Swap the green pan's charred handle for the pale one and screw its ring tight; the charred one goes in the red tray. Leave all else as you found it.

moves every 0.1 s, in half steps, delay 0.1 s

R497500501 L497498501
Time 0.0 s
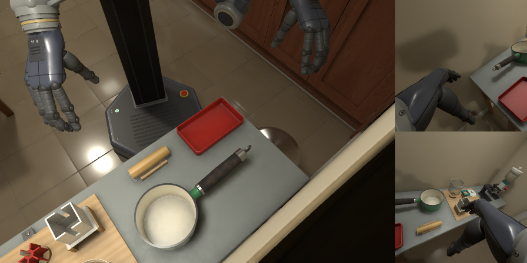C561 R446608328526596492485496401096t515488623i521606624m504606625r487607622l472604602e470597415 L556616366485595473457518588096t515512623i521394624m504394625r487393622l472396602e529636437

Rt500499499i500502499
Rt500492497i500509496m500505498r500503499
Rt498485492i500514492m500514492r500510495l499505497
Rt499480487i500521486m500517489r500514491l499511492
Rt500483487i500519485m500515488r500520485l498518484
Rt501490490m500511490l499514487
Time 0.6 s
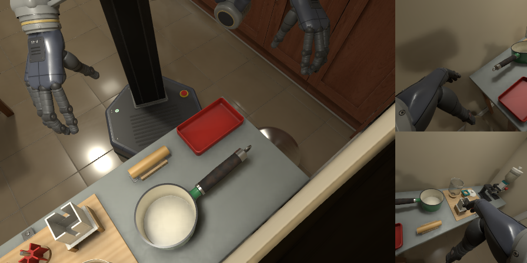C561 R446608328526596492485496401096t514474617i521618619m504618619r487615617l471609599e470597415 L556616366484595473457518588096t515512623i521394624m504394625r487393622l472396602e529636437

Rm500508493r500510491
Rt500498498l499505495
Rt500499499l499503496
hold
Li501500500r500511501l500502501
Li502500500m501500500r500542494l502524507
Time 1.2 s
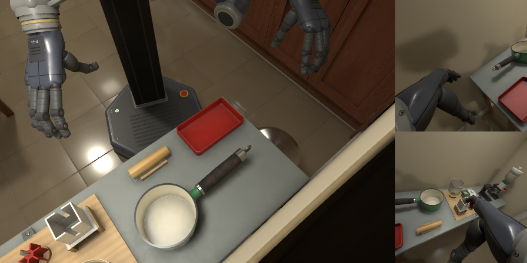C561 R446608328526596492485496401096t515464606i521630607m504630608r487631604l470623585e470597415 L556616366484595473457518588096t515512623i521394624m504394625r487393622l472396602e529636437

Lm502500500r502564467l506554496
Li502500500r503553448l507562468
Lr502525453l504539454
Ll502513462
Lr500500492l500499484
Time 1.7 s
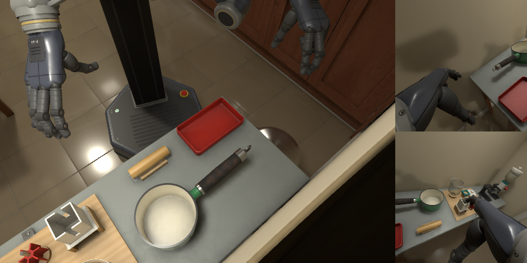C561 R446608328526596492485496401096t515464606i521630607m504630608r487631604l470623585e470597415 L556616366484595473457518588096t515512623i524395624m506394625r490460575l478462578e529636437

Lt500499500i500501500m500501500r500500497l501500495
R503502495501496498500 L495502497496502503500t500491501i500512501m500509500l501500497
R510508485501490498500 L494510490492506507500t500489501i500515501m500512500
R525520468502480497500 L490520476484512512500t500485501i500513500m500512500l500500499
R541530452503468495500 L486530460474520518500t500487500i500511500m500512500
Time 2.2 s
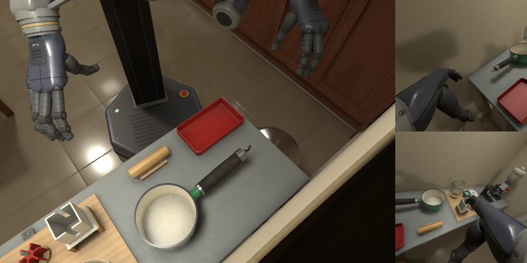C561 R447609327527596493489496401096t515464606i521630607m504630608r487631604l470623585e470596413 L555617364482594471458520589087t515505624i524405626m506401625r490460566l479461560e527637437

R550538439503460495500 L483540449466526524500t500487500i500512500m500512500
R558544429504456493500e498494426 L481546444462528527500t500493500i500506500m500512500
R562546425504454493500e491492417 L479550443461530529500t500494500i500505500m500505500
R562546425502452492500e484494413 L480550441461530529500t500496500m500505500
R562546425503452490500e477494409 L478550440460530530500t500489499i499507499m500504499r500500499l501500499
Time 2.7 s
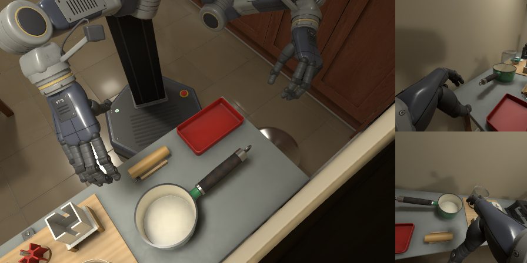C561 R462619310531595509526500403096t515464606i521630607m504630608r487631604l470623585e469595395 L550627350452574453474539588056t515489624i524419625m506418625r490460566l478461560e518640438

R563546423505454491500e470490406 L477550439460530530500t500498500i500501500m500502500
R561544427504456493500e462488408 L478548440462528527500t501489499i500506500m500506499
R559540432502458492500e453484408 L482544446466524524500t500503500i500497500m501499500
R549534440501464494500 L484534459473518519500i500498500r500500501l500500501
R537526454500472496500 L488524473481512514500
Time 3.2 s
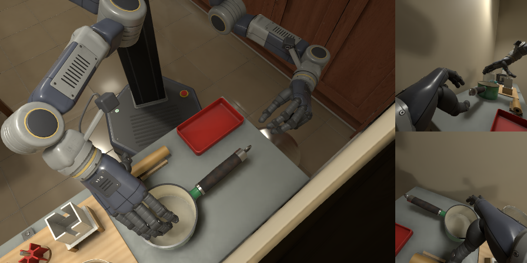C561 R479632290530591527564501424096t515464606i521630607m504630608r487631604l470623585e460592369 L544639333423539450483563576041t516480624i524424625m506423625r490460566l479461559e526637431

R524516474500482496500 L493512484489508508500
R509506491
L497498501500500500500
hold
hold
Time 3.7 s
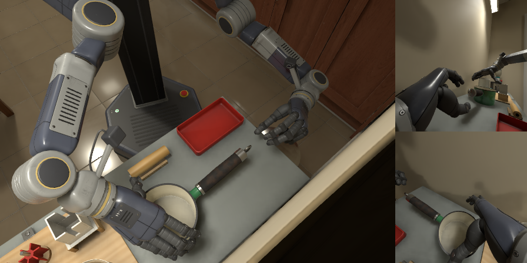C561 R485636283528590532575500434096t515464606i521630607m504630608r487631604l470623585e453590359 L542643328417529452483569571049t515485624i524421625m507420625r490460566l479461560e530634425

hold
hold
R495498502 L496498503
hold
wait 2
Re502488497
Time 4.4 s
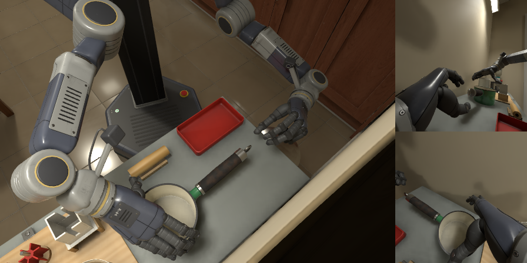C561 R485636283528591532575500434096t515464606i521630607m504630608r487631604l470623585e453590359 L542643329417529452483569571049t515485624i524421625m507420625r490460566l479461560e530634425

Re508470493
Re510460494
Re508454490
Re505450491
Re501454489
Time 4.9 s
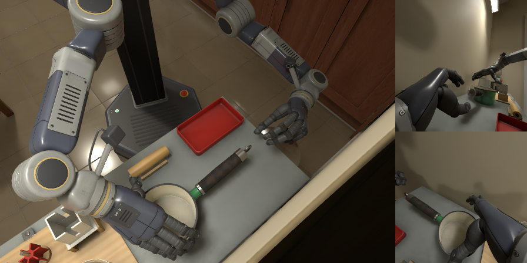C561 R485636283528590532575500434096t515464606i521630607m504630608r487631604l470623585e455582358 L542643329417529452483569571049t515485624i524421625m507420625r490460566l479461560e530634425

Re496456486
Re493456487
Re490454485
Re488460484
Re484460484 Le502500497
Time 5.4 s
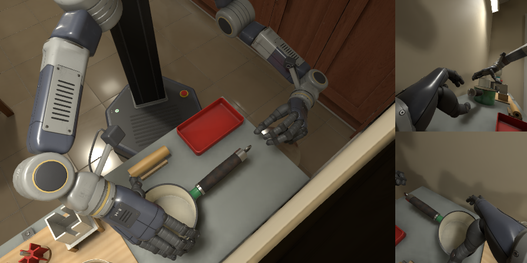C561 R485636284528590532575500434096t515464606i521630607m504630608r487631604l470623585e455569356 L542643329417529452483568571049t515485624i524421625m507420625r490460566l479461560e530634425

Re480462482
hold
hold
hold
hold
R499506502e495502497 L496498500
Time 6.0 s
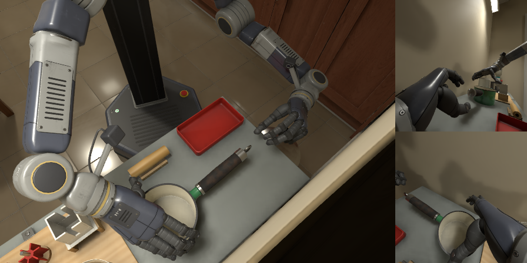C561 R485636283528591532575500434096t515464606i521630607m504630608r487631604l470623585e452561353 L542643329417529452483569571049t515485624i524421625m507420625r490460566l479461560e530635425

R499514502e491506491 L492498498
R499522502e494516494 L488500493
R498532503 L485500490
R501536503 L483500489
R501536503e497538498 L483500489
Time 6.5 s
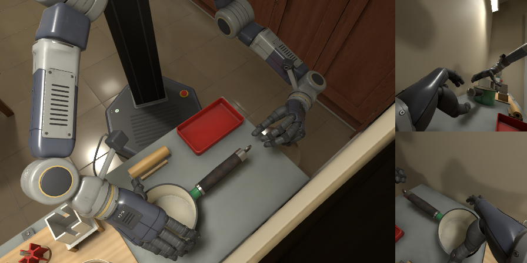C561 R485641284528591532575500434096t515464606i521630607m504630608r487631604l470623585e451564352 L540643327417529452483568571049t515485624i524421625m507420625r490460566l479461560e529635425

R498530503e498534499 L488500493
R498520503e497524498 L490498497
R497510501
hold
hold
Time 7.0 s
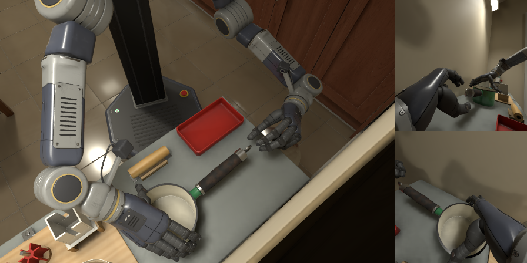C561 R485648284528591532575500434096t515464606i521630607m504630608r487631604l470623585e451570352 L537643325417529452483569571049t515485624i524421625m507420625r490460566l479461560e529635424

hold
hold
hold
R498496503
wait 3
Rt500507506i500491507m500492507r500492507l502492508 L497498498
Rt500512510i500488510m500488510r500488510l502489511 L493500496
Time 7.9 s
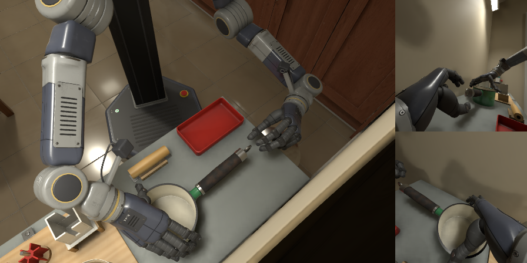C561 R485648284528591532575500434096t515464606i521630607m504630608r487631604l470623586e451570352 L537643325417529452483569571049t515485624i524421625m507420625r490460566l479461560e529635424

Ri500488510m500488510r500489509l502488511 L490500494
R499500502t500505505i500488508m500487508r500489508l500495504 L485500494
Rt500502500i500495502m500497501r500494504l499500500 L483500490
Rm500501498l500502498 L481502489
R497506505t498503500 L481502489
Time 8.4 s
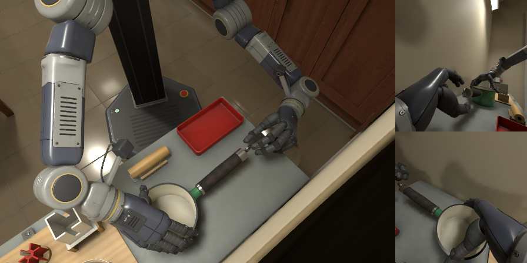C561 R486648283528591532575500434096t516470612i521618617m504617619r487615617l472610598e451570352 L534644322417529452483569571049t515485624i524421625m507420625r490460566l479461560e528635423

R495506504500498500500t498507505i500496502m500498501r500497502l500500499 L481502489
R495506504t497507505i500497502 L481500489
R495508504500496500500i500496502r500499500 L481502489
R494510506r500498501 L483502490
R495510504502496501500t495502500i499494503r501497501 L483502489
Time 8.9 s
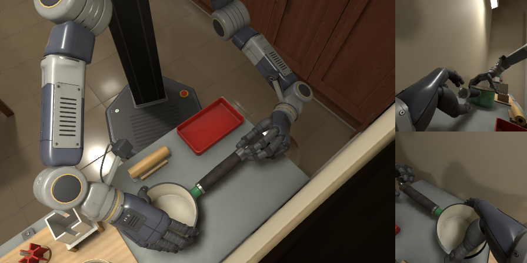C561 R485648284528591532576499435096t518475616i522619616m504618619r487615617l472610599e451570352 L530644319417529452483569571049t515485624i524421625m507420625r490460566l479461560e526635422

R494512503t494502501i499493504m500497501r501497501l500501499 L489500491
R494514503502498501500t493503501i499492504m500496501r501496501 L493498496
Rt492504502
L497500498
Rt491505501i499490504m500495501
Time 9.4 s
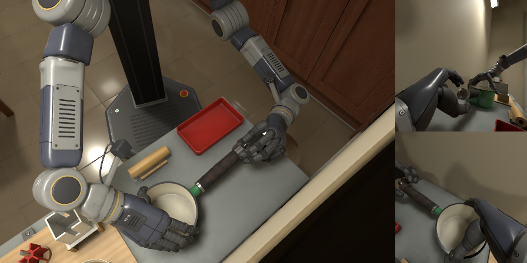C561 R485648284527591532577499437096t518475616i522619617m504617619r488614617l473610598e450571351 L528645318417529452483569571049t515485624i524421625m507420625r490460566l479461560e526635422

R494514503t491506501
Rt491507502i498489505 L499498502t500496500i500504500m500503500
Ri498488505m500494502r500495502 L498500508503498504500t500488500i500512500m500511500
L496500511504496505500m500511500
Rt491508502i498486505m501492502r500494502 Lt500489500i500512500m500511500
Lt500491500i500507500m500511500
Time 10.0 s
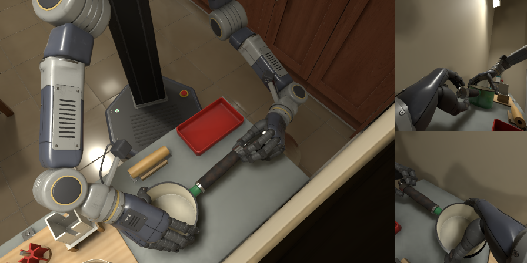C561 R485648284527591532577500437096t517476617i522619617m505617619r488615617l473610598e450571351 L527645319417528451480567572032t515476624i524430625m507429625r490460566l479461560e524636423

Rt491510503l500501499 Lm500504500
Rt490510503i498486506m500492502r501494502 L497500501503498502500t501494499i499504499m499502499r500499499l500500499
L497500501521496516500t502477491i498512496m499510495r500500497l500500498
Rt490512504i498484506m500491502r501493503 L498500499540494531500t505462482i497520492m499519491l501500497
L500502500557490545500t506459478i497522490m499521489r500500497
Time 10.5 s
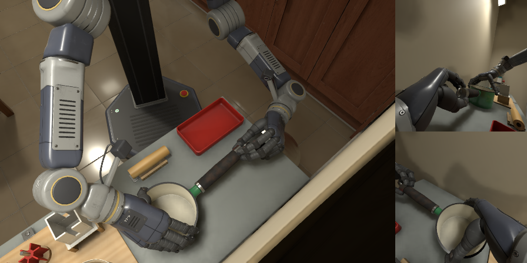C561 R485648284527591533577500437096t517477617i522619617m505617619r488615617l473610598e450571351 L527645319417527451476561576022t515471624i524435626m506433625r490460565l478461559e523637425

Rt490514504i498483506m500490502r501492503 L500504500567488556500t507458478i497524491m498524489r500500497l501499497e486510533
L500504500573486559500t509458478m498525488r500500497
Rt490517505i498483506r501491503 L500504500573488559500i495523491r500500497l500500498
L500500500570488559500t509461480m502520490r500500497l500500498
Rt490518506i498482507m500489503l501501499 L497496501570488559500t509463482i492521492m496520491l500500498
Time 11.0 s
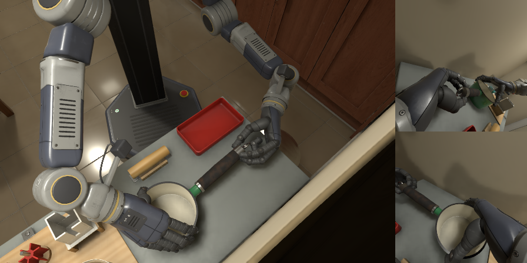C561 R485648284527591532577500436096t517476617i522618617m505617619r488614617l473610598e450571351 L527645319412512454452490587019t512469623i529437625m509434625r490460561l479460555e519639432

L496498503572488560500t511468486i494519493m497518493r500499497l500499498
Rt490520506i498481507r501490503 L497502501575488562500t512470487i496518493m501516493l500499498
L497502501576488565500t511471488m501515493l500499498e549480474
Rt490523507i498481506l500502498 L497500501578488566500t509472489i496517494m501513494r500499499
Rt490524507i498480506m501489502 L497500501578488566500l500499499
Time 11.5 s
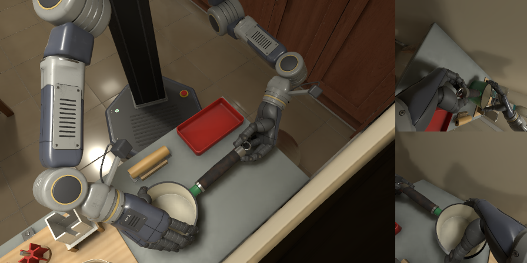C561 R485648284527591532577500436096t516475617i522617618m505616619r488613618l473610599e450571351 L527645319417496445472417548020t514470624i525435626m505436625r490459557l478459552e525637430

L497500501578488566500t507471488i495519493m500513494r500499499
Rt490526507i498479506m501488502r501490503 L497500501578488566500t507469487i496520493m500514494r499499499
L499500502578486566500r499499499
Rt490528508i498478507m500487503 L498500503578486566500t506467485i496521492r500498499
L498500503578486566500e530466455
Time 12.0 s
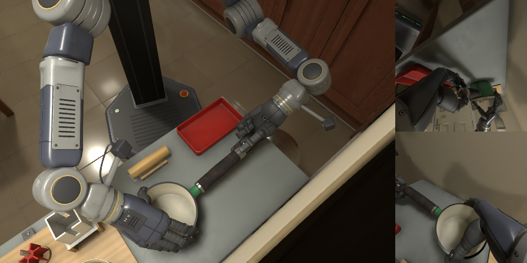C561 R485648284527591532577500436096t517475617i522617617m505616619r488613618l473610598e450571351 L527645319429494430529407478020t516471624i525435626m505437625r490458556l478458551e536630418

Rt490529508i498477507r501489504 L499498502570488559500t506468486
Rt491531508 L499500502558490548500
L499500502539492533500
R493516505500498500500t491532509i497476507m501486503r501487504l499502498 L499502502518496517500
hold
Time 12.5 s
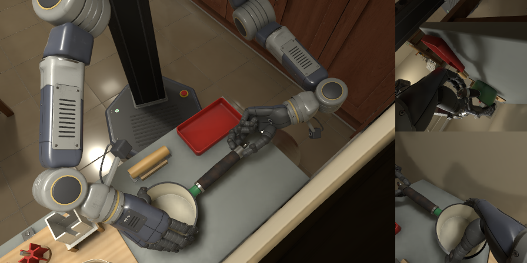C561 R485648284527591532577500436096t516475617i522617617m505616619r488613618l473610598e450571351 L527644319436505423567455441020t515471624i525435625m505437625r490457556l478458551e541623409

hold
L500502500
Lt503483495i497510497m500507497
L500502500497498501500t499500500i500501500m500501500
L499502502487500490500t500502500i500499500m500498500
L499504502470504476500t501502500i500497500m500497500
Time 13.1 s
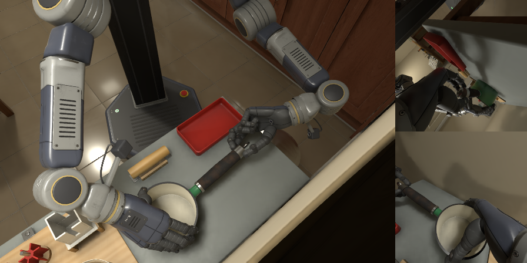C561 R486648284527591532577500436096t516473616i522616618m505615620r488612619l473609599e450571351 L527644319436505423568458441021t515472624i525435626m505437625r490457556l478458551e541623409

Rt492532508i498477506m500487502 L500502500451508461500t501502500i500496500m500496500
L501502498433512447500t501506500i500492500m500492500r500501502l500501501
L499500497425512438500t500507500i499494500m501493500r500504504l500500503
Rt492531508m500485503r502486504 L499500497423512437500t500504500r500501505l500501504e479528546
L499498497423514437500m501499500r500501503l501503504
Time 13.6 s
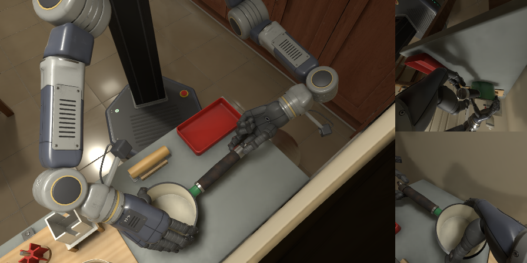C561 R485648284527591532577499436096t516475617i522617617m505616619r488613618l473610599e450571351 L527645319430495429537412469035t515479624i525428626m505428625r490458557l478459552e537628417

L499498497423514437500r500500506l501502505
L499498497425514438500t500499500
L501498498426514436500i500501500r500501505
L498498499424514435500l500500502
L498498499423514437500
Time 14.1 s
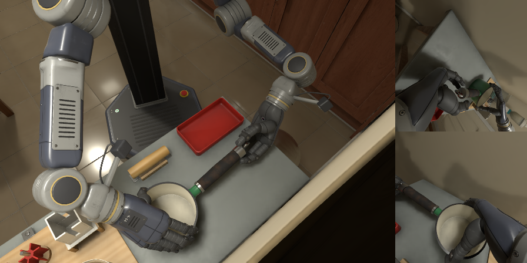C561 R485648284527591532577499436096t516475617i522616617m505616619r488613618l473610599e450571351 L527645319418495444480410538037t515479624i524427626m506427625r490460565l479461558e527636428

L498498499425512438500
L498498499428512440500
Rt492531508r502485504l500502498 L497498501430512441500
L497498501429512442500
L497498501430514441500e510498490
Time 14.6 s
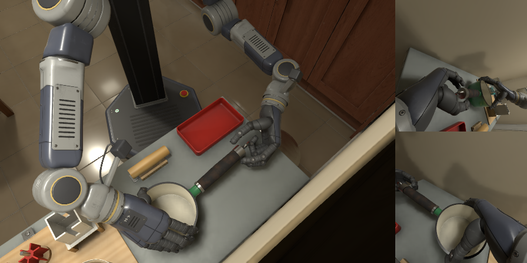C561 R485648284527591532577499436096t516475617i522616617m505616619r488613618l473610598e450571351 L527645319412509453452477585037t515479624i524428626m506427625r490460566l478461560e519639432

L498496499428514440500
L497496501428512440500
L497496501437510449500
L497498501452508459500
L497498501472504476500
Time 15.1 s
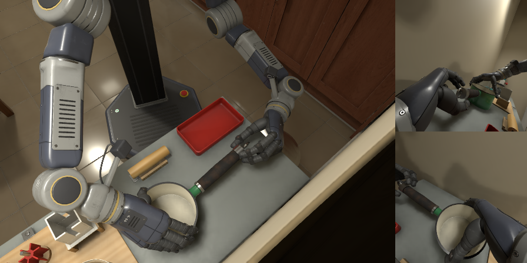C561 R485648284527591532577499437096t516475617i522616617m505616619r488613618l473610599e450571351 L527645319416525452471555579037t515479624i524428626m506427625r490460566l478461560e523637426

Rm501484503r502484505
hold
hold
Ri497476507r502486504 L497500501t500492500i500509500m500509500
L495500502t500488500i500512500m500512500
Lt500491500i500506500m500508500
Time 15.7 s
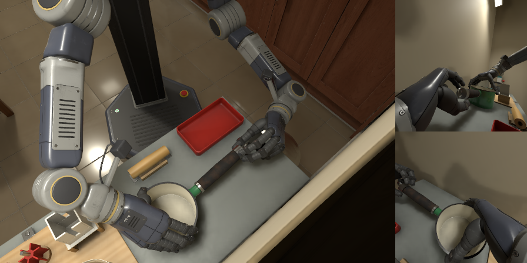C561 R485648284527591532577499436096t517475617i522616617m505615620r488613619l473610599e450571351 L527645319418528450479566572034t515478624i524429626m506429626r490460566l478461560e524637424

L497500501502500501500t500495499i499503499m500501499r500500499l501500499
L497500501519498515500t501487496i498506498m500504497r500500497l501500497
L497500501539494533500t502479493i498511496m500509495
L497502501556490547500t503480493r500500497
L500502500567488556500t503479493i498513496m500512496r500500497l501500497
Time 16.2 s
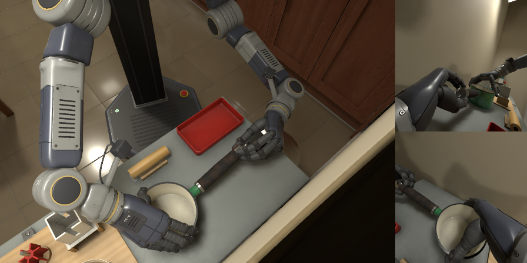C561 R485648284527591532577499437096t517475617i522616617m505615620r488613619l473610599e450571351 L527645319416525452470552580022t514471624i524434626m506434625r491460564l479461557e522638427

L500502500571486558500e492506527
L499502502571486558500r500500497
L499502502570488559500t504479493r500500497l500500498
L497502501570488559500
L497502501573488561500
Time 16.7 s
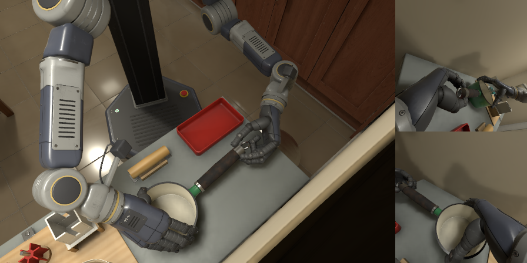C561 R485648284527591532577499437096t516475617i522616617m505615620r488613619l473610598e450571351 L527645319412508453452474584021t514471624i524435625m507434625r491460560l480461554e519639433

L497502501575488562500m499512495r499499498l500499498
L497500501577486563500
L496500503579486564500
Rt493530508m500483503l501502498 L496500503578486566500e552474465
L496500503576486565500t503478493r500498499l500499499
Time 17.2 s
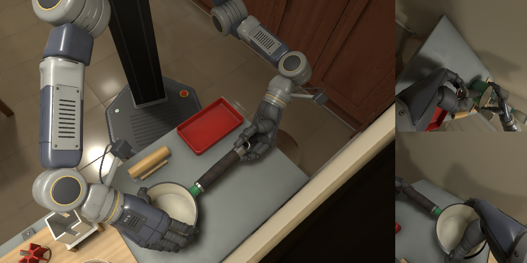C561 R485648284527591532577499437096t516475617i522616617m505615620r488613619l473610598e450571351 L527645319419495442482408534021t515471624i524435625m506435625r490460557l479460552e527636428

L498500503576486565500
L496498503576486565500
L496498503577486563500
L496498503577486563500
L497496501570488559500e522468460
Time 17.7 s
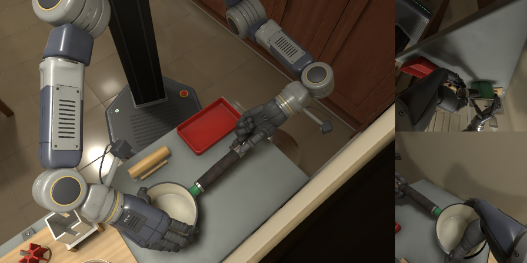C561 R485648284527591532578499437096t517475617i522616617m505615620r488613619l474610598e450571351 L527645319431496427541415466021t515471624i524435625m506435625r490458556l478459551e538628416

L497496501557490550500
L499498502537494532500
L497498501516496513500
hold
hold
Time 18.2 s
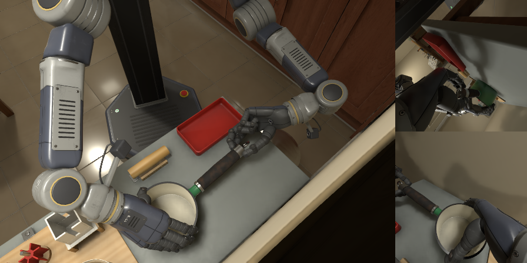C561 R485648284527591532578499437096t517475617i522616617m505615620r488613619l474610598e450571351 L527645319437505422569458441021t515471624i524435625m506435625r490458556l478459551e541623409

hold
Lt502489497i499506498m500506498
L500498500496500495500t499500500i500501500m500501500
L500500500480504482500t500502500i500498500m500498500
Rl499502498 L498500499461508467500t500503500i500498500m500497500
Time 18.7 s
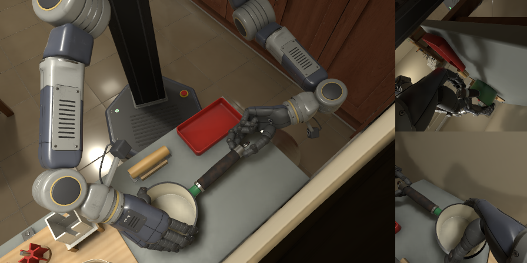C561 R485648284527591532578499437096t517475617i522616617m505615620r488613619l474610598e450571351 L527645319437505422568454442023t515473624i524434626m506434625r490458556l478459551e540623410

L498502499442510452500t500503500i500497500m500496500
L500502500430512441500t500506500i500494500m500493500r500501502l500501501
L500500500425514438500t500505500l500502505
L499500497423514437500i500497500m500497500r500501506e477526545
L499500497424514435500r500501504
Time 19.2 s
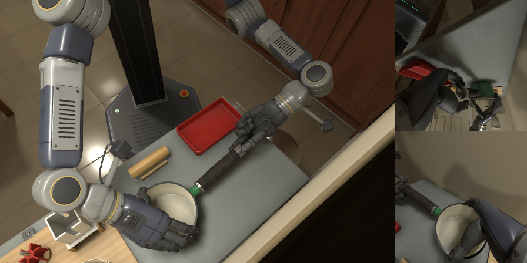C561 R485648284527591532578499437096t517475617i522616617m505615620r488613619l473609599e450571351 L527645319428493431526405482037t515479624i524427626m506427625r490459558l478460554e536630418

L501500498424514435500m500501500
L499498497426514436500r500500502l501500502
Ri498475507m501482504 L498498499425514438500r500500502
L500498500423514437500r500500502
L500498500424512435500r500500502l500500502
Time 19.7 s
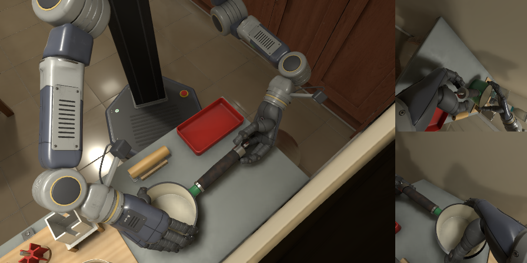C561 R485648284527591532578499437096t517475617i522616617m505615620r488613619l473609599e450571351 L527645319416497446470419551037t515479624i524427626m506427625r490460563l479461557e526636429

L498496499427512439500r500500502
L498498499430512441500r500500502l500500502
L498498499430512441500
L497498501430514441500
L497498501430514441500
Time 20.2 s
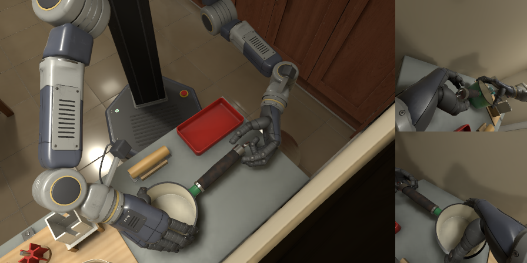C561 R485648284527591532577499437096t517475617i523616617m505615620r489613619l473609599e450571351 L527645319412512453452494588037t515479624i524427626m506427625r490460566l479461560e518639432

L497496501428512440500e522492478
L497496501434510442500
L497498501443510450500
L496498500461508467500
L497498501481502485500
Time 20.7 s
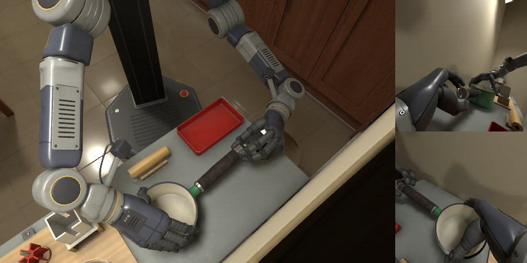C561 R485648284527591532577499437096t517475617i523616617m505615620r489613619l473610599e450571351 L527645319418528451477563574037t515479624i524427626m506427625r490460566l479461560e523637426

hold
hold
hold
L496500503t500492500i500510500m500508500
Lt500488500i500513500m500512500
L496500503t500488500i500507500m500511500
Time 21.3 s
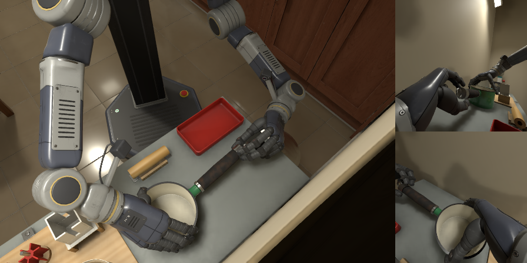C561 R485648284527591532577499437096t517475617i523616617m505615620r489613619l473610598e450571351 L527645319419528449479567571030t515476624i524432626m506431625r490460566l479461560e524637425

L499500502505500503500t500499500m500500499
L497502501521498516500t501492497i499506498m500504497r500500499l500500499
L497502501539494533500t502484494i498511496m499509495r500500497l501500497
L499502502556490547500t503478492i498514495m499514495
L500504500567486556500r500500497
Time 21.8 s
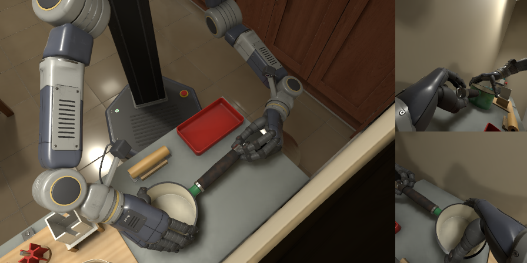C561 R485648284527591532578499437096t517475617i523616618m506615620r489613619l473610598e450571351 L527645320415524452467546582022t515471624i525435626m506433625r490460564l479461558e522638428

L500504500572486560500m500512496r500500497l501500497
L499502502570488559500i497513496
Rm500482503r501487504l501502499 L499502502571488558500r500500497e510498510
L499502502571488558500r500500497l500500498
Rt494531508i497476507l499499501 L499502502572488560500
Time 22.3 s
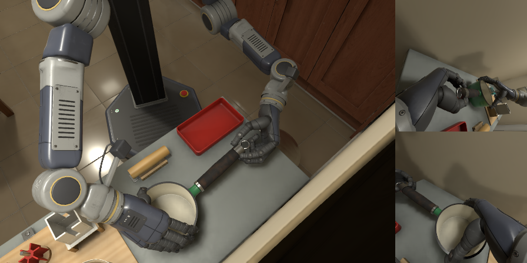C561 R485648284527591532578499437096t517475617i523616617m505615620r489613619l473611598e450571351 L527645320413507452452465581021t515471624i525436626m506434625r491460560l480461554e519639433

L498502503574486564500
L498502503576486565500r499499498l500499498
L498502503578486566500
L498500503578486566500e554474464
L498500503576486565500
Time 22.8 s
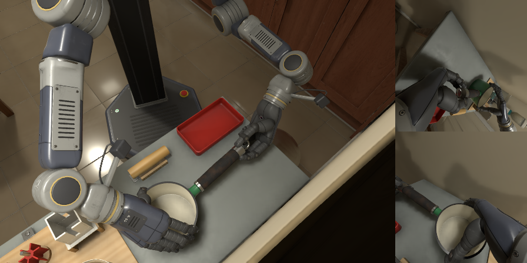C561 R485648284527591532578499437096t517475617i523616617m505615620r489613619l472609599e450571351 L527645320420494440487404527021t515472624i525436625m506435625r490459557l479460552e527636428

L498500503576486565500t502479493m500510496r500498499l500499499
L498498503576486565500
L498498503576486565500
L498498503576486565500
L499496502569488561500
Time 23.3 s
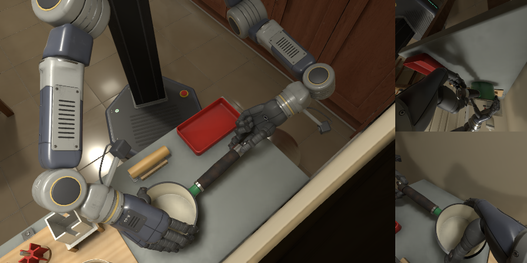C561 R485648284527591532578499437096t517475617i523616617m505615620r489613619l472609599e450571351 L527645320433498426546421460021t515472624i525437625m506435625r490458556l478459551e537628417

L499496502557490550500e516476468
L499496502537492532500
L499498502516496513500
hold
hold
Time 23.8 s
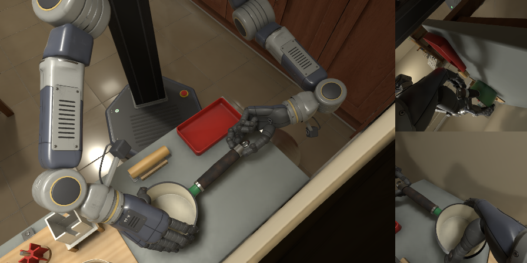C561 R485648284527591532578499437096t517475617i523616617m505615620r489613619l472609599e450571351 L527645320437506422569458441021t515472624i525437625m506435625r490458556l478459551e540624410

Lt501489497i498506498m500505498
L500498500493500496500t499500500i500501500m500501500
L500500500477504483500t500502500i500498500m500499500
L500500500459506466500t500503500i500498500m500497500
L500500500442510452500t500503500i500497500m500496500
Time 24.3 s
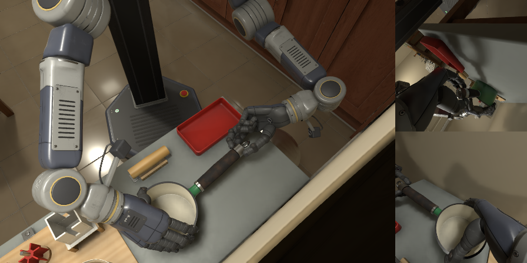C561 R485648284527591532578499437096t517475617i523616617m505615620r489613619l472609599e450571351 L527645320436503423564446445025t515474624i525435626m506434625r490458556l478459551e540624411

L500502500430512441500t500506500i500492500m500493500r500501502l500501501
L499502497426514436500t500504500i499493500m500495500r500503503l500502505e481526542
L499500497424514435500r500502506
L499498497423514437500i499499500r500501504
L499498497423514437500r500500503l501500502
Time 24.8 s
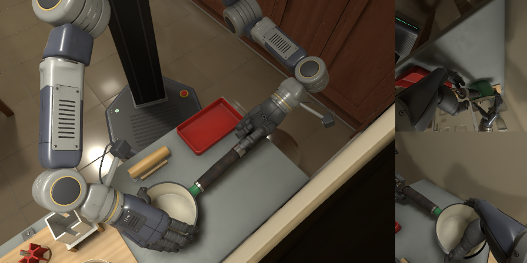C561 R485648284527591532578499437096t517475617i523616617m505615620r489613619l472609599e450571351 L527645320426493433513401496037t515479624i524427626m506427625r490460560l478461555e535631422

L499498497424514435500r500500502l501500502
L499498497426514436500r500500502
L501498498426514436500r500500502l500500502e462516531
L498498499424514435500r500500502
L498498499427512439500r500500502l500500502
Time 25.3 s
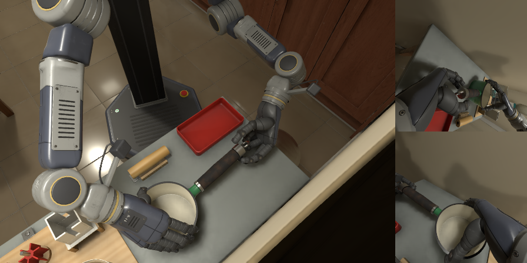C561 R485648284527591532578499437096t517475617i523616617m505615620r489613619l472609599e450571351 L527645320415500448462432562037t515479624i524427626m506427625r490460564l478461558e524638431

L498498499430512441500r500500502
L497498501430514441500
L497498501430514441500
L497498501430512441500
L497496501428512440500
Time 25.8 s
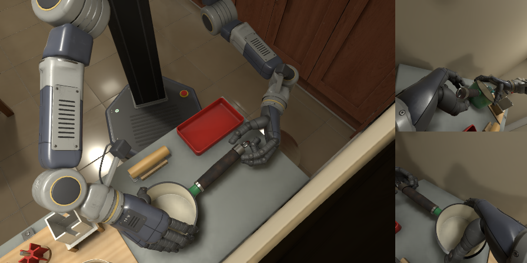C561 R485648284527591532578499437096t517475617i523616617m505615620r489613619l472609599e450571351 L527645320413516454455510589037t515479624i524427626m506427625r490460566l478461559e519639432

L497496501434512442500
L497498501443510450500
L497498501461506467500
L497498501483502486500
hold
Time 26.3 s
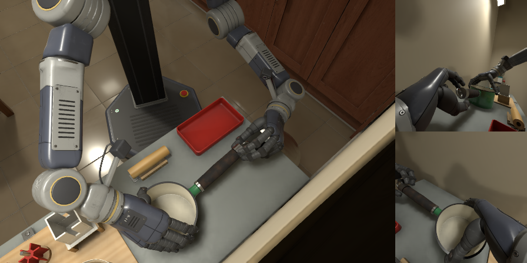C561 R485648284527591532578499437096t517475617i523616617m505615620r489613619l472609599e450571351 L527645320418528449478566572037t515479624i524427626m506427625r490460566l478461559e523637426

hold
Lt500497500i500506499m501504500
L496500503t500489500i500513499m501512500
Li500512500
L499500502503500502500t500491500i500504500m500505500e507500504
L500502500519496515500t501498499i499500499m499502498e499504513
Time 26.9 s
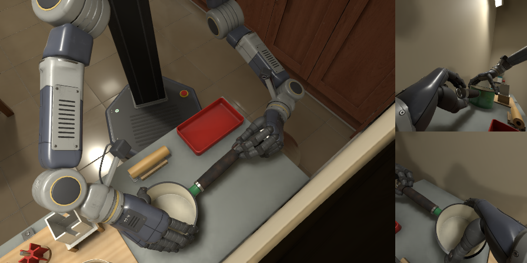C561 R485648284527591532578499437096t517475617i523616617m505615620r489613619l472609599e450571351 L527645320418528449478566572023t515473625i525436626m507434626r490460566l478461559e523637426

L498504499537492532500t501489496i498505497m499506496r500500498l501499498
L498502499556490547500t502482494i498510497m499511495r500500497
L498502499567488556500t502481494i498511497l501500497
L499504502570486559500t502481494i498512497m500512496r500500497l501500498
L499504502570488559500r500500497l500500498
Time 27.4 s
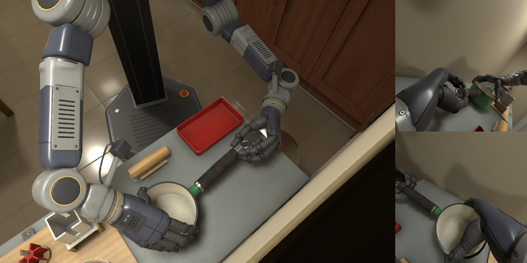C561 R485648284527591532578499437096t517475617i523616617m505615620r489613619l472609599e450571351 L527645320414518453455515588021t515471624i524435625m506434625r490460563l479460557e519639432

L499504502570488559500l500500498
L499504502570488559500t502480494r500500497l500500498
L499502502573488561500
L496502503574488564500r500499497l500499498e540488486
Ri497475507m500483503r502488504 L496502503576486565500t501483495i498509498m499510497l500499498
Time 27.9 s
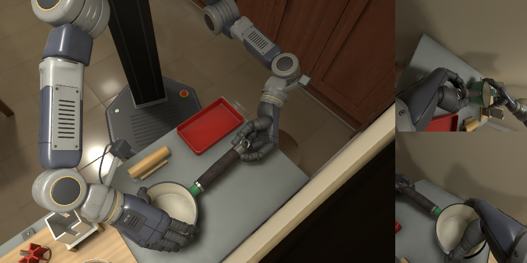C561 R485648284527591532578499437096t517475617i523616617m505615620r489613619l472609599e450571351 L527645320415500448460435565021t515472624i524436625m507434625r490460559l479460554e520639433

L498502503578486566500t500487496i499507498m499508497r500499498l500499498
L496502503578486566500l500499498
L496500503576486565500m500507497r499499499
L496500503576486565500t501484496l500499499
L496498503576486565500r499499499e542466457
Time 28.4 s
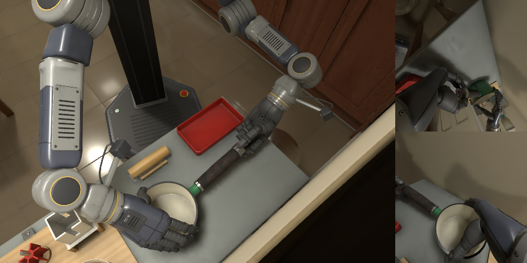C561 R485648284527591532578499437096t517475617i523616618m506615620r489613619l472609599e450571351 L527645320426493433511401498022t514473624i524437625m506435625r490459557l478459551e532634425

L498498503576486565500r500499499
Rr501489503 L498498503576486565500r500498499
L496496503567488560500
L497496501555490549500t502483495i498507498m499508497
Rr501487504 L499498502537494532500
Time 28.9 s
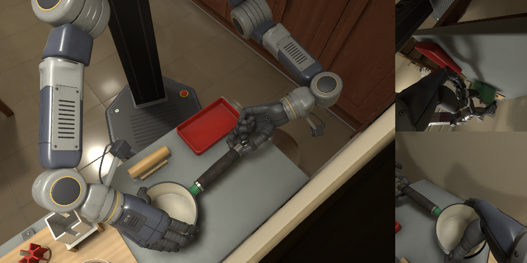C561 R485648284527591532578499437096t517475617i523616617m506615620r489613619l472609599e450571351 L527645320437502423563444446022t514472624i524436625m507434625r490457556l478458551e540626413

L499498502517496514500
hold
Lt502483495i499509497m500509497
hold
L497498501498500499500t501491498i499505499m500505499
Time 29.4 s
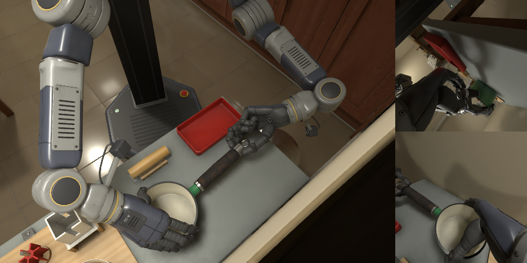C561 R485648284527591532578499437096t517475617i523616617m506615620r489613619l472609599e450571351 L527645320438506422570458442021t514472624i524436625m506434625r490457556l478458551e540624411

Lt499500500i499500500m499500500
L500498500487502490500t500501500i500498500m500498500
L498500499471506475500t500503500i500497500m500497500
L498500499453508458500t500503500i500496500m500496500
L500502500437512444500t500506500i500493500m500495500r500501502l500501501e493522537
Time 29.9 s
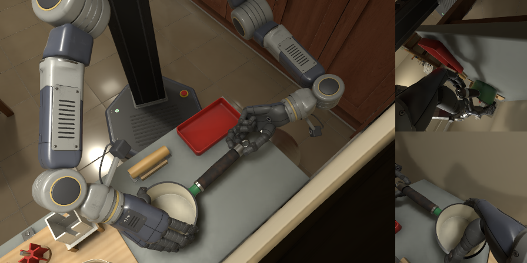C561 R485648284527591532578499437096t517475617i523616617m505615620r489613619l472609599e450571351 L527645320436502423561441448027t514474624i524433625m506432626r490457556l478458551e540625412

L500502500428514437500t500504500r500502505l501503503
L501502498424514435500t501503500i500497500r500501504l500501504
L499500497424514435500m501499500r500502506l500501503
L499498497426514436500r500501505l500499504
L499498497426514436500l501501504
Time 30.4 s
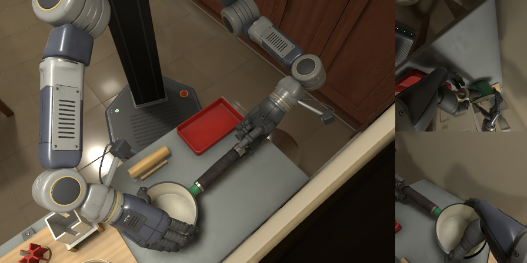C561 R485648284527591532578499437096t517475617i523616617m505615620r489613619l472609599e450571351 L527645320425493435507400503036t515479624i524427625m506427626r490459562l478460555e534632423

L499500497424514435500r500500502l501501504e460520539
L500498500424514435500r500500502
L500498500424514435500
L498498499426514436500
L498498499429512438500
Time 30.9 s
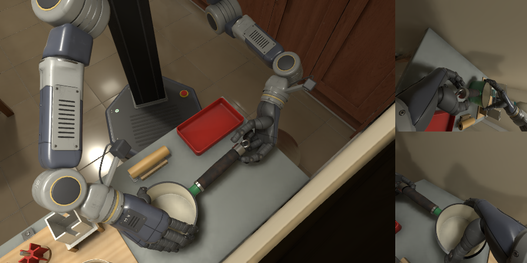C561 R485648284527591532578499437096t517475617i523616617m505615620r489613619l472609599e450571351 L527645320414501449459439568037t515479624i524428625m507427626r490460566l479461559e522638433

L498498499430512441500
L498498499432512441500
L497498501433512440500
L497498501429514438500
L497496501429514438500
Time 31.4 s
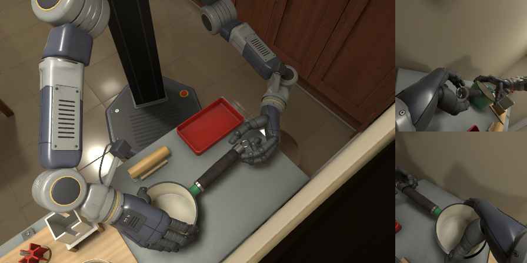C561 R485648284527591532578499437096t517475617i523616617m505615620r489613619l472609599e450571351 L527645320414518453456519588037t515479624i524428625m507427626r490460566l479461559e518639433

L497496501438510447500
L497498501452508459500
L497498501472506476500
hold
hold
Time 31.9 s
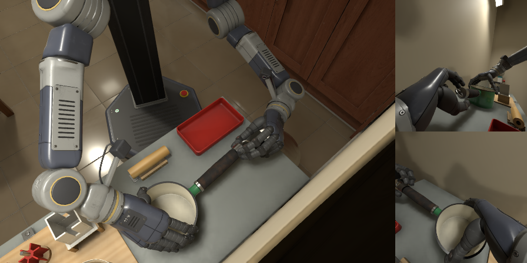C561 R485648284527591532578499437096t517475617i523616617m505615620r489613619l472609599e450571351 L527645320419528449479567571037t515479624i524428625m507427626r490460566l479461559e523637426

hold
Lt500492500i500509500m500509500
L499500502t500488500i500512500m500512500
Lt500494500i500506500m500506500
L497500501503498502500t500495499i499502499m500502498r500500499
L497502501519496515500t501487495i498505497m499505496r500500497l500500498
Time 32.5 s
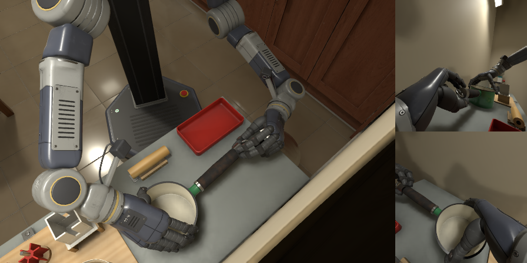C561 R485648284527591532578499437096t517475617i523616617m505615620r489613619l472609599e450571351 L527645320419528449478566572025t515473625i524434626m507434627r490460566l479461559e523637426

L497502501537494532500t502479493i498510496m499510495l501500497e489508524
L500502500556490547500r500500497
L500502500566486558500t503481494i499512497m500511496r500500497l501499497
L500502500570486559500
L499502502570488559500t503481494m500510497r500500497l500500498
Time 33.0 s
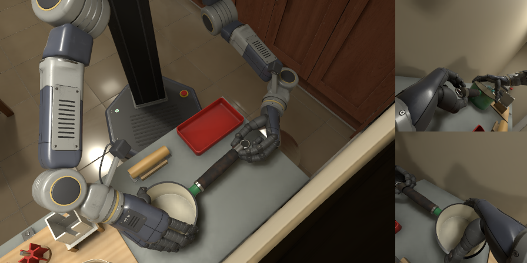C561 R485648284527591532578499437096t517475617i523616617m505615620r489613619l472609599e450571351 L527645320414517452455515588021t514471624i524434625m506434624r490460562l479460556e519639432

L499502502570488559500r500500497l500500498
L499502502569486561500
L499502502571486562500r500499497l500499498
L499502502574488564500e543488485
L499502502576488565500
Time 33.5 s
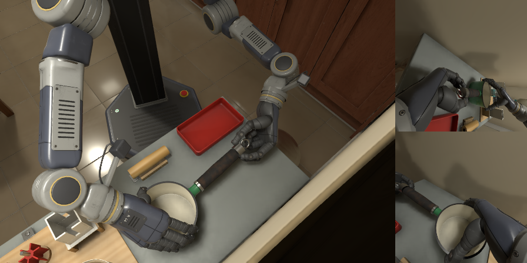C561 R485648284527591532578499437096t517475617i523616617m505615620r489613619l472609599e450571351 L527645320415500447460435565021t515471624i525434625m507435625r490459558l479460553e520639433

L498502503578486566500r500499499l500499499
L496500503578486566500
L498500503578486566500
L498500503576486565500t503479493r499499499l500499499e546468459
L498500503576486565500
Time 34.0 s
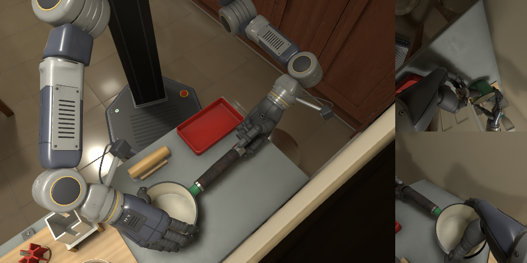C561 R485648284527591532578499437096t517475617i523616617m505615620r489613619l472609599e450571351 L527645320426493433511401498021t515471624i524435625m506435625r490458557l478459551e532634425

L498500503575486567500
L496498503575486567500
L497498501570486559500
L499498502557488550500
L499500502537492532500
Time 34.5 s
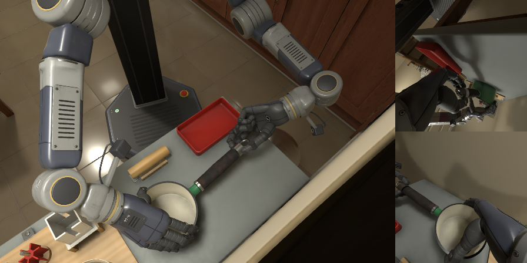C561 R485648284527591532578499437096t517475617i523616617m506615620r489613619l472609599e450571351 L527645320437503422563444446021t514471624i524435625m506435625r490458556l478458551e540626414

L499500502516498513500
hold
hold
Lt503484496i498508498m500506498
L499500502495500497500t501495499i499503499m500502499
L500500500478504481500t500501500i500499500m500499500e505502512
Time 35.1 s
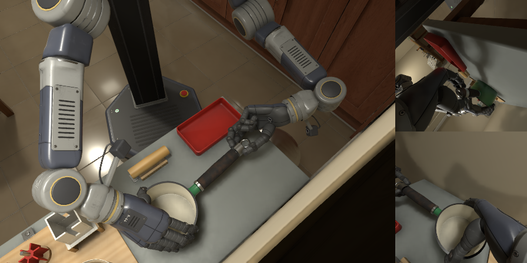C561 R485648284527591532578499437096t517475617i523616618m506615620r489613619l472609599e450571351 L527645320438506422569457442022t514472624i524435625m506435625r490458556l478458551e540624411

L500502500460510462500t500502500i500498500m500498500
L501502498440516444500t499503500i500497500m500496500
L499500497428518432500t499503500i500496500m500496500
Rt495530508i497474507 L499498497422518427500t500505500i500495500m500494500r500500503l501502503
L501498498423518425500m500496500r500501504l501503505e473532549
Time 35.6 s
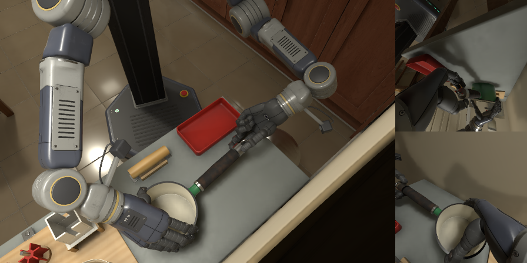C561 R485648284527591532578499437096t517475617i523616617m506615620r489613619l472609599e450571351 L527645320429499429531410470030t514476624i524431625m506431625r490458556l478458551e539627417

L499498497424516423500r500502507l500501503
L498498499423514425500t501501500r500500504l500501505
L498496499421514424500r500500504
L498496499423512425500r500500502l501501504
L497498501428510432500r500500502
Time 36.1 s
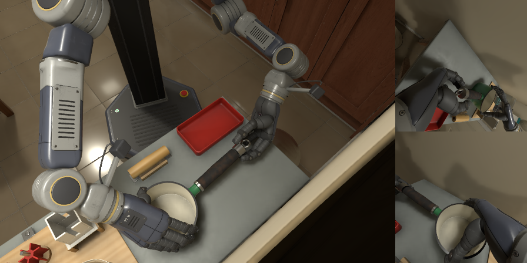C561 R485648284527591532578499437096t517475617i523616618m505615620r489613619l472609599e450571351 L527644320421505440463417541037t515479624i524428625m506427625r490459563l478461558e526637431

L497500501434508438500r500500502
L497500501438506443500r500500501
L497500501440506448500r500501501
L497500501443506450500
L497502501447506452500
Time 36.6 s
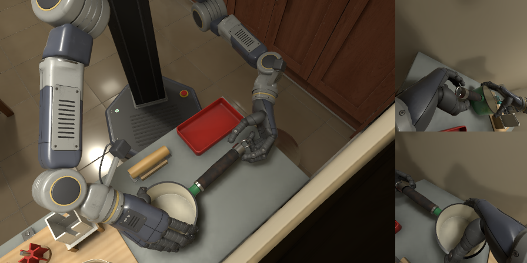C561 R485648284527591532578499437096t517475617i523616618m506615620r489613619l472609599e450571351 L527645320421512439438484577037t515479624i524428625m506427625r490459566l479461559e511641439

L497502501446506454500
L497500501446506454500
L500500500446506454500e531494481
L500498500446506456500
L502498501457502467500
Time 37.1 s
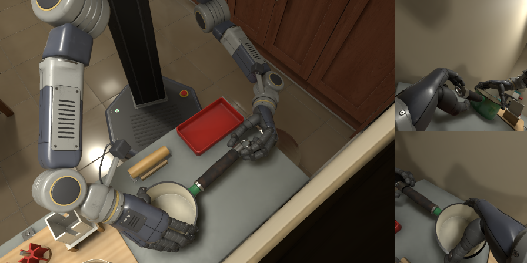C561 R485648284527591532578499437096t517475617i523616618m506615620r489613619l472609599e450571351 L527645320424515437450548572037t515479624i524428625m506427625r490460566l479461559e514640436

L500498500477500483500
hold
L497498501
hold
hold
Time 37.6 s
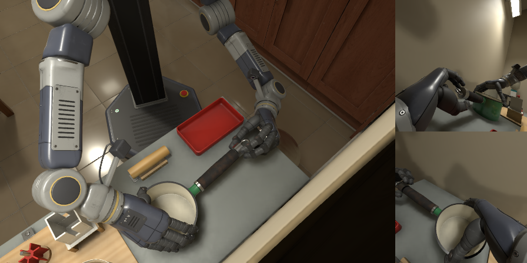C561 R485648284527591532578499437096t517475617i523616618m506615620r489613619l472609599e450571351 L527645320425514435456563564037t515479624i524428625m506427625r490460566l479461559e517640433

Lt500492500i499507500m500507500
L497500501t500488500i499512500m500512500
Lt500488500
L499500502502500501500t500496499i500501499m500501499
L497500501519498515500t501489496i499504498m499503497r500500497l500499498
L497500501537494532500t502481492i498508496m499507495l501500497
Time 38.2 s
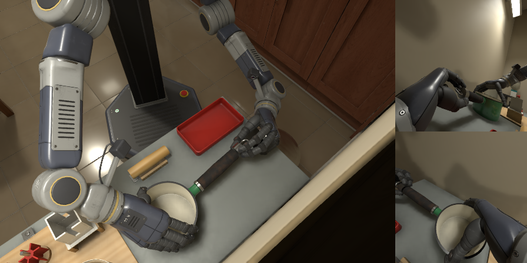C561 R485648284527591532578499437096t517475617i523616618m506615620r489613619l472609599e450571351 L527645321425514435456563564023t515472625i524434626m507434626r490460566l479461559e517640433

L497500501547492540500t502481493i498510497m499509496r500500497
L499498502552490543500t503481494i498513497m500510497r500500497l501499498
L501498503553490545500l501499498
L501498503553490545500r500500497l500500498
L500498500551490544500r500500497l500500498
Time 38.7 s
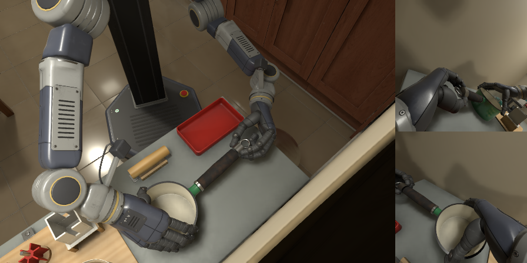C561 R485648284527591532578499437096t517475617i523616618m506615620r489613619l472609599e450571351 L527645321425514436437512576020t514469623i523434625m506435625r490460561l479460555e508641440

L502498501553490545500
L501498503554492546500r500499497l500499498
L502500501556490547500
L502500501560488552500
L502500501568488559500t504481494r500499499l500499499
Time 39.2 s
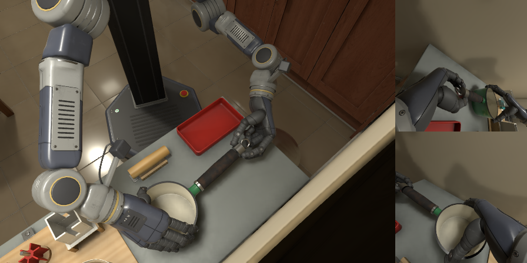C561 R485648284527591532578499437096t518475617i523616618m506615620r489613619l472609599e450571351 L527645321425514435439449560020t514470624i523435626m506435625r490459558l478459552e512641438

L503500502574488564500e589472447
L503500502576488565500
L503500504576486565500t503480493r500499499
L503500504576486565500
Rt493531508i497473507 L501498503568490559500
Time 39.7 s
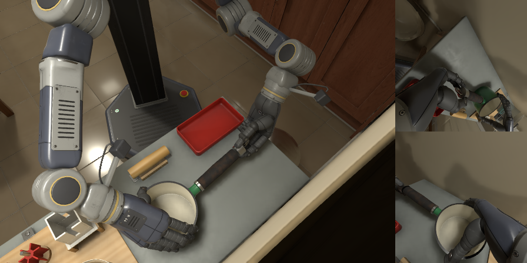C561 R485648284527591532578499437096t518475617i523616618m506615620r489613619l472609599e450571351 L527645321426514434481402501020t515470624i523435626m506436625r490458557l478458551e532633424

L500498500556492547500
L498498499535494531500e525472468
L497498501514498512500
hold
L497500501
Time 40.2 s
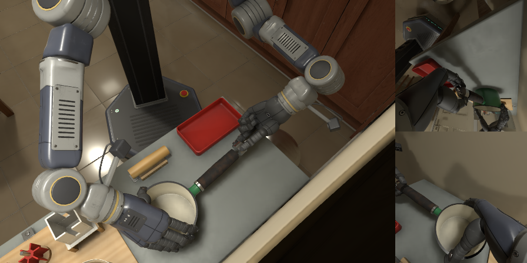C561 R485648284527591532578499437096t518475617i523616618m506615620r489613619l472609599e450571351 L528644321425514435518410460020t515470624i523435626m506436625r490458556l478458551e540625414

hold
hold
L501500503
L506498506
L514496512497502496500
L519494515494504490500
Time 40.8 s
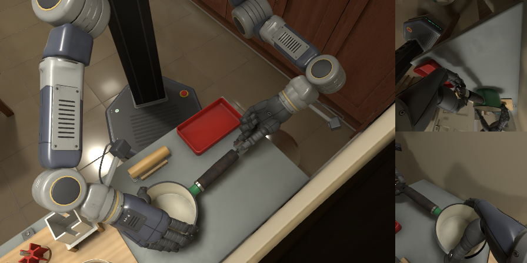C561 R485648284527591532578499437096t518475617i523616618m506615620r489613619l472609599e450571351 L529644322425514435517410460020t515470624i523435626m506436625r490458556l478458551e540625414

L517494514490508476500
L517494510484512463500
R495512504 L515494506479516452500
R495510504 L514494503477518443500
R494508503 L511494501474520440500
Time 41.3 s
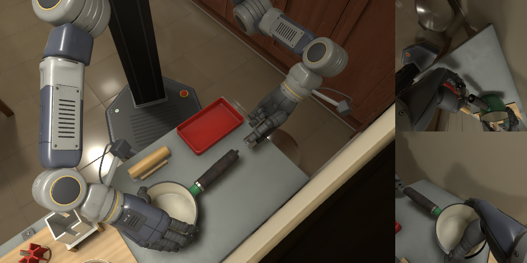C561 R485648284527591532578499437096t517475617i523616618m505615620r489613619l472609599e450571351 L534644325425530440484405473020t515470624i523435626m506436625r490458556l478458551e542626418

R494506503 L510496503476524441500
R495502504 L508498502483530445500e511496513
L504502500489536446500
R495502502 L503506499494542449500
L501508498500546450500
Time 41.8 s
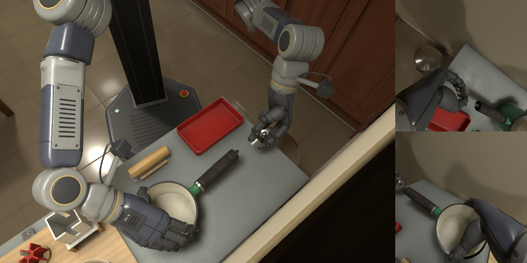C561 R485648284527591532578500437096t516475617i522616618m505615620r488613619l472609599e451571351 L537645326433559454433426502020t515470624i523435626m506436625r490458556l478458551e543626422

L499510497505548450500
L497512498505548450500e524476486
L497512498504548452500e523478492
L497512501502548451500t502481494i498513495m500507497l500500499e517482494
L496512500502548451500e515486494
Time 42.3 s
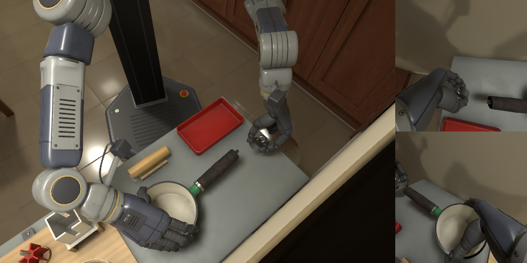C561 R485648284527591532578500437096t516475617i522616618m505615620r488613619l472609599e450571351 L539649326454587483415462537020t515470624i523435626m506436625r490458556l478458551e549621419

L496514500504546452500e514486496
L496516500503546454500e513488498
L495518502502542455500e510492503
L494524503502532467500e506496506
L495530502501522478500
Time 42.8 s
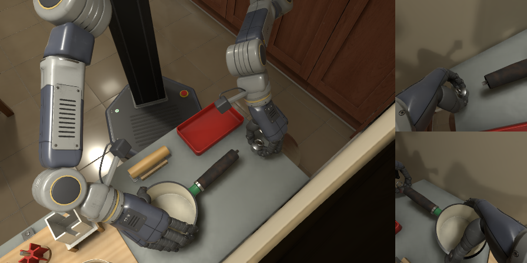C561 R485648284527591532578500437096t516475617i522616618m505615620r488613619l472609599e451571351 L539655327492600498429496570020t515470624i523435625m506436625r490458556l478458551e553618419

L497532501501512487500
L499528502
L499518502
L499508502
hold
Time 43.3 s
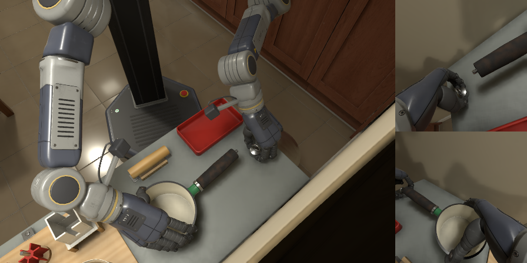C561 R485648284527591532578500437096t516475617i522616618m505615620r488613619l472609599e450571351 L539662327500600499434501576020t515470624i523435625m506436625r490458556l478458551e552619421

hold
Lt502485495i499509497m500505498
Lt500495499i500503499m500502499
R499502502 Lt500501500i500499500m500499500
Lt500502500i500498500m500498500
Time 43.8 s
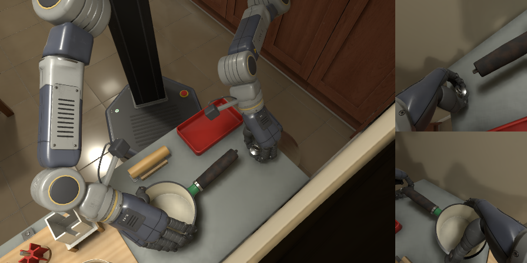C561 R485648284527591532578500437096t516475617i522616618m505615620r488613619l472609599e450571351 L539662327500600499434501575021t515471624i524434625m506435625r490458556l478458551e552619421

Lt500503500i499497500m500497500
Lt500504500i500496500m500496500
Lt500512500i500490500m500490500r500500503l501501504
Lt501512500i500492500r500501504l500501503
Lt501511500r500502507l501502506
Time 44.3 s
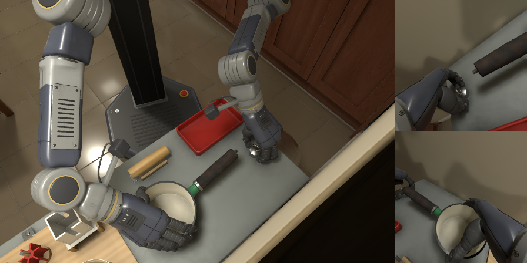C561 R485648284527591532578500437096t516475617i522616618m505615620r488613619l472609599e450571351 L539662327500600499434501575037t514479624i524426625m506427625r490458557l478459552e552619421

Lt500504500r500501504l500501503
Lt500500501r500500504
Lr500500502l500500502
Lt500498500r500500502
L500494500t500498500m500499501r500500502
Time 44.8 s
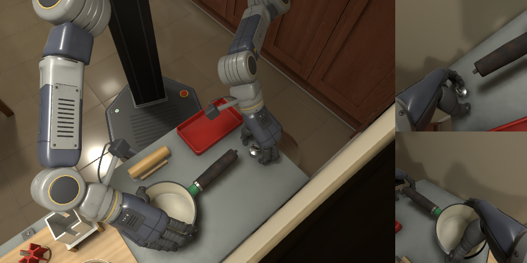C561 R485648284527591532578500437096t516475617i522616618m505615620r488613619l472609599e450571351 L539662327500600499434501575047t515485625i523423625m506423625r490459564l478460557e552619421

L500486500r500500502l501500502
L497470501
L496456503497502498500r500501501
L490442506489504496500e513490505
Ri497473507r502488503 L482434513481506494500e511496517
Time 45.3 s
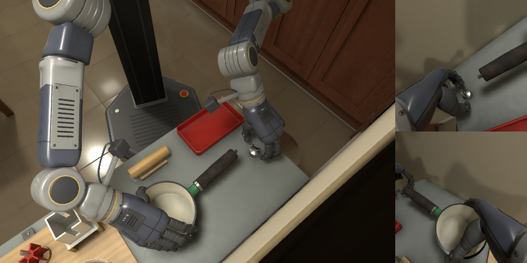C561 R485648284527591532578500437096t516475617i522616618m505615620r488613619l472609599e450571351 L539654327501600497435503576046t515483625i523423625m506422626r490460566l479461559e553618420

L468432512471510491500e502508529
L457436508461512488500e494518536
Rr502487504 L440452496456512485500e481526530
L428470485453512485500e470530520
L420486471455514486500e465532510
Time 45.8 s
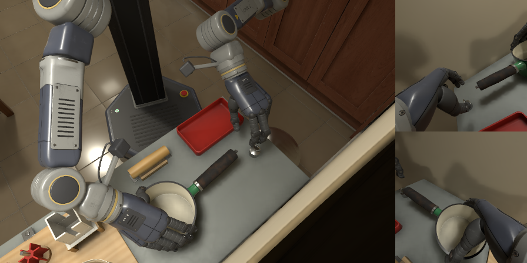C561 R485648284527591532578500437096t516475617i522616618m505615620r488613619l472609599e450571351 L528638326510592463445536575046t515483625i523423625m506422626r490460566l479461559e552621428

L422500463459514487500e460530498
L436512462467510489500e466522490
Rt495530508r502488503 L455518466474508493500
L478524469486504497500
L495530472495502497500
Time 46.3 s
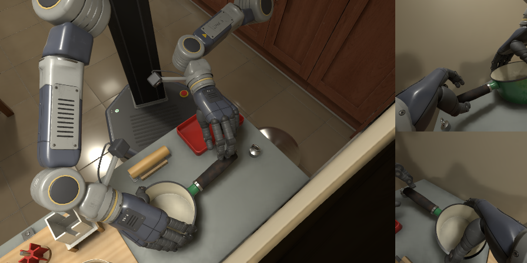C561 R485648284527591532578499437096t516475617i522616618m505615620r488613619l472609599e450571351 L511639316513576436457563565046t515483625i523423625m506422626r490460566l479461559e543628428

Rr502487504 L503530474
L506526476
L504520484
L501512489
Rr502488503
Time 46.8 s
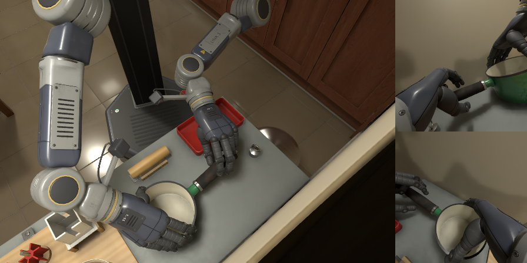C561 R485648284527591532578499437096t516475617i522616618m505615620r488613619l472609599e450571351 L512646310514575435457564564046t515483625i523423625m506422626r490460566l479461559e541629424

L500500500
hold
hold
Rr502486504
hold
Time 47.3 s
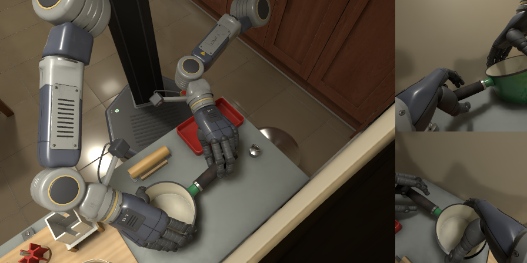C561 R485648284527591532578500437096t516475617i522616618m505615620r488613619l472609599e450571351 L512647309514575435457564564046t515483625i523423625m506422626r490460566l479461559e541629424

hold
hold
hold
hold
hold
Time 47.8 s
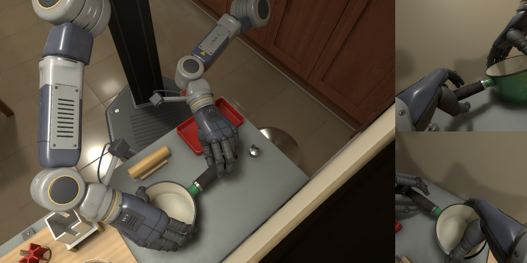C561 R485648284527591532578499437096t516475617i522616618m505615620r488612619l472609599e450571351 L512647309514575435457564564046t515483625i523423625m506422626r490460566l479461559e541629424

Lt500493500i500506500m500507500
L497500501499498502500t500488500i500511500m500513500
Lt500488500i500511501m500513500
Lt500489500i500511500m500511499
Lt500498499i500500499m500501498r500500499
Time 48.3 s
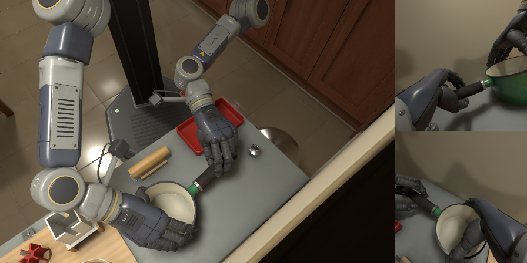C561 R484648284527591532578500437096t516475617i522616618m505615620r488612619l472609599e450571351 L512647309514575435456564564025t515473625i523432626m506433626r490460566l479461559e540629424

Lt501490497i499503498m500504497r500500497l500500498
Lt502482494i499507497m500507496
Lt502482494m500509497r500500497l501500497
L503498504t502481494i499511497m499511496r500500497
L506496506m499512496r500500497l501500498
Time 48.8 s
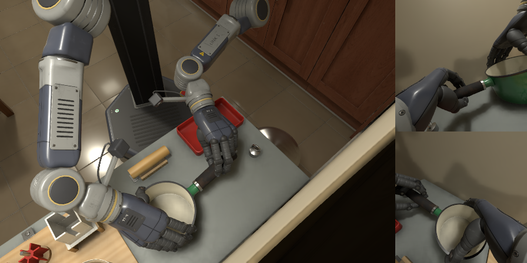C561 R484648284527591533578500437096t516475617i522616618m505615620r488612619l472609599e450571351 L512647309514575435456564564023t516471624i524432625m507433625r490460563l479461557e540629424

L513496514t501482494r500500497l500500498e512496511
L521496521t501481494m500511497r500500497l500500498
L532492529
L540490536r500499497l500499498
L544490540
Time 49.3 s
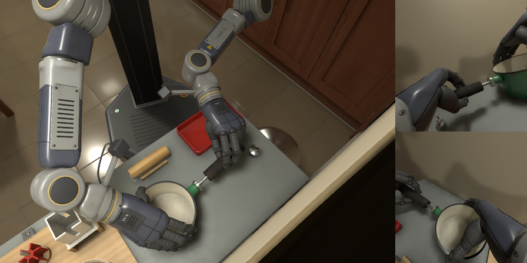C561 R485648284527591533578500437096t516475617i522616618m505615620r488612619l472609599e450571351 L518646314514575435456564564023t515471624i523433625m507434625r491460559l479460554e543628429

L546492541e531480547
L546490541r499499499l500499498
L546490541
L547490542
L545490543502500501500r500499499
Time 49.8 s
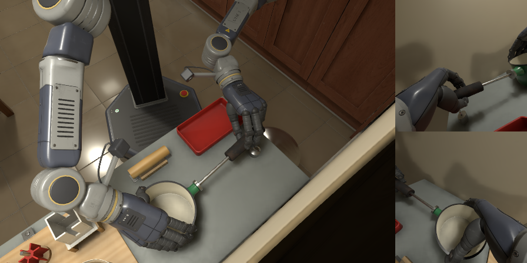C561 R485648284527591533578500437096t516475617i522616618m505615620r488612619l472609599e450571351 L531643326514574435456564563023t515471624i523433625m507434625r490459557l478459551e551623444

L532490545506500506500
L517492548514500512500
L492494551522498522500e537456516
L468498549529498530500e537458495
L445504541535498536500e529470473
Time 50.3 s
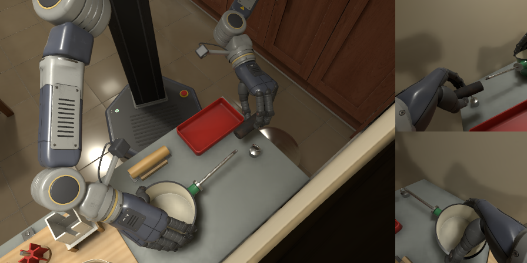C561 R485648284527591532578500437096t516475617i522616618m505615620r488612619l472609599e450571351 L535642339504583444448549570022t515471624i523433625m507434626r490458556l478459551e558614455

L431512530539498538500e518486451
L420520520539498538500e508502436
L421526511537498537500
L434532507529500530500
L453540506521500521500
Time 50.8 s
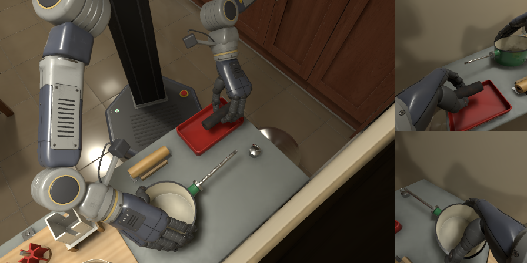C561 R485648284527591532578500437096t516475617i522616618m505615620r488612619l472609599e450571351 L515647346474593475438504578022t515471624i523433625m507434626r490458556l478459551e562611442

L475544504512500511500
L489544503504500505500
L497536501e494506506
L500526500
L500516500
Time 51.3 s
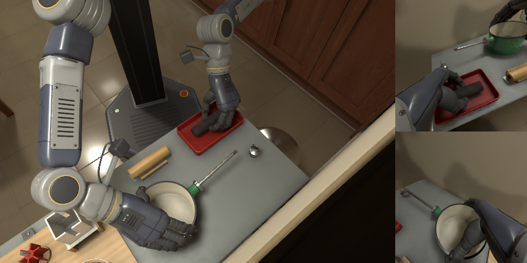C561 R485648284527591532578500437096t516475617i522616618m505615620r488612619l472609599e450571351 L510658347467592482438493578022t515471624i523433625m507434626r490458556l478459551e559615440

L499508502500500500500
hold
hold
Lt502485496i499507499m499508497r500499500
Lt501495499i500502500m500503499
Lt500501500i500499500m500499500r500501500
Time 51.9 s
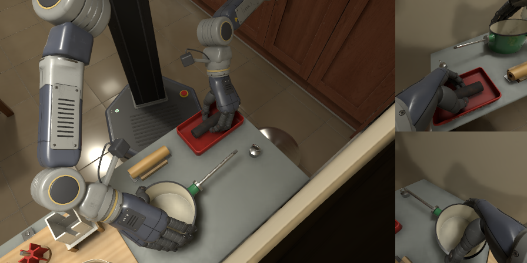C561 R485648284527591532578499437096t516475617i522616618m505615620r488612619l472609599e450571351 L510660347467592481438493578023t515472624i523434625m507434625r490458556l478459551e558616441

Lt499502500i500498500m500498500r500501500
Lt499502499i500496499m500496500
Lt500502500i500496500m500495501
Lt500502500i500499500
Lm500495501
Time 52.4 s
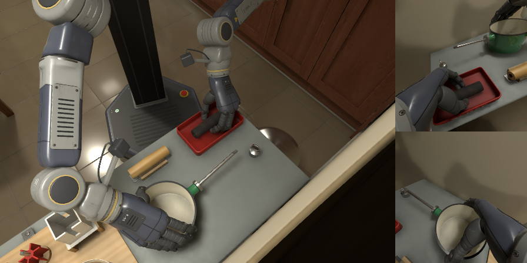C561 R485648284527591532578499437096t516475617i522616618m505615620r488612619l472609599e450571351 L510660347467592482438493578029t515475624i524430625m507433625r490458556l478459551e558616441

Lm500495501
L498500499m500495501
L498498499m500495501
L498494499
L497484501m500497501
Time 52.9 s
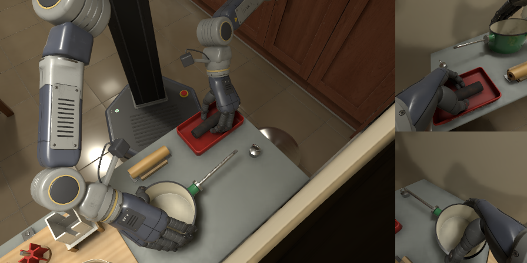C561 R485648284527591532578500437096t516475617i522616618m505615620r488612619l472609599e450571351 L510660347467592482438493578032t515477624i523430625m507429625r490458556l478459551e558616441

L496470500t500501500r500501502l500501501
L491458495501500498500i500499500m500501500r500501506l500502505
L476450482503500495500m499502499l500501504e502496439
L457450469504500489500l500501503e492496404
L437462456506500485500r500500502l500500502e472496373
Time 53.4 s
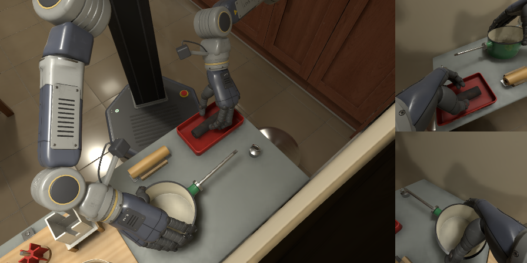C561 R485648284527591532577499437096t516475617i522616618m505615620r488612619l472609599e450571351 L508651346468593483438493578034t515477624i523430625m507427626r490460561l478460555e559615434

L421472445508500482500i500499500m500501500r500500502e453490355
L410484439509500480500e435480349
L406494439507500479500r500500502l501500502e421472362
L408502440506502481500r500500502e412470382
L414506445508502482500e408470403
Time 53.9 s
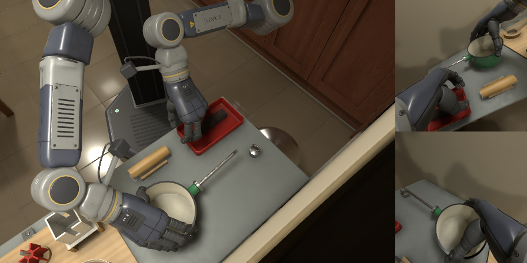C561 R485648284527591532578499437096t517475617i522616618m505615620r488612619l472609599e450571351 L488645331485598490437498577034t515477624i524429625m506429625r490460564l478460557e545611397

L429512456508502482500l500500502e415474427
L444518464505500482500r500500501e425478449
L463518477504500489500
L477512487501500494500
L491506495
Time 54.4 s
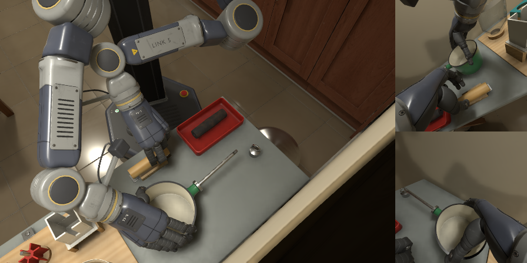C561 R485648284527591532578499437096t517475617i522616618m505615620r488612619l472609599e451571351 L471649319501600497437503578034t515477624i524429625m506429625r490460566l479461560e524604378

L498500499500502500500
hold
L499498502500500500500
L499500502
Lt500502500i500498500m500498500
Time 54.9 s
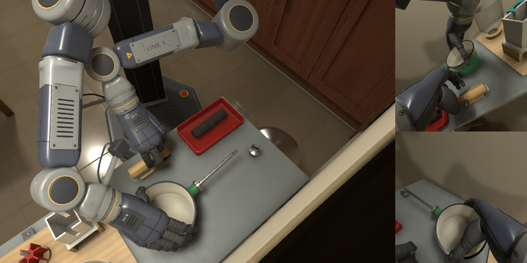C561 R484648284527591532578499437096t517475617i522616618m505615620r488612619l472609599e450571351 L470649319502600498437503578034t515477624i524429625m506429625r490460566l479461560e522604378

L502506501
L502514501
L502524501
L499532502
L499532502
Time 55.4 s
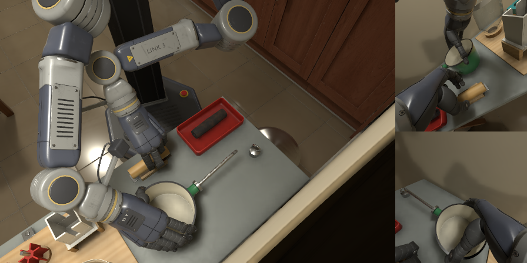C561 R484648284527591532578499437096t517475617i522616618m505615620r488612619l472609599e450571351 L470652318502600498437503578037t515479624i524427625m506427625r490460566l479461560e522605378

L499528502
L501522503
L500512500
L500506500
Lm500499501
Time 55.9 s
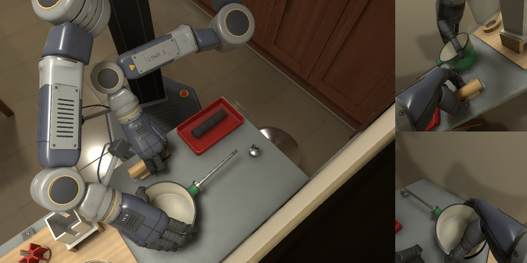C561 R484648284527591532577499437096t516475617i522616618m505615620r488612619l472609599e450571351 L470659318502600497437504578037t515479624i524427625m506428624r490460566l479461560e521608380

Lm500498502
hold
Lt500496500i500503500m500501502
Lt500488500i500511500m500510501
Lm500511501
Rt496530508i498472507m499484502r502487504 Lt500496500i500505500m500505500
L497508505502500501500t501497498i500499499m500499498r500500499l500500499
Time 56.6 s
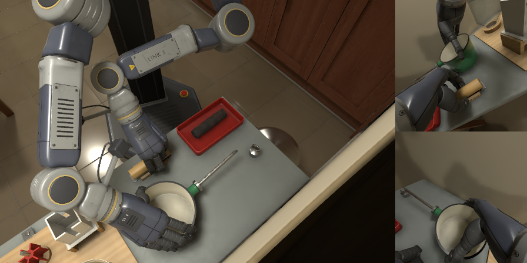C561 R484648284527591532578499437096t516475617i522616618m505615620r488612619l472609599e450571351 L471658318503600496437504578025t515473625i524433626m506433626r490460566l479461560e521608380

Lt501494498i499499499m500500498r500500497l500500497
Rm500484503r502489503 Lt501489497i499505498m500506498
Li499508499m500508499r500500497
Lt501489498r500500497l501499498
Lt501488497i499508499m500508498l501499498
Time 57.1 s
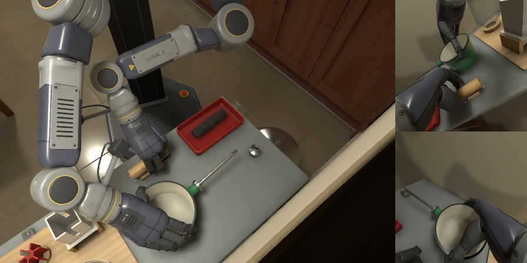C561 R484648284527591532578499437096t517475617i522616618m505615620r488612619l472609599e450571351 L470659318502600496437504578024t515471624i524432625m506432625r490460563l478461557e521608380

Lt502486497r500500497l501499498
Lt502484496i499508498m500508497r500500497l500500498
L500506504
L500500504t502483495i499509498m500509497r499499498l500500498
L501490503e502490492
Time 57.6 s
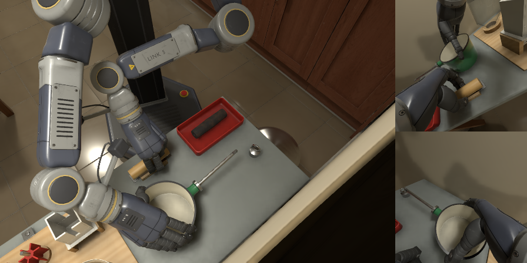C561 R484648284527591532578499437096t517475617i522616618m505615620r488612619l472609599e450571351 L470659318502600497437504578023t515471624i524433625m506433625r491460559l479460554e521608380

L501474503
L502458501m499509497r500499498l500499498
L512452507501498498500
L525454512
L547466522500500496500
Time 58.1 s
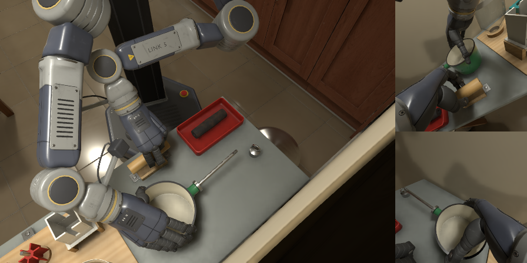C561 R484648284527591532578499437096t517475617i522616618m505615620r488612619l472609599e451571351 L472650319503600497437504577023t515471624i524433626m506433625r490458556l478459551e522605378

L569474529499500493500r500498499e559494521
L584480535499500490500e568496531
L591484539499500490500e571498542
L592486540500498491500e571498549
Rt494531508 L592486540500498491500e569496552
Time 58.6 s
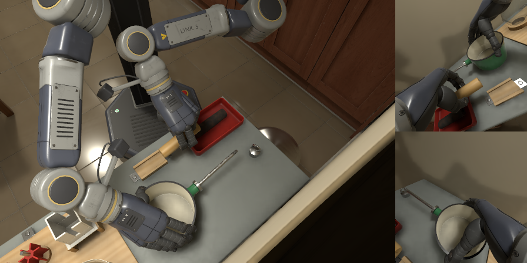C561 R484648284527591532578499437096t517475617i522616618m505615620r488612619l472609599e451571351 L493644328510599496437509577023t515471624i524433626m506433625r490457555l478458551e538604386

L592486540500500491500e568494559
L592486540499500490500e566488562
L592486540499498490500e561484564
L588488535498498487500e555484565
L577492522491502483500e543482558
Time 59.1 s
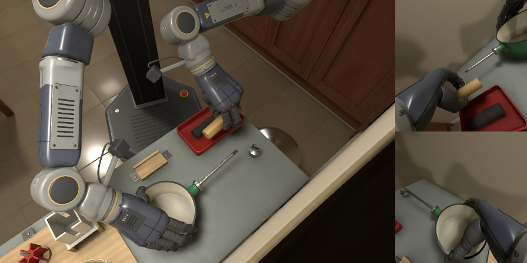C561 R485648284527591532578499437096t517475617i522616618m505615620r488612619l472609599e450571351 L519640339519598495437516576023t515471624i524433626m506433625r490457555l478458551e557602402

L567496507482502479500e535484549
L553504491472504473500e521488532
L539510478464506466500e509494517
L527512472465506469500e499500502
L517512470469506474500e495504493
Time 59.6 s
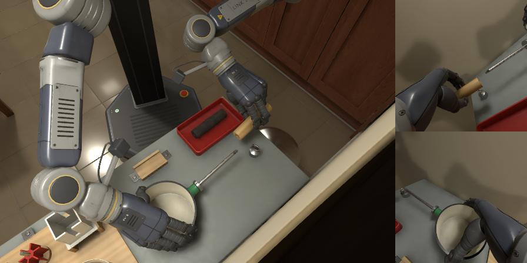C561 R485648284527591532578500437096t517475617i522616618m505615620r488612619l472609599e450571351 L536640336541587472448548571023t515471624i524433626m506433625r490457555l478458551e565598414

L506508473477504480500
L496506479486502488500
L490502485
L490500492
L495500497t500484495
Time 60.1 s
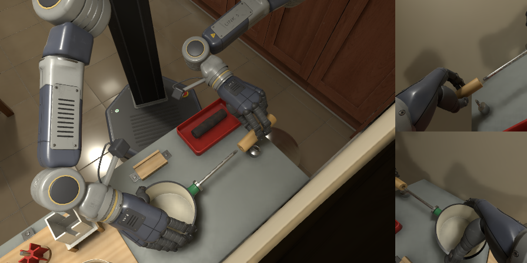C561 R485648284527591532578499437096t517475617i522616618m505615620r488612619l472609599e450571351 L537642330550576459457564564023t515471624i524433626m506433625r490457555l478458551e563600411

hold
hold
L496500500499504502500
L494500499498508503500
L496500500
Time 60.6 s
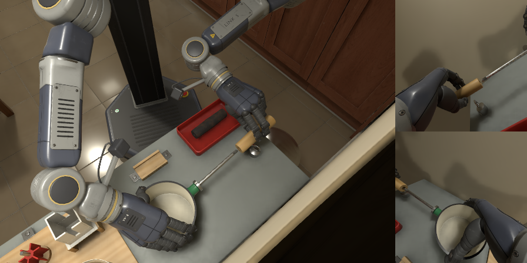C561 R485648284527591532578499437096t517475617i522616618m505615620r488612619l472609599e450571351 L536642329549576457457563565023t514471624i524434625m506433625r490457555l478458551e562600411

L497500498499502502500
L495500497
L493500496
L491500495
L491500495
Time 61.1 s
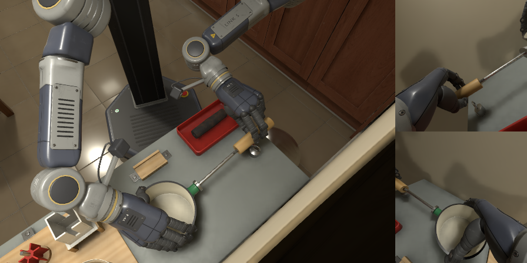C561 R485648284527591532578499437096t517475617i522616618m505615620r488613619l472609599e450571351 L535642328547577456458563565023t514471624i524434625m506433625r490457555l478458551e562600411

L490500494t503483495
L490500494
Ri497472507m501484503r502487504
hold
hold
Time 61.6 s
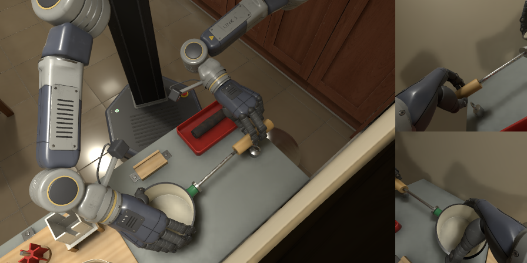C561 R484648284527591532577500437096t515475617i522616618m505615620r488613619l472609599e450571351 L534643327547577456457563565023t513471624i523434625m506433625r490457555l478458551e561601410

hold
L495498502
Rm501483503l500502498 L498498503
L503498506
L505496507
Rt497530509r502488504l500501499 L507496508
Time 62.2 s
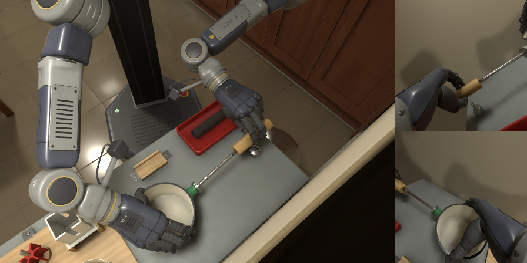C561 R484648284527591532577500437096t515475617i522616618m505615620r488613619l472609599e450571351 L534643328547577456458563565023t514471624i523434625m506433625r490457555l478458551e562601411

L506498506
L503498504
Rt497531509i497473507r502492502 Le501494494
hold
hold
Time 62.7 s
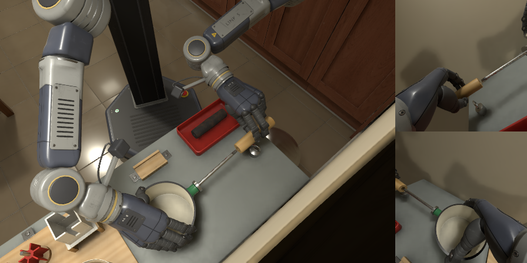C561 R485648284527591532577500437096t516473616i522615618m505614621r488612619l473608600e450571351 L535642329547577456458563565023t514471624i523434625m506434625r490457555l478458551e563600411

Ri497474506m500485502r502490503l500501499 L498498499501496498500
L497498501500494496500
L496498500
L497500498500498500500
L497500498
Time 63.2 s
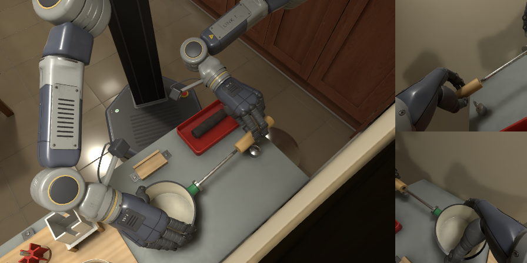C561 R485648284527591532578499437096t517473616i522615618m505614621r488611619l473607600e450571351 L535642329550576457457564564023t514471624i523434625m506434625r490457555l478458551e562600410

L495500497
L491500495
L490500494t503483495
Rt495531509i498475506r502492502l500501499 L492500493
L494500494
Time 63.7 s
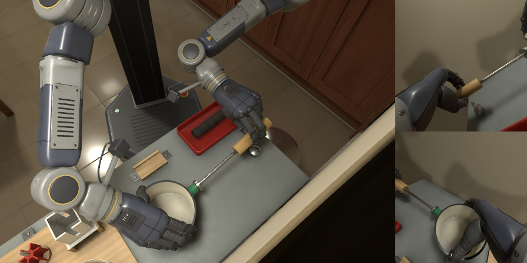C561 R485648284527591532578499437096t517473616i522615618m505614621r488611619l473607600e451571351 L534642328549576458457564564023t515471624i523434626m506434625r490457555l478458551e560601408

hold
Rt494531509r502490503
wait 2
L493500496
Rt493531509r502491503l500501500 L483502489
L472504480
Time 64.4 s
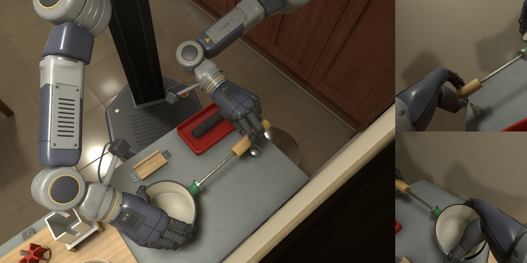C561 R485648284527591532577499437096t517473616i522615618m505614621r488611619l473607600e451571351 L533643327549576458457564564023t515471624i524434626m506434625r490457555l478458551e560602407

L459506470
Rr502492502l499502498 L456506464e463508456
L452506462e457506453
L452506462e455508457
Rr502490503l500501500 L452508462e456508460
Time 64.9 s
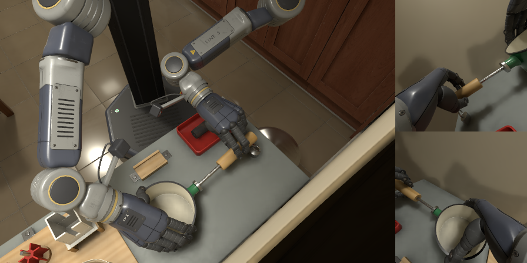C561 R485648284527591532577500437096t516474616i522615618m505614620r488612619l472608599e450571351 L523644318550576458457564564023t515471624i524434625m506434625r490457555l478458551e551605397

L458506468
Rr502489503l500498501 L464504473
Rl500499500 L474502481
L482502488
L490500492
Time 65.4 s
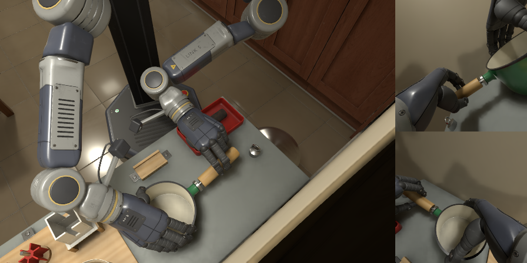C561 R485648284527591533577500437096t516474616i522615618m505614620r488612619l472608600e451571351 L513646310550576458457564564023t515471624i524434626m506434625r490457555l478458551e541606389

L495500497
hold
hold
hold
Lt501491498i500504499m500504499
Lt499500500i500501500m500501500
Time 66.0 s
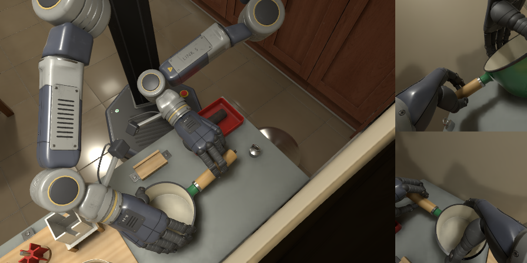C561 R484648284527591532577500437096t515474616i522615618m505614620r488612619l472609599e450571351 L511647308549576458457564564023t515471624i524434626m506434625r490457555l478458551e539607388

Lt500502500i500498500m500498500
Lt500503500i500497500m500497500
Lt501503500i500496500m500496500
Lt501508500i500493500m500493500r500501502l500501501
Lt501509500i500492500m500492500r500504504l501503503
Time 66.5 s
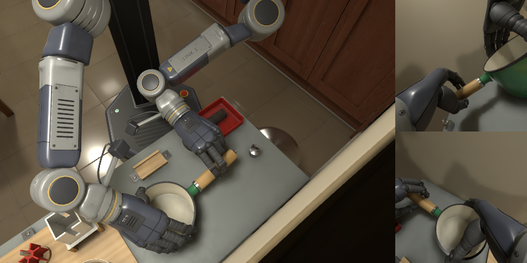C561 R485648284527591533577500437096t515474616i522615618m505614620r488612619l472609599e450571351 L511647308549576458457564564031t515475624i524430626m506430626r490457556l478458551e539607388

Lt500507500r500501505l501502505
Rt497531509i497476507r501489503 Lr500501503
Lr500500506l500500503
Ll500499503
Lr500501505l500500503
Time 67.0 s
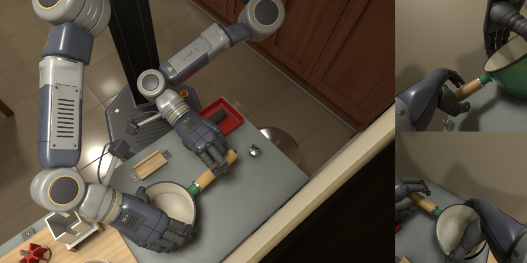C561 R485648284527591532577500437096t516474616i522615618m505614620r488612619l472609599e450571351 L511646309549576458457564564046t515483624i524423626m506423626r490459563l479461556e539607388

hold
hold
L498496503l500500501
L496490507
L491482511
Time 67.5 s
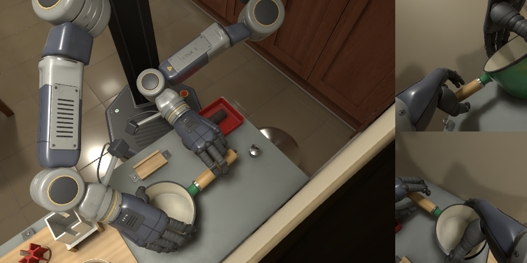C561 R484648284527591532578499437096t516474616i522615618m505614620r488612619l472609599e450571351 L511646309549576458457564564046t515484624i524423626m506423626r490460566l478461559e539607388

L485474515
L488468521503500504500
L504468530507500508500e523488508
L530474537513498514500e544486524
L556484543520498522500e561490550
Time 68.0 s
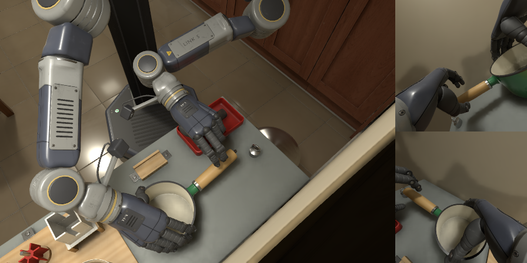C561 R484648284527591533578499437096t516474616i522615618m505614620r488612619l472609599e450571351 L510639315546580461454559566046t515484624i524422626m506422626r490460566l478461559e542605389

L575488546523498529500e571492569
L584492547524496531500e571492583
L583504539526496531500e558494580
L574516527528496532500e542496569
L559528512525498532500e526496549
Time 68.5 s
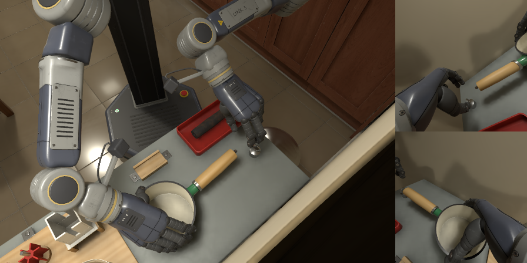C561 R484648284527591532578499437096t516474616i522615618m504614620r488612619l472609599e450571351 L530639327522596482440528575046t515484624i524422626m506422626r490460566l478461559e559603408

L548538497523498529500
L533538491519498524500
L518528492512498516500
L510516494507498508500
hold
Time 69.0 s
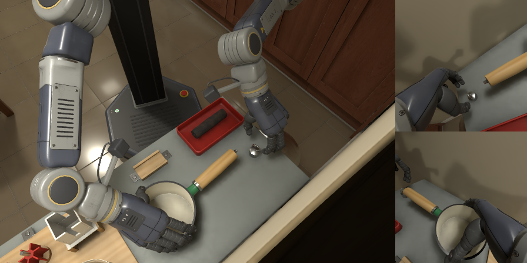C561 R485648284527591532578499437096t516474616i522615618m505614620r488612619l472609599e450571351 L539647327501600499435501576046t515484624i524422626m506422626r490460566l478461559e563603415

hold
hold
Rt495531509i498476506r502489503 L499500502
hold
hold
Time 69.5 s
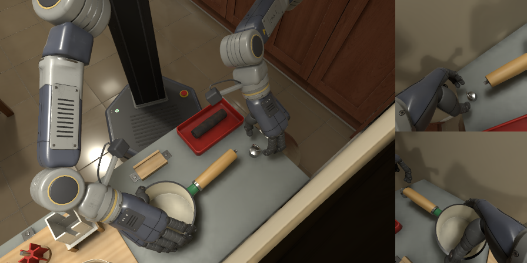C561 R485648284527591532578499437096t516474616i522615618m505614620r488612619l472609599e450571351 L539648327500600500435500576046t515484624i524422626m506422626r490460566l478461559e563603415

L499500502
L499502502
hold
L500500500
hold
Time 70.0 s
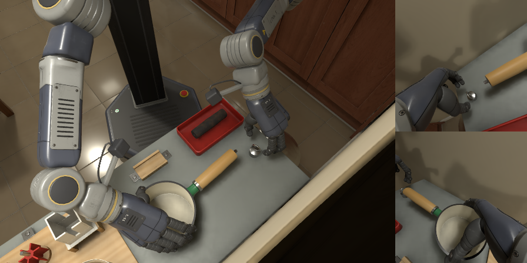C561 R485648284527591532578499437096t516474616i522615618m505614620r488612619l472609599e450571351 L540648327500600500435500576046t515484624i524422626m506422626r490460566l478461559e563603415

hold
hold
hold
hold
hold
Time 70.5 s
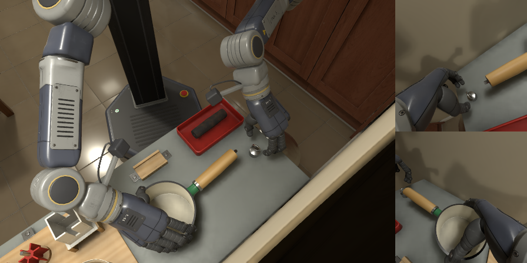C561 R485648284527591532578499437096t516474616i522615618m505614620r488612619l472609599e450571351 L540648327500600500435500576046t515484624i524422626m506422626r490460566l478461559e563603415

hold
hold
hold
hold
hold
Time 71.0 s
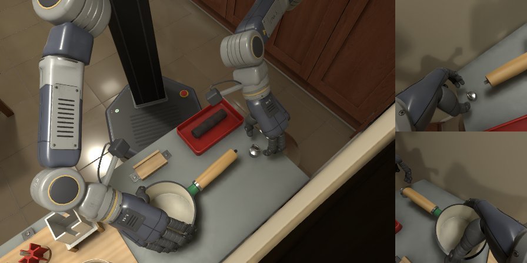C561 R485648284527591532578499437096t516474616i522615618m505614620r488612619l472609599e450571351 L540648327500600500435500576046t515484624i524422626m506422626r490460566l478461559e563603415

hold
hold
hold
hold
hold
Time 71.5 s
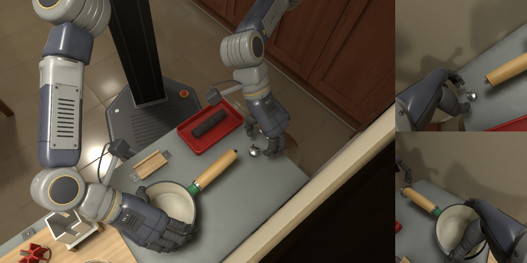C561 R485648284527591532578499437096t516474616i522615618m505614620r488612619l472609599e450571351 L540648327500600500435500576046t515484624i524422626m506422626r490460566l478461559e563603415

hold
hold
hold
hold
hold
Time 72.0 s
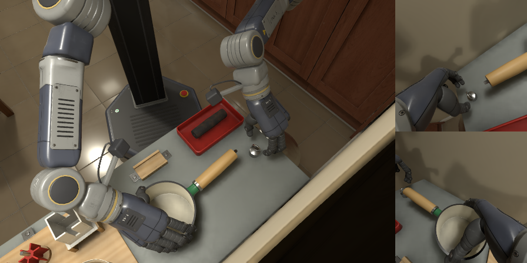C561 R485648284527591532578499437096t516474616i522615618m505614620r488612619l472609599e450571351 L540648327500600500435500576046t515484624i524422626m506422626r490460566l478461559e563603415

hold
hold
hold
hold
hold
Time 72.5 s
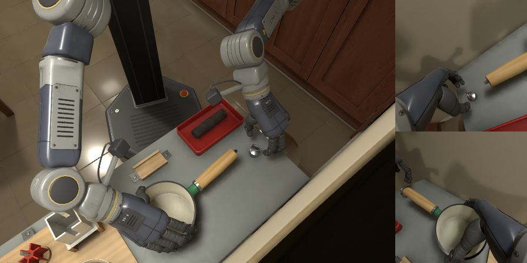C561 R485648284527591532578499437096t516474616i522615618m505614620r488612619l472609599e450571351 L540648327500600500435500576046t515484624i524422626m506422626r490460566l478461559e563603415

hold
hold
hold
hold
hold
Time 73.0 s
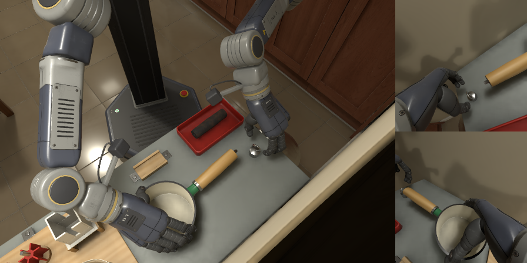C561 R485648284527591532578499437096t516474616i522615618m505614620r488612619l472609599e450571351 L540648327500600500435500576046t515484624i524422626m506422626r490460566l478461559e563603415

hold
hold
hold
Rt494531509i498477506m500484503
hold
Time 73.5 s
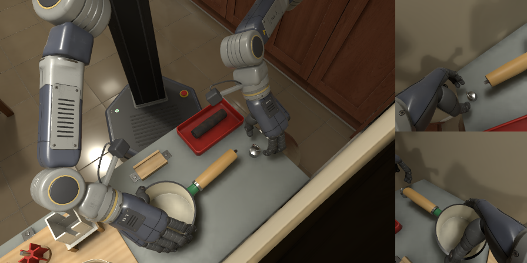C561 R485648284527591532578499437096t516474616i522615618m505614620r488612619l472609599e450571351 L540648327500600500435500576046t515484624i524422626m506422626r490460566l478461559e563603415

hold
hold
hold
hold
hold
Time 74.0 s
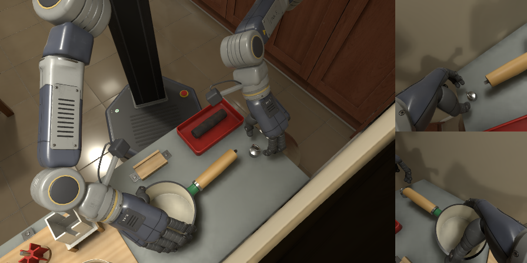C561 R485648284527591532577500437096t516474616i522615618m505614621r488612619l472609599e450571351 L540648327500600500435500576046t515484624i524422626m506422626r490460566l478461559e563603415

hold
hold
hold
hold
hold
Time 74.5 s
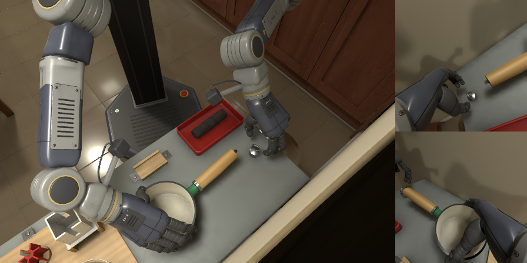C561 R485648284527591532577500437096t516474616i522615618m505614621r488612619l472609599e450571351 L540648327500600500435500576046t515484624i524422626m506422626r490460566l478461559e563603415

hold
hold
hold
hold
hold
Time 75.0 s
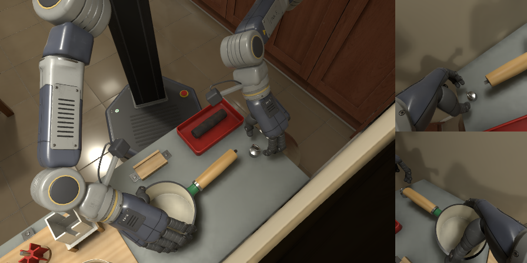C561 R485648284527591532577500437096t516474616i522615618m505614621r488612619l472609599e450571351 L540648327500600500435500576046t515484624i524422626m506422626r490460566l478461559e563603415

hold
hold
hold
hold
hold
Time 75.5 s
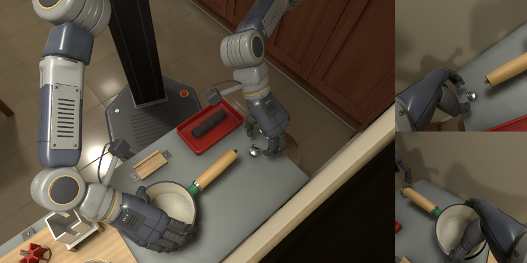C561 R485648284527591532577500437096t516474616i522615618m505614621r488612619l472609599e450571351 L540648327500600500435500576046t515484624i524422626m506422626r490460566l478461559e563603415

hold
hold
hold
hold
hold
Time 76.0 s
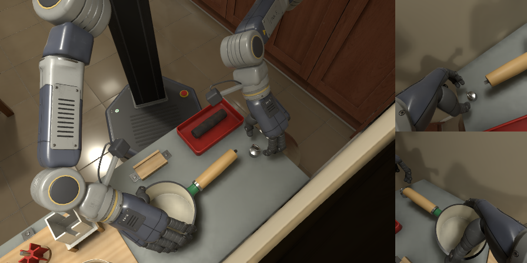C561 R485648284527591532577500437096t516474616i522615618m505614621r488612619l472609599e450571351 L540648327500600500435500576046t515484624i524422626m506422626r490460566l478461559e563603415

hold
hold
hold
Ri497478506
hold
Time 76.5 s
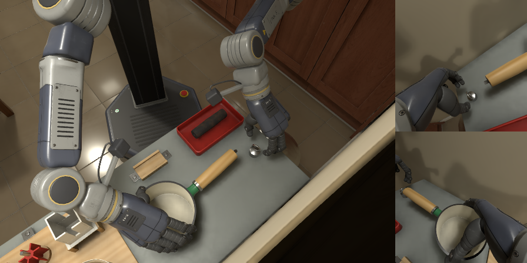C561 R485648284527591532577500437096t516474616i522615618m505614621r488612619l472609599e450571351 L540648327500600500435500576046t515484624i524422626m506422626r490460566l478461559e563603415

hold
hold
hold
hold
hold
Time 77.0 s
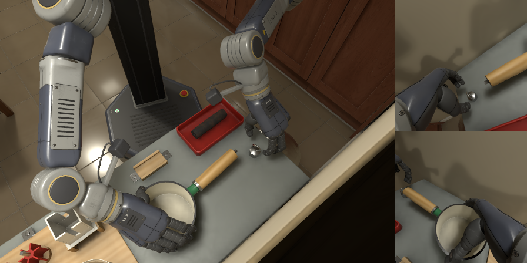C561 R485648284527591532578500437096t516474616i521615618m504614621r488612619l472609599e450571351 L540648327500600500435500576046t515484624i524422626m506422626r490460566l478461559e563603415

hold
hold
hold
hold
hold
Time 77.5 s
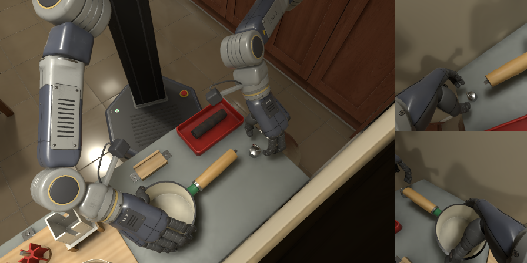C561 R485648284527591532577500437096t516474616i521615618m504614621r488612619l472609599e450571351 L540648327500600500435500576046t515484624i524422626m506422626r490460566l478461559e563603415

hold
hold
hold
hold
L499504502
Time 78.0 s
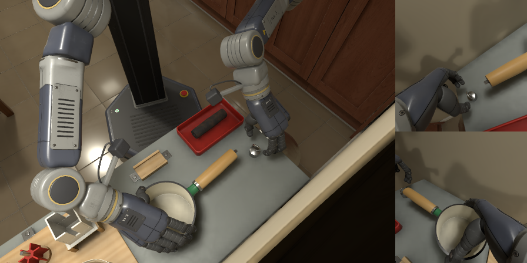C561 R485648284527591532577500437096t516474616i521615618m504614621r488612619l472609599e450571351 L540648327500600500435500576046t515484624i524422626m506422626r490460566l478461559e563603415

L499512502
L497524501
L497532501
L497534501
L498532499e496506500
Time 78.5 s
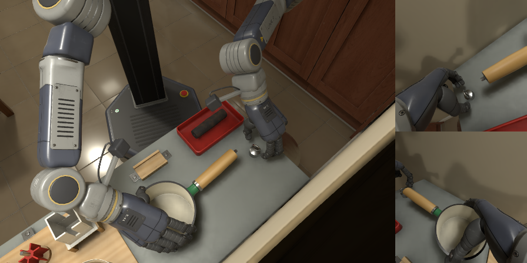C561 R485648284527591532578500437096t516474616i521615618m504614621r488612619l472609599e450571351 L540654327500600500435500576046t515484624i524422626m506422626r490460566l478461559e561606416

L498530499
L499526502
L499520502
L500512500
L497504501
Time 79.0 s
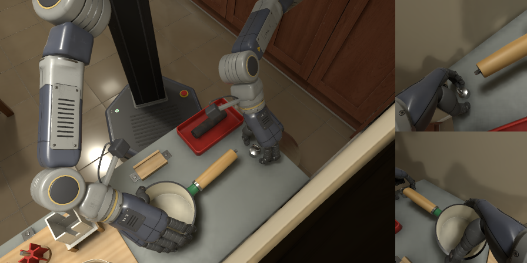C561 R485648284527591532577500437096t516474616i521615618m504614621r488612619l472609599e450571351 L540661327500600500435500576046t515484624i524422626m506422626r490460566l478461559e560608417

hold
hold
hold
hold
hold
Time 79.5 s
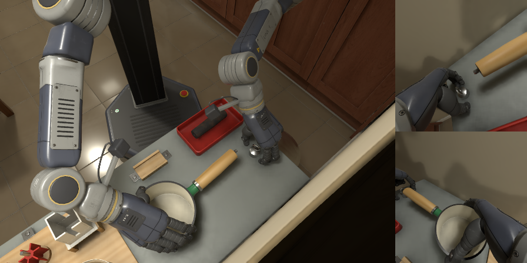C561 R485648284527591532577500437096t516474616i521615618m504614621r488612619l472609599e450571351 L540662327500600500435500576046t515484624i524422626m506422626r490460566l478461559e560608417

L498498499
L498496499
Ri498479506
hold
hold
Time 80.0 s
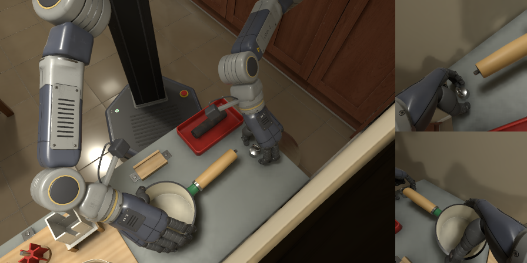C561 R485648284527591532577500437096t516474616i522615618m504614621r488612619l472609599e450571351 L539661327500600500435500576046t515484624i524422626m506422626r490460566l478461559e560608417

hold
hold
hold
Lt500497500i500503500m500503500
Lt500489500i500512500m500511500
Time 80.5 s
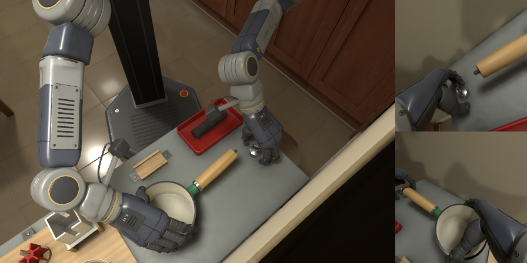C561 R485648284527591532577500437096t516474616i522615618m504614621r488612619l472609599e450571351 L539661327500600500435500576046t515483624i524423626m506423626r490460566l478461559e560608417

Lt500488500i500513500m500513500
Lt500488500i500513500m500513500
Lt500494500m500506500
Lt501498499i500503499m500501499
Lt502488496i499506497m500505497r500500498l501500499
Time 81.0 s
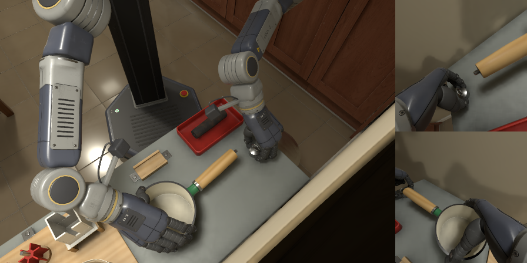C561 R485648284527591532577500437096t516474616i522615618m504614621r488612619l472609599e450571351 L539661327500600500435500576022t514473625i524436626m506436626r490460566l478461559e560608417

Lt503478492i498510496m500509495r500500497l501500497
Lt503474491i498513496m500511495
Lt503476492r500500497
Lt502479493m499510496r500500497l500500498
Lt502484496i498511497m499508498l501500498
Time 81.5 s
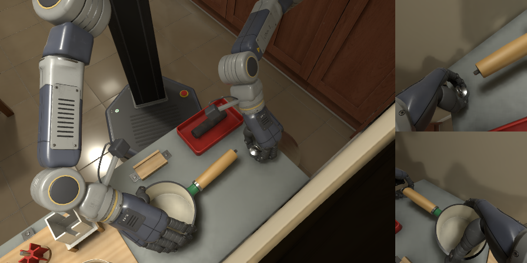C561 R485648284527591532577500437096t516474616i522615618m504614621r488612619l472609599e450571351 L539661327500600500435500576019t515471624i525436626m507437625r491460563l479461556e560608417

Lr500500497l501499498
Lt502484495m500507497r500500497l500499498
Li498510497m500507497l500500498
L499494502r499499497l500500498
L499486502
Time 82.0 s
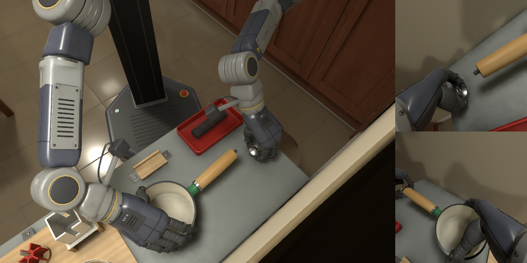C561 R485648284527591532577500437096t516474616i522615618m504614621r488612619l472609599e450571351 L539661327500600500435500576020t515471624i524436626m506437625r491460559l479460553e560608417

L500476500501498503500
L498468499502494505500r500499499l500499499
L497466501498484515500
L500468500497474526500e500500500
L502474501497462537500r500498499l500499499e496506503
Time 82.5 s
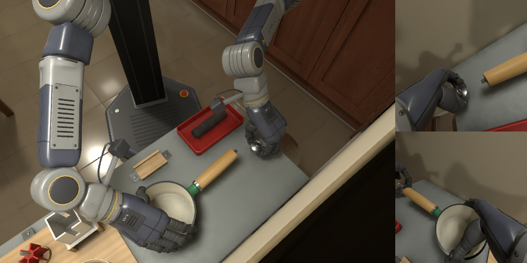C561 R485648284527591532578500437096t516474616i522615618m504614621r488612619l472609599e450571351 L539654327491600499429495570020t515471624i524436626m506437625r490459557l478459551e560607416

L502480501497454546500e490516506
L501484503497450551500e486524508
L499484502497450551500e484526512
L499484502495450550500e483526514
L498486503495448550500e482528515
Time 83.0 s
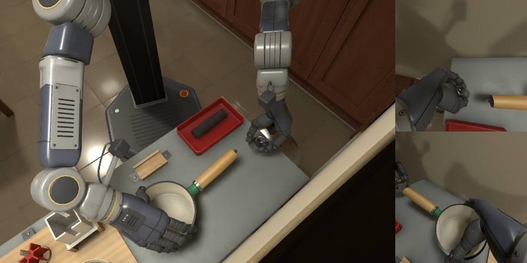C561 R485648284527591532577500437096t516474616i522615618m504614621r488612619l472609599e450571351 L538648326452586483415460535020t515471624i524436626m506437625r490457556l478458551e558612419

L497486505497448551500e480530516
L495486504497450551500e477530517
L495488504499452552500e475528516
L494490503502454554500e475526511
L492494502511460554500e481516501
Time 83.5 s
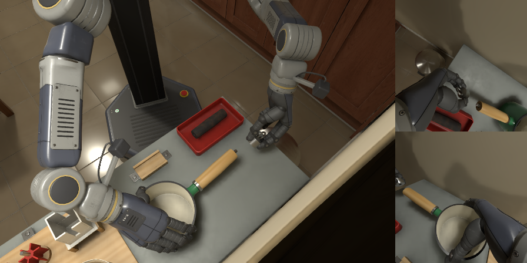C561 R485648284527591532577500437096t516474616i522615618m504614621r488612619l472609599e450571351 L537644326432555452437422499020t515471624i524436626m506437625r490457556l478458551e552620424

L490498501517468555500
L488502500522474560500
L486504501525478562500
L485504498525482558500
L484504496523484549500t503483495i498511497m500506498
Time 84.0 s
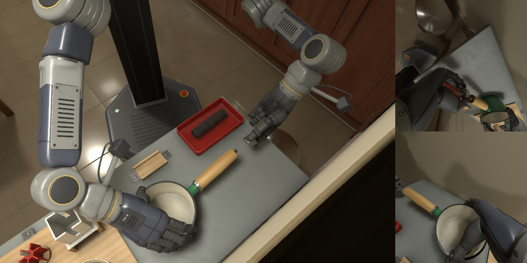C561 R485648284527591532577500437096t516474616i522615618m504614621r488612619l472609599e450571351 L534643325425526439492405470020t515471624i524436626m506437625r490457556l478458551e548623422

L482504492516488537500
L480504491511494522500
L483502490506498510500e503496490
L489502491e505496496
L493500496
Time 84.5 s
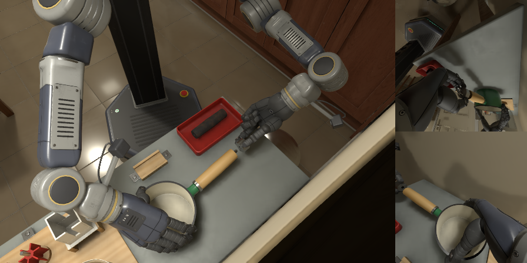C561 R485648284527591532577499437096t516474616i522615618m504614621r488612619l472609599e450571351 L529644323425514436518410459020t515471624i524436626m506437625r490457556l478458551e546623417

hold
hold
hold
Rt495531509i498480506
hold
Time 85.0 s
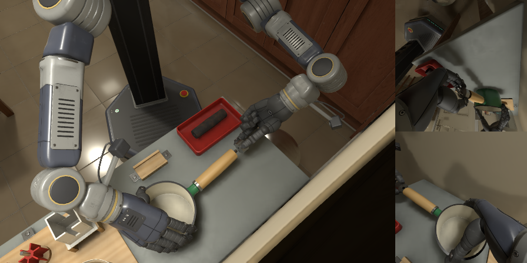C561 R485648284527591532577500437096t516474616i522615618m504614621r488612619l472609599e450571351 L529644322425514436518410459020t515471624i524436626m506437625r490457556l478458551e546623417

hold
hold
hold
hold
hold
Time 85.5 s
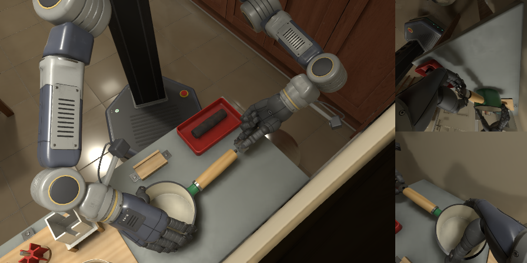C561 R485648284527591532577500437096t516474616i522615618m504614621r488612619l472609599e450571351 L529644322425514436517410459020t515471624i524436626m506437625r490457556l478458551e546623417

hold
hold
hold
hold
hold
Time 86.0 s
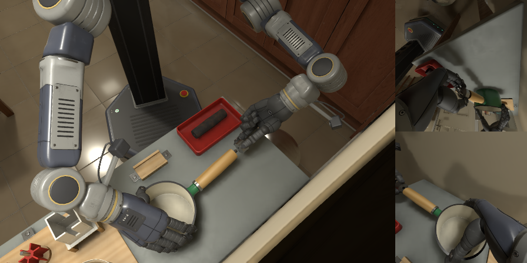C561 R485648284527591532577500437096t516474616i522615618m504614621r488612619l472609599e450571351 L529644322425514436517410459020t515471624i524436626m506437625r490457556l478458551e546623417

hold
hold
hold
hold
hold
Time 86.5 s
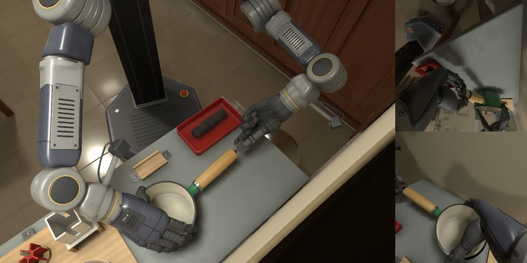C561 R485648284527591532577500437096t516474616i522615618m504614621r488612619l472609599e450571351 L529644322425514436517410459020t515471624i524436626m506437625r490457556l478458551e546623417

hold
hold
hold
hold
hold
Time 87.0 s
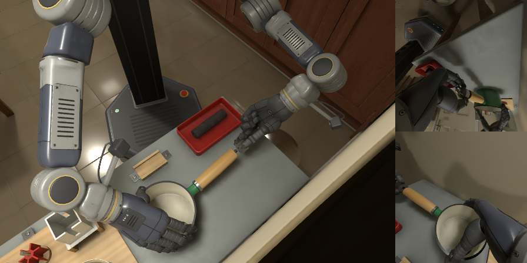C561 R485648284527591532577500437096t516474616i522615618m504614621r488612619l472609599e450571351 L529644322425514436517410459020t515471624i524436626m506437625r490457556l478458551e546623417

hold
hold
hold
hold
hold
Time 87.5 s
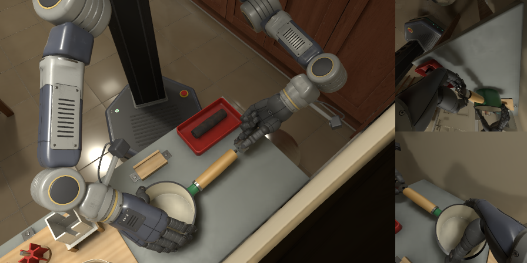C561 R485648284527591532577500437096t516474616i522615618m504614621r488612619l472609599e450571351 L529644322425514436517410459020t515471624i524436626m506437625r490457556l478458551e546623417

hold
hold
Li498512496
hold
hold
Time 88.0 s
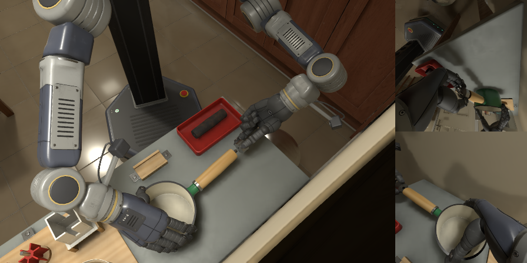C561 R485648284527591532577500437096t516474616i522615618m504614621r488612619l472609599e450571351 L529644322425514436517410459020t515471624i524436626m506437625r490457556l478458551e546623417

hold
hold
hold
hold
hold
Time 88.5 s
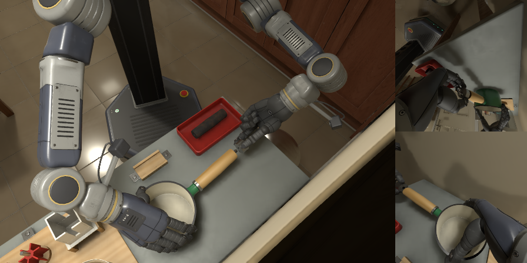C561 R485648284527591532577500437096t516474616i522615618m504614621r488612619l472609599e450571351 L529644322425514436517410459020t515471624i524436626m506437625r490457556l478458551e546623417

hold
Rt496531509i497481506r502488504
hold
hold
Rr501492502
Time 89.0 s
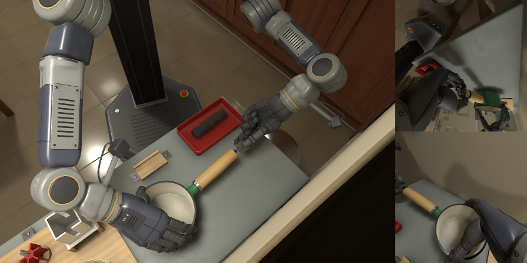C561 R485648284527591532578499437096t516474616i521616618m504614621r488612619l472609599e450571351 L529644322425514436517410459020t515471624i524436626m506437625r490457556l478458551e546623417

hold
hold
Rr502489503
Rr502488504
hold
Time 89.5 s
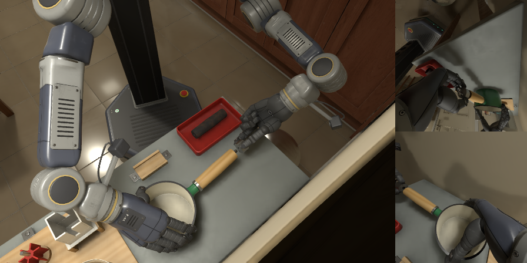C561 R485648284527591532578499437096t516474616i521616618m504614621r488612619l472609599e450571351 L529644322425514436517410459020t515471624i524436626m506437625r490457556l478458551e546623417

hold
Rt495531509r502491503
hold
hold
hold
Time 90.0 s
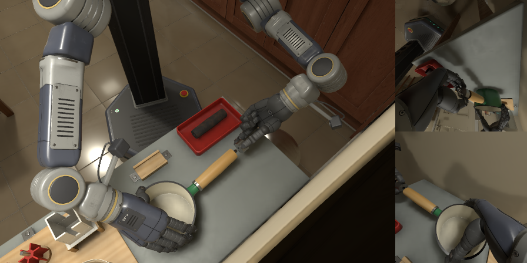C561 R485648284527591532578499437096t516474616i521616618m504614621r488612619l472609599e450571351 L529644322425514436517410459020t515471624i524436626m506437625r490457556l478458551e546623417

Lt502484496i497512496
hold
hold
hold
hold
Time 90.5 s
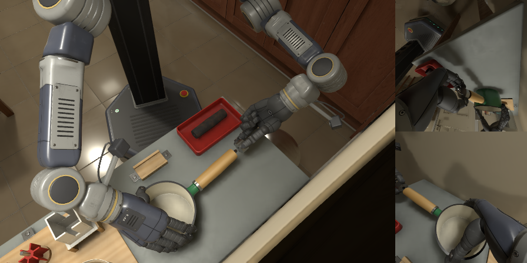C561 R485648284527591532578499437096t516474616i521616618m504614621r488612619l472609599e450571351 L529644322425514436517410459020t515472624i523436626m506437625r490457556l478458551e546623417

hold
hold
hold
hold
hold
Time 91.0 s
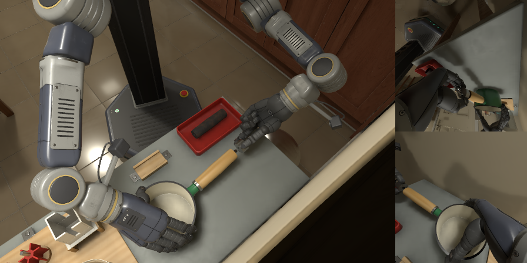C561 R485648284527591532578499437096t516474616i521616618m504614621r488612619l472609599e450571351 L529644322425514436517410459020t515472624i523436626m506437625r490457556l478458551e546623417

hold
hold
Lt501483495m500505498
hold
hold
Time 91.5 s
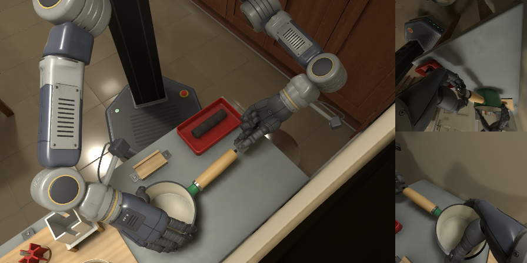C561 R485648284527591532578499437096t516474616i521616618m504614621r488612619l472609599e450571351 L529644322425514436517410459020t514472624i523436626m506437625r490457556l478458551e546623417

hold
hold
hold
hold
hold
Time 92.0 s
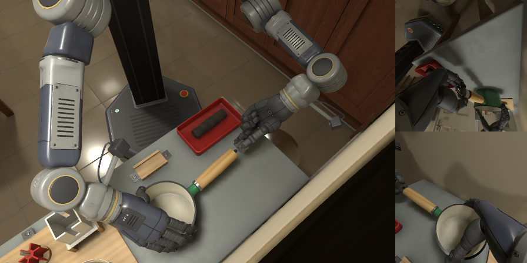C561 R485648284527591532578499437096t516474616i521616618m504614621r488612619l472609599e450571351 L529644322425514436517410459020t514472624i523436626m506437625r490457556l478458551e546623417

hold
hold
hold
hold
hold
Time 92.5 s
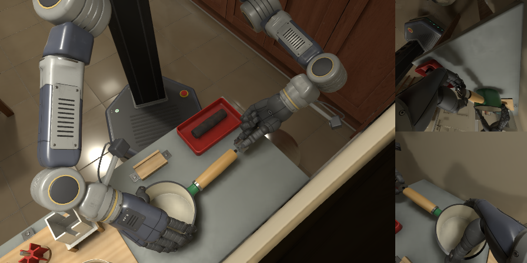C561 R485648284527591532578499437096t516474616i521616618m504614621r488612619l472609599e450571351 L529644322425514436517410459020t514472624i523436626m506437625r490457556l478458551e546623417

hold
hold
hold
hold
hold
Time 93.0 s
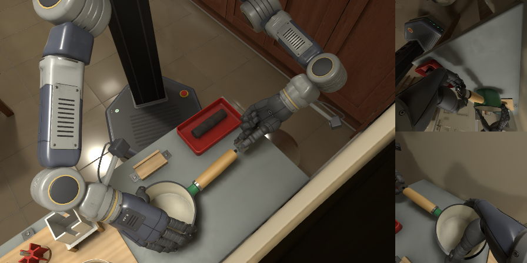C561 R485648284527591532578499437096t516474616i521616618m504614621r488612619l472609599e450571351 L529644322425514436517410459020t514472624i523436626m506437625r490457556l478458551e546623417

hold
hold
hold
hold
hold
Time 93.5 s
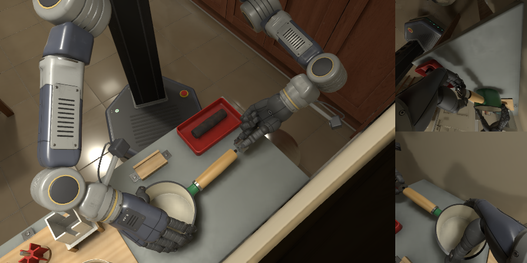C561 R485648284527591532578499437096t516474616i521616618m504614621r488612619l472609599e450571351 L529644322425514436517410459020t514472624i523436626m506437625r490457556l478458551e546623417

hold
Lt503483495
hold
hold
hold
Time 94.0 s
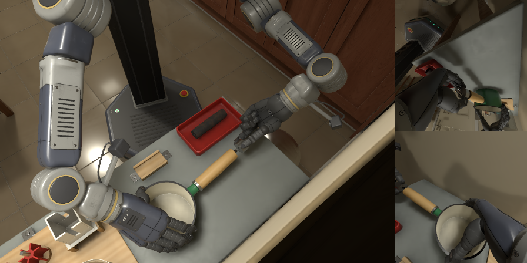C561 R485648284527591532578499437096t516474616i521616618m504614621r488612619l472609599e450571351 L529644322425514436517410459020t514472624i523436626m506437625r490457556l478458551e546623417

hold
Ri498481506m500483503
hold
hold
hold
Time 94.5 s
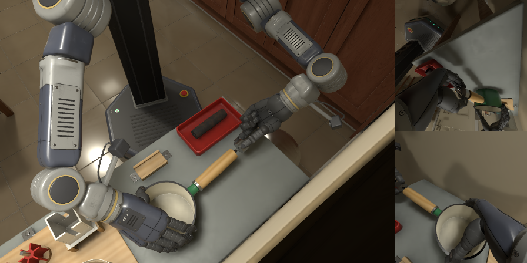C561 R485648284527591532578499437096t516474616i521616618m504614621r488612619l472609599e450571351 L529644322425514436517410459020t514472624i523436626m506437625r490457556l478458551e546623417

L497500501
L495502502
hold
L497500498
L495500497
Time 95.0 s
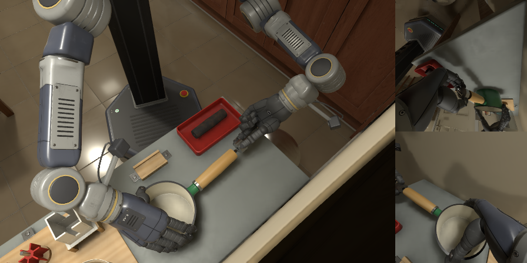C561 R485648284527591532578499437096t516474616i521616618m504614621r488612619l472609599e450571351 L528644322425514436517410459020t514472624i523436626m506437625r490457556l478458551e546623417

L493500496
L491500495
L491500495
L491500495
L493500496
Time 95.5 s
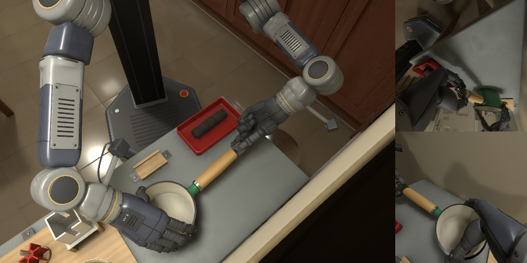C561 R485648284527591532578499437096t516474616i522616618m504614621r488612619l472609599e450571351 L527645321425514436517410459020t514472624i523436626m506437625r490457556l478458551e546623416

L497500498
hold
hold
hold
hold
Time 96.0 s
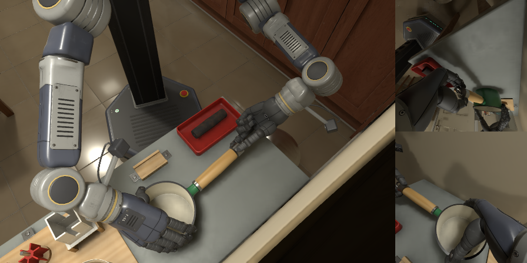C561 R485648284527591532578499437096t516474616i522616618m504614621r488612619l472609599e450571351 L526645320425515436517410459020t514472624i523436625m506437625r490457556l478458551e546623416

hold
hold
hold
hold
hold
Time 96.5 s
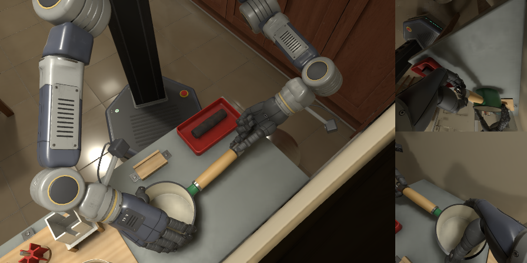C561 R484648284527591532578499437096t516474616i522616618m504614621r488612619l472609599e450571351 L526645320425515436517410459020t514472624i523436625m506437625r490457556l478458551e546623416

hold
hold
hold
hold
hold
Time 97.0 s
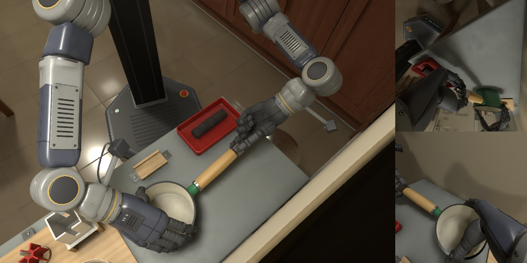C561 R484648284527591532578499437096t516474616i522616618m504614621r488612619l472609599e450571351 L526645320425515436517410459020t514472624i523436625m506437625r490457556l478458551e546623416

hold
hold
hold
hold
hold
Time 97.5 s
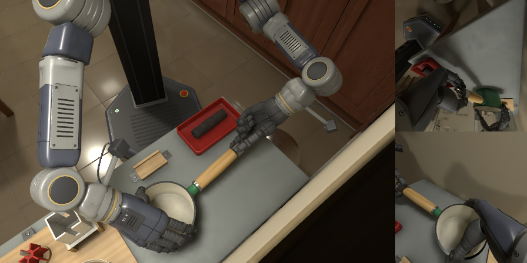C561 R484648284527591532578499437096t515474616i522616618m504614621r488612619l472609599e450571351 L526645320425515436517410459020t514472624i523436625m506437625r490457556l478458551e546623416

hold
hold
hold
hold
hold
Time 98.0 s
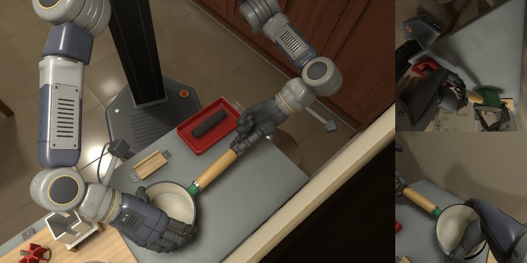C561 R484648284527591532578499437096t515474616i522616618m504614621r488612619l472609599e450571351 L526645320425515436517410459020t514472624i523436625m506437625r490457556l478458551e546623416

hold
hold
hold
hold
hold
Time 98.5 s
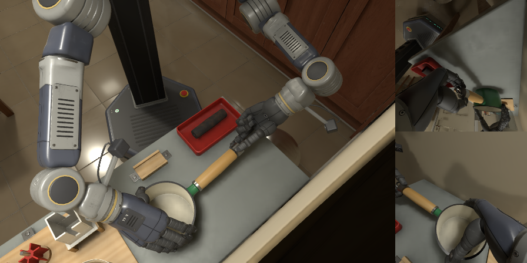C561 R485648284527591532578499437096t515474616i522616618m504614621r488612619l472609599e450571351 L526645320425515436517410459020t514472624i523436625m506437625r490457556l478458551e546623416

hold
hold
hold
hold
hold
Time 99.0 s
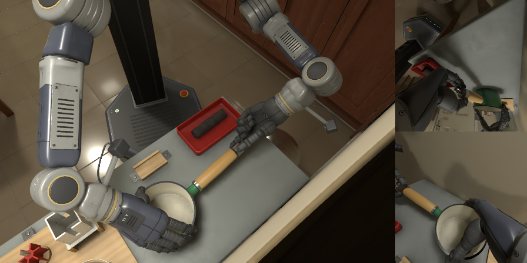C561 R485648284527591532578499437096t515474616i522616618m504614621r488612619l472609599e450571351 L526645320425515436517410459020t514472624i523436625m506437625r490457556l478458551e546623416

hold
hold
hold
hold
L497500501497500498500
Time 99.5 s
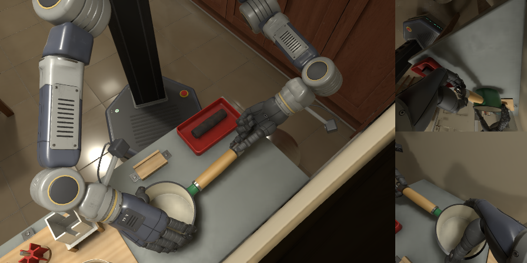C561 R485648284527591532578499437096t515474616i522616618m504614621r488612619l472609599e450571351 L526645320425515436517410459020t514472624i523436625m506437625r490457556l478458551e546623416

L497500501481502485500
Rt497531509 L497500501462506470500
L499500502444510453500
L499500502432512441500e458542563
L497498501426512436500t502481494i499512496
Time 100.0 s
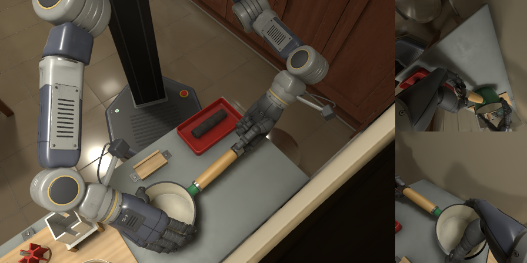C561 R485648284527591532578499437096t516474616i522616618m504615621r488612619l472609599e450571351 L526645320425514435489401491020t515472624i523436625m506437625r490457556l478458551e541628423

L496498503426514436500t502479493i499513496m500506498
L496498503426514436500t503476492i498514495m500507497
L497498501428514437500i498515495m500508497e414530548
L497498501434512445500
L497498501444510453500
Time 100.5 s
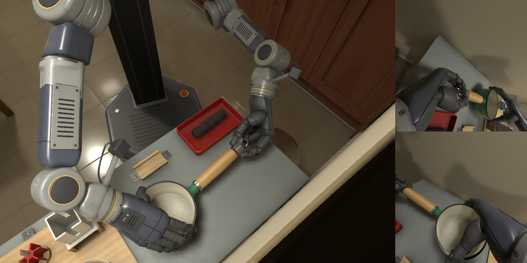C561 R485648284527591533578499437096t516474616i522616618m504615621r488612619l472609599e450571351 L526645321425514435441440555019t515471624i524436626m506437625r490457556l478458551e521639439

L495500502448510457500
L495500502450510458500
L496500500452510459500
L496500500452510459500
L496500500450510458500
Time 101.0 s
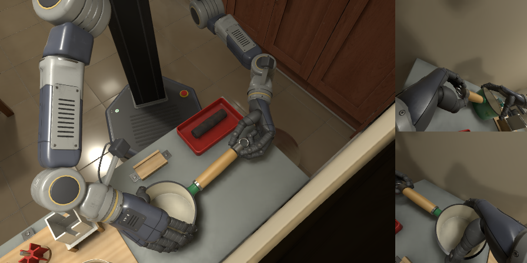C561 R485648284527591533578499437096t516474616i522616618m505615621r488612619l472609599e450571351 L526645321425514435434499575019t515471624i525436625m506437625r490457556l478458551e509641442

L496500500450510458500
L497500501451510457500
L497498501453510458500
L497498501457508462500
L499498502472504476500
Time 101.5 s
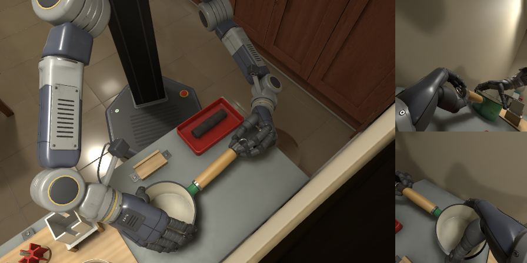C561 R485648284527591533578500437096t516474616i522616618m505615621r488612619l472609599e450571351 L526645321425514435451555568019t515471624i525436625m506437625r490457556l478458551e516640438

hold
hold
hold
hold
hold
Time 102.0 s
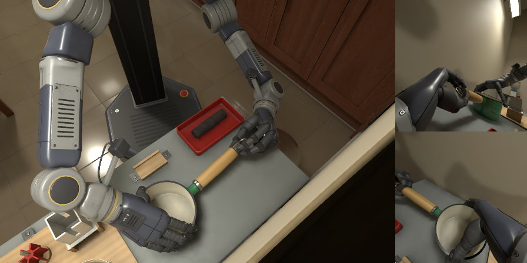C561 R485648284527591533578500437096t516474616i522616618m505615621r488612619l472609599e450571351 L526645321426514435456564563019t515471624i525436625m506437625r490457556l478458551e519639435

hold
hold
hold
Lt503479493i497513495m500507497
L496500500504500505500t501491498i499505498m500503499
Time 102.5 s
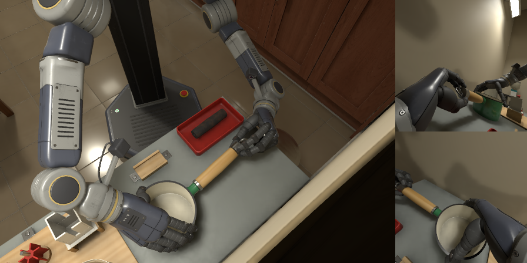C561 R485648284527591533578499437096t516474616i522616618m505615621r488612619l472609599e450571351 L526645321426514435456564563019t515471624i525437625m506437625r490457556l478458551e519639435

L496500500523498520500t500501500i500499500m500499500
L496500500543498533500t500502500i500498500m500498500
L497498501551496540500t501503500i500497500m500497500
L500498500554494544500t501504500i500496500m500497500
L501498498553494545500t501507500i500492500m500492500r500501504l500501503
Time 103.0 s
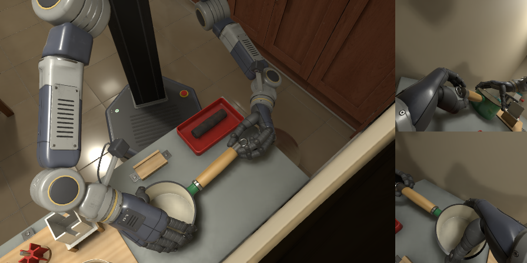C561 R485648284527591533578500437096t516474616i522616618m505615621r488612619l472609599e450571351 L526645321423515437442528577026t515474624i525433625m507433626r490457556l478458551e514640439

L500498500553494545500t500505500i499494500
L502498501553494545500m500495500r500502507l501502506
L502500501553494545500m500499500l500501504
L500500500556494552500r500500504l500500503
Rt498531509m499483503r501491503 L500500500564492558500r500500502l500500502
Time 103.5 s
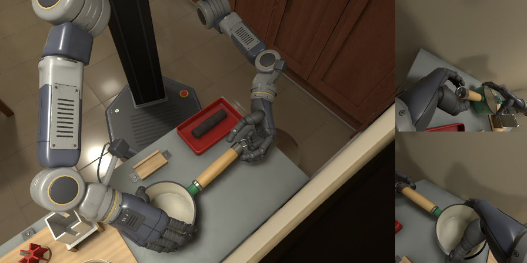C561 R485648284527591533578499437096t516474616i522616618m505615621r488612619l472609599e450571351 L526645321421511440440463571038t515480624i524427625m507427626r490459563l478460556e515640441

L500502500570492564500r500500502
L500502500575490571500
L500502500579488576500r500500502l500500501
L500500500579486576500
L500498500579484576500
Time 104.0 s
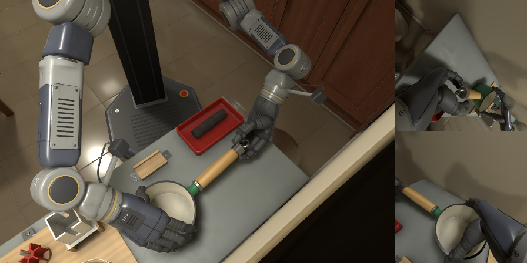C561 R485648284527591532578499437096t517474617i522616618m504614621r488612619l472609599e450571351 L526645321423502437483403518038t515480624i524427625m506427626r490459566l478460558e533634432

L499500502578484578500l501501501
L496500503578482578500
L496498503579482576500r500501500e525468452
L496498503575482571500
Rt496531509 L499498502564484558500
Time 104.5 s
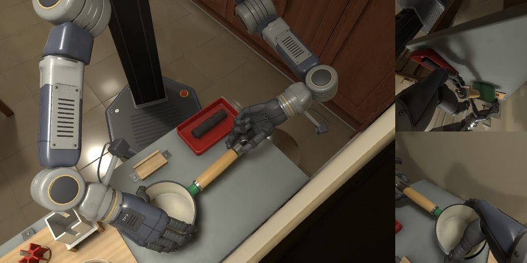C561 R485648284527591532578499437096t517474617i522616618m504614621r488612619l472609599e450571351 L526645320434501425553430453038t515480624i524427625m507427626r490460566l479461559e543625418

L496498503547488542500
L497498501524494523500
hold
hold
Rt495531509m500483503
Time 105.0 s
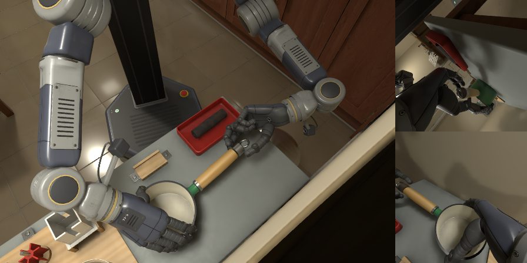C561 R485648284527591532578499437096t517474617i522616618m504614621r488612619l472609599e450571351 L526645320439506421572463441038t515480624i524427625m507427626r490460566l479461559e544623413

hold
hold
hold
hold
hold
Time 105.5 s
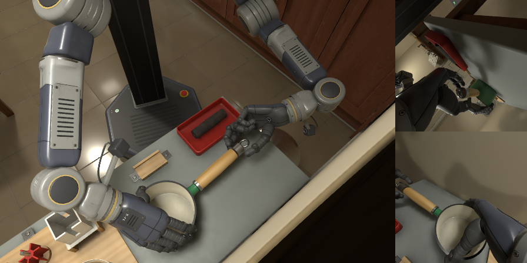C561 R485648284527591532578499437096t516474616i522616618m504614621r488612619l472609599e450571351 L526645320439506421572462441038t515480624i524427625m507427626r490460566l479461559e544623413

hold
Rt494531509
hold
hold
hold
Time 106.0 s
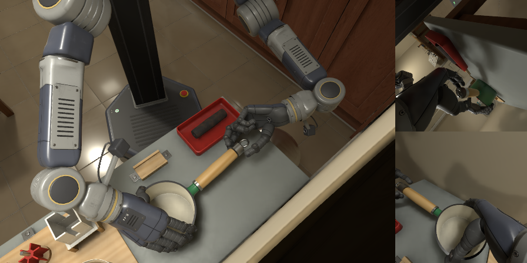C561 R485648284527591532578499437096t516474616i522616618m504614621r488612619l472609599e450571351 L526645320439506421572462441038t515480624i524427625m507427626r490460566l479461559e544623413

hold
hold
hold
hold
hold
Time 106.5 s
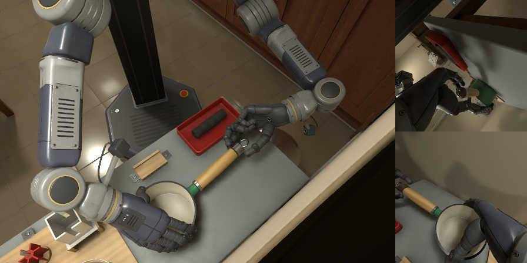C561 R485648284527591532578499437096t515474616i522616618m504614621r488612619l472609599e450571351 L527645320439506421572462441038t515480624i524427625m507427626r490460566l479461559e544623413

hold
hold
hold
hold
hold
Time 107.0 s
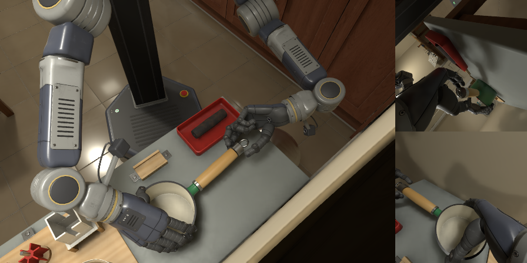C561 R485648284527591532578499437096t515474616i522616618m504614621r488612619l472609599e450571351 L527645320439506421572462441038t515480624i524427625m507427626r490460566l479461559e544623413

hold
hold
hold
hold
Ri497482506
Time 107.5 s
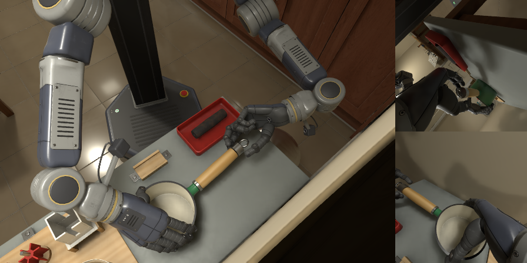C561 R485648284527591532578499437096t515474616i522616618m504614621r488612619l472609599e450571351 L527645320439506421572462441038t515480624i524427625m507427626r490460566l479461559e544623413

hold
Lt500492500i500508500m500509500
L499500502t500488500i500512500m500513500
Lt500488500i500512500
Lt500499500i500499500m500500499
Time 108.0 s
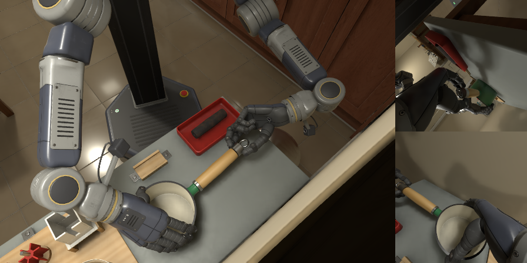C561 R485648284527591532578499437096t515474616i521616618m504614621r487612619l472609599e450571351 L527645321439506421572462441024t515473625i524434626m507434626r490460566l479461559e544623413

L497500501490502490500t501492497i499500498m499502497r500499498l500500498
L498500499471506475500t502484494i498504497m499506495r500500497
L500502500451510457500t502482494i499507497m499508496l501500497
L500502500434512442500t501482495i499509498m500510497r500500497e495518538
L500502500426514436500t500483495r500500497l501499497
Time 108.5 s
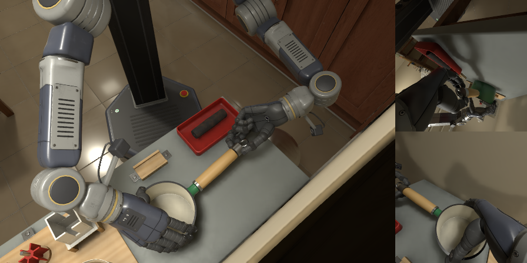C561 R485648284527591533578499437096t515474616i521616618m504615621r487612619l472609599e450571351 L526645320435500424556431453022t516471624i523434624m506434624r491460564l479461557e543625416

L502502501422514434500
L502500501422514434500m500508497r500500497l500500498
L500500500423514432500l500500498e464528544
L501500498423514432500r499500497l500500498
L501498498422514434500
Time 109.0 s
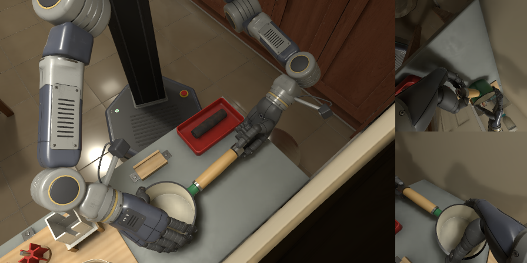C561 R485648284527591533578499437096t515474616i521616618m504615621r487612619l472609599e450571351 L526645320422493437496401516021t516472624i523435625m506435625r491460560l479460554e536632428

L500498500422514434500
L500498500422514434500t499482494r500499498l500499499
L500498500424514435500
L500498500428514440500
L499498502430512441500
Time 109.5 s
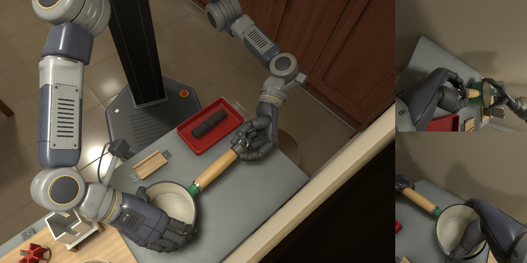C561 R485648284527591532578499437096t515474616i521616618m504615621r487612619l472609599e450571351 L526645320413505450454454576021t516472624i524435625m506435625r490459557l479459552e523638435

L499498502432512441500r500498499l500499499
L499498502432514441500e510498490
L499498502430514441500
L499498502430514441500
L497496501436512446500
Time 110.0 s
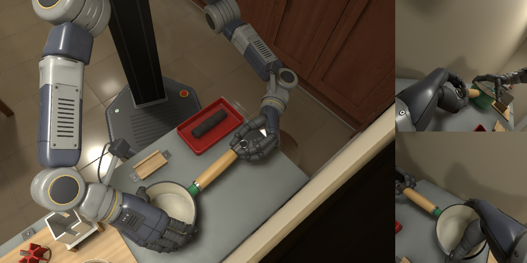C561 R485648284527591532578499437096t515474616i521616618m504615621r487612619l472609599e450571351 L526645320415522452461535585021t516471624i524435625m506435625r490458556l478458551e521639434

L497496501446510454500t498483495
L499496502464508471500
L499498502
hold
hold
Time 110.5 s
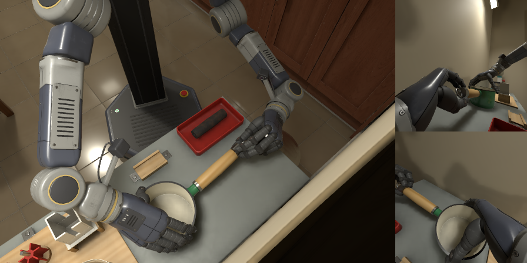C561 R485648284527591532577499437096t515474616i521616618m504615621r487612619l472609599e450571351 L526645320420529448480570569021t515471624i524435625m506434625r490458556l478458551e525637428

hold
hold
hold
hold
hold
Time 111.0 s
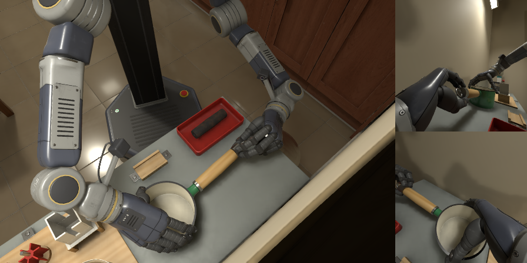C561 R485648284527591532577499437096t515474616i521616618m504615621r487612619l472609599e450571351 L526645320419528448480570569021t515471624i524435625m506434625r490458556l478458551e525637427

hold
hold
Lt499485495i499507498m500508497
L499500502503500502500t499494498i500503499m500503499
L499500502521496516500t500501500i500499500m500499500
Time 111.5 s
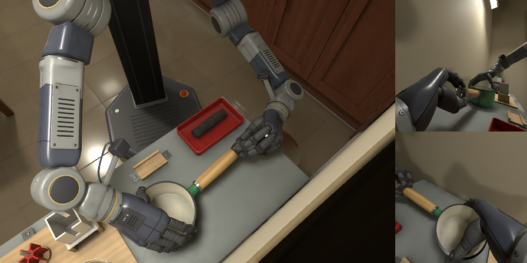C561 R485648284527591532577499437096t515474616i521616618m504615621r487612619l472609599e450571351 L526645320419528448480570569022t514471624i524435625m506434625r490458556l478458551e525637427

L500502500541494534500t500502500i500498500m500498500
L500502500556490547500t501503500i500497500m500497500
L500502500566488555500t501504500i500496500m500497500e486506533
L499500502568488559500t501505500i500495500m500496500r500500503l500501503
L500500500567486560500i499495500r500501504
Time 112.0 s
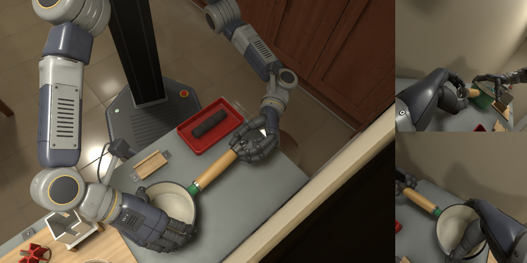C561 R485648284527591532578499437096t515474616i521616618m504615621r487612619l472609599e450571351 L526645320414519453456519588030t515475624i524430625m506430625r490458556l478458551e521639434

L500500500568486559500i500498500r500502507l501502506
L499500502568488559500m500499500l500501504
L499502502570488559500r500500504l500500503
L499502502572486563500r500500502l500500502
Rt497531509i498482505 L499502502576486565500t500501501r500500502e552482481
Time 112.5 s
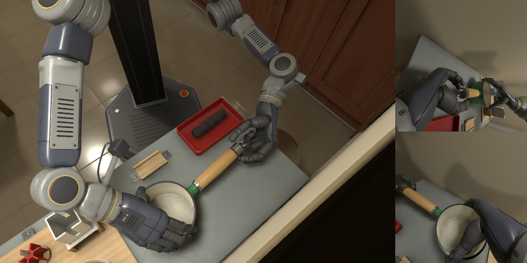C561 R485648284527591532578499437096t515474616i521616618m504615621r487612619l472609599e450571351 L526645320414501448458440568036t515478624i524427625m506427625r490459564l478460557e523638436

L496502503578486569500
L499500502578484569500r500500502l500500501
L496498503578486566500
L496498503578486566500e549466457
L496498503578486566500l501501501
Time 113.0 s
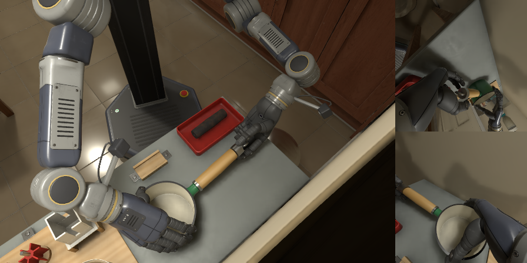C561 R485648284527591532578499437096t515474616i521616618m504615621r487612619l472609599e450571351 L526645321425493434508400501037t515479625i524427625m506427625r490459566l478460559e536632428

L498498503578486566500
L497498501577486568500
L497498501574486564500
L497498501562488553500e512476466
L497496501545492539500
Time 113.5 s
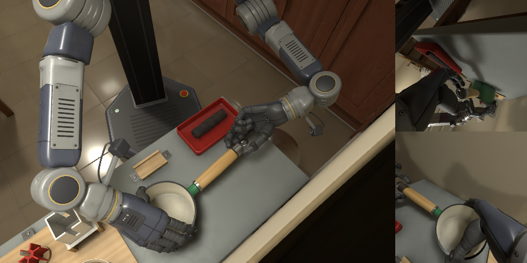C561 R485648284527591532578499437096t516474616i521616618m504615621r487612619l472609599e450571351 L526645320437502423564445446037t515479625i524427625m506427625r490459566l479461560e543624416

L499498502522496519500
hold
L497500501500500500500
hold
hold
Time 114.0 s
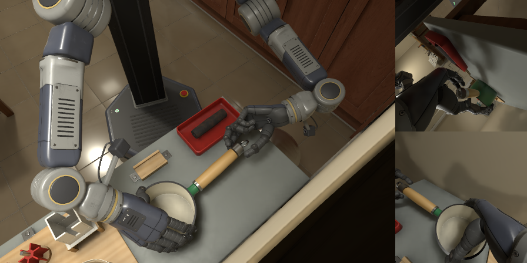C561 R485648284527591532578499437096t516474616i521616618m504615621r487612619l472609599e450571351 L526645320438506421571462441037t515479625i524427625m506427625r490459566l479461560e544622413

hold
hold
hold
hold
hold
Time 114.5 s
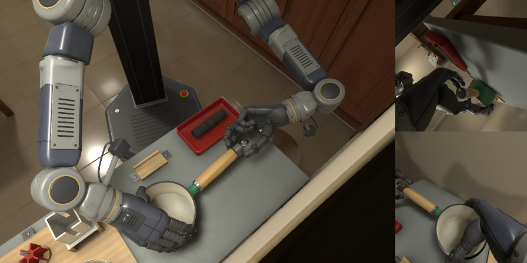C561 R485648284527591532578499437096t516474616i521616618m504615621r487612619l472609599e450571351 L526645320438506421571462441037t515479625i524427625m506427625r490459566l479461560e544622413

hold
hold
hold
L499498502
hold
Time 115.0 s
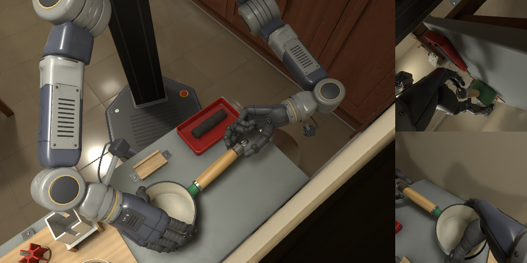C561 R485648284527591532578499437096t516474616i521616618m504615621r487612619l472609599e450571351 L526645320438506421571462441037t515479625i524427625m506427625r490459566l479461560e544622413

hold
hold
hold
hold
hold
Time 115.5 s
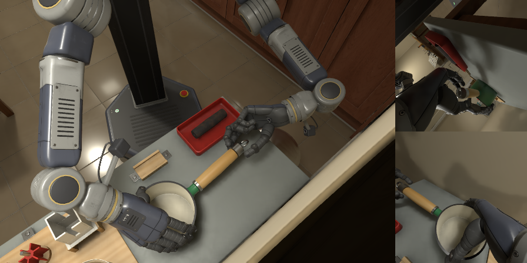C561 R485648284527591532578499437096t516474616i521616618m504615621r487612619l472609599e450571351 L526645320438506421571462441037t515479625i524427625m506427625r490459566l479461560e544622413

hold
hold
hold
hold
hold
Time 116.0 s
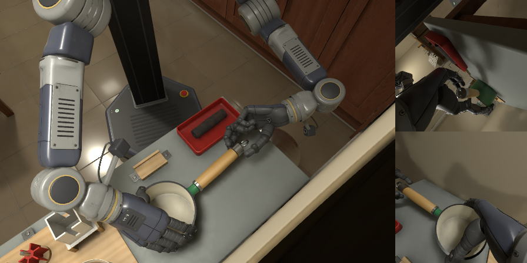C561 R485648284527591532578499437096t516474616i521616618m504615621r487612619l472609599e450571351 L526645320438506421571462441037t515479625i524427625m506427625r490459566l479461560e544622413

hold
hold
hold
hold
hold
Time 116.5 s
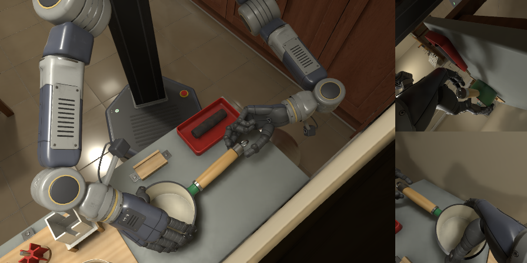C561 R485648284527591532578499437096t516474616i521616618m504615621r487612619l472609599e450571351 L526645320438506421571462441037t515479625i524427625m506427625r490459566l479461560e544622413

L497500501t500494500i500504501m500505500
Lt500487500i500511501m500512500
Li500512500
L497498501497500496500t500495499i499503499m500502499
L498500499482502483500t501489496i499502498m500503497r500500498l500499498
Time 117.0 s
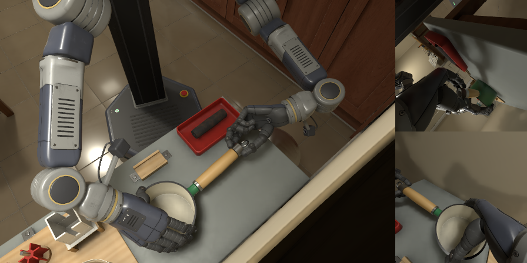C561 R485648284527591532578499437096t516474616i521616618m504615621r487612619l472609599e450571351 L526645320438506421571461441024t515473626i525435626m506434626r490459566l479461560e544622413

L498500499461506467500t501484495i498503498m500505497r500500497l500500497
L498502499441512449500t501486496l501500497
L500502500429514438500t500486496i499506499m500508498r500500497l501500497
L500502500424514435500r500500497e484526546
L500500500422514434500t499485495i500506498m500508497l500500498
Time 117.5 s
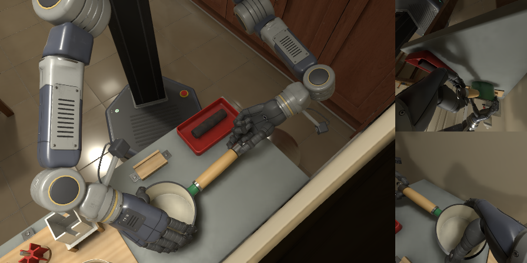C561 R485648284527591532578499437096t516474616i521616618m504615621r487612619l472609599e450571351 L526645320432496427540414468023t516472624i523434625m506434625r491460563l479461556e542626419

L500500500423514432500t500482495i499507498m500509497r499500497l500500498
L500500500423514432500t500480494l500500498
L500498500422514434500t500479493i499507498m500510496r500500497l500499498e455528539
L501498498422514434500i499508498r500499497l500499498
L501498498421514433500t499480493
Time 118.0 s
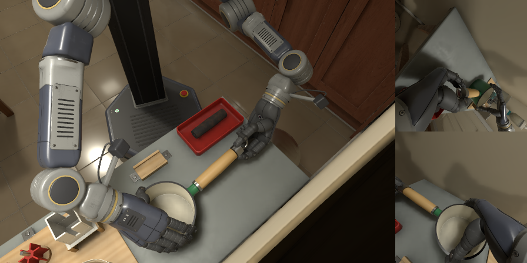C561 R485648284527591533578500437096t516474616i521616618m504615621r487612619l472609599e450571351 L526645320419495442479409537022t516471624i524435625m506434625r490460559l479460553e533634431

L500498500422514434500
L500498500428514437500r500499499l500499499
Rt495531509i498481506r503491502 L500498500431512439500
L499498502430512441500
L497498501432514441500t498480494r499499499
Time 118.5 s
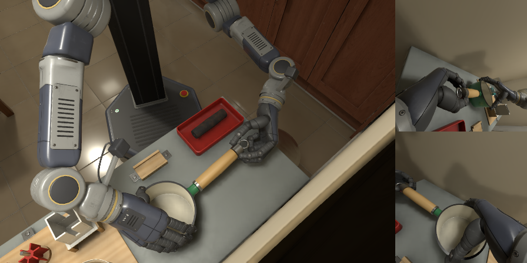C561 R485648284527591532578499437096t516474616i521616618m504615621r488612619l472609599e450571351 L526645320413510452451477584022t516471624i524435625m506434625r490458557l478459551e521639436

Rr502488503 L497498501432514441500
L496498503431514439500e522492478
L496498503432512441500
Rr502487504 L496498503440512448500
L496496503453510460500
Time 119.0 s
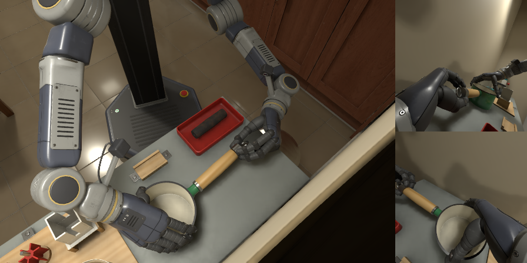C561 R485648284527591532577500437096t516474616i521616618m504615621r488612619l472609599e450571351 L526645320418526450470555578022t516471624i524435625m506433625r489458556l478459551e523638432

L499496502475506479500
Rr502489503 L499498502
Lt498485495i499506498m500509497
Lt498487496i499505499m500508497
Lt499491497i499503499m500505498
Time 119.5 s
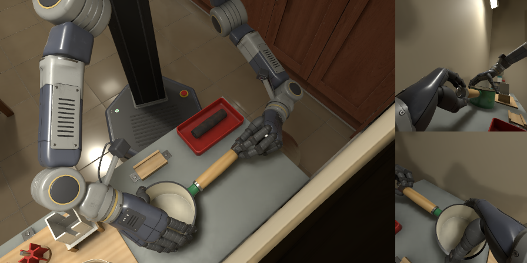C561 R485648284527591532577499437096t516474616i521616618m504614621r488612619l472609599e450571351 L526645320420529448480570569022t515471624i524435625m506433625r489458556l478459551e526637428

Lt500498500i500501500m500501500
L497500501507500504500t500501500i500499500m500499500
L499500502525496521500t500502500i500498500m500498500
L500502500543492538500t500503500i500496500m500497500
L498502499558490548500t501506500i500495500m500495500r500500501l500500501
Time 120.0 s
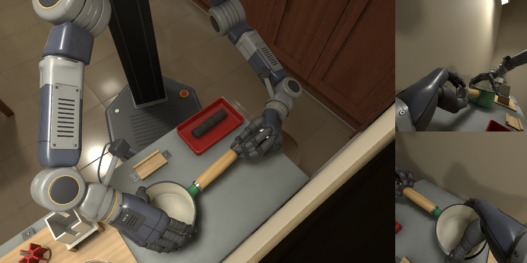C561 R485648284527591532577500437096t516474616i521616618m504614621r488612619l472609599e450571351 L526645320418526450472558577027t514473624i525432625m506431625r489458556l478459551e525637429

L497502501566488555500i499495500m500496500r500500503l500500503e488506530
L499500502566486558500t500504500i499497500m500498500r500501503l500501503
L502500501565486559500r500502507l501502506
L500500500567488560500l500501503
L499500502568488559500r500500504l500500503
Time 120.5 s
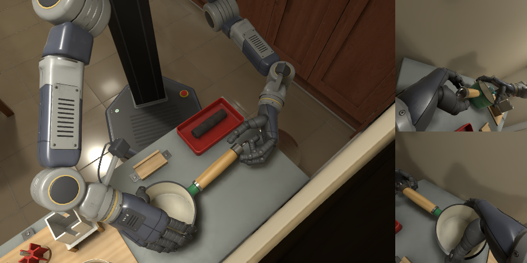C561 R485648284527591532578500437096t516474616i521616618m504614621r488612619l472609599e450571351 L526645320413511452451484585037t515479624i524427625m506427625r490459562l478460556e521639436

L499500502570488559500r500500502l500500502
L497502501572486563500r500500502
L497502501576486565500e552482481
L496500503578486566500l501500501
L498500503578484566500
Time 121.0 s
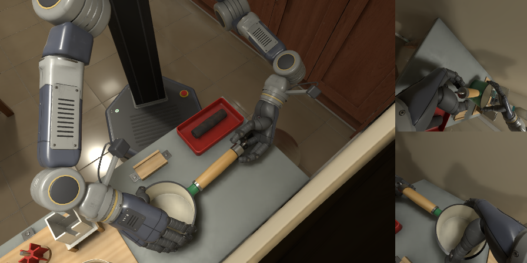C561 R485648284527591532578499437096t516474616i521616618m504614621r488612619l472609599e450571351 L526645320418496443475413543037t515479624i524427625m506427625r490460565l478460558e529636434

L498500503577484568500e552468460
L496500503577486568500l500501501
L496498503576486565500
L497496501576486565500
L497496501575486567500
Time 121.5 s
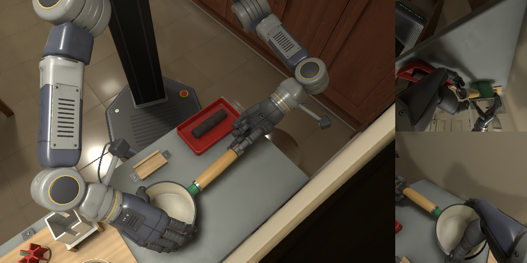C561 R485648284527591532578500437096t516474616i521616618m504614621r488612619l472609599e450571351 L526645320431495428534410473037t515479624i524427625m506427625r490460566l478461560e541628424

L496498503569486561500e519472458
L496498503559490551500
L499498502541494534500
L497498501519496515500
hold
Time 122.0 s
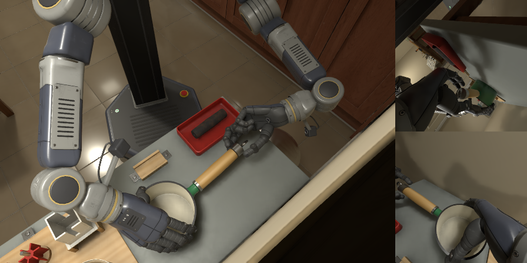C561 R485648284527591532578500437096t516474616i521616618m504614621r488612619l472609599e450571351 L526645320438505422570458442037t515479624i524427625m506427625r490460566l478461560e545622414

hold
hold
hold
hold
hold
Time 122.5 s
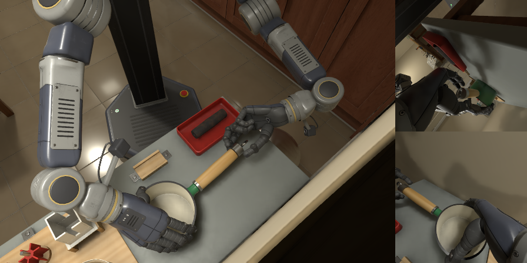C561 R485648284527591532578500437096t516474616i521616618m504614621r488612619l472609599e450571351 L526645320439505421570458442037t515479624i524427625m506427625r490460566l478461560e545622414

hold
hold
hold
hold
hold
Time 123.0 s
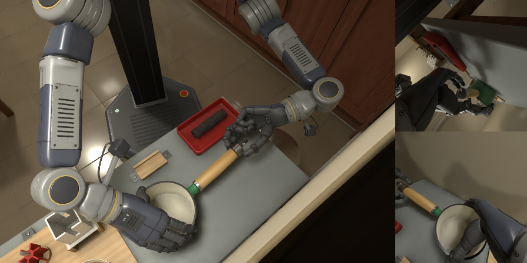C561 R485648284527591532578500437096t516474616i521616618m504614621r488612619l472609599e450571351 L526645320439505421570458442037t515479624i524427625m506427625r490460566l478461560e545622414

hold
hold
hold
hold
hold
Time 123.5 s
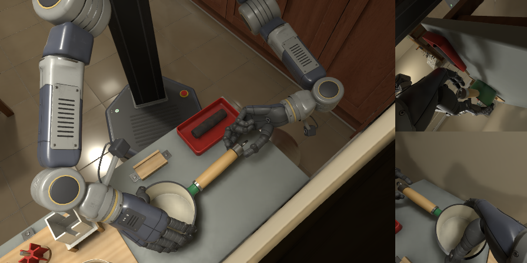C561 R485648284527591532578500437096t516474616i521616618m504614621r488612619l472609599e450571351 L526645320439505421570458442037t515479624i524427625m506427625r490460566l478461560e545622414

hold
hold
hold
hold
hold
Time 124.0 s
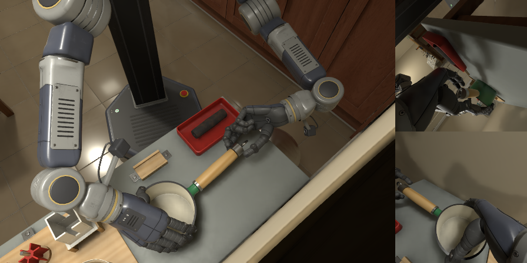C561 R485648284527591532578500437096t516474616i521616618m504614621r488612619l472609599e450571351 L526645320439505421570458442037t515479624i524427625m506427625r490460566l478461560e545622414

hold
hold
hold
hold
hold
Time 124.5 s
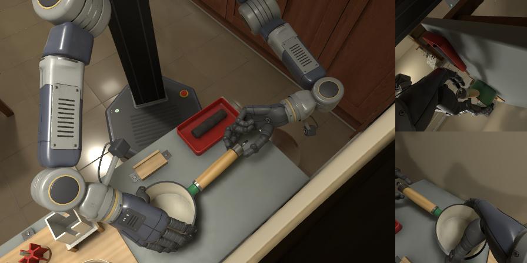C561 R485648284527591532578500437096t516474616i521616618m504614621r488612619l472609599e450571351 L526645320439505421570458442037t515479624i524427625m506427625r490460566l478461560e545622414

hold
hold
Lt500499500i500501500m500501500
Lt500490500i500509500m500509500
Lt500488500i500512500m500512500
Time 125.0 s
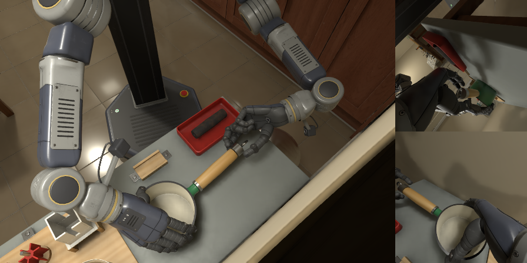C561 R485648284527591532578500437096t516474616i521616618m504614621r488612619l472609599e450571351 L526645320439505421570458442036t515479624i524428625m506428625r490460566l478461560e545622414

Lt500498500i500501500m500501500
L500500500497502498500t501492498i500502499m500502499r500500499l501499499
L500500500479504484500t502484495i499505498m500505497r500500497l501499497
L497500501461508467500t502480493i499509497m500509496
L497502501443510450500t501482494r500500497l501500497
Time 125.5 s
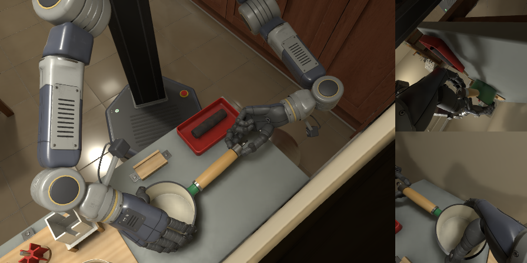C561 R485648284527591533578500437096t515474616i521616618m504614621r488612619l472609599e450571351 L526645320437502422565446446022t516471624i524434625m506433625r490460564l479460558e545622414

L500502500431512439500t500482494i499510497m499510496r500500497l501500498
L502502501427514434500i499509498m499509497l501500498e485526544
L500500500424514435500r500500497l500500498
L500500500424514435500t501481494l500500498
L500500500424514435500
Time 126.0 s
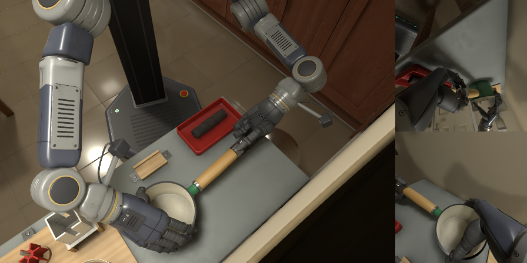C561 R485648284527591533578500437096t515474616i521616618m504615621r488612619l472609599e450571351 L526645320426493433514401495021t516471624i524435625m506435625r490460560l479460554e540629425

L501500498424514435500t500481494r500499497l500499498e458526538
L501498498424514435500
L500498500424514435500
L500498500424512435500r500499499l500499499
L500498500428512440500
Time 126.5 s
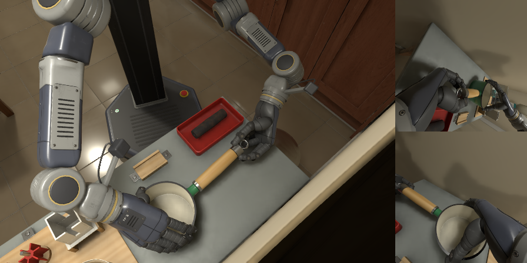C561 R485648284527591533578500437096t515474616i521616618m504615621r488612619l472609599e450571351 L526645320415500447462432562021t516471624i524435625m506435625r490459557l478459552e528637435

L499498502432512441500
L499498502434512442500r500499499l500499499
L499498502433512444500
L499498502433514444500
L499498502432514441500
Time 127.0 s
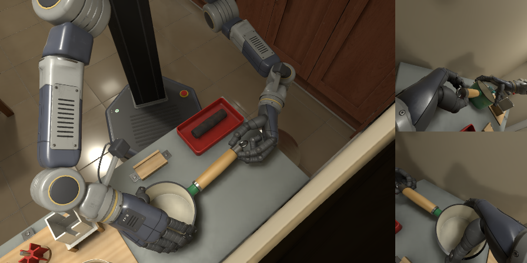C561 R485648284527591533578500437096t515474616i521616618m504615621r488612619l472609599e450571351 L526645320414516452453509588021t516471624i524435625m505435625r490458556l478458551e520639436

L499498502433512444500e527490472
L499498502442510452500
L499498502456508464500
L499498502476506482500t498481494m501508497r499499500
L499498502492504493500
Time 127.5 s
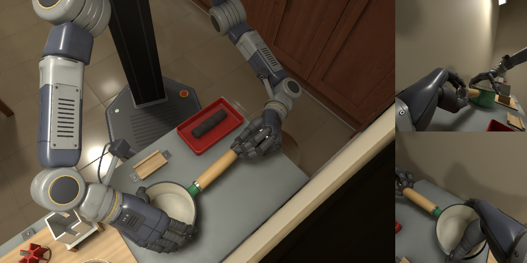C561 R485648284527591532577500437096t515474616i521616618m504615621r488612619l472609599e450571351 L526645320419528448478566571021t516471624i524435625m505434625r490458556l478458551e525637429

hold
hold
hold
hold
Lt501482495m499510497
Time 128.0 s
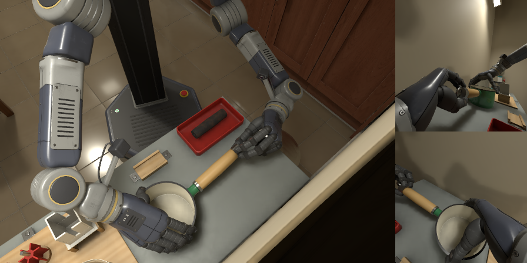C561 R485648284527591532577500437096t515474616i521616618m504615621r488612619l472609599e450571351 L526645320419529448479568571021t514470624i524435625m507433625r489457556l478458551e526637428

hold
Lt500491498i499505499m500505499
L498500499502500501500t500500499i500501500m501500500
L498500499512498511500t500502500i500499500m501498500
L499500502529496525500t500503500i500497500m500497500
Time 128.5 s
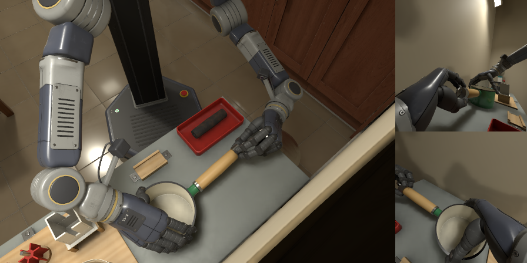C561 R485648284527591532577500436096t515474616i521616618m504614621r487612619l472609599e450571351 L526645320419528449478566572023t514472624i525434626m507433625r489457556l478458551e526637428

L499502502547492540500t500503500i500496500m500496500
L500502500559488551500t500506500i500494500m500495500r500501502l500501501
L500500500565488557500t501505500i499495500m500496500r500500504l501502505
L500500500566488558500t501504500m499499500r500501504l500501503e499502522
L500500500566488558500i499499500r501503504l501502505
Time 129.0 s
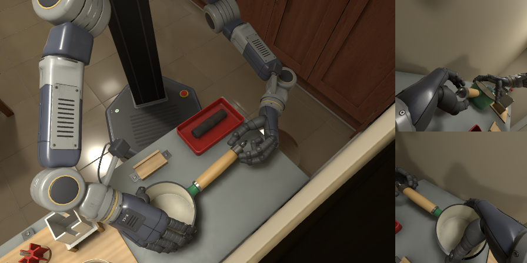C561 R485648284527591532577500437096t515474616i521616618m504614621r487612619l472609599e450571351 L526645320413516453454509588036t514478624i524427626m507426625r490458559l478459553e521639434

L499500502568488559500r501502504l500500503
L499500502568486559500i500501500r500501505
L499502502572486560500l500500502
L499502502574486564500r500500502e550482484
L496500503576486565500r500500501
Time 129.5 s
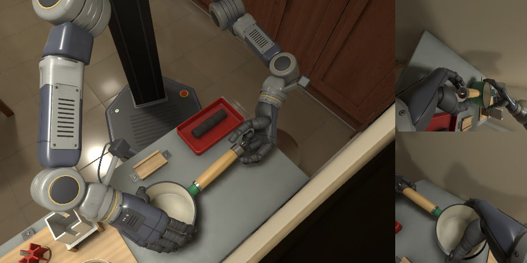C561 R485648284527591532577500437096t515474616i521616618m504614621r487612619l472609599e450571351 L526645320415500447461432562037t515479624i524427626m506427625r490460565l478460558e525638436

L498500503576486565500r500500501l501500501
L496500503576486565500
L496500503576486565500e550466459
Rt497531509i499481506r501489503 L496498503575486567500l500501501
L498498503576486565500
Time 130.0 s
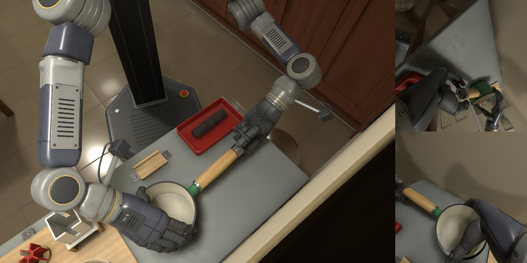C561 R485648284527591532578500437096t515474616i521616618m504614621r487612619l472609599e450571351 L526645320426493433513401495037t515479624i524427626m506427625r490460566l479460559e539631428

L496498503576486565500
L497496501574486564500
L497496501563488556500e515474460
L497498501551490544500
L497498501531494526500
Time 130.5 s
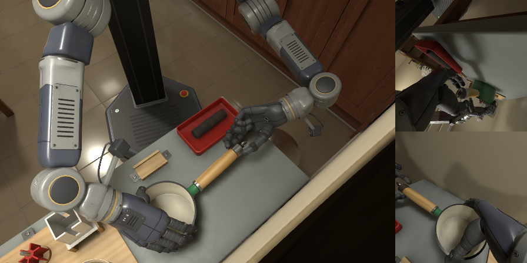C561 R485648284527591532578500437096t516474616i522616618m504614621r487612619l472609599e450571351 L526645320437503422564446446037t515479624i524427626m506427625r490460566l478461560e545623416

L497498501
hold
hold
hold
hold
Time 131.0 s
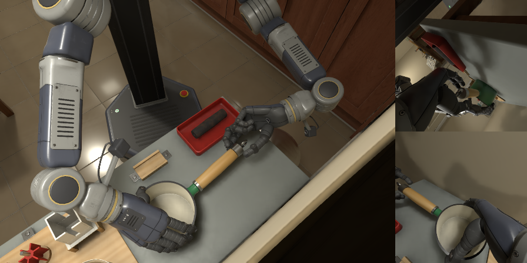C561 R485648284527591532578499437096t516474616i522616618m504614621r487612619l472609599e450571351 L526645320438505422569456443037t515479624i524427626m506427625r490460566l478461560e545622414

hold
hold
hold
hold
hold
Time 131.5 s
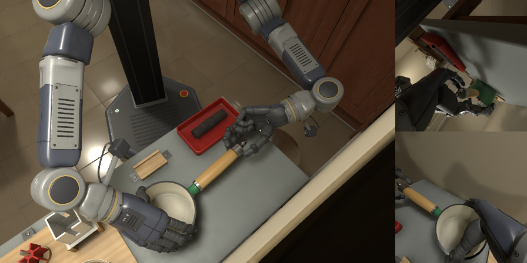C561 R485648284527591532578499437096t516474616i522616618m504614621r487612619l472609599e450571351 L526645320438505422569456443037t515479624i524427626m506427625r490460566l478461560e545622414

hold
hold
hold
hold
hold
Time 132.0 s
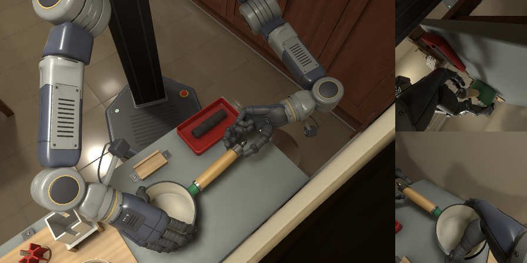C561 R485648284527591532578499437096t516474616i522616618m504614621r487612619l472609599e450571351 L526645320438505422569456443037t515479624i524427626m506427625r490460566l478461560e545622414

Rt495531509i498481506r502489503
hold
hold
hold
hold
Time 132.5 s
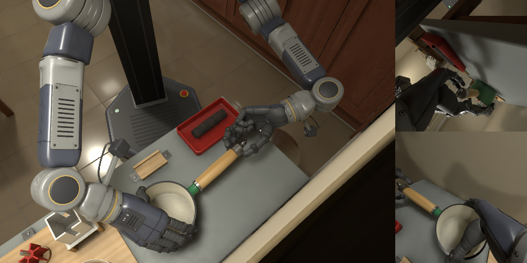C561 R485648284527591532578500437096t516474616i521616618m504614621r488612619l472609599e450571351 L526645320438505422569456443037t515479624i524427626m506427625r490460566l478461560e545622414

hold
hold
hold
hold
hold
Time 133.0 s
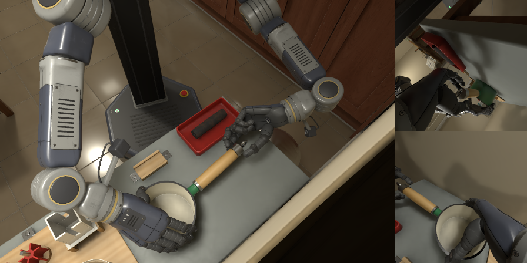C561 R485648284527591532578500437096t516474616i521616618m504614621r488612619l472609599e450571351 L526645320438505422569456443037t515479624i524427626m506427625r490460566l478461560e545622414

hold
hold
hold
hold
hold
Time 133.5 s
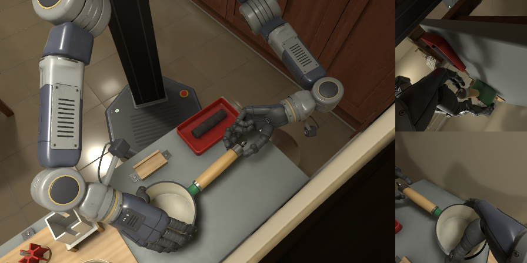C561 R485648284527591532578500437096t516474616i521616618m504614621r488612619l472609599e450571351 L526645320438505422569456443037t515479624i524427626m506427625r490460566l478461560e545622414

Lt500499500i500502500m500502500
Lt500491500i500511500m500510500
L499500502t500489500i500512500m500512500
Lt500490501i500506500m500506500
Lt501499500m500501499
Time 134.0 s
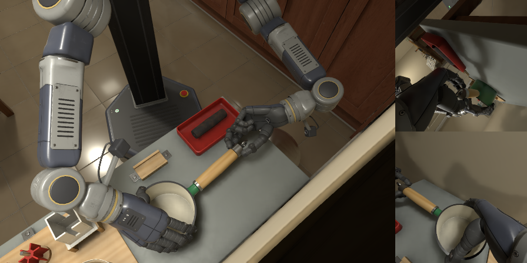C561 R485648284527591532578500437096t516474616i521616618m504614621r488612619l472609599e450571351 L526645320438505422569456443024t514474625i524435626m506434626r490460566l478461560e545622414

Lt501491497i499505498m500504497r500500498l501500498
Lt502484494i498509497m500508496r500500497
Lt502480493i498510496m500509496l501499497
Lt502480494i498511497m500511497r500500497
Lr500500497l501499497
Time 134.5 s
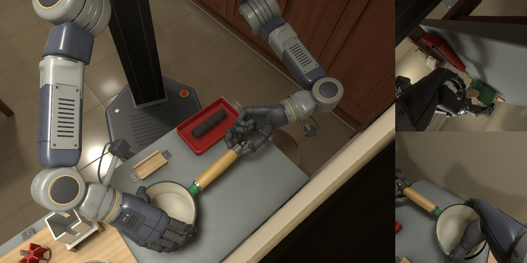C561 R485648284527591532578500437096t516474616i521616618m504614621r488612619l472609599e450571351 L526645320438505422569456443022t514472624i524436625m506435625r490460563l479461557e545622414

hold
L499500502486502488500t503480494m500510496r500500497l500500498
L500500500465506469500l500500498
L500500500441510449500
L500502500426514436500t501480494r500499497l500499498e489524544
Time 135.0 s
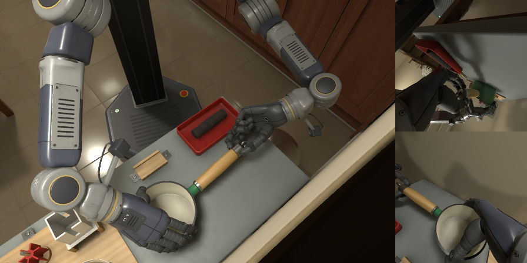C561 R485648284527591532578500437096t516474616i521616618m504614621r488612619l472609599e450571351 L526645320436501423558436450022t516473624i524436626m506436625r490460560l479460554e545623416

L501500498418514429500
L501500498416516428500
L500500500416516428500m500509497r500499499l500499499
L500498500416516428500e454532545
L500496500415516427500
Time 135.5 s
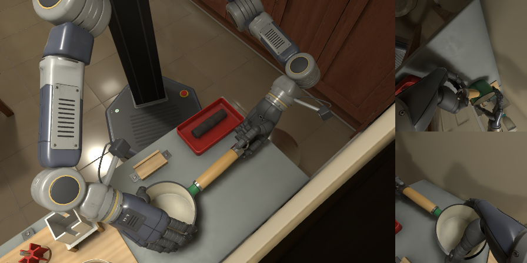C561 R485648284527591533578500437096t516474616i521616618m504614621r488612619l472609599e450571351 L526645320422493437496401516022t516473624i524436626m506436625r490459557l478459552e538631428

L498496499415516427500t500480494r499499499l500500499
L498496499419514432500
L498496499425514438500
L498496499430514441500e476508507
L497496501432512441500
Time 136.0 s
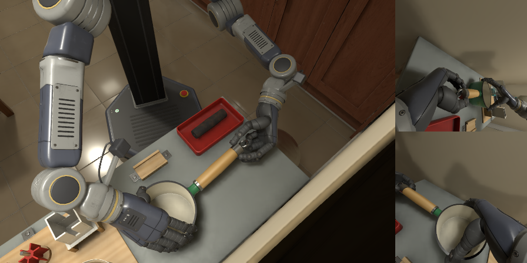C561 R485648284527591533578500437096t516474616i521616618m504614621r488612619l472609599e450571351 L526645320413505450453458577022t516473624i524436626m506436625r490458556l478458551e524638436

L497496501432512441500
L496498500432514441500
L495498502432514441500t499480494r500499500
L496498503434512442500
L496498503440512448500
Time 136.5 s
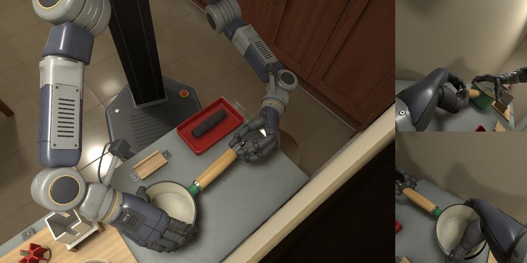C561 R485648284527591533578500437096t516474616i522616618m504614621r488612619l472609599e450571351 L526645320415522452461537584022t516473624i524436626m506435625r490457556l478458551e522638434

L497500501455508461500
L499500502478504478500
hold
hold
L499500502500502500500
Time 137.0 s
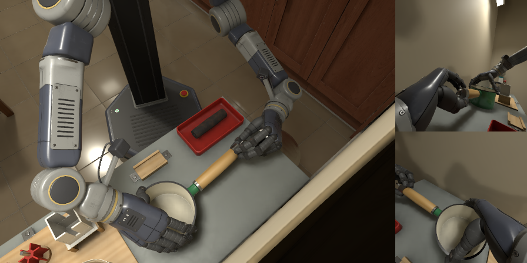C561 R485648284527591532578500437096t516474616i521616618m504614621r488612619l472609599e450571351 L526645320419528448477566572022t515472624i524436626m506435626r490457556l478458551e525637429

Lt499483495i499509497m500508497
Lt500493498i499504499m500503499
L496500503503500502500t500501500i500499500m500499500
L499502502519498515500t500502500i499498500m500498500
R499508502 L499502502537494532500t500503500i500497500m500497500
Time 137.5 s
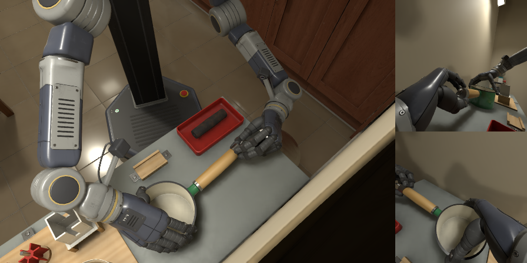C561 R485648284527591532578500437096t516474616i521616618m504614621r488612619l472609599e450571351 L526645320418527449475563573025t515474624i525434626m506434626r490457556l478458551e525637429

R499510502 L497502501553490545500t500504500i499497500m500497500
R498512503 L498502499564488554500t500506500i499493499m500494499r500502503l500501503
R498514503 L500500500568488559500t500504500r500503504
R498516503 L500500500566488558500t500502500r500502507l501502506
L500500500566488558500i500499500m500499500l501501503
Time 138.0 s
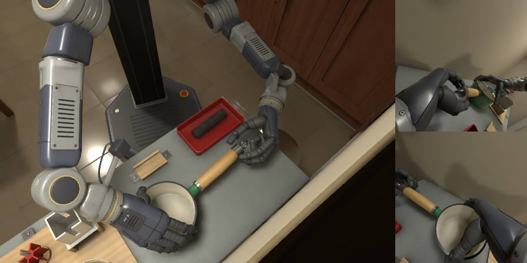C561 R485648284527591532578499437096t516474616i522616618m504614621r488612619l472609599e450571351 L526645320413514453452500588038t515479624i523426625m506427625r490459559l478459553e520639435

R496516503 L500502500568486559500i500501500r500500504
L500502500568486559500i500502500l500500502
L497502501572488563500r500500502
Rt492532509m500484503r502489503 L497502501578486569500r500500502e554480477
L497500501582484571500l501500502
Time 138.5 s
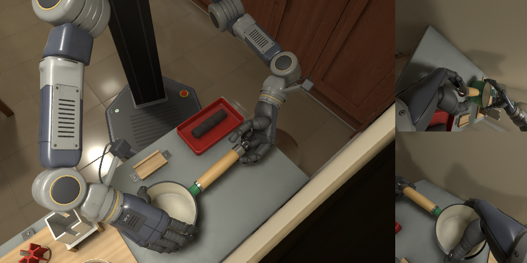C561 R485648284527591532578499437096t517474616i522616618m504614621r488612619l472609599e450571351 L526645320416497446466424556037t515479624i523427625m506427625r490460565l478460558e524638434

L499500502582484571500
L497500501582486571500
L497500501584486572500
L496498503584484572500e542464453
L496498503582484571500
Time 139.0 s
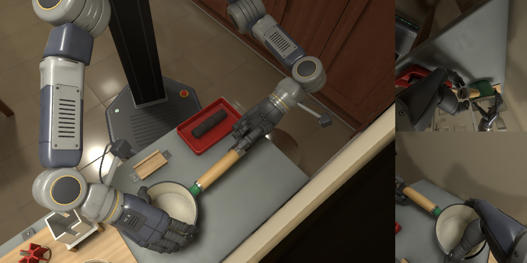C561 R485648284527591532577499437096t517474616i522616618m505614621r488612619l472609599e450571351 L526645320429494430527405481037t515479624i523427625m506427625r490460566l479461559e538630424

L496498503574486564500
L496496500560490552500
L497496498541494534500
L498500499519496515500
Rt491532509i498480506
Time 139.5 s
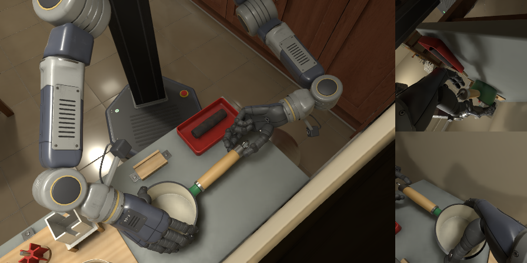C561 R485648284527591532577499437096t517474616i522616618m505614621r488612619l472609599e450571351 L526645320437504422566450444037t515479624i523427625m506427625r490460566l479460559e543624414

hold
L497500501
hold
L501500498500502500500
L505498496
L505498496498502499500
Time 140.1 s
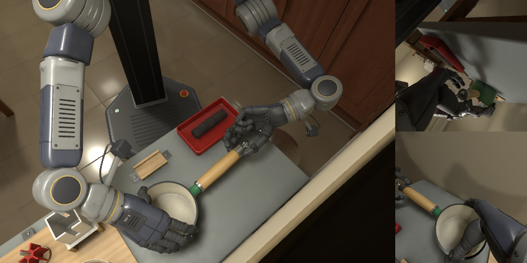C561 R485648284527591532577499437096t517474616i522616618m505614621r488612619l472609599e450571351 L526645320437504422567451444037t515479624i523427625m506427625r490460566l479460559e543623413

hold
hold
Rt490532509 L498498499
hold
hold
L497500501t500492500i500508500m500508500
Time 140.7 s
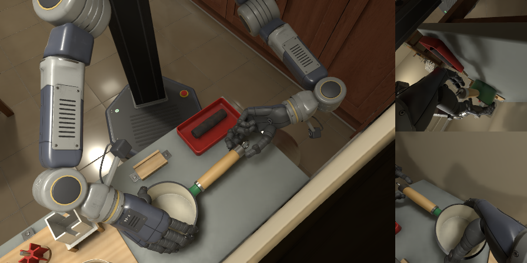C561 R485648284527591532577499437096t517473616i522616618m505614621r488612619l472609599e450571351 L527645319437503423566450444037t515479624i523427625m506427625r490460566l479460559e544622412

Lt500489500i500511500m500512500
Lt500489500i500511500m500512500
L497500501497500496500t500498499i500501499m500500499
L498500499482504483500t501490497i499502498m500502498r500500498l500500499
L498500499461508467500t502482494i499506497m500505496r500500497l500500497
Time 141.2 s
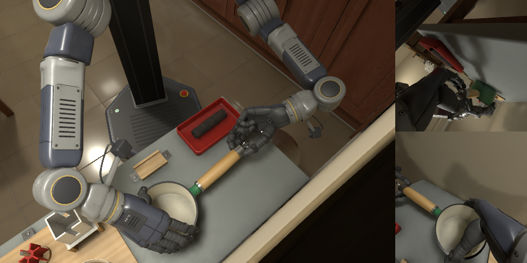C561 R485648284527591532577499436096t517473616i522616618m505614621r488612619l472609599e450571351 L527645319436503423564447445024t515474625i524434625m506434625r490460566l479460559e544622413

L498500499442510452500t501480494i499508498m500507497e495518534
L500502500430512441500i499510498m500509497r500500497
L500502500425514438500r500500497l501499498
L500502500425514438500l501499498
L501500498424514435500r500500497l501499498
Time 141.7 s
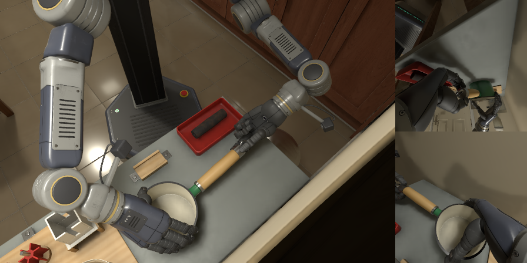C561 R485648284527591532577499437096t516474616i522616618m505615621r488612619l472609599e450571351 L527645319427493432521403488022t516472624i524435625m507435625r490460561l479460555e540628422

L501498498424514435500m499507497l500500498e462528543
L501498498423514437500r500499497l500500498
L498498499423514437500
L498498499423512437500r500499498l500499498
L498498499423512437500
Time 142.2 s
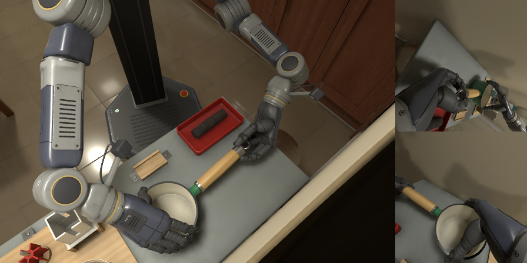C561 R486648284527591532577499437096t516474616i522616618m505615621r488612619l472609599e450571351 L527645319415498447466424556022t516472624i524435625m506435624r490459558l479459553e529636432

L498498499427514439500
L498498499430514441500t500481494r500499499
L497498501433512444500
L497498501436510446500e504500493
L497498501442510452500
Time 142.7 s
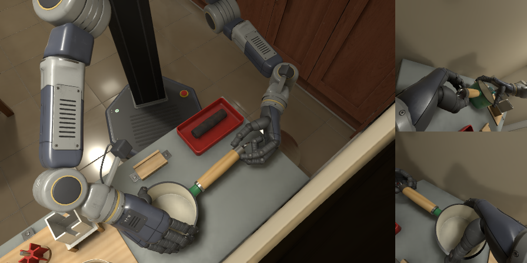C561 R486648284527591532577499436096t516474616i522616618m505615621r488612619l472609599e450571351 L527645319413514453453500588022t518472624i524434625m505435624r490458556l478459551e521639434

L497496501447510455500t495482494r499499499
L497498501453510460500
L496498503458508465500
L495496502463508468500t492483495i498511497
L496496500469506474500
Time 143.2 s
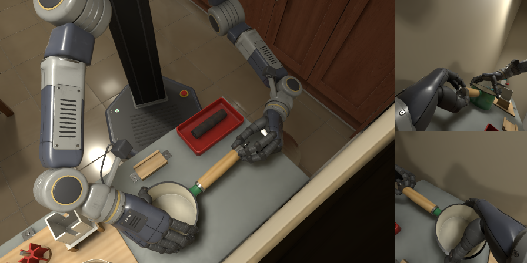C561 R486648284527591532577499436096t516474616i522616618m505615621r488612619l472609599e450571351 L527645319417525451469553579021t520470624i524434625m505434624r489457556l478458551e524637430

L496498500480504482500
hold
Rm501484503 L497502501t492484494i500509497m501509497
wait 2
R492514507t495530509i498483505m501487502r502490503 Lt494486495i499507498m501508497
R492510507t497511505i499493503m500494502r501496501 Lt497494498i499503499m500503499
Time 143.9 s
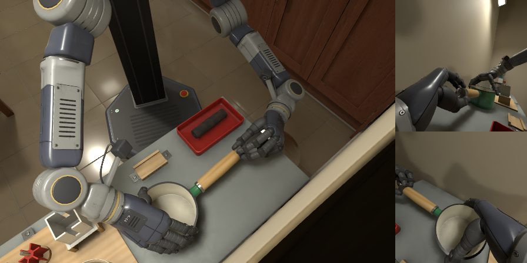C561 R486648284528591532577499436096t516474616i522616618m505615621r488612619l472609599e450571351 L527644319418527449477565573021t518470624i524436625m505433625r489457556l478458551e525637427

R493508505t500499500i500501500m500501500r500501500 L499502502t500501500i499499500m500499500
R494506506t499498498i500502499m500502499r500502499l500502499 L500502504t500502500i500498500m500498500
R495504504t498498498i500502498m500503498r500503498l500504497 L503502506t500503500i500497500m500497500
R495500504t498497497i500503497m500503497r500503497l500505496 L509498512t500504500i500497500m500496500
R496494503t499493492i499510491m500508492r500512491l500509492 L522494522t499511500i500490500m500490500r500500503l500501502
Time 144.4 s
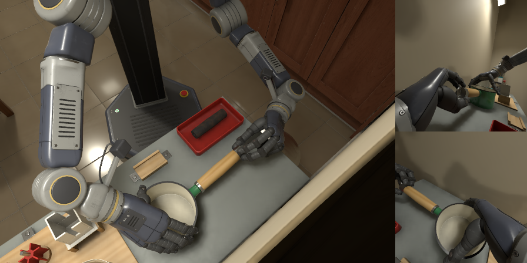C561 R485648284527591532577500436096t518471615i522619616m505618619r488615618l472611597e451571352 L527645320418528450477565573026t518472624i524432625m506431625r489457556l478458551e525637427

R498484503t498490486i499512489m499513487r500514488l498511489 L532490529t498517500i500482499m500485500r500501504l501502505
R498472503t498494492i499509492m499511490l498509491 L538482535t498515500i500486500m501489500r500502507l500501504
R497462505t498499498i500503498m499506496r500507494l498506493e503472502 L540470538500502500500t498509500
R492450510i500499501m500501500r500503498 L538460535r500499503l500500502
R487444516 L534452530i500501500m500499500r500500502
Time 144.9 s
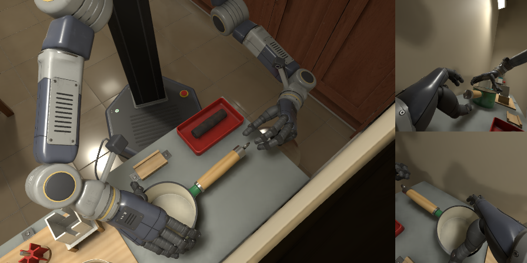C561 R484643285527591533577500436096t514463605i521631605m504631607r488630605l470624585e452567352 L537641327418528450477564573059t516489624i524415625m506416625r490459562l478460555e527636430

R481444522 L525458525r500500502
R480446523 L517468519r500501503l501500502e513500510
R482458520 L507484508r500500502
R488474514 Lr500501501
R492488507 Ll500500501
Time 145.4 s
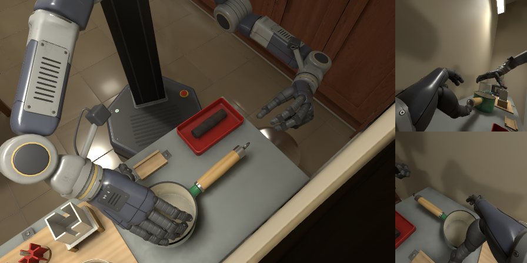C561 R481629289527591532577500437096t515463606i521630607m504631608r488631605l469625583e456557357 L543632333418528450478564573060t515490624i524416625m506416625r490459566l478460558e529636433

R496496503 Ll500501501
hold
hold
hold
hold
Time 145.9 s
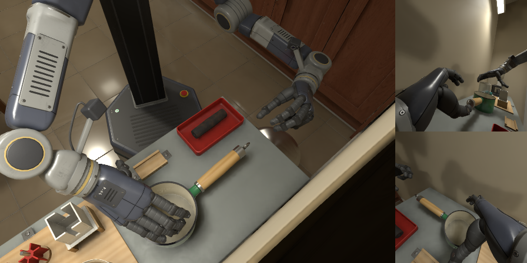C561 R480628290527591533577500437096t515463606i521630607m504631608r488631605l469625583e456556358 L543632333418528450478564573060t515490624i524416625m506416625r490460566l478461559e529636433

hold
hold
hold
hold
hold
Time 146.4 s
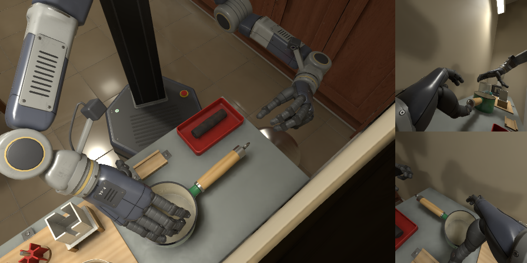C561 R480628290527591533577500437096t515463606i521630607m504631608r488631605l469625583e456556358 L543632333418528450478564573060t515490624i524416625m506416625r490460566l478461559e529636433

done
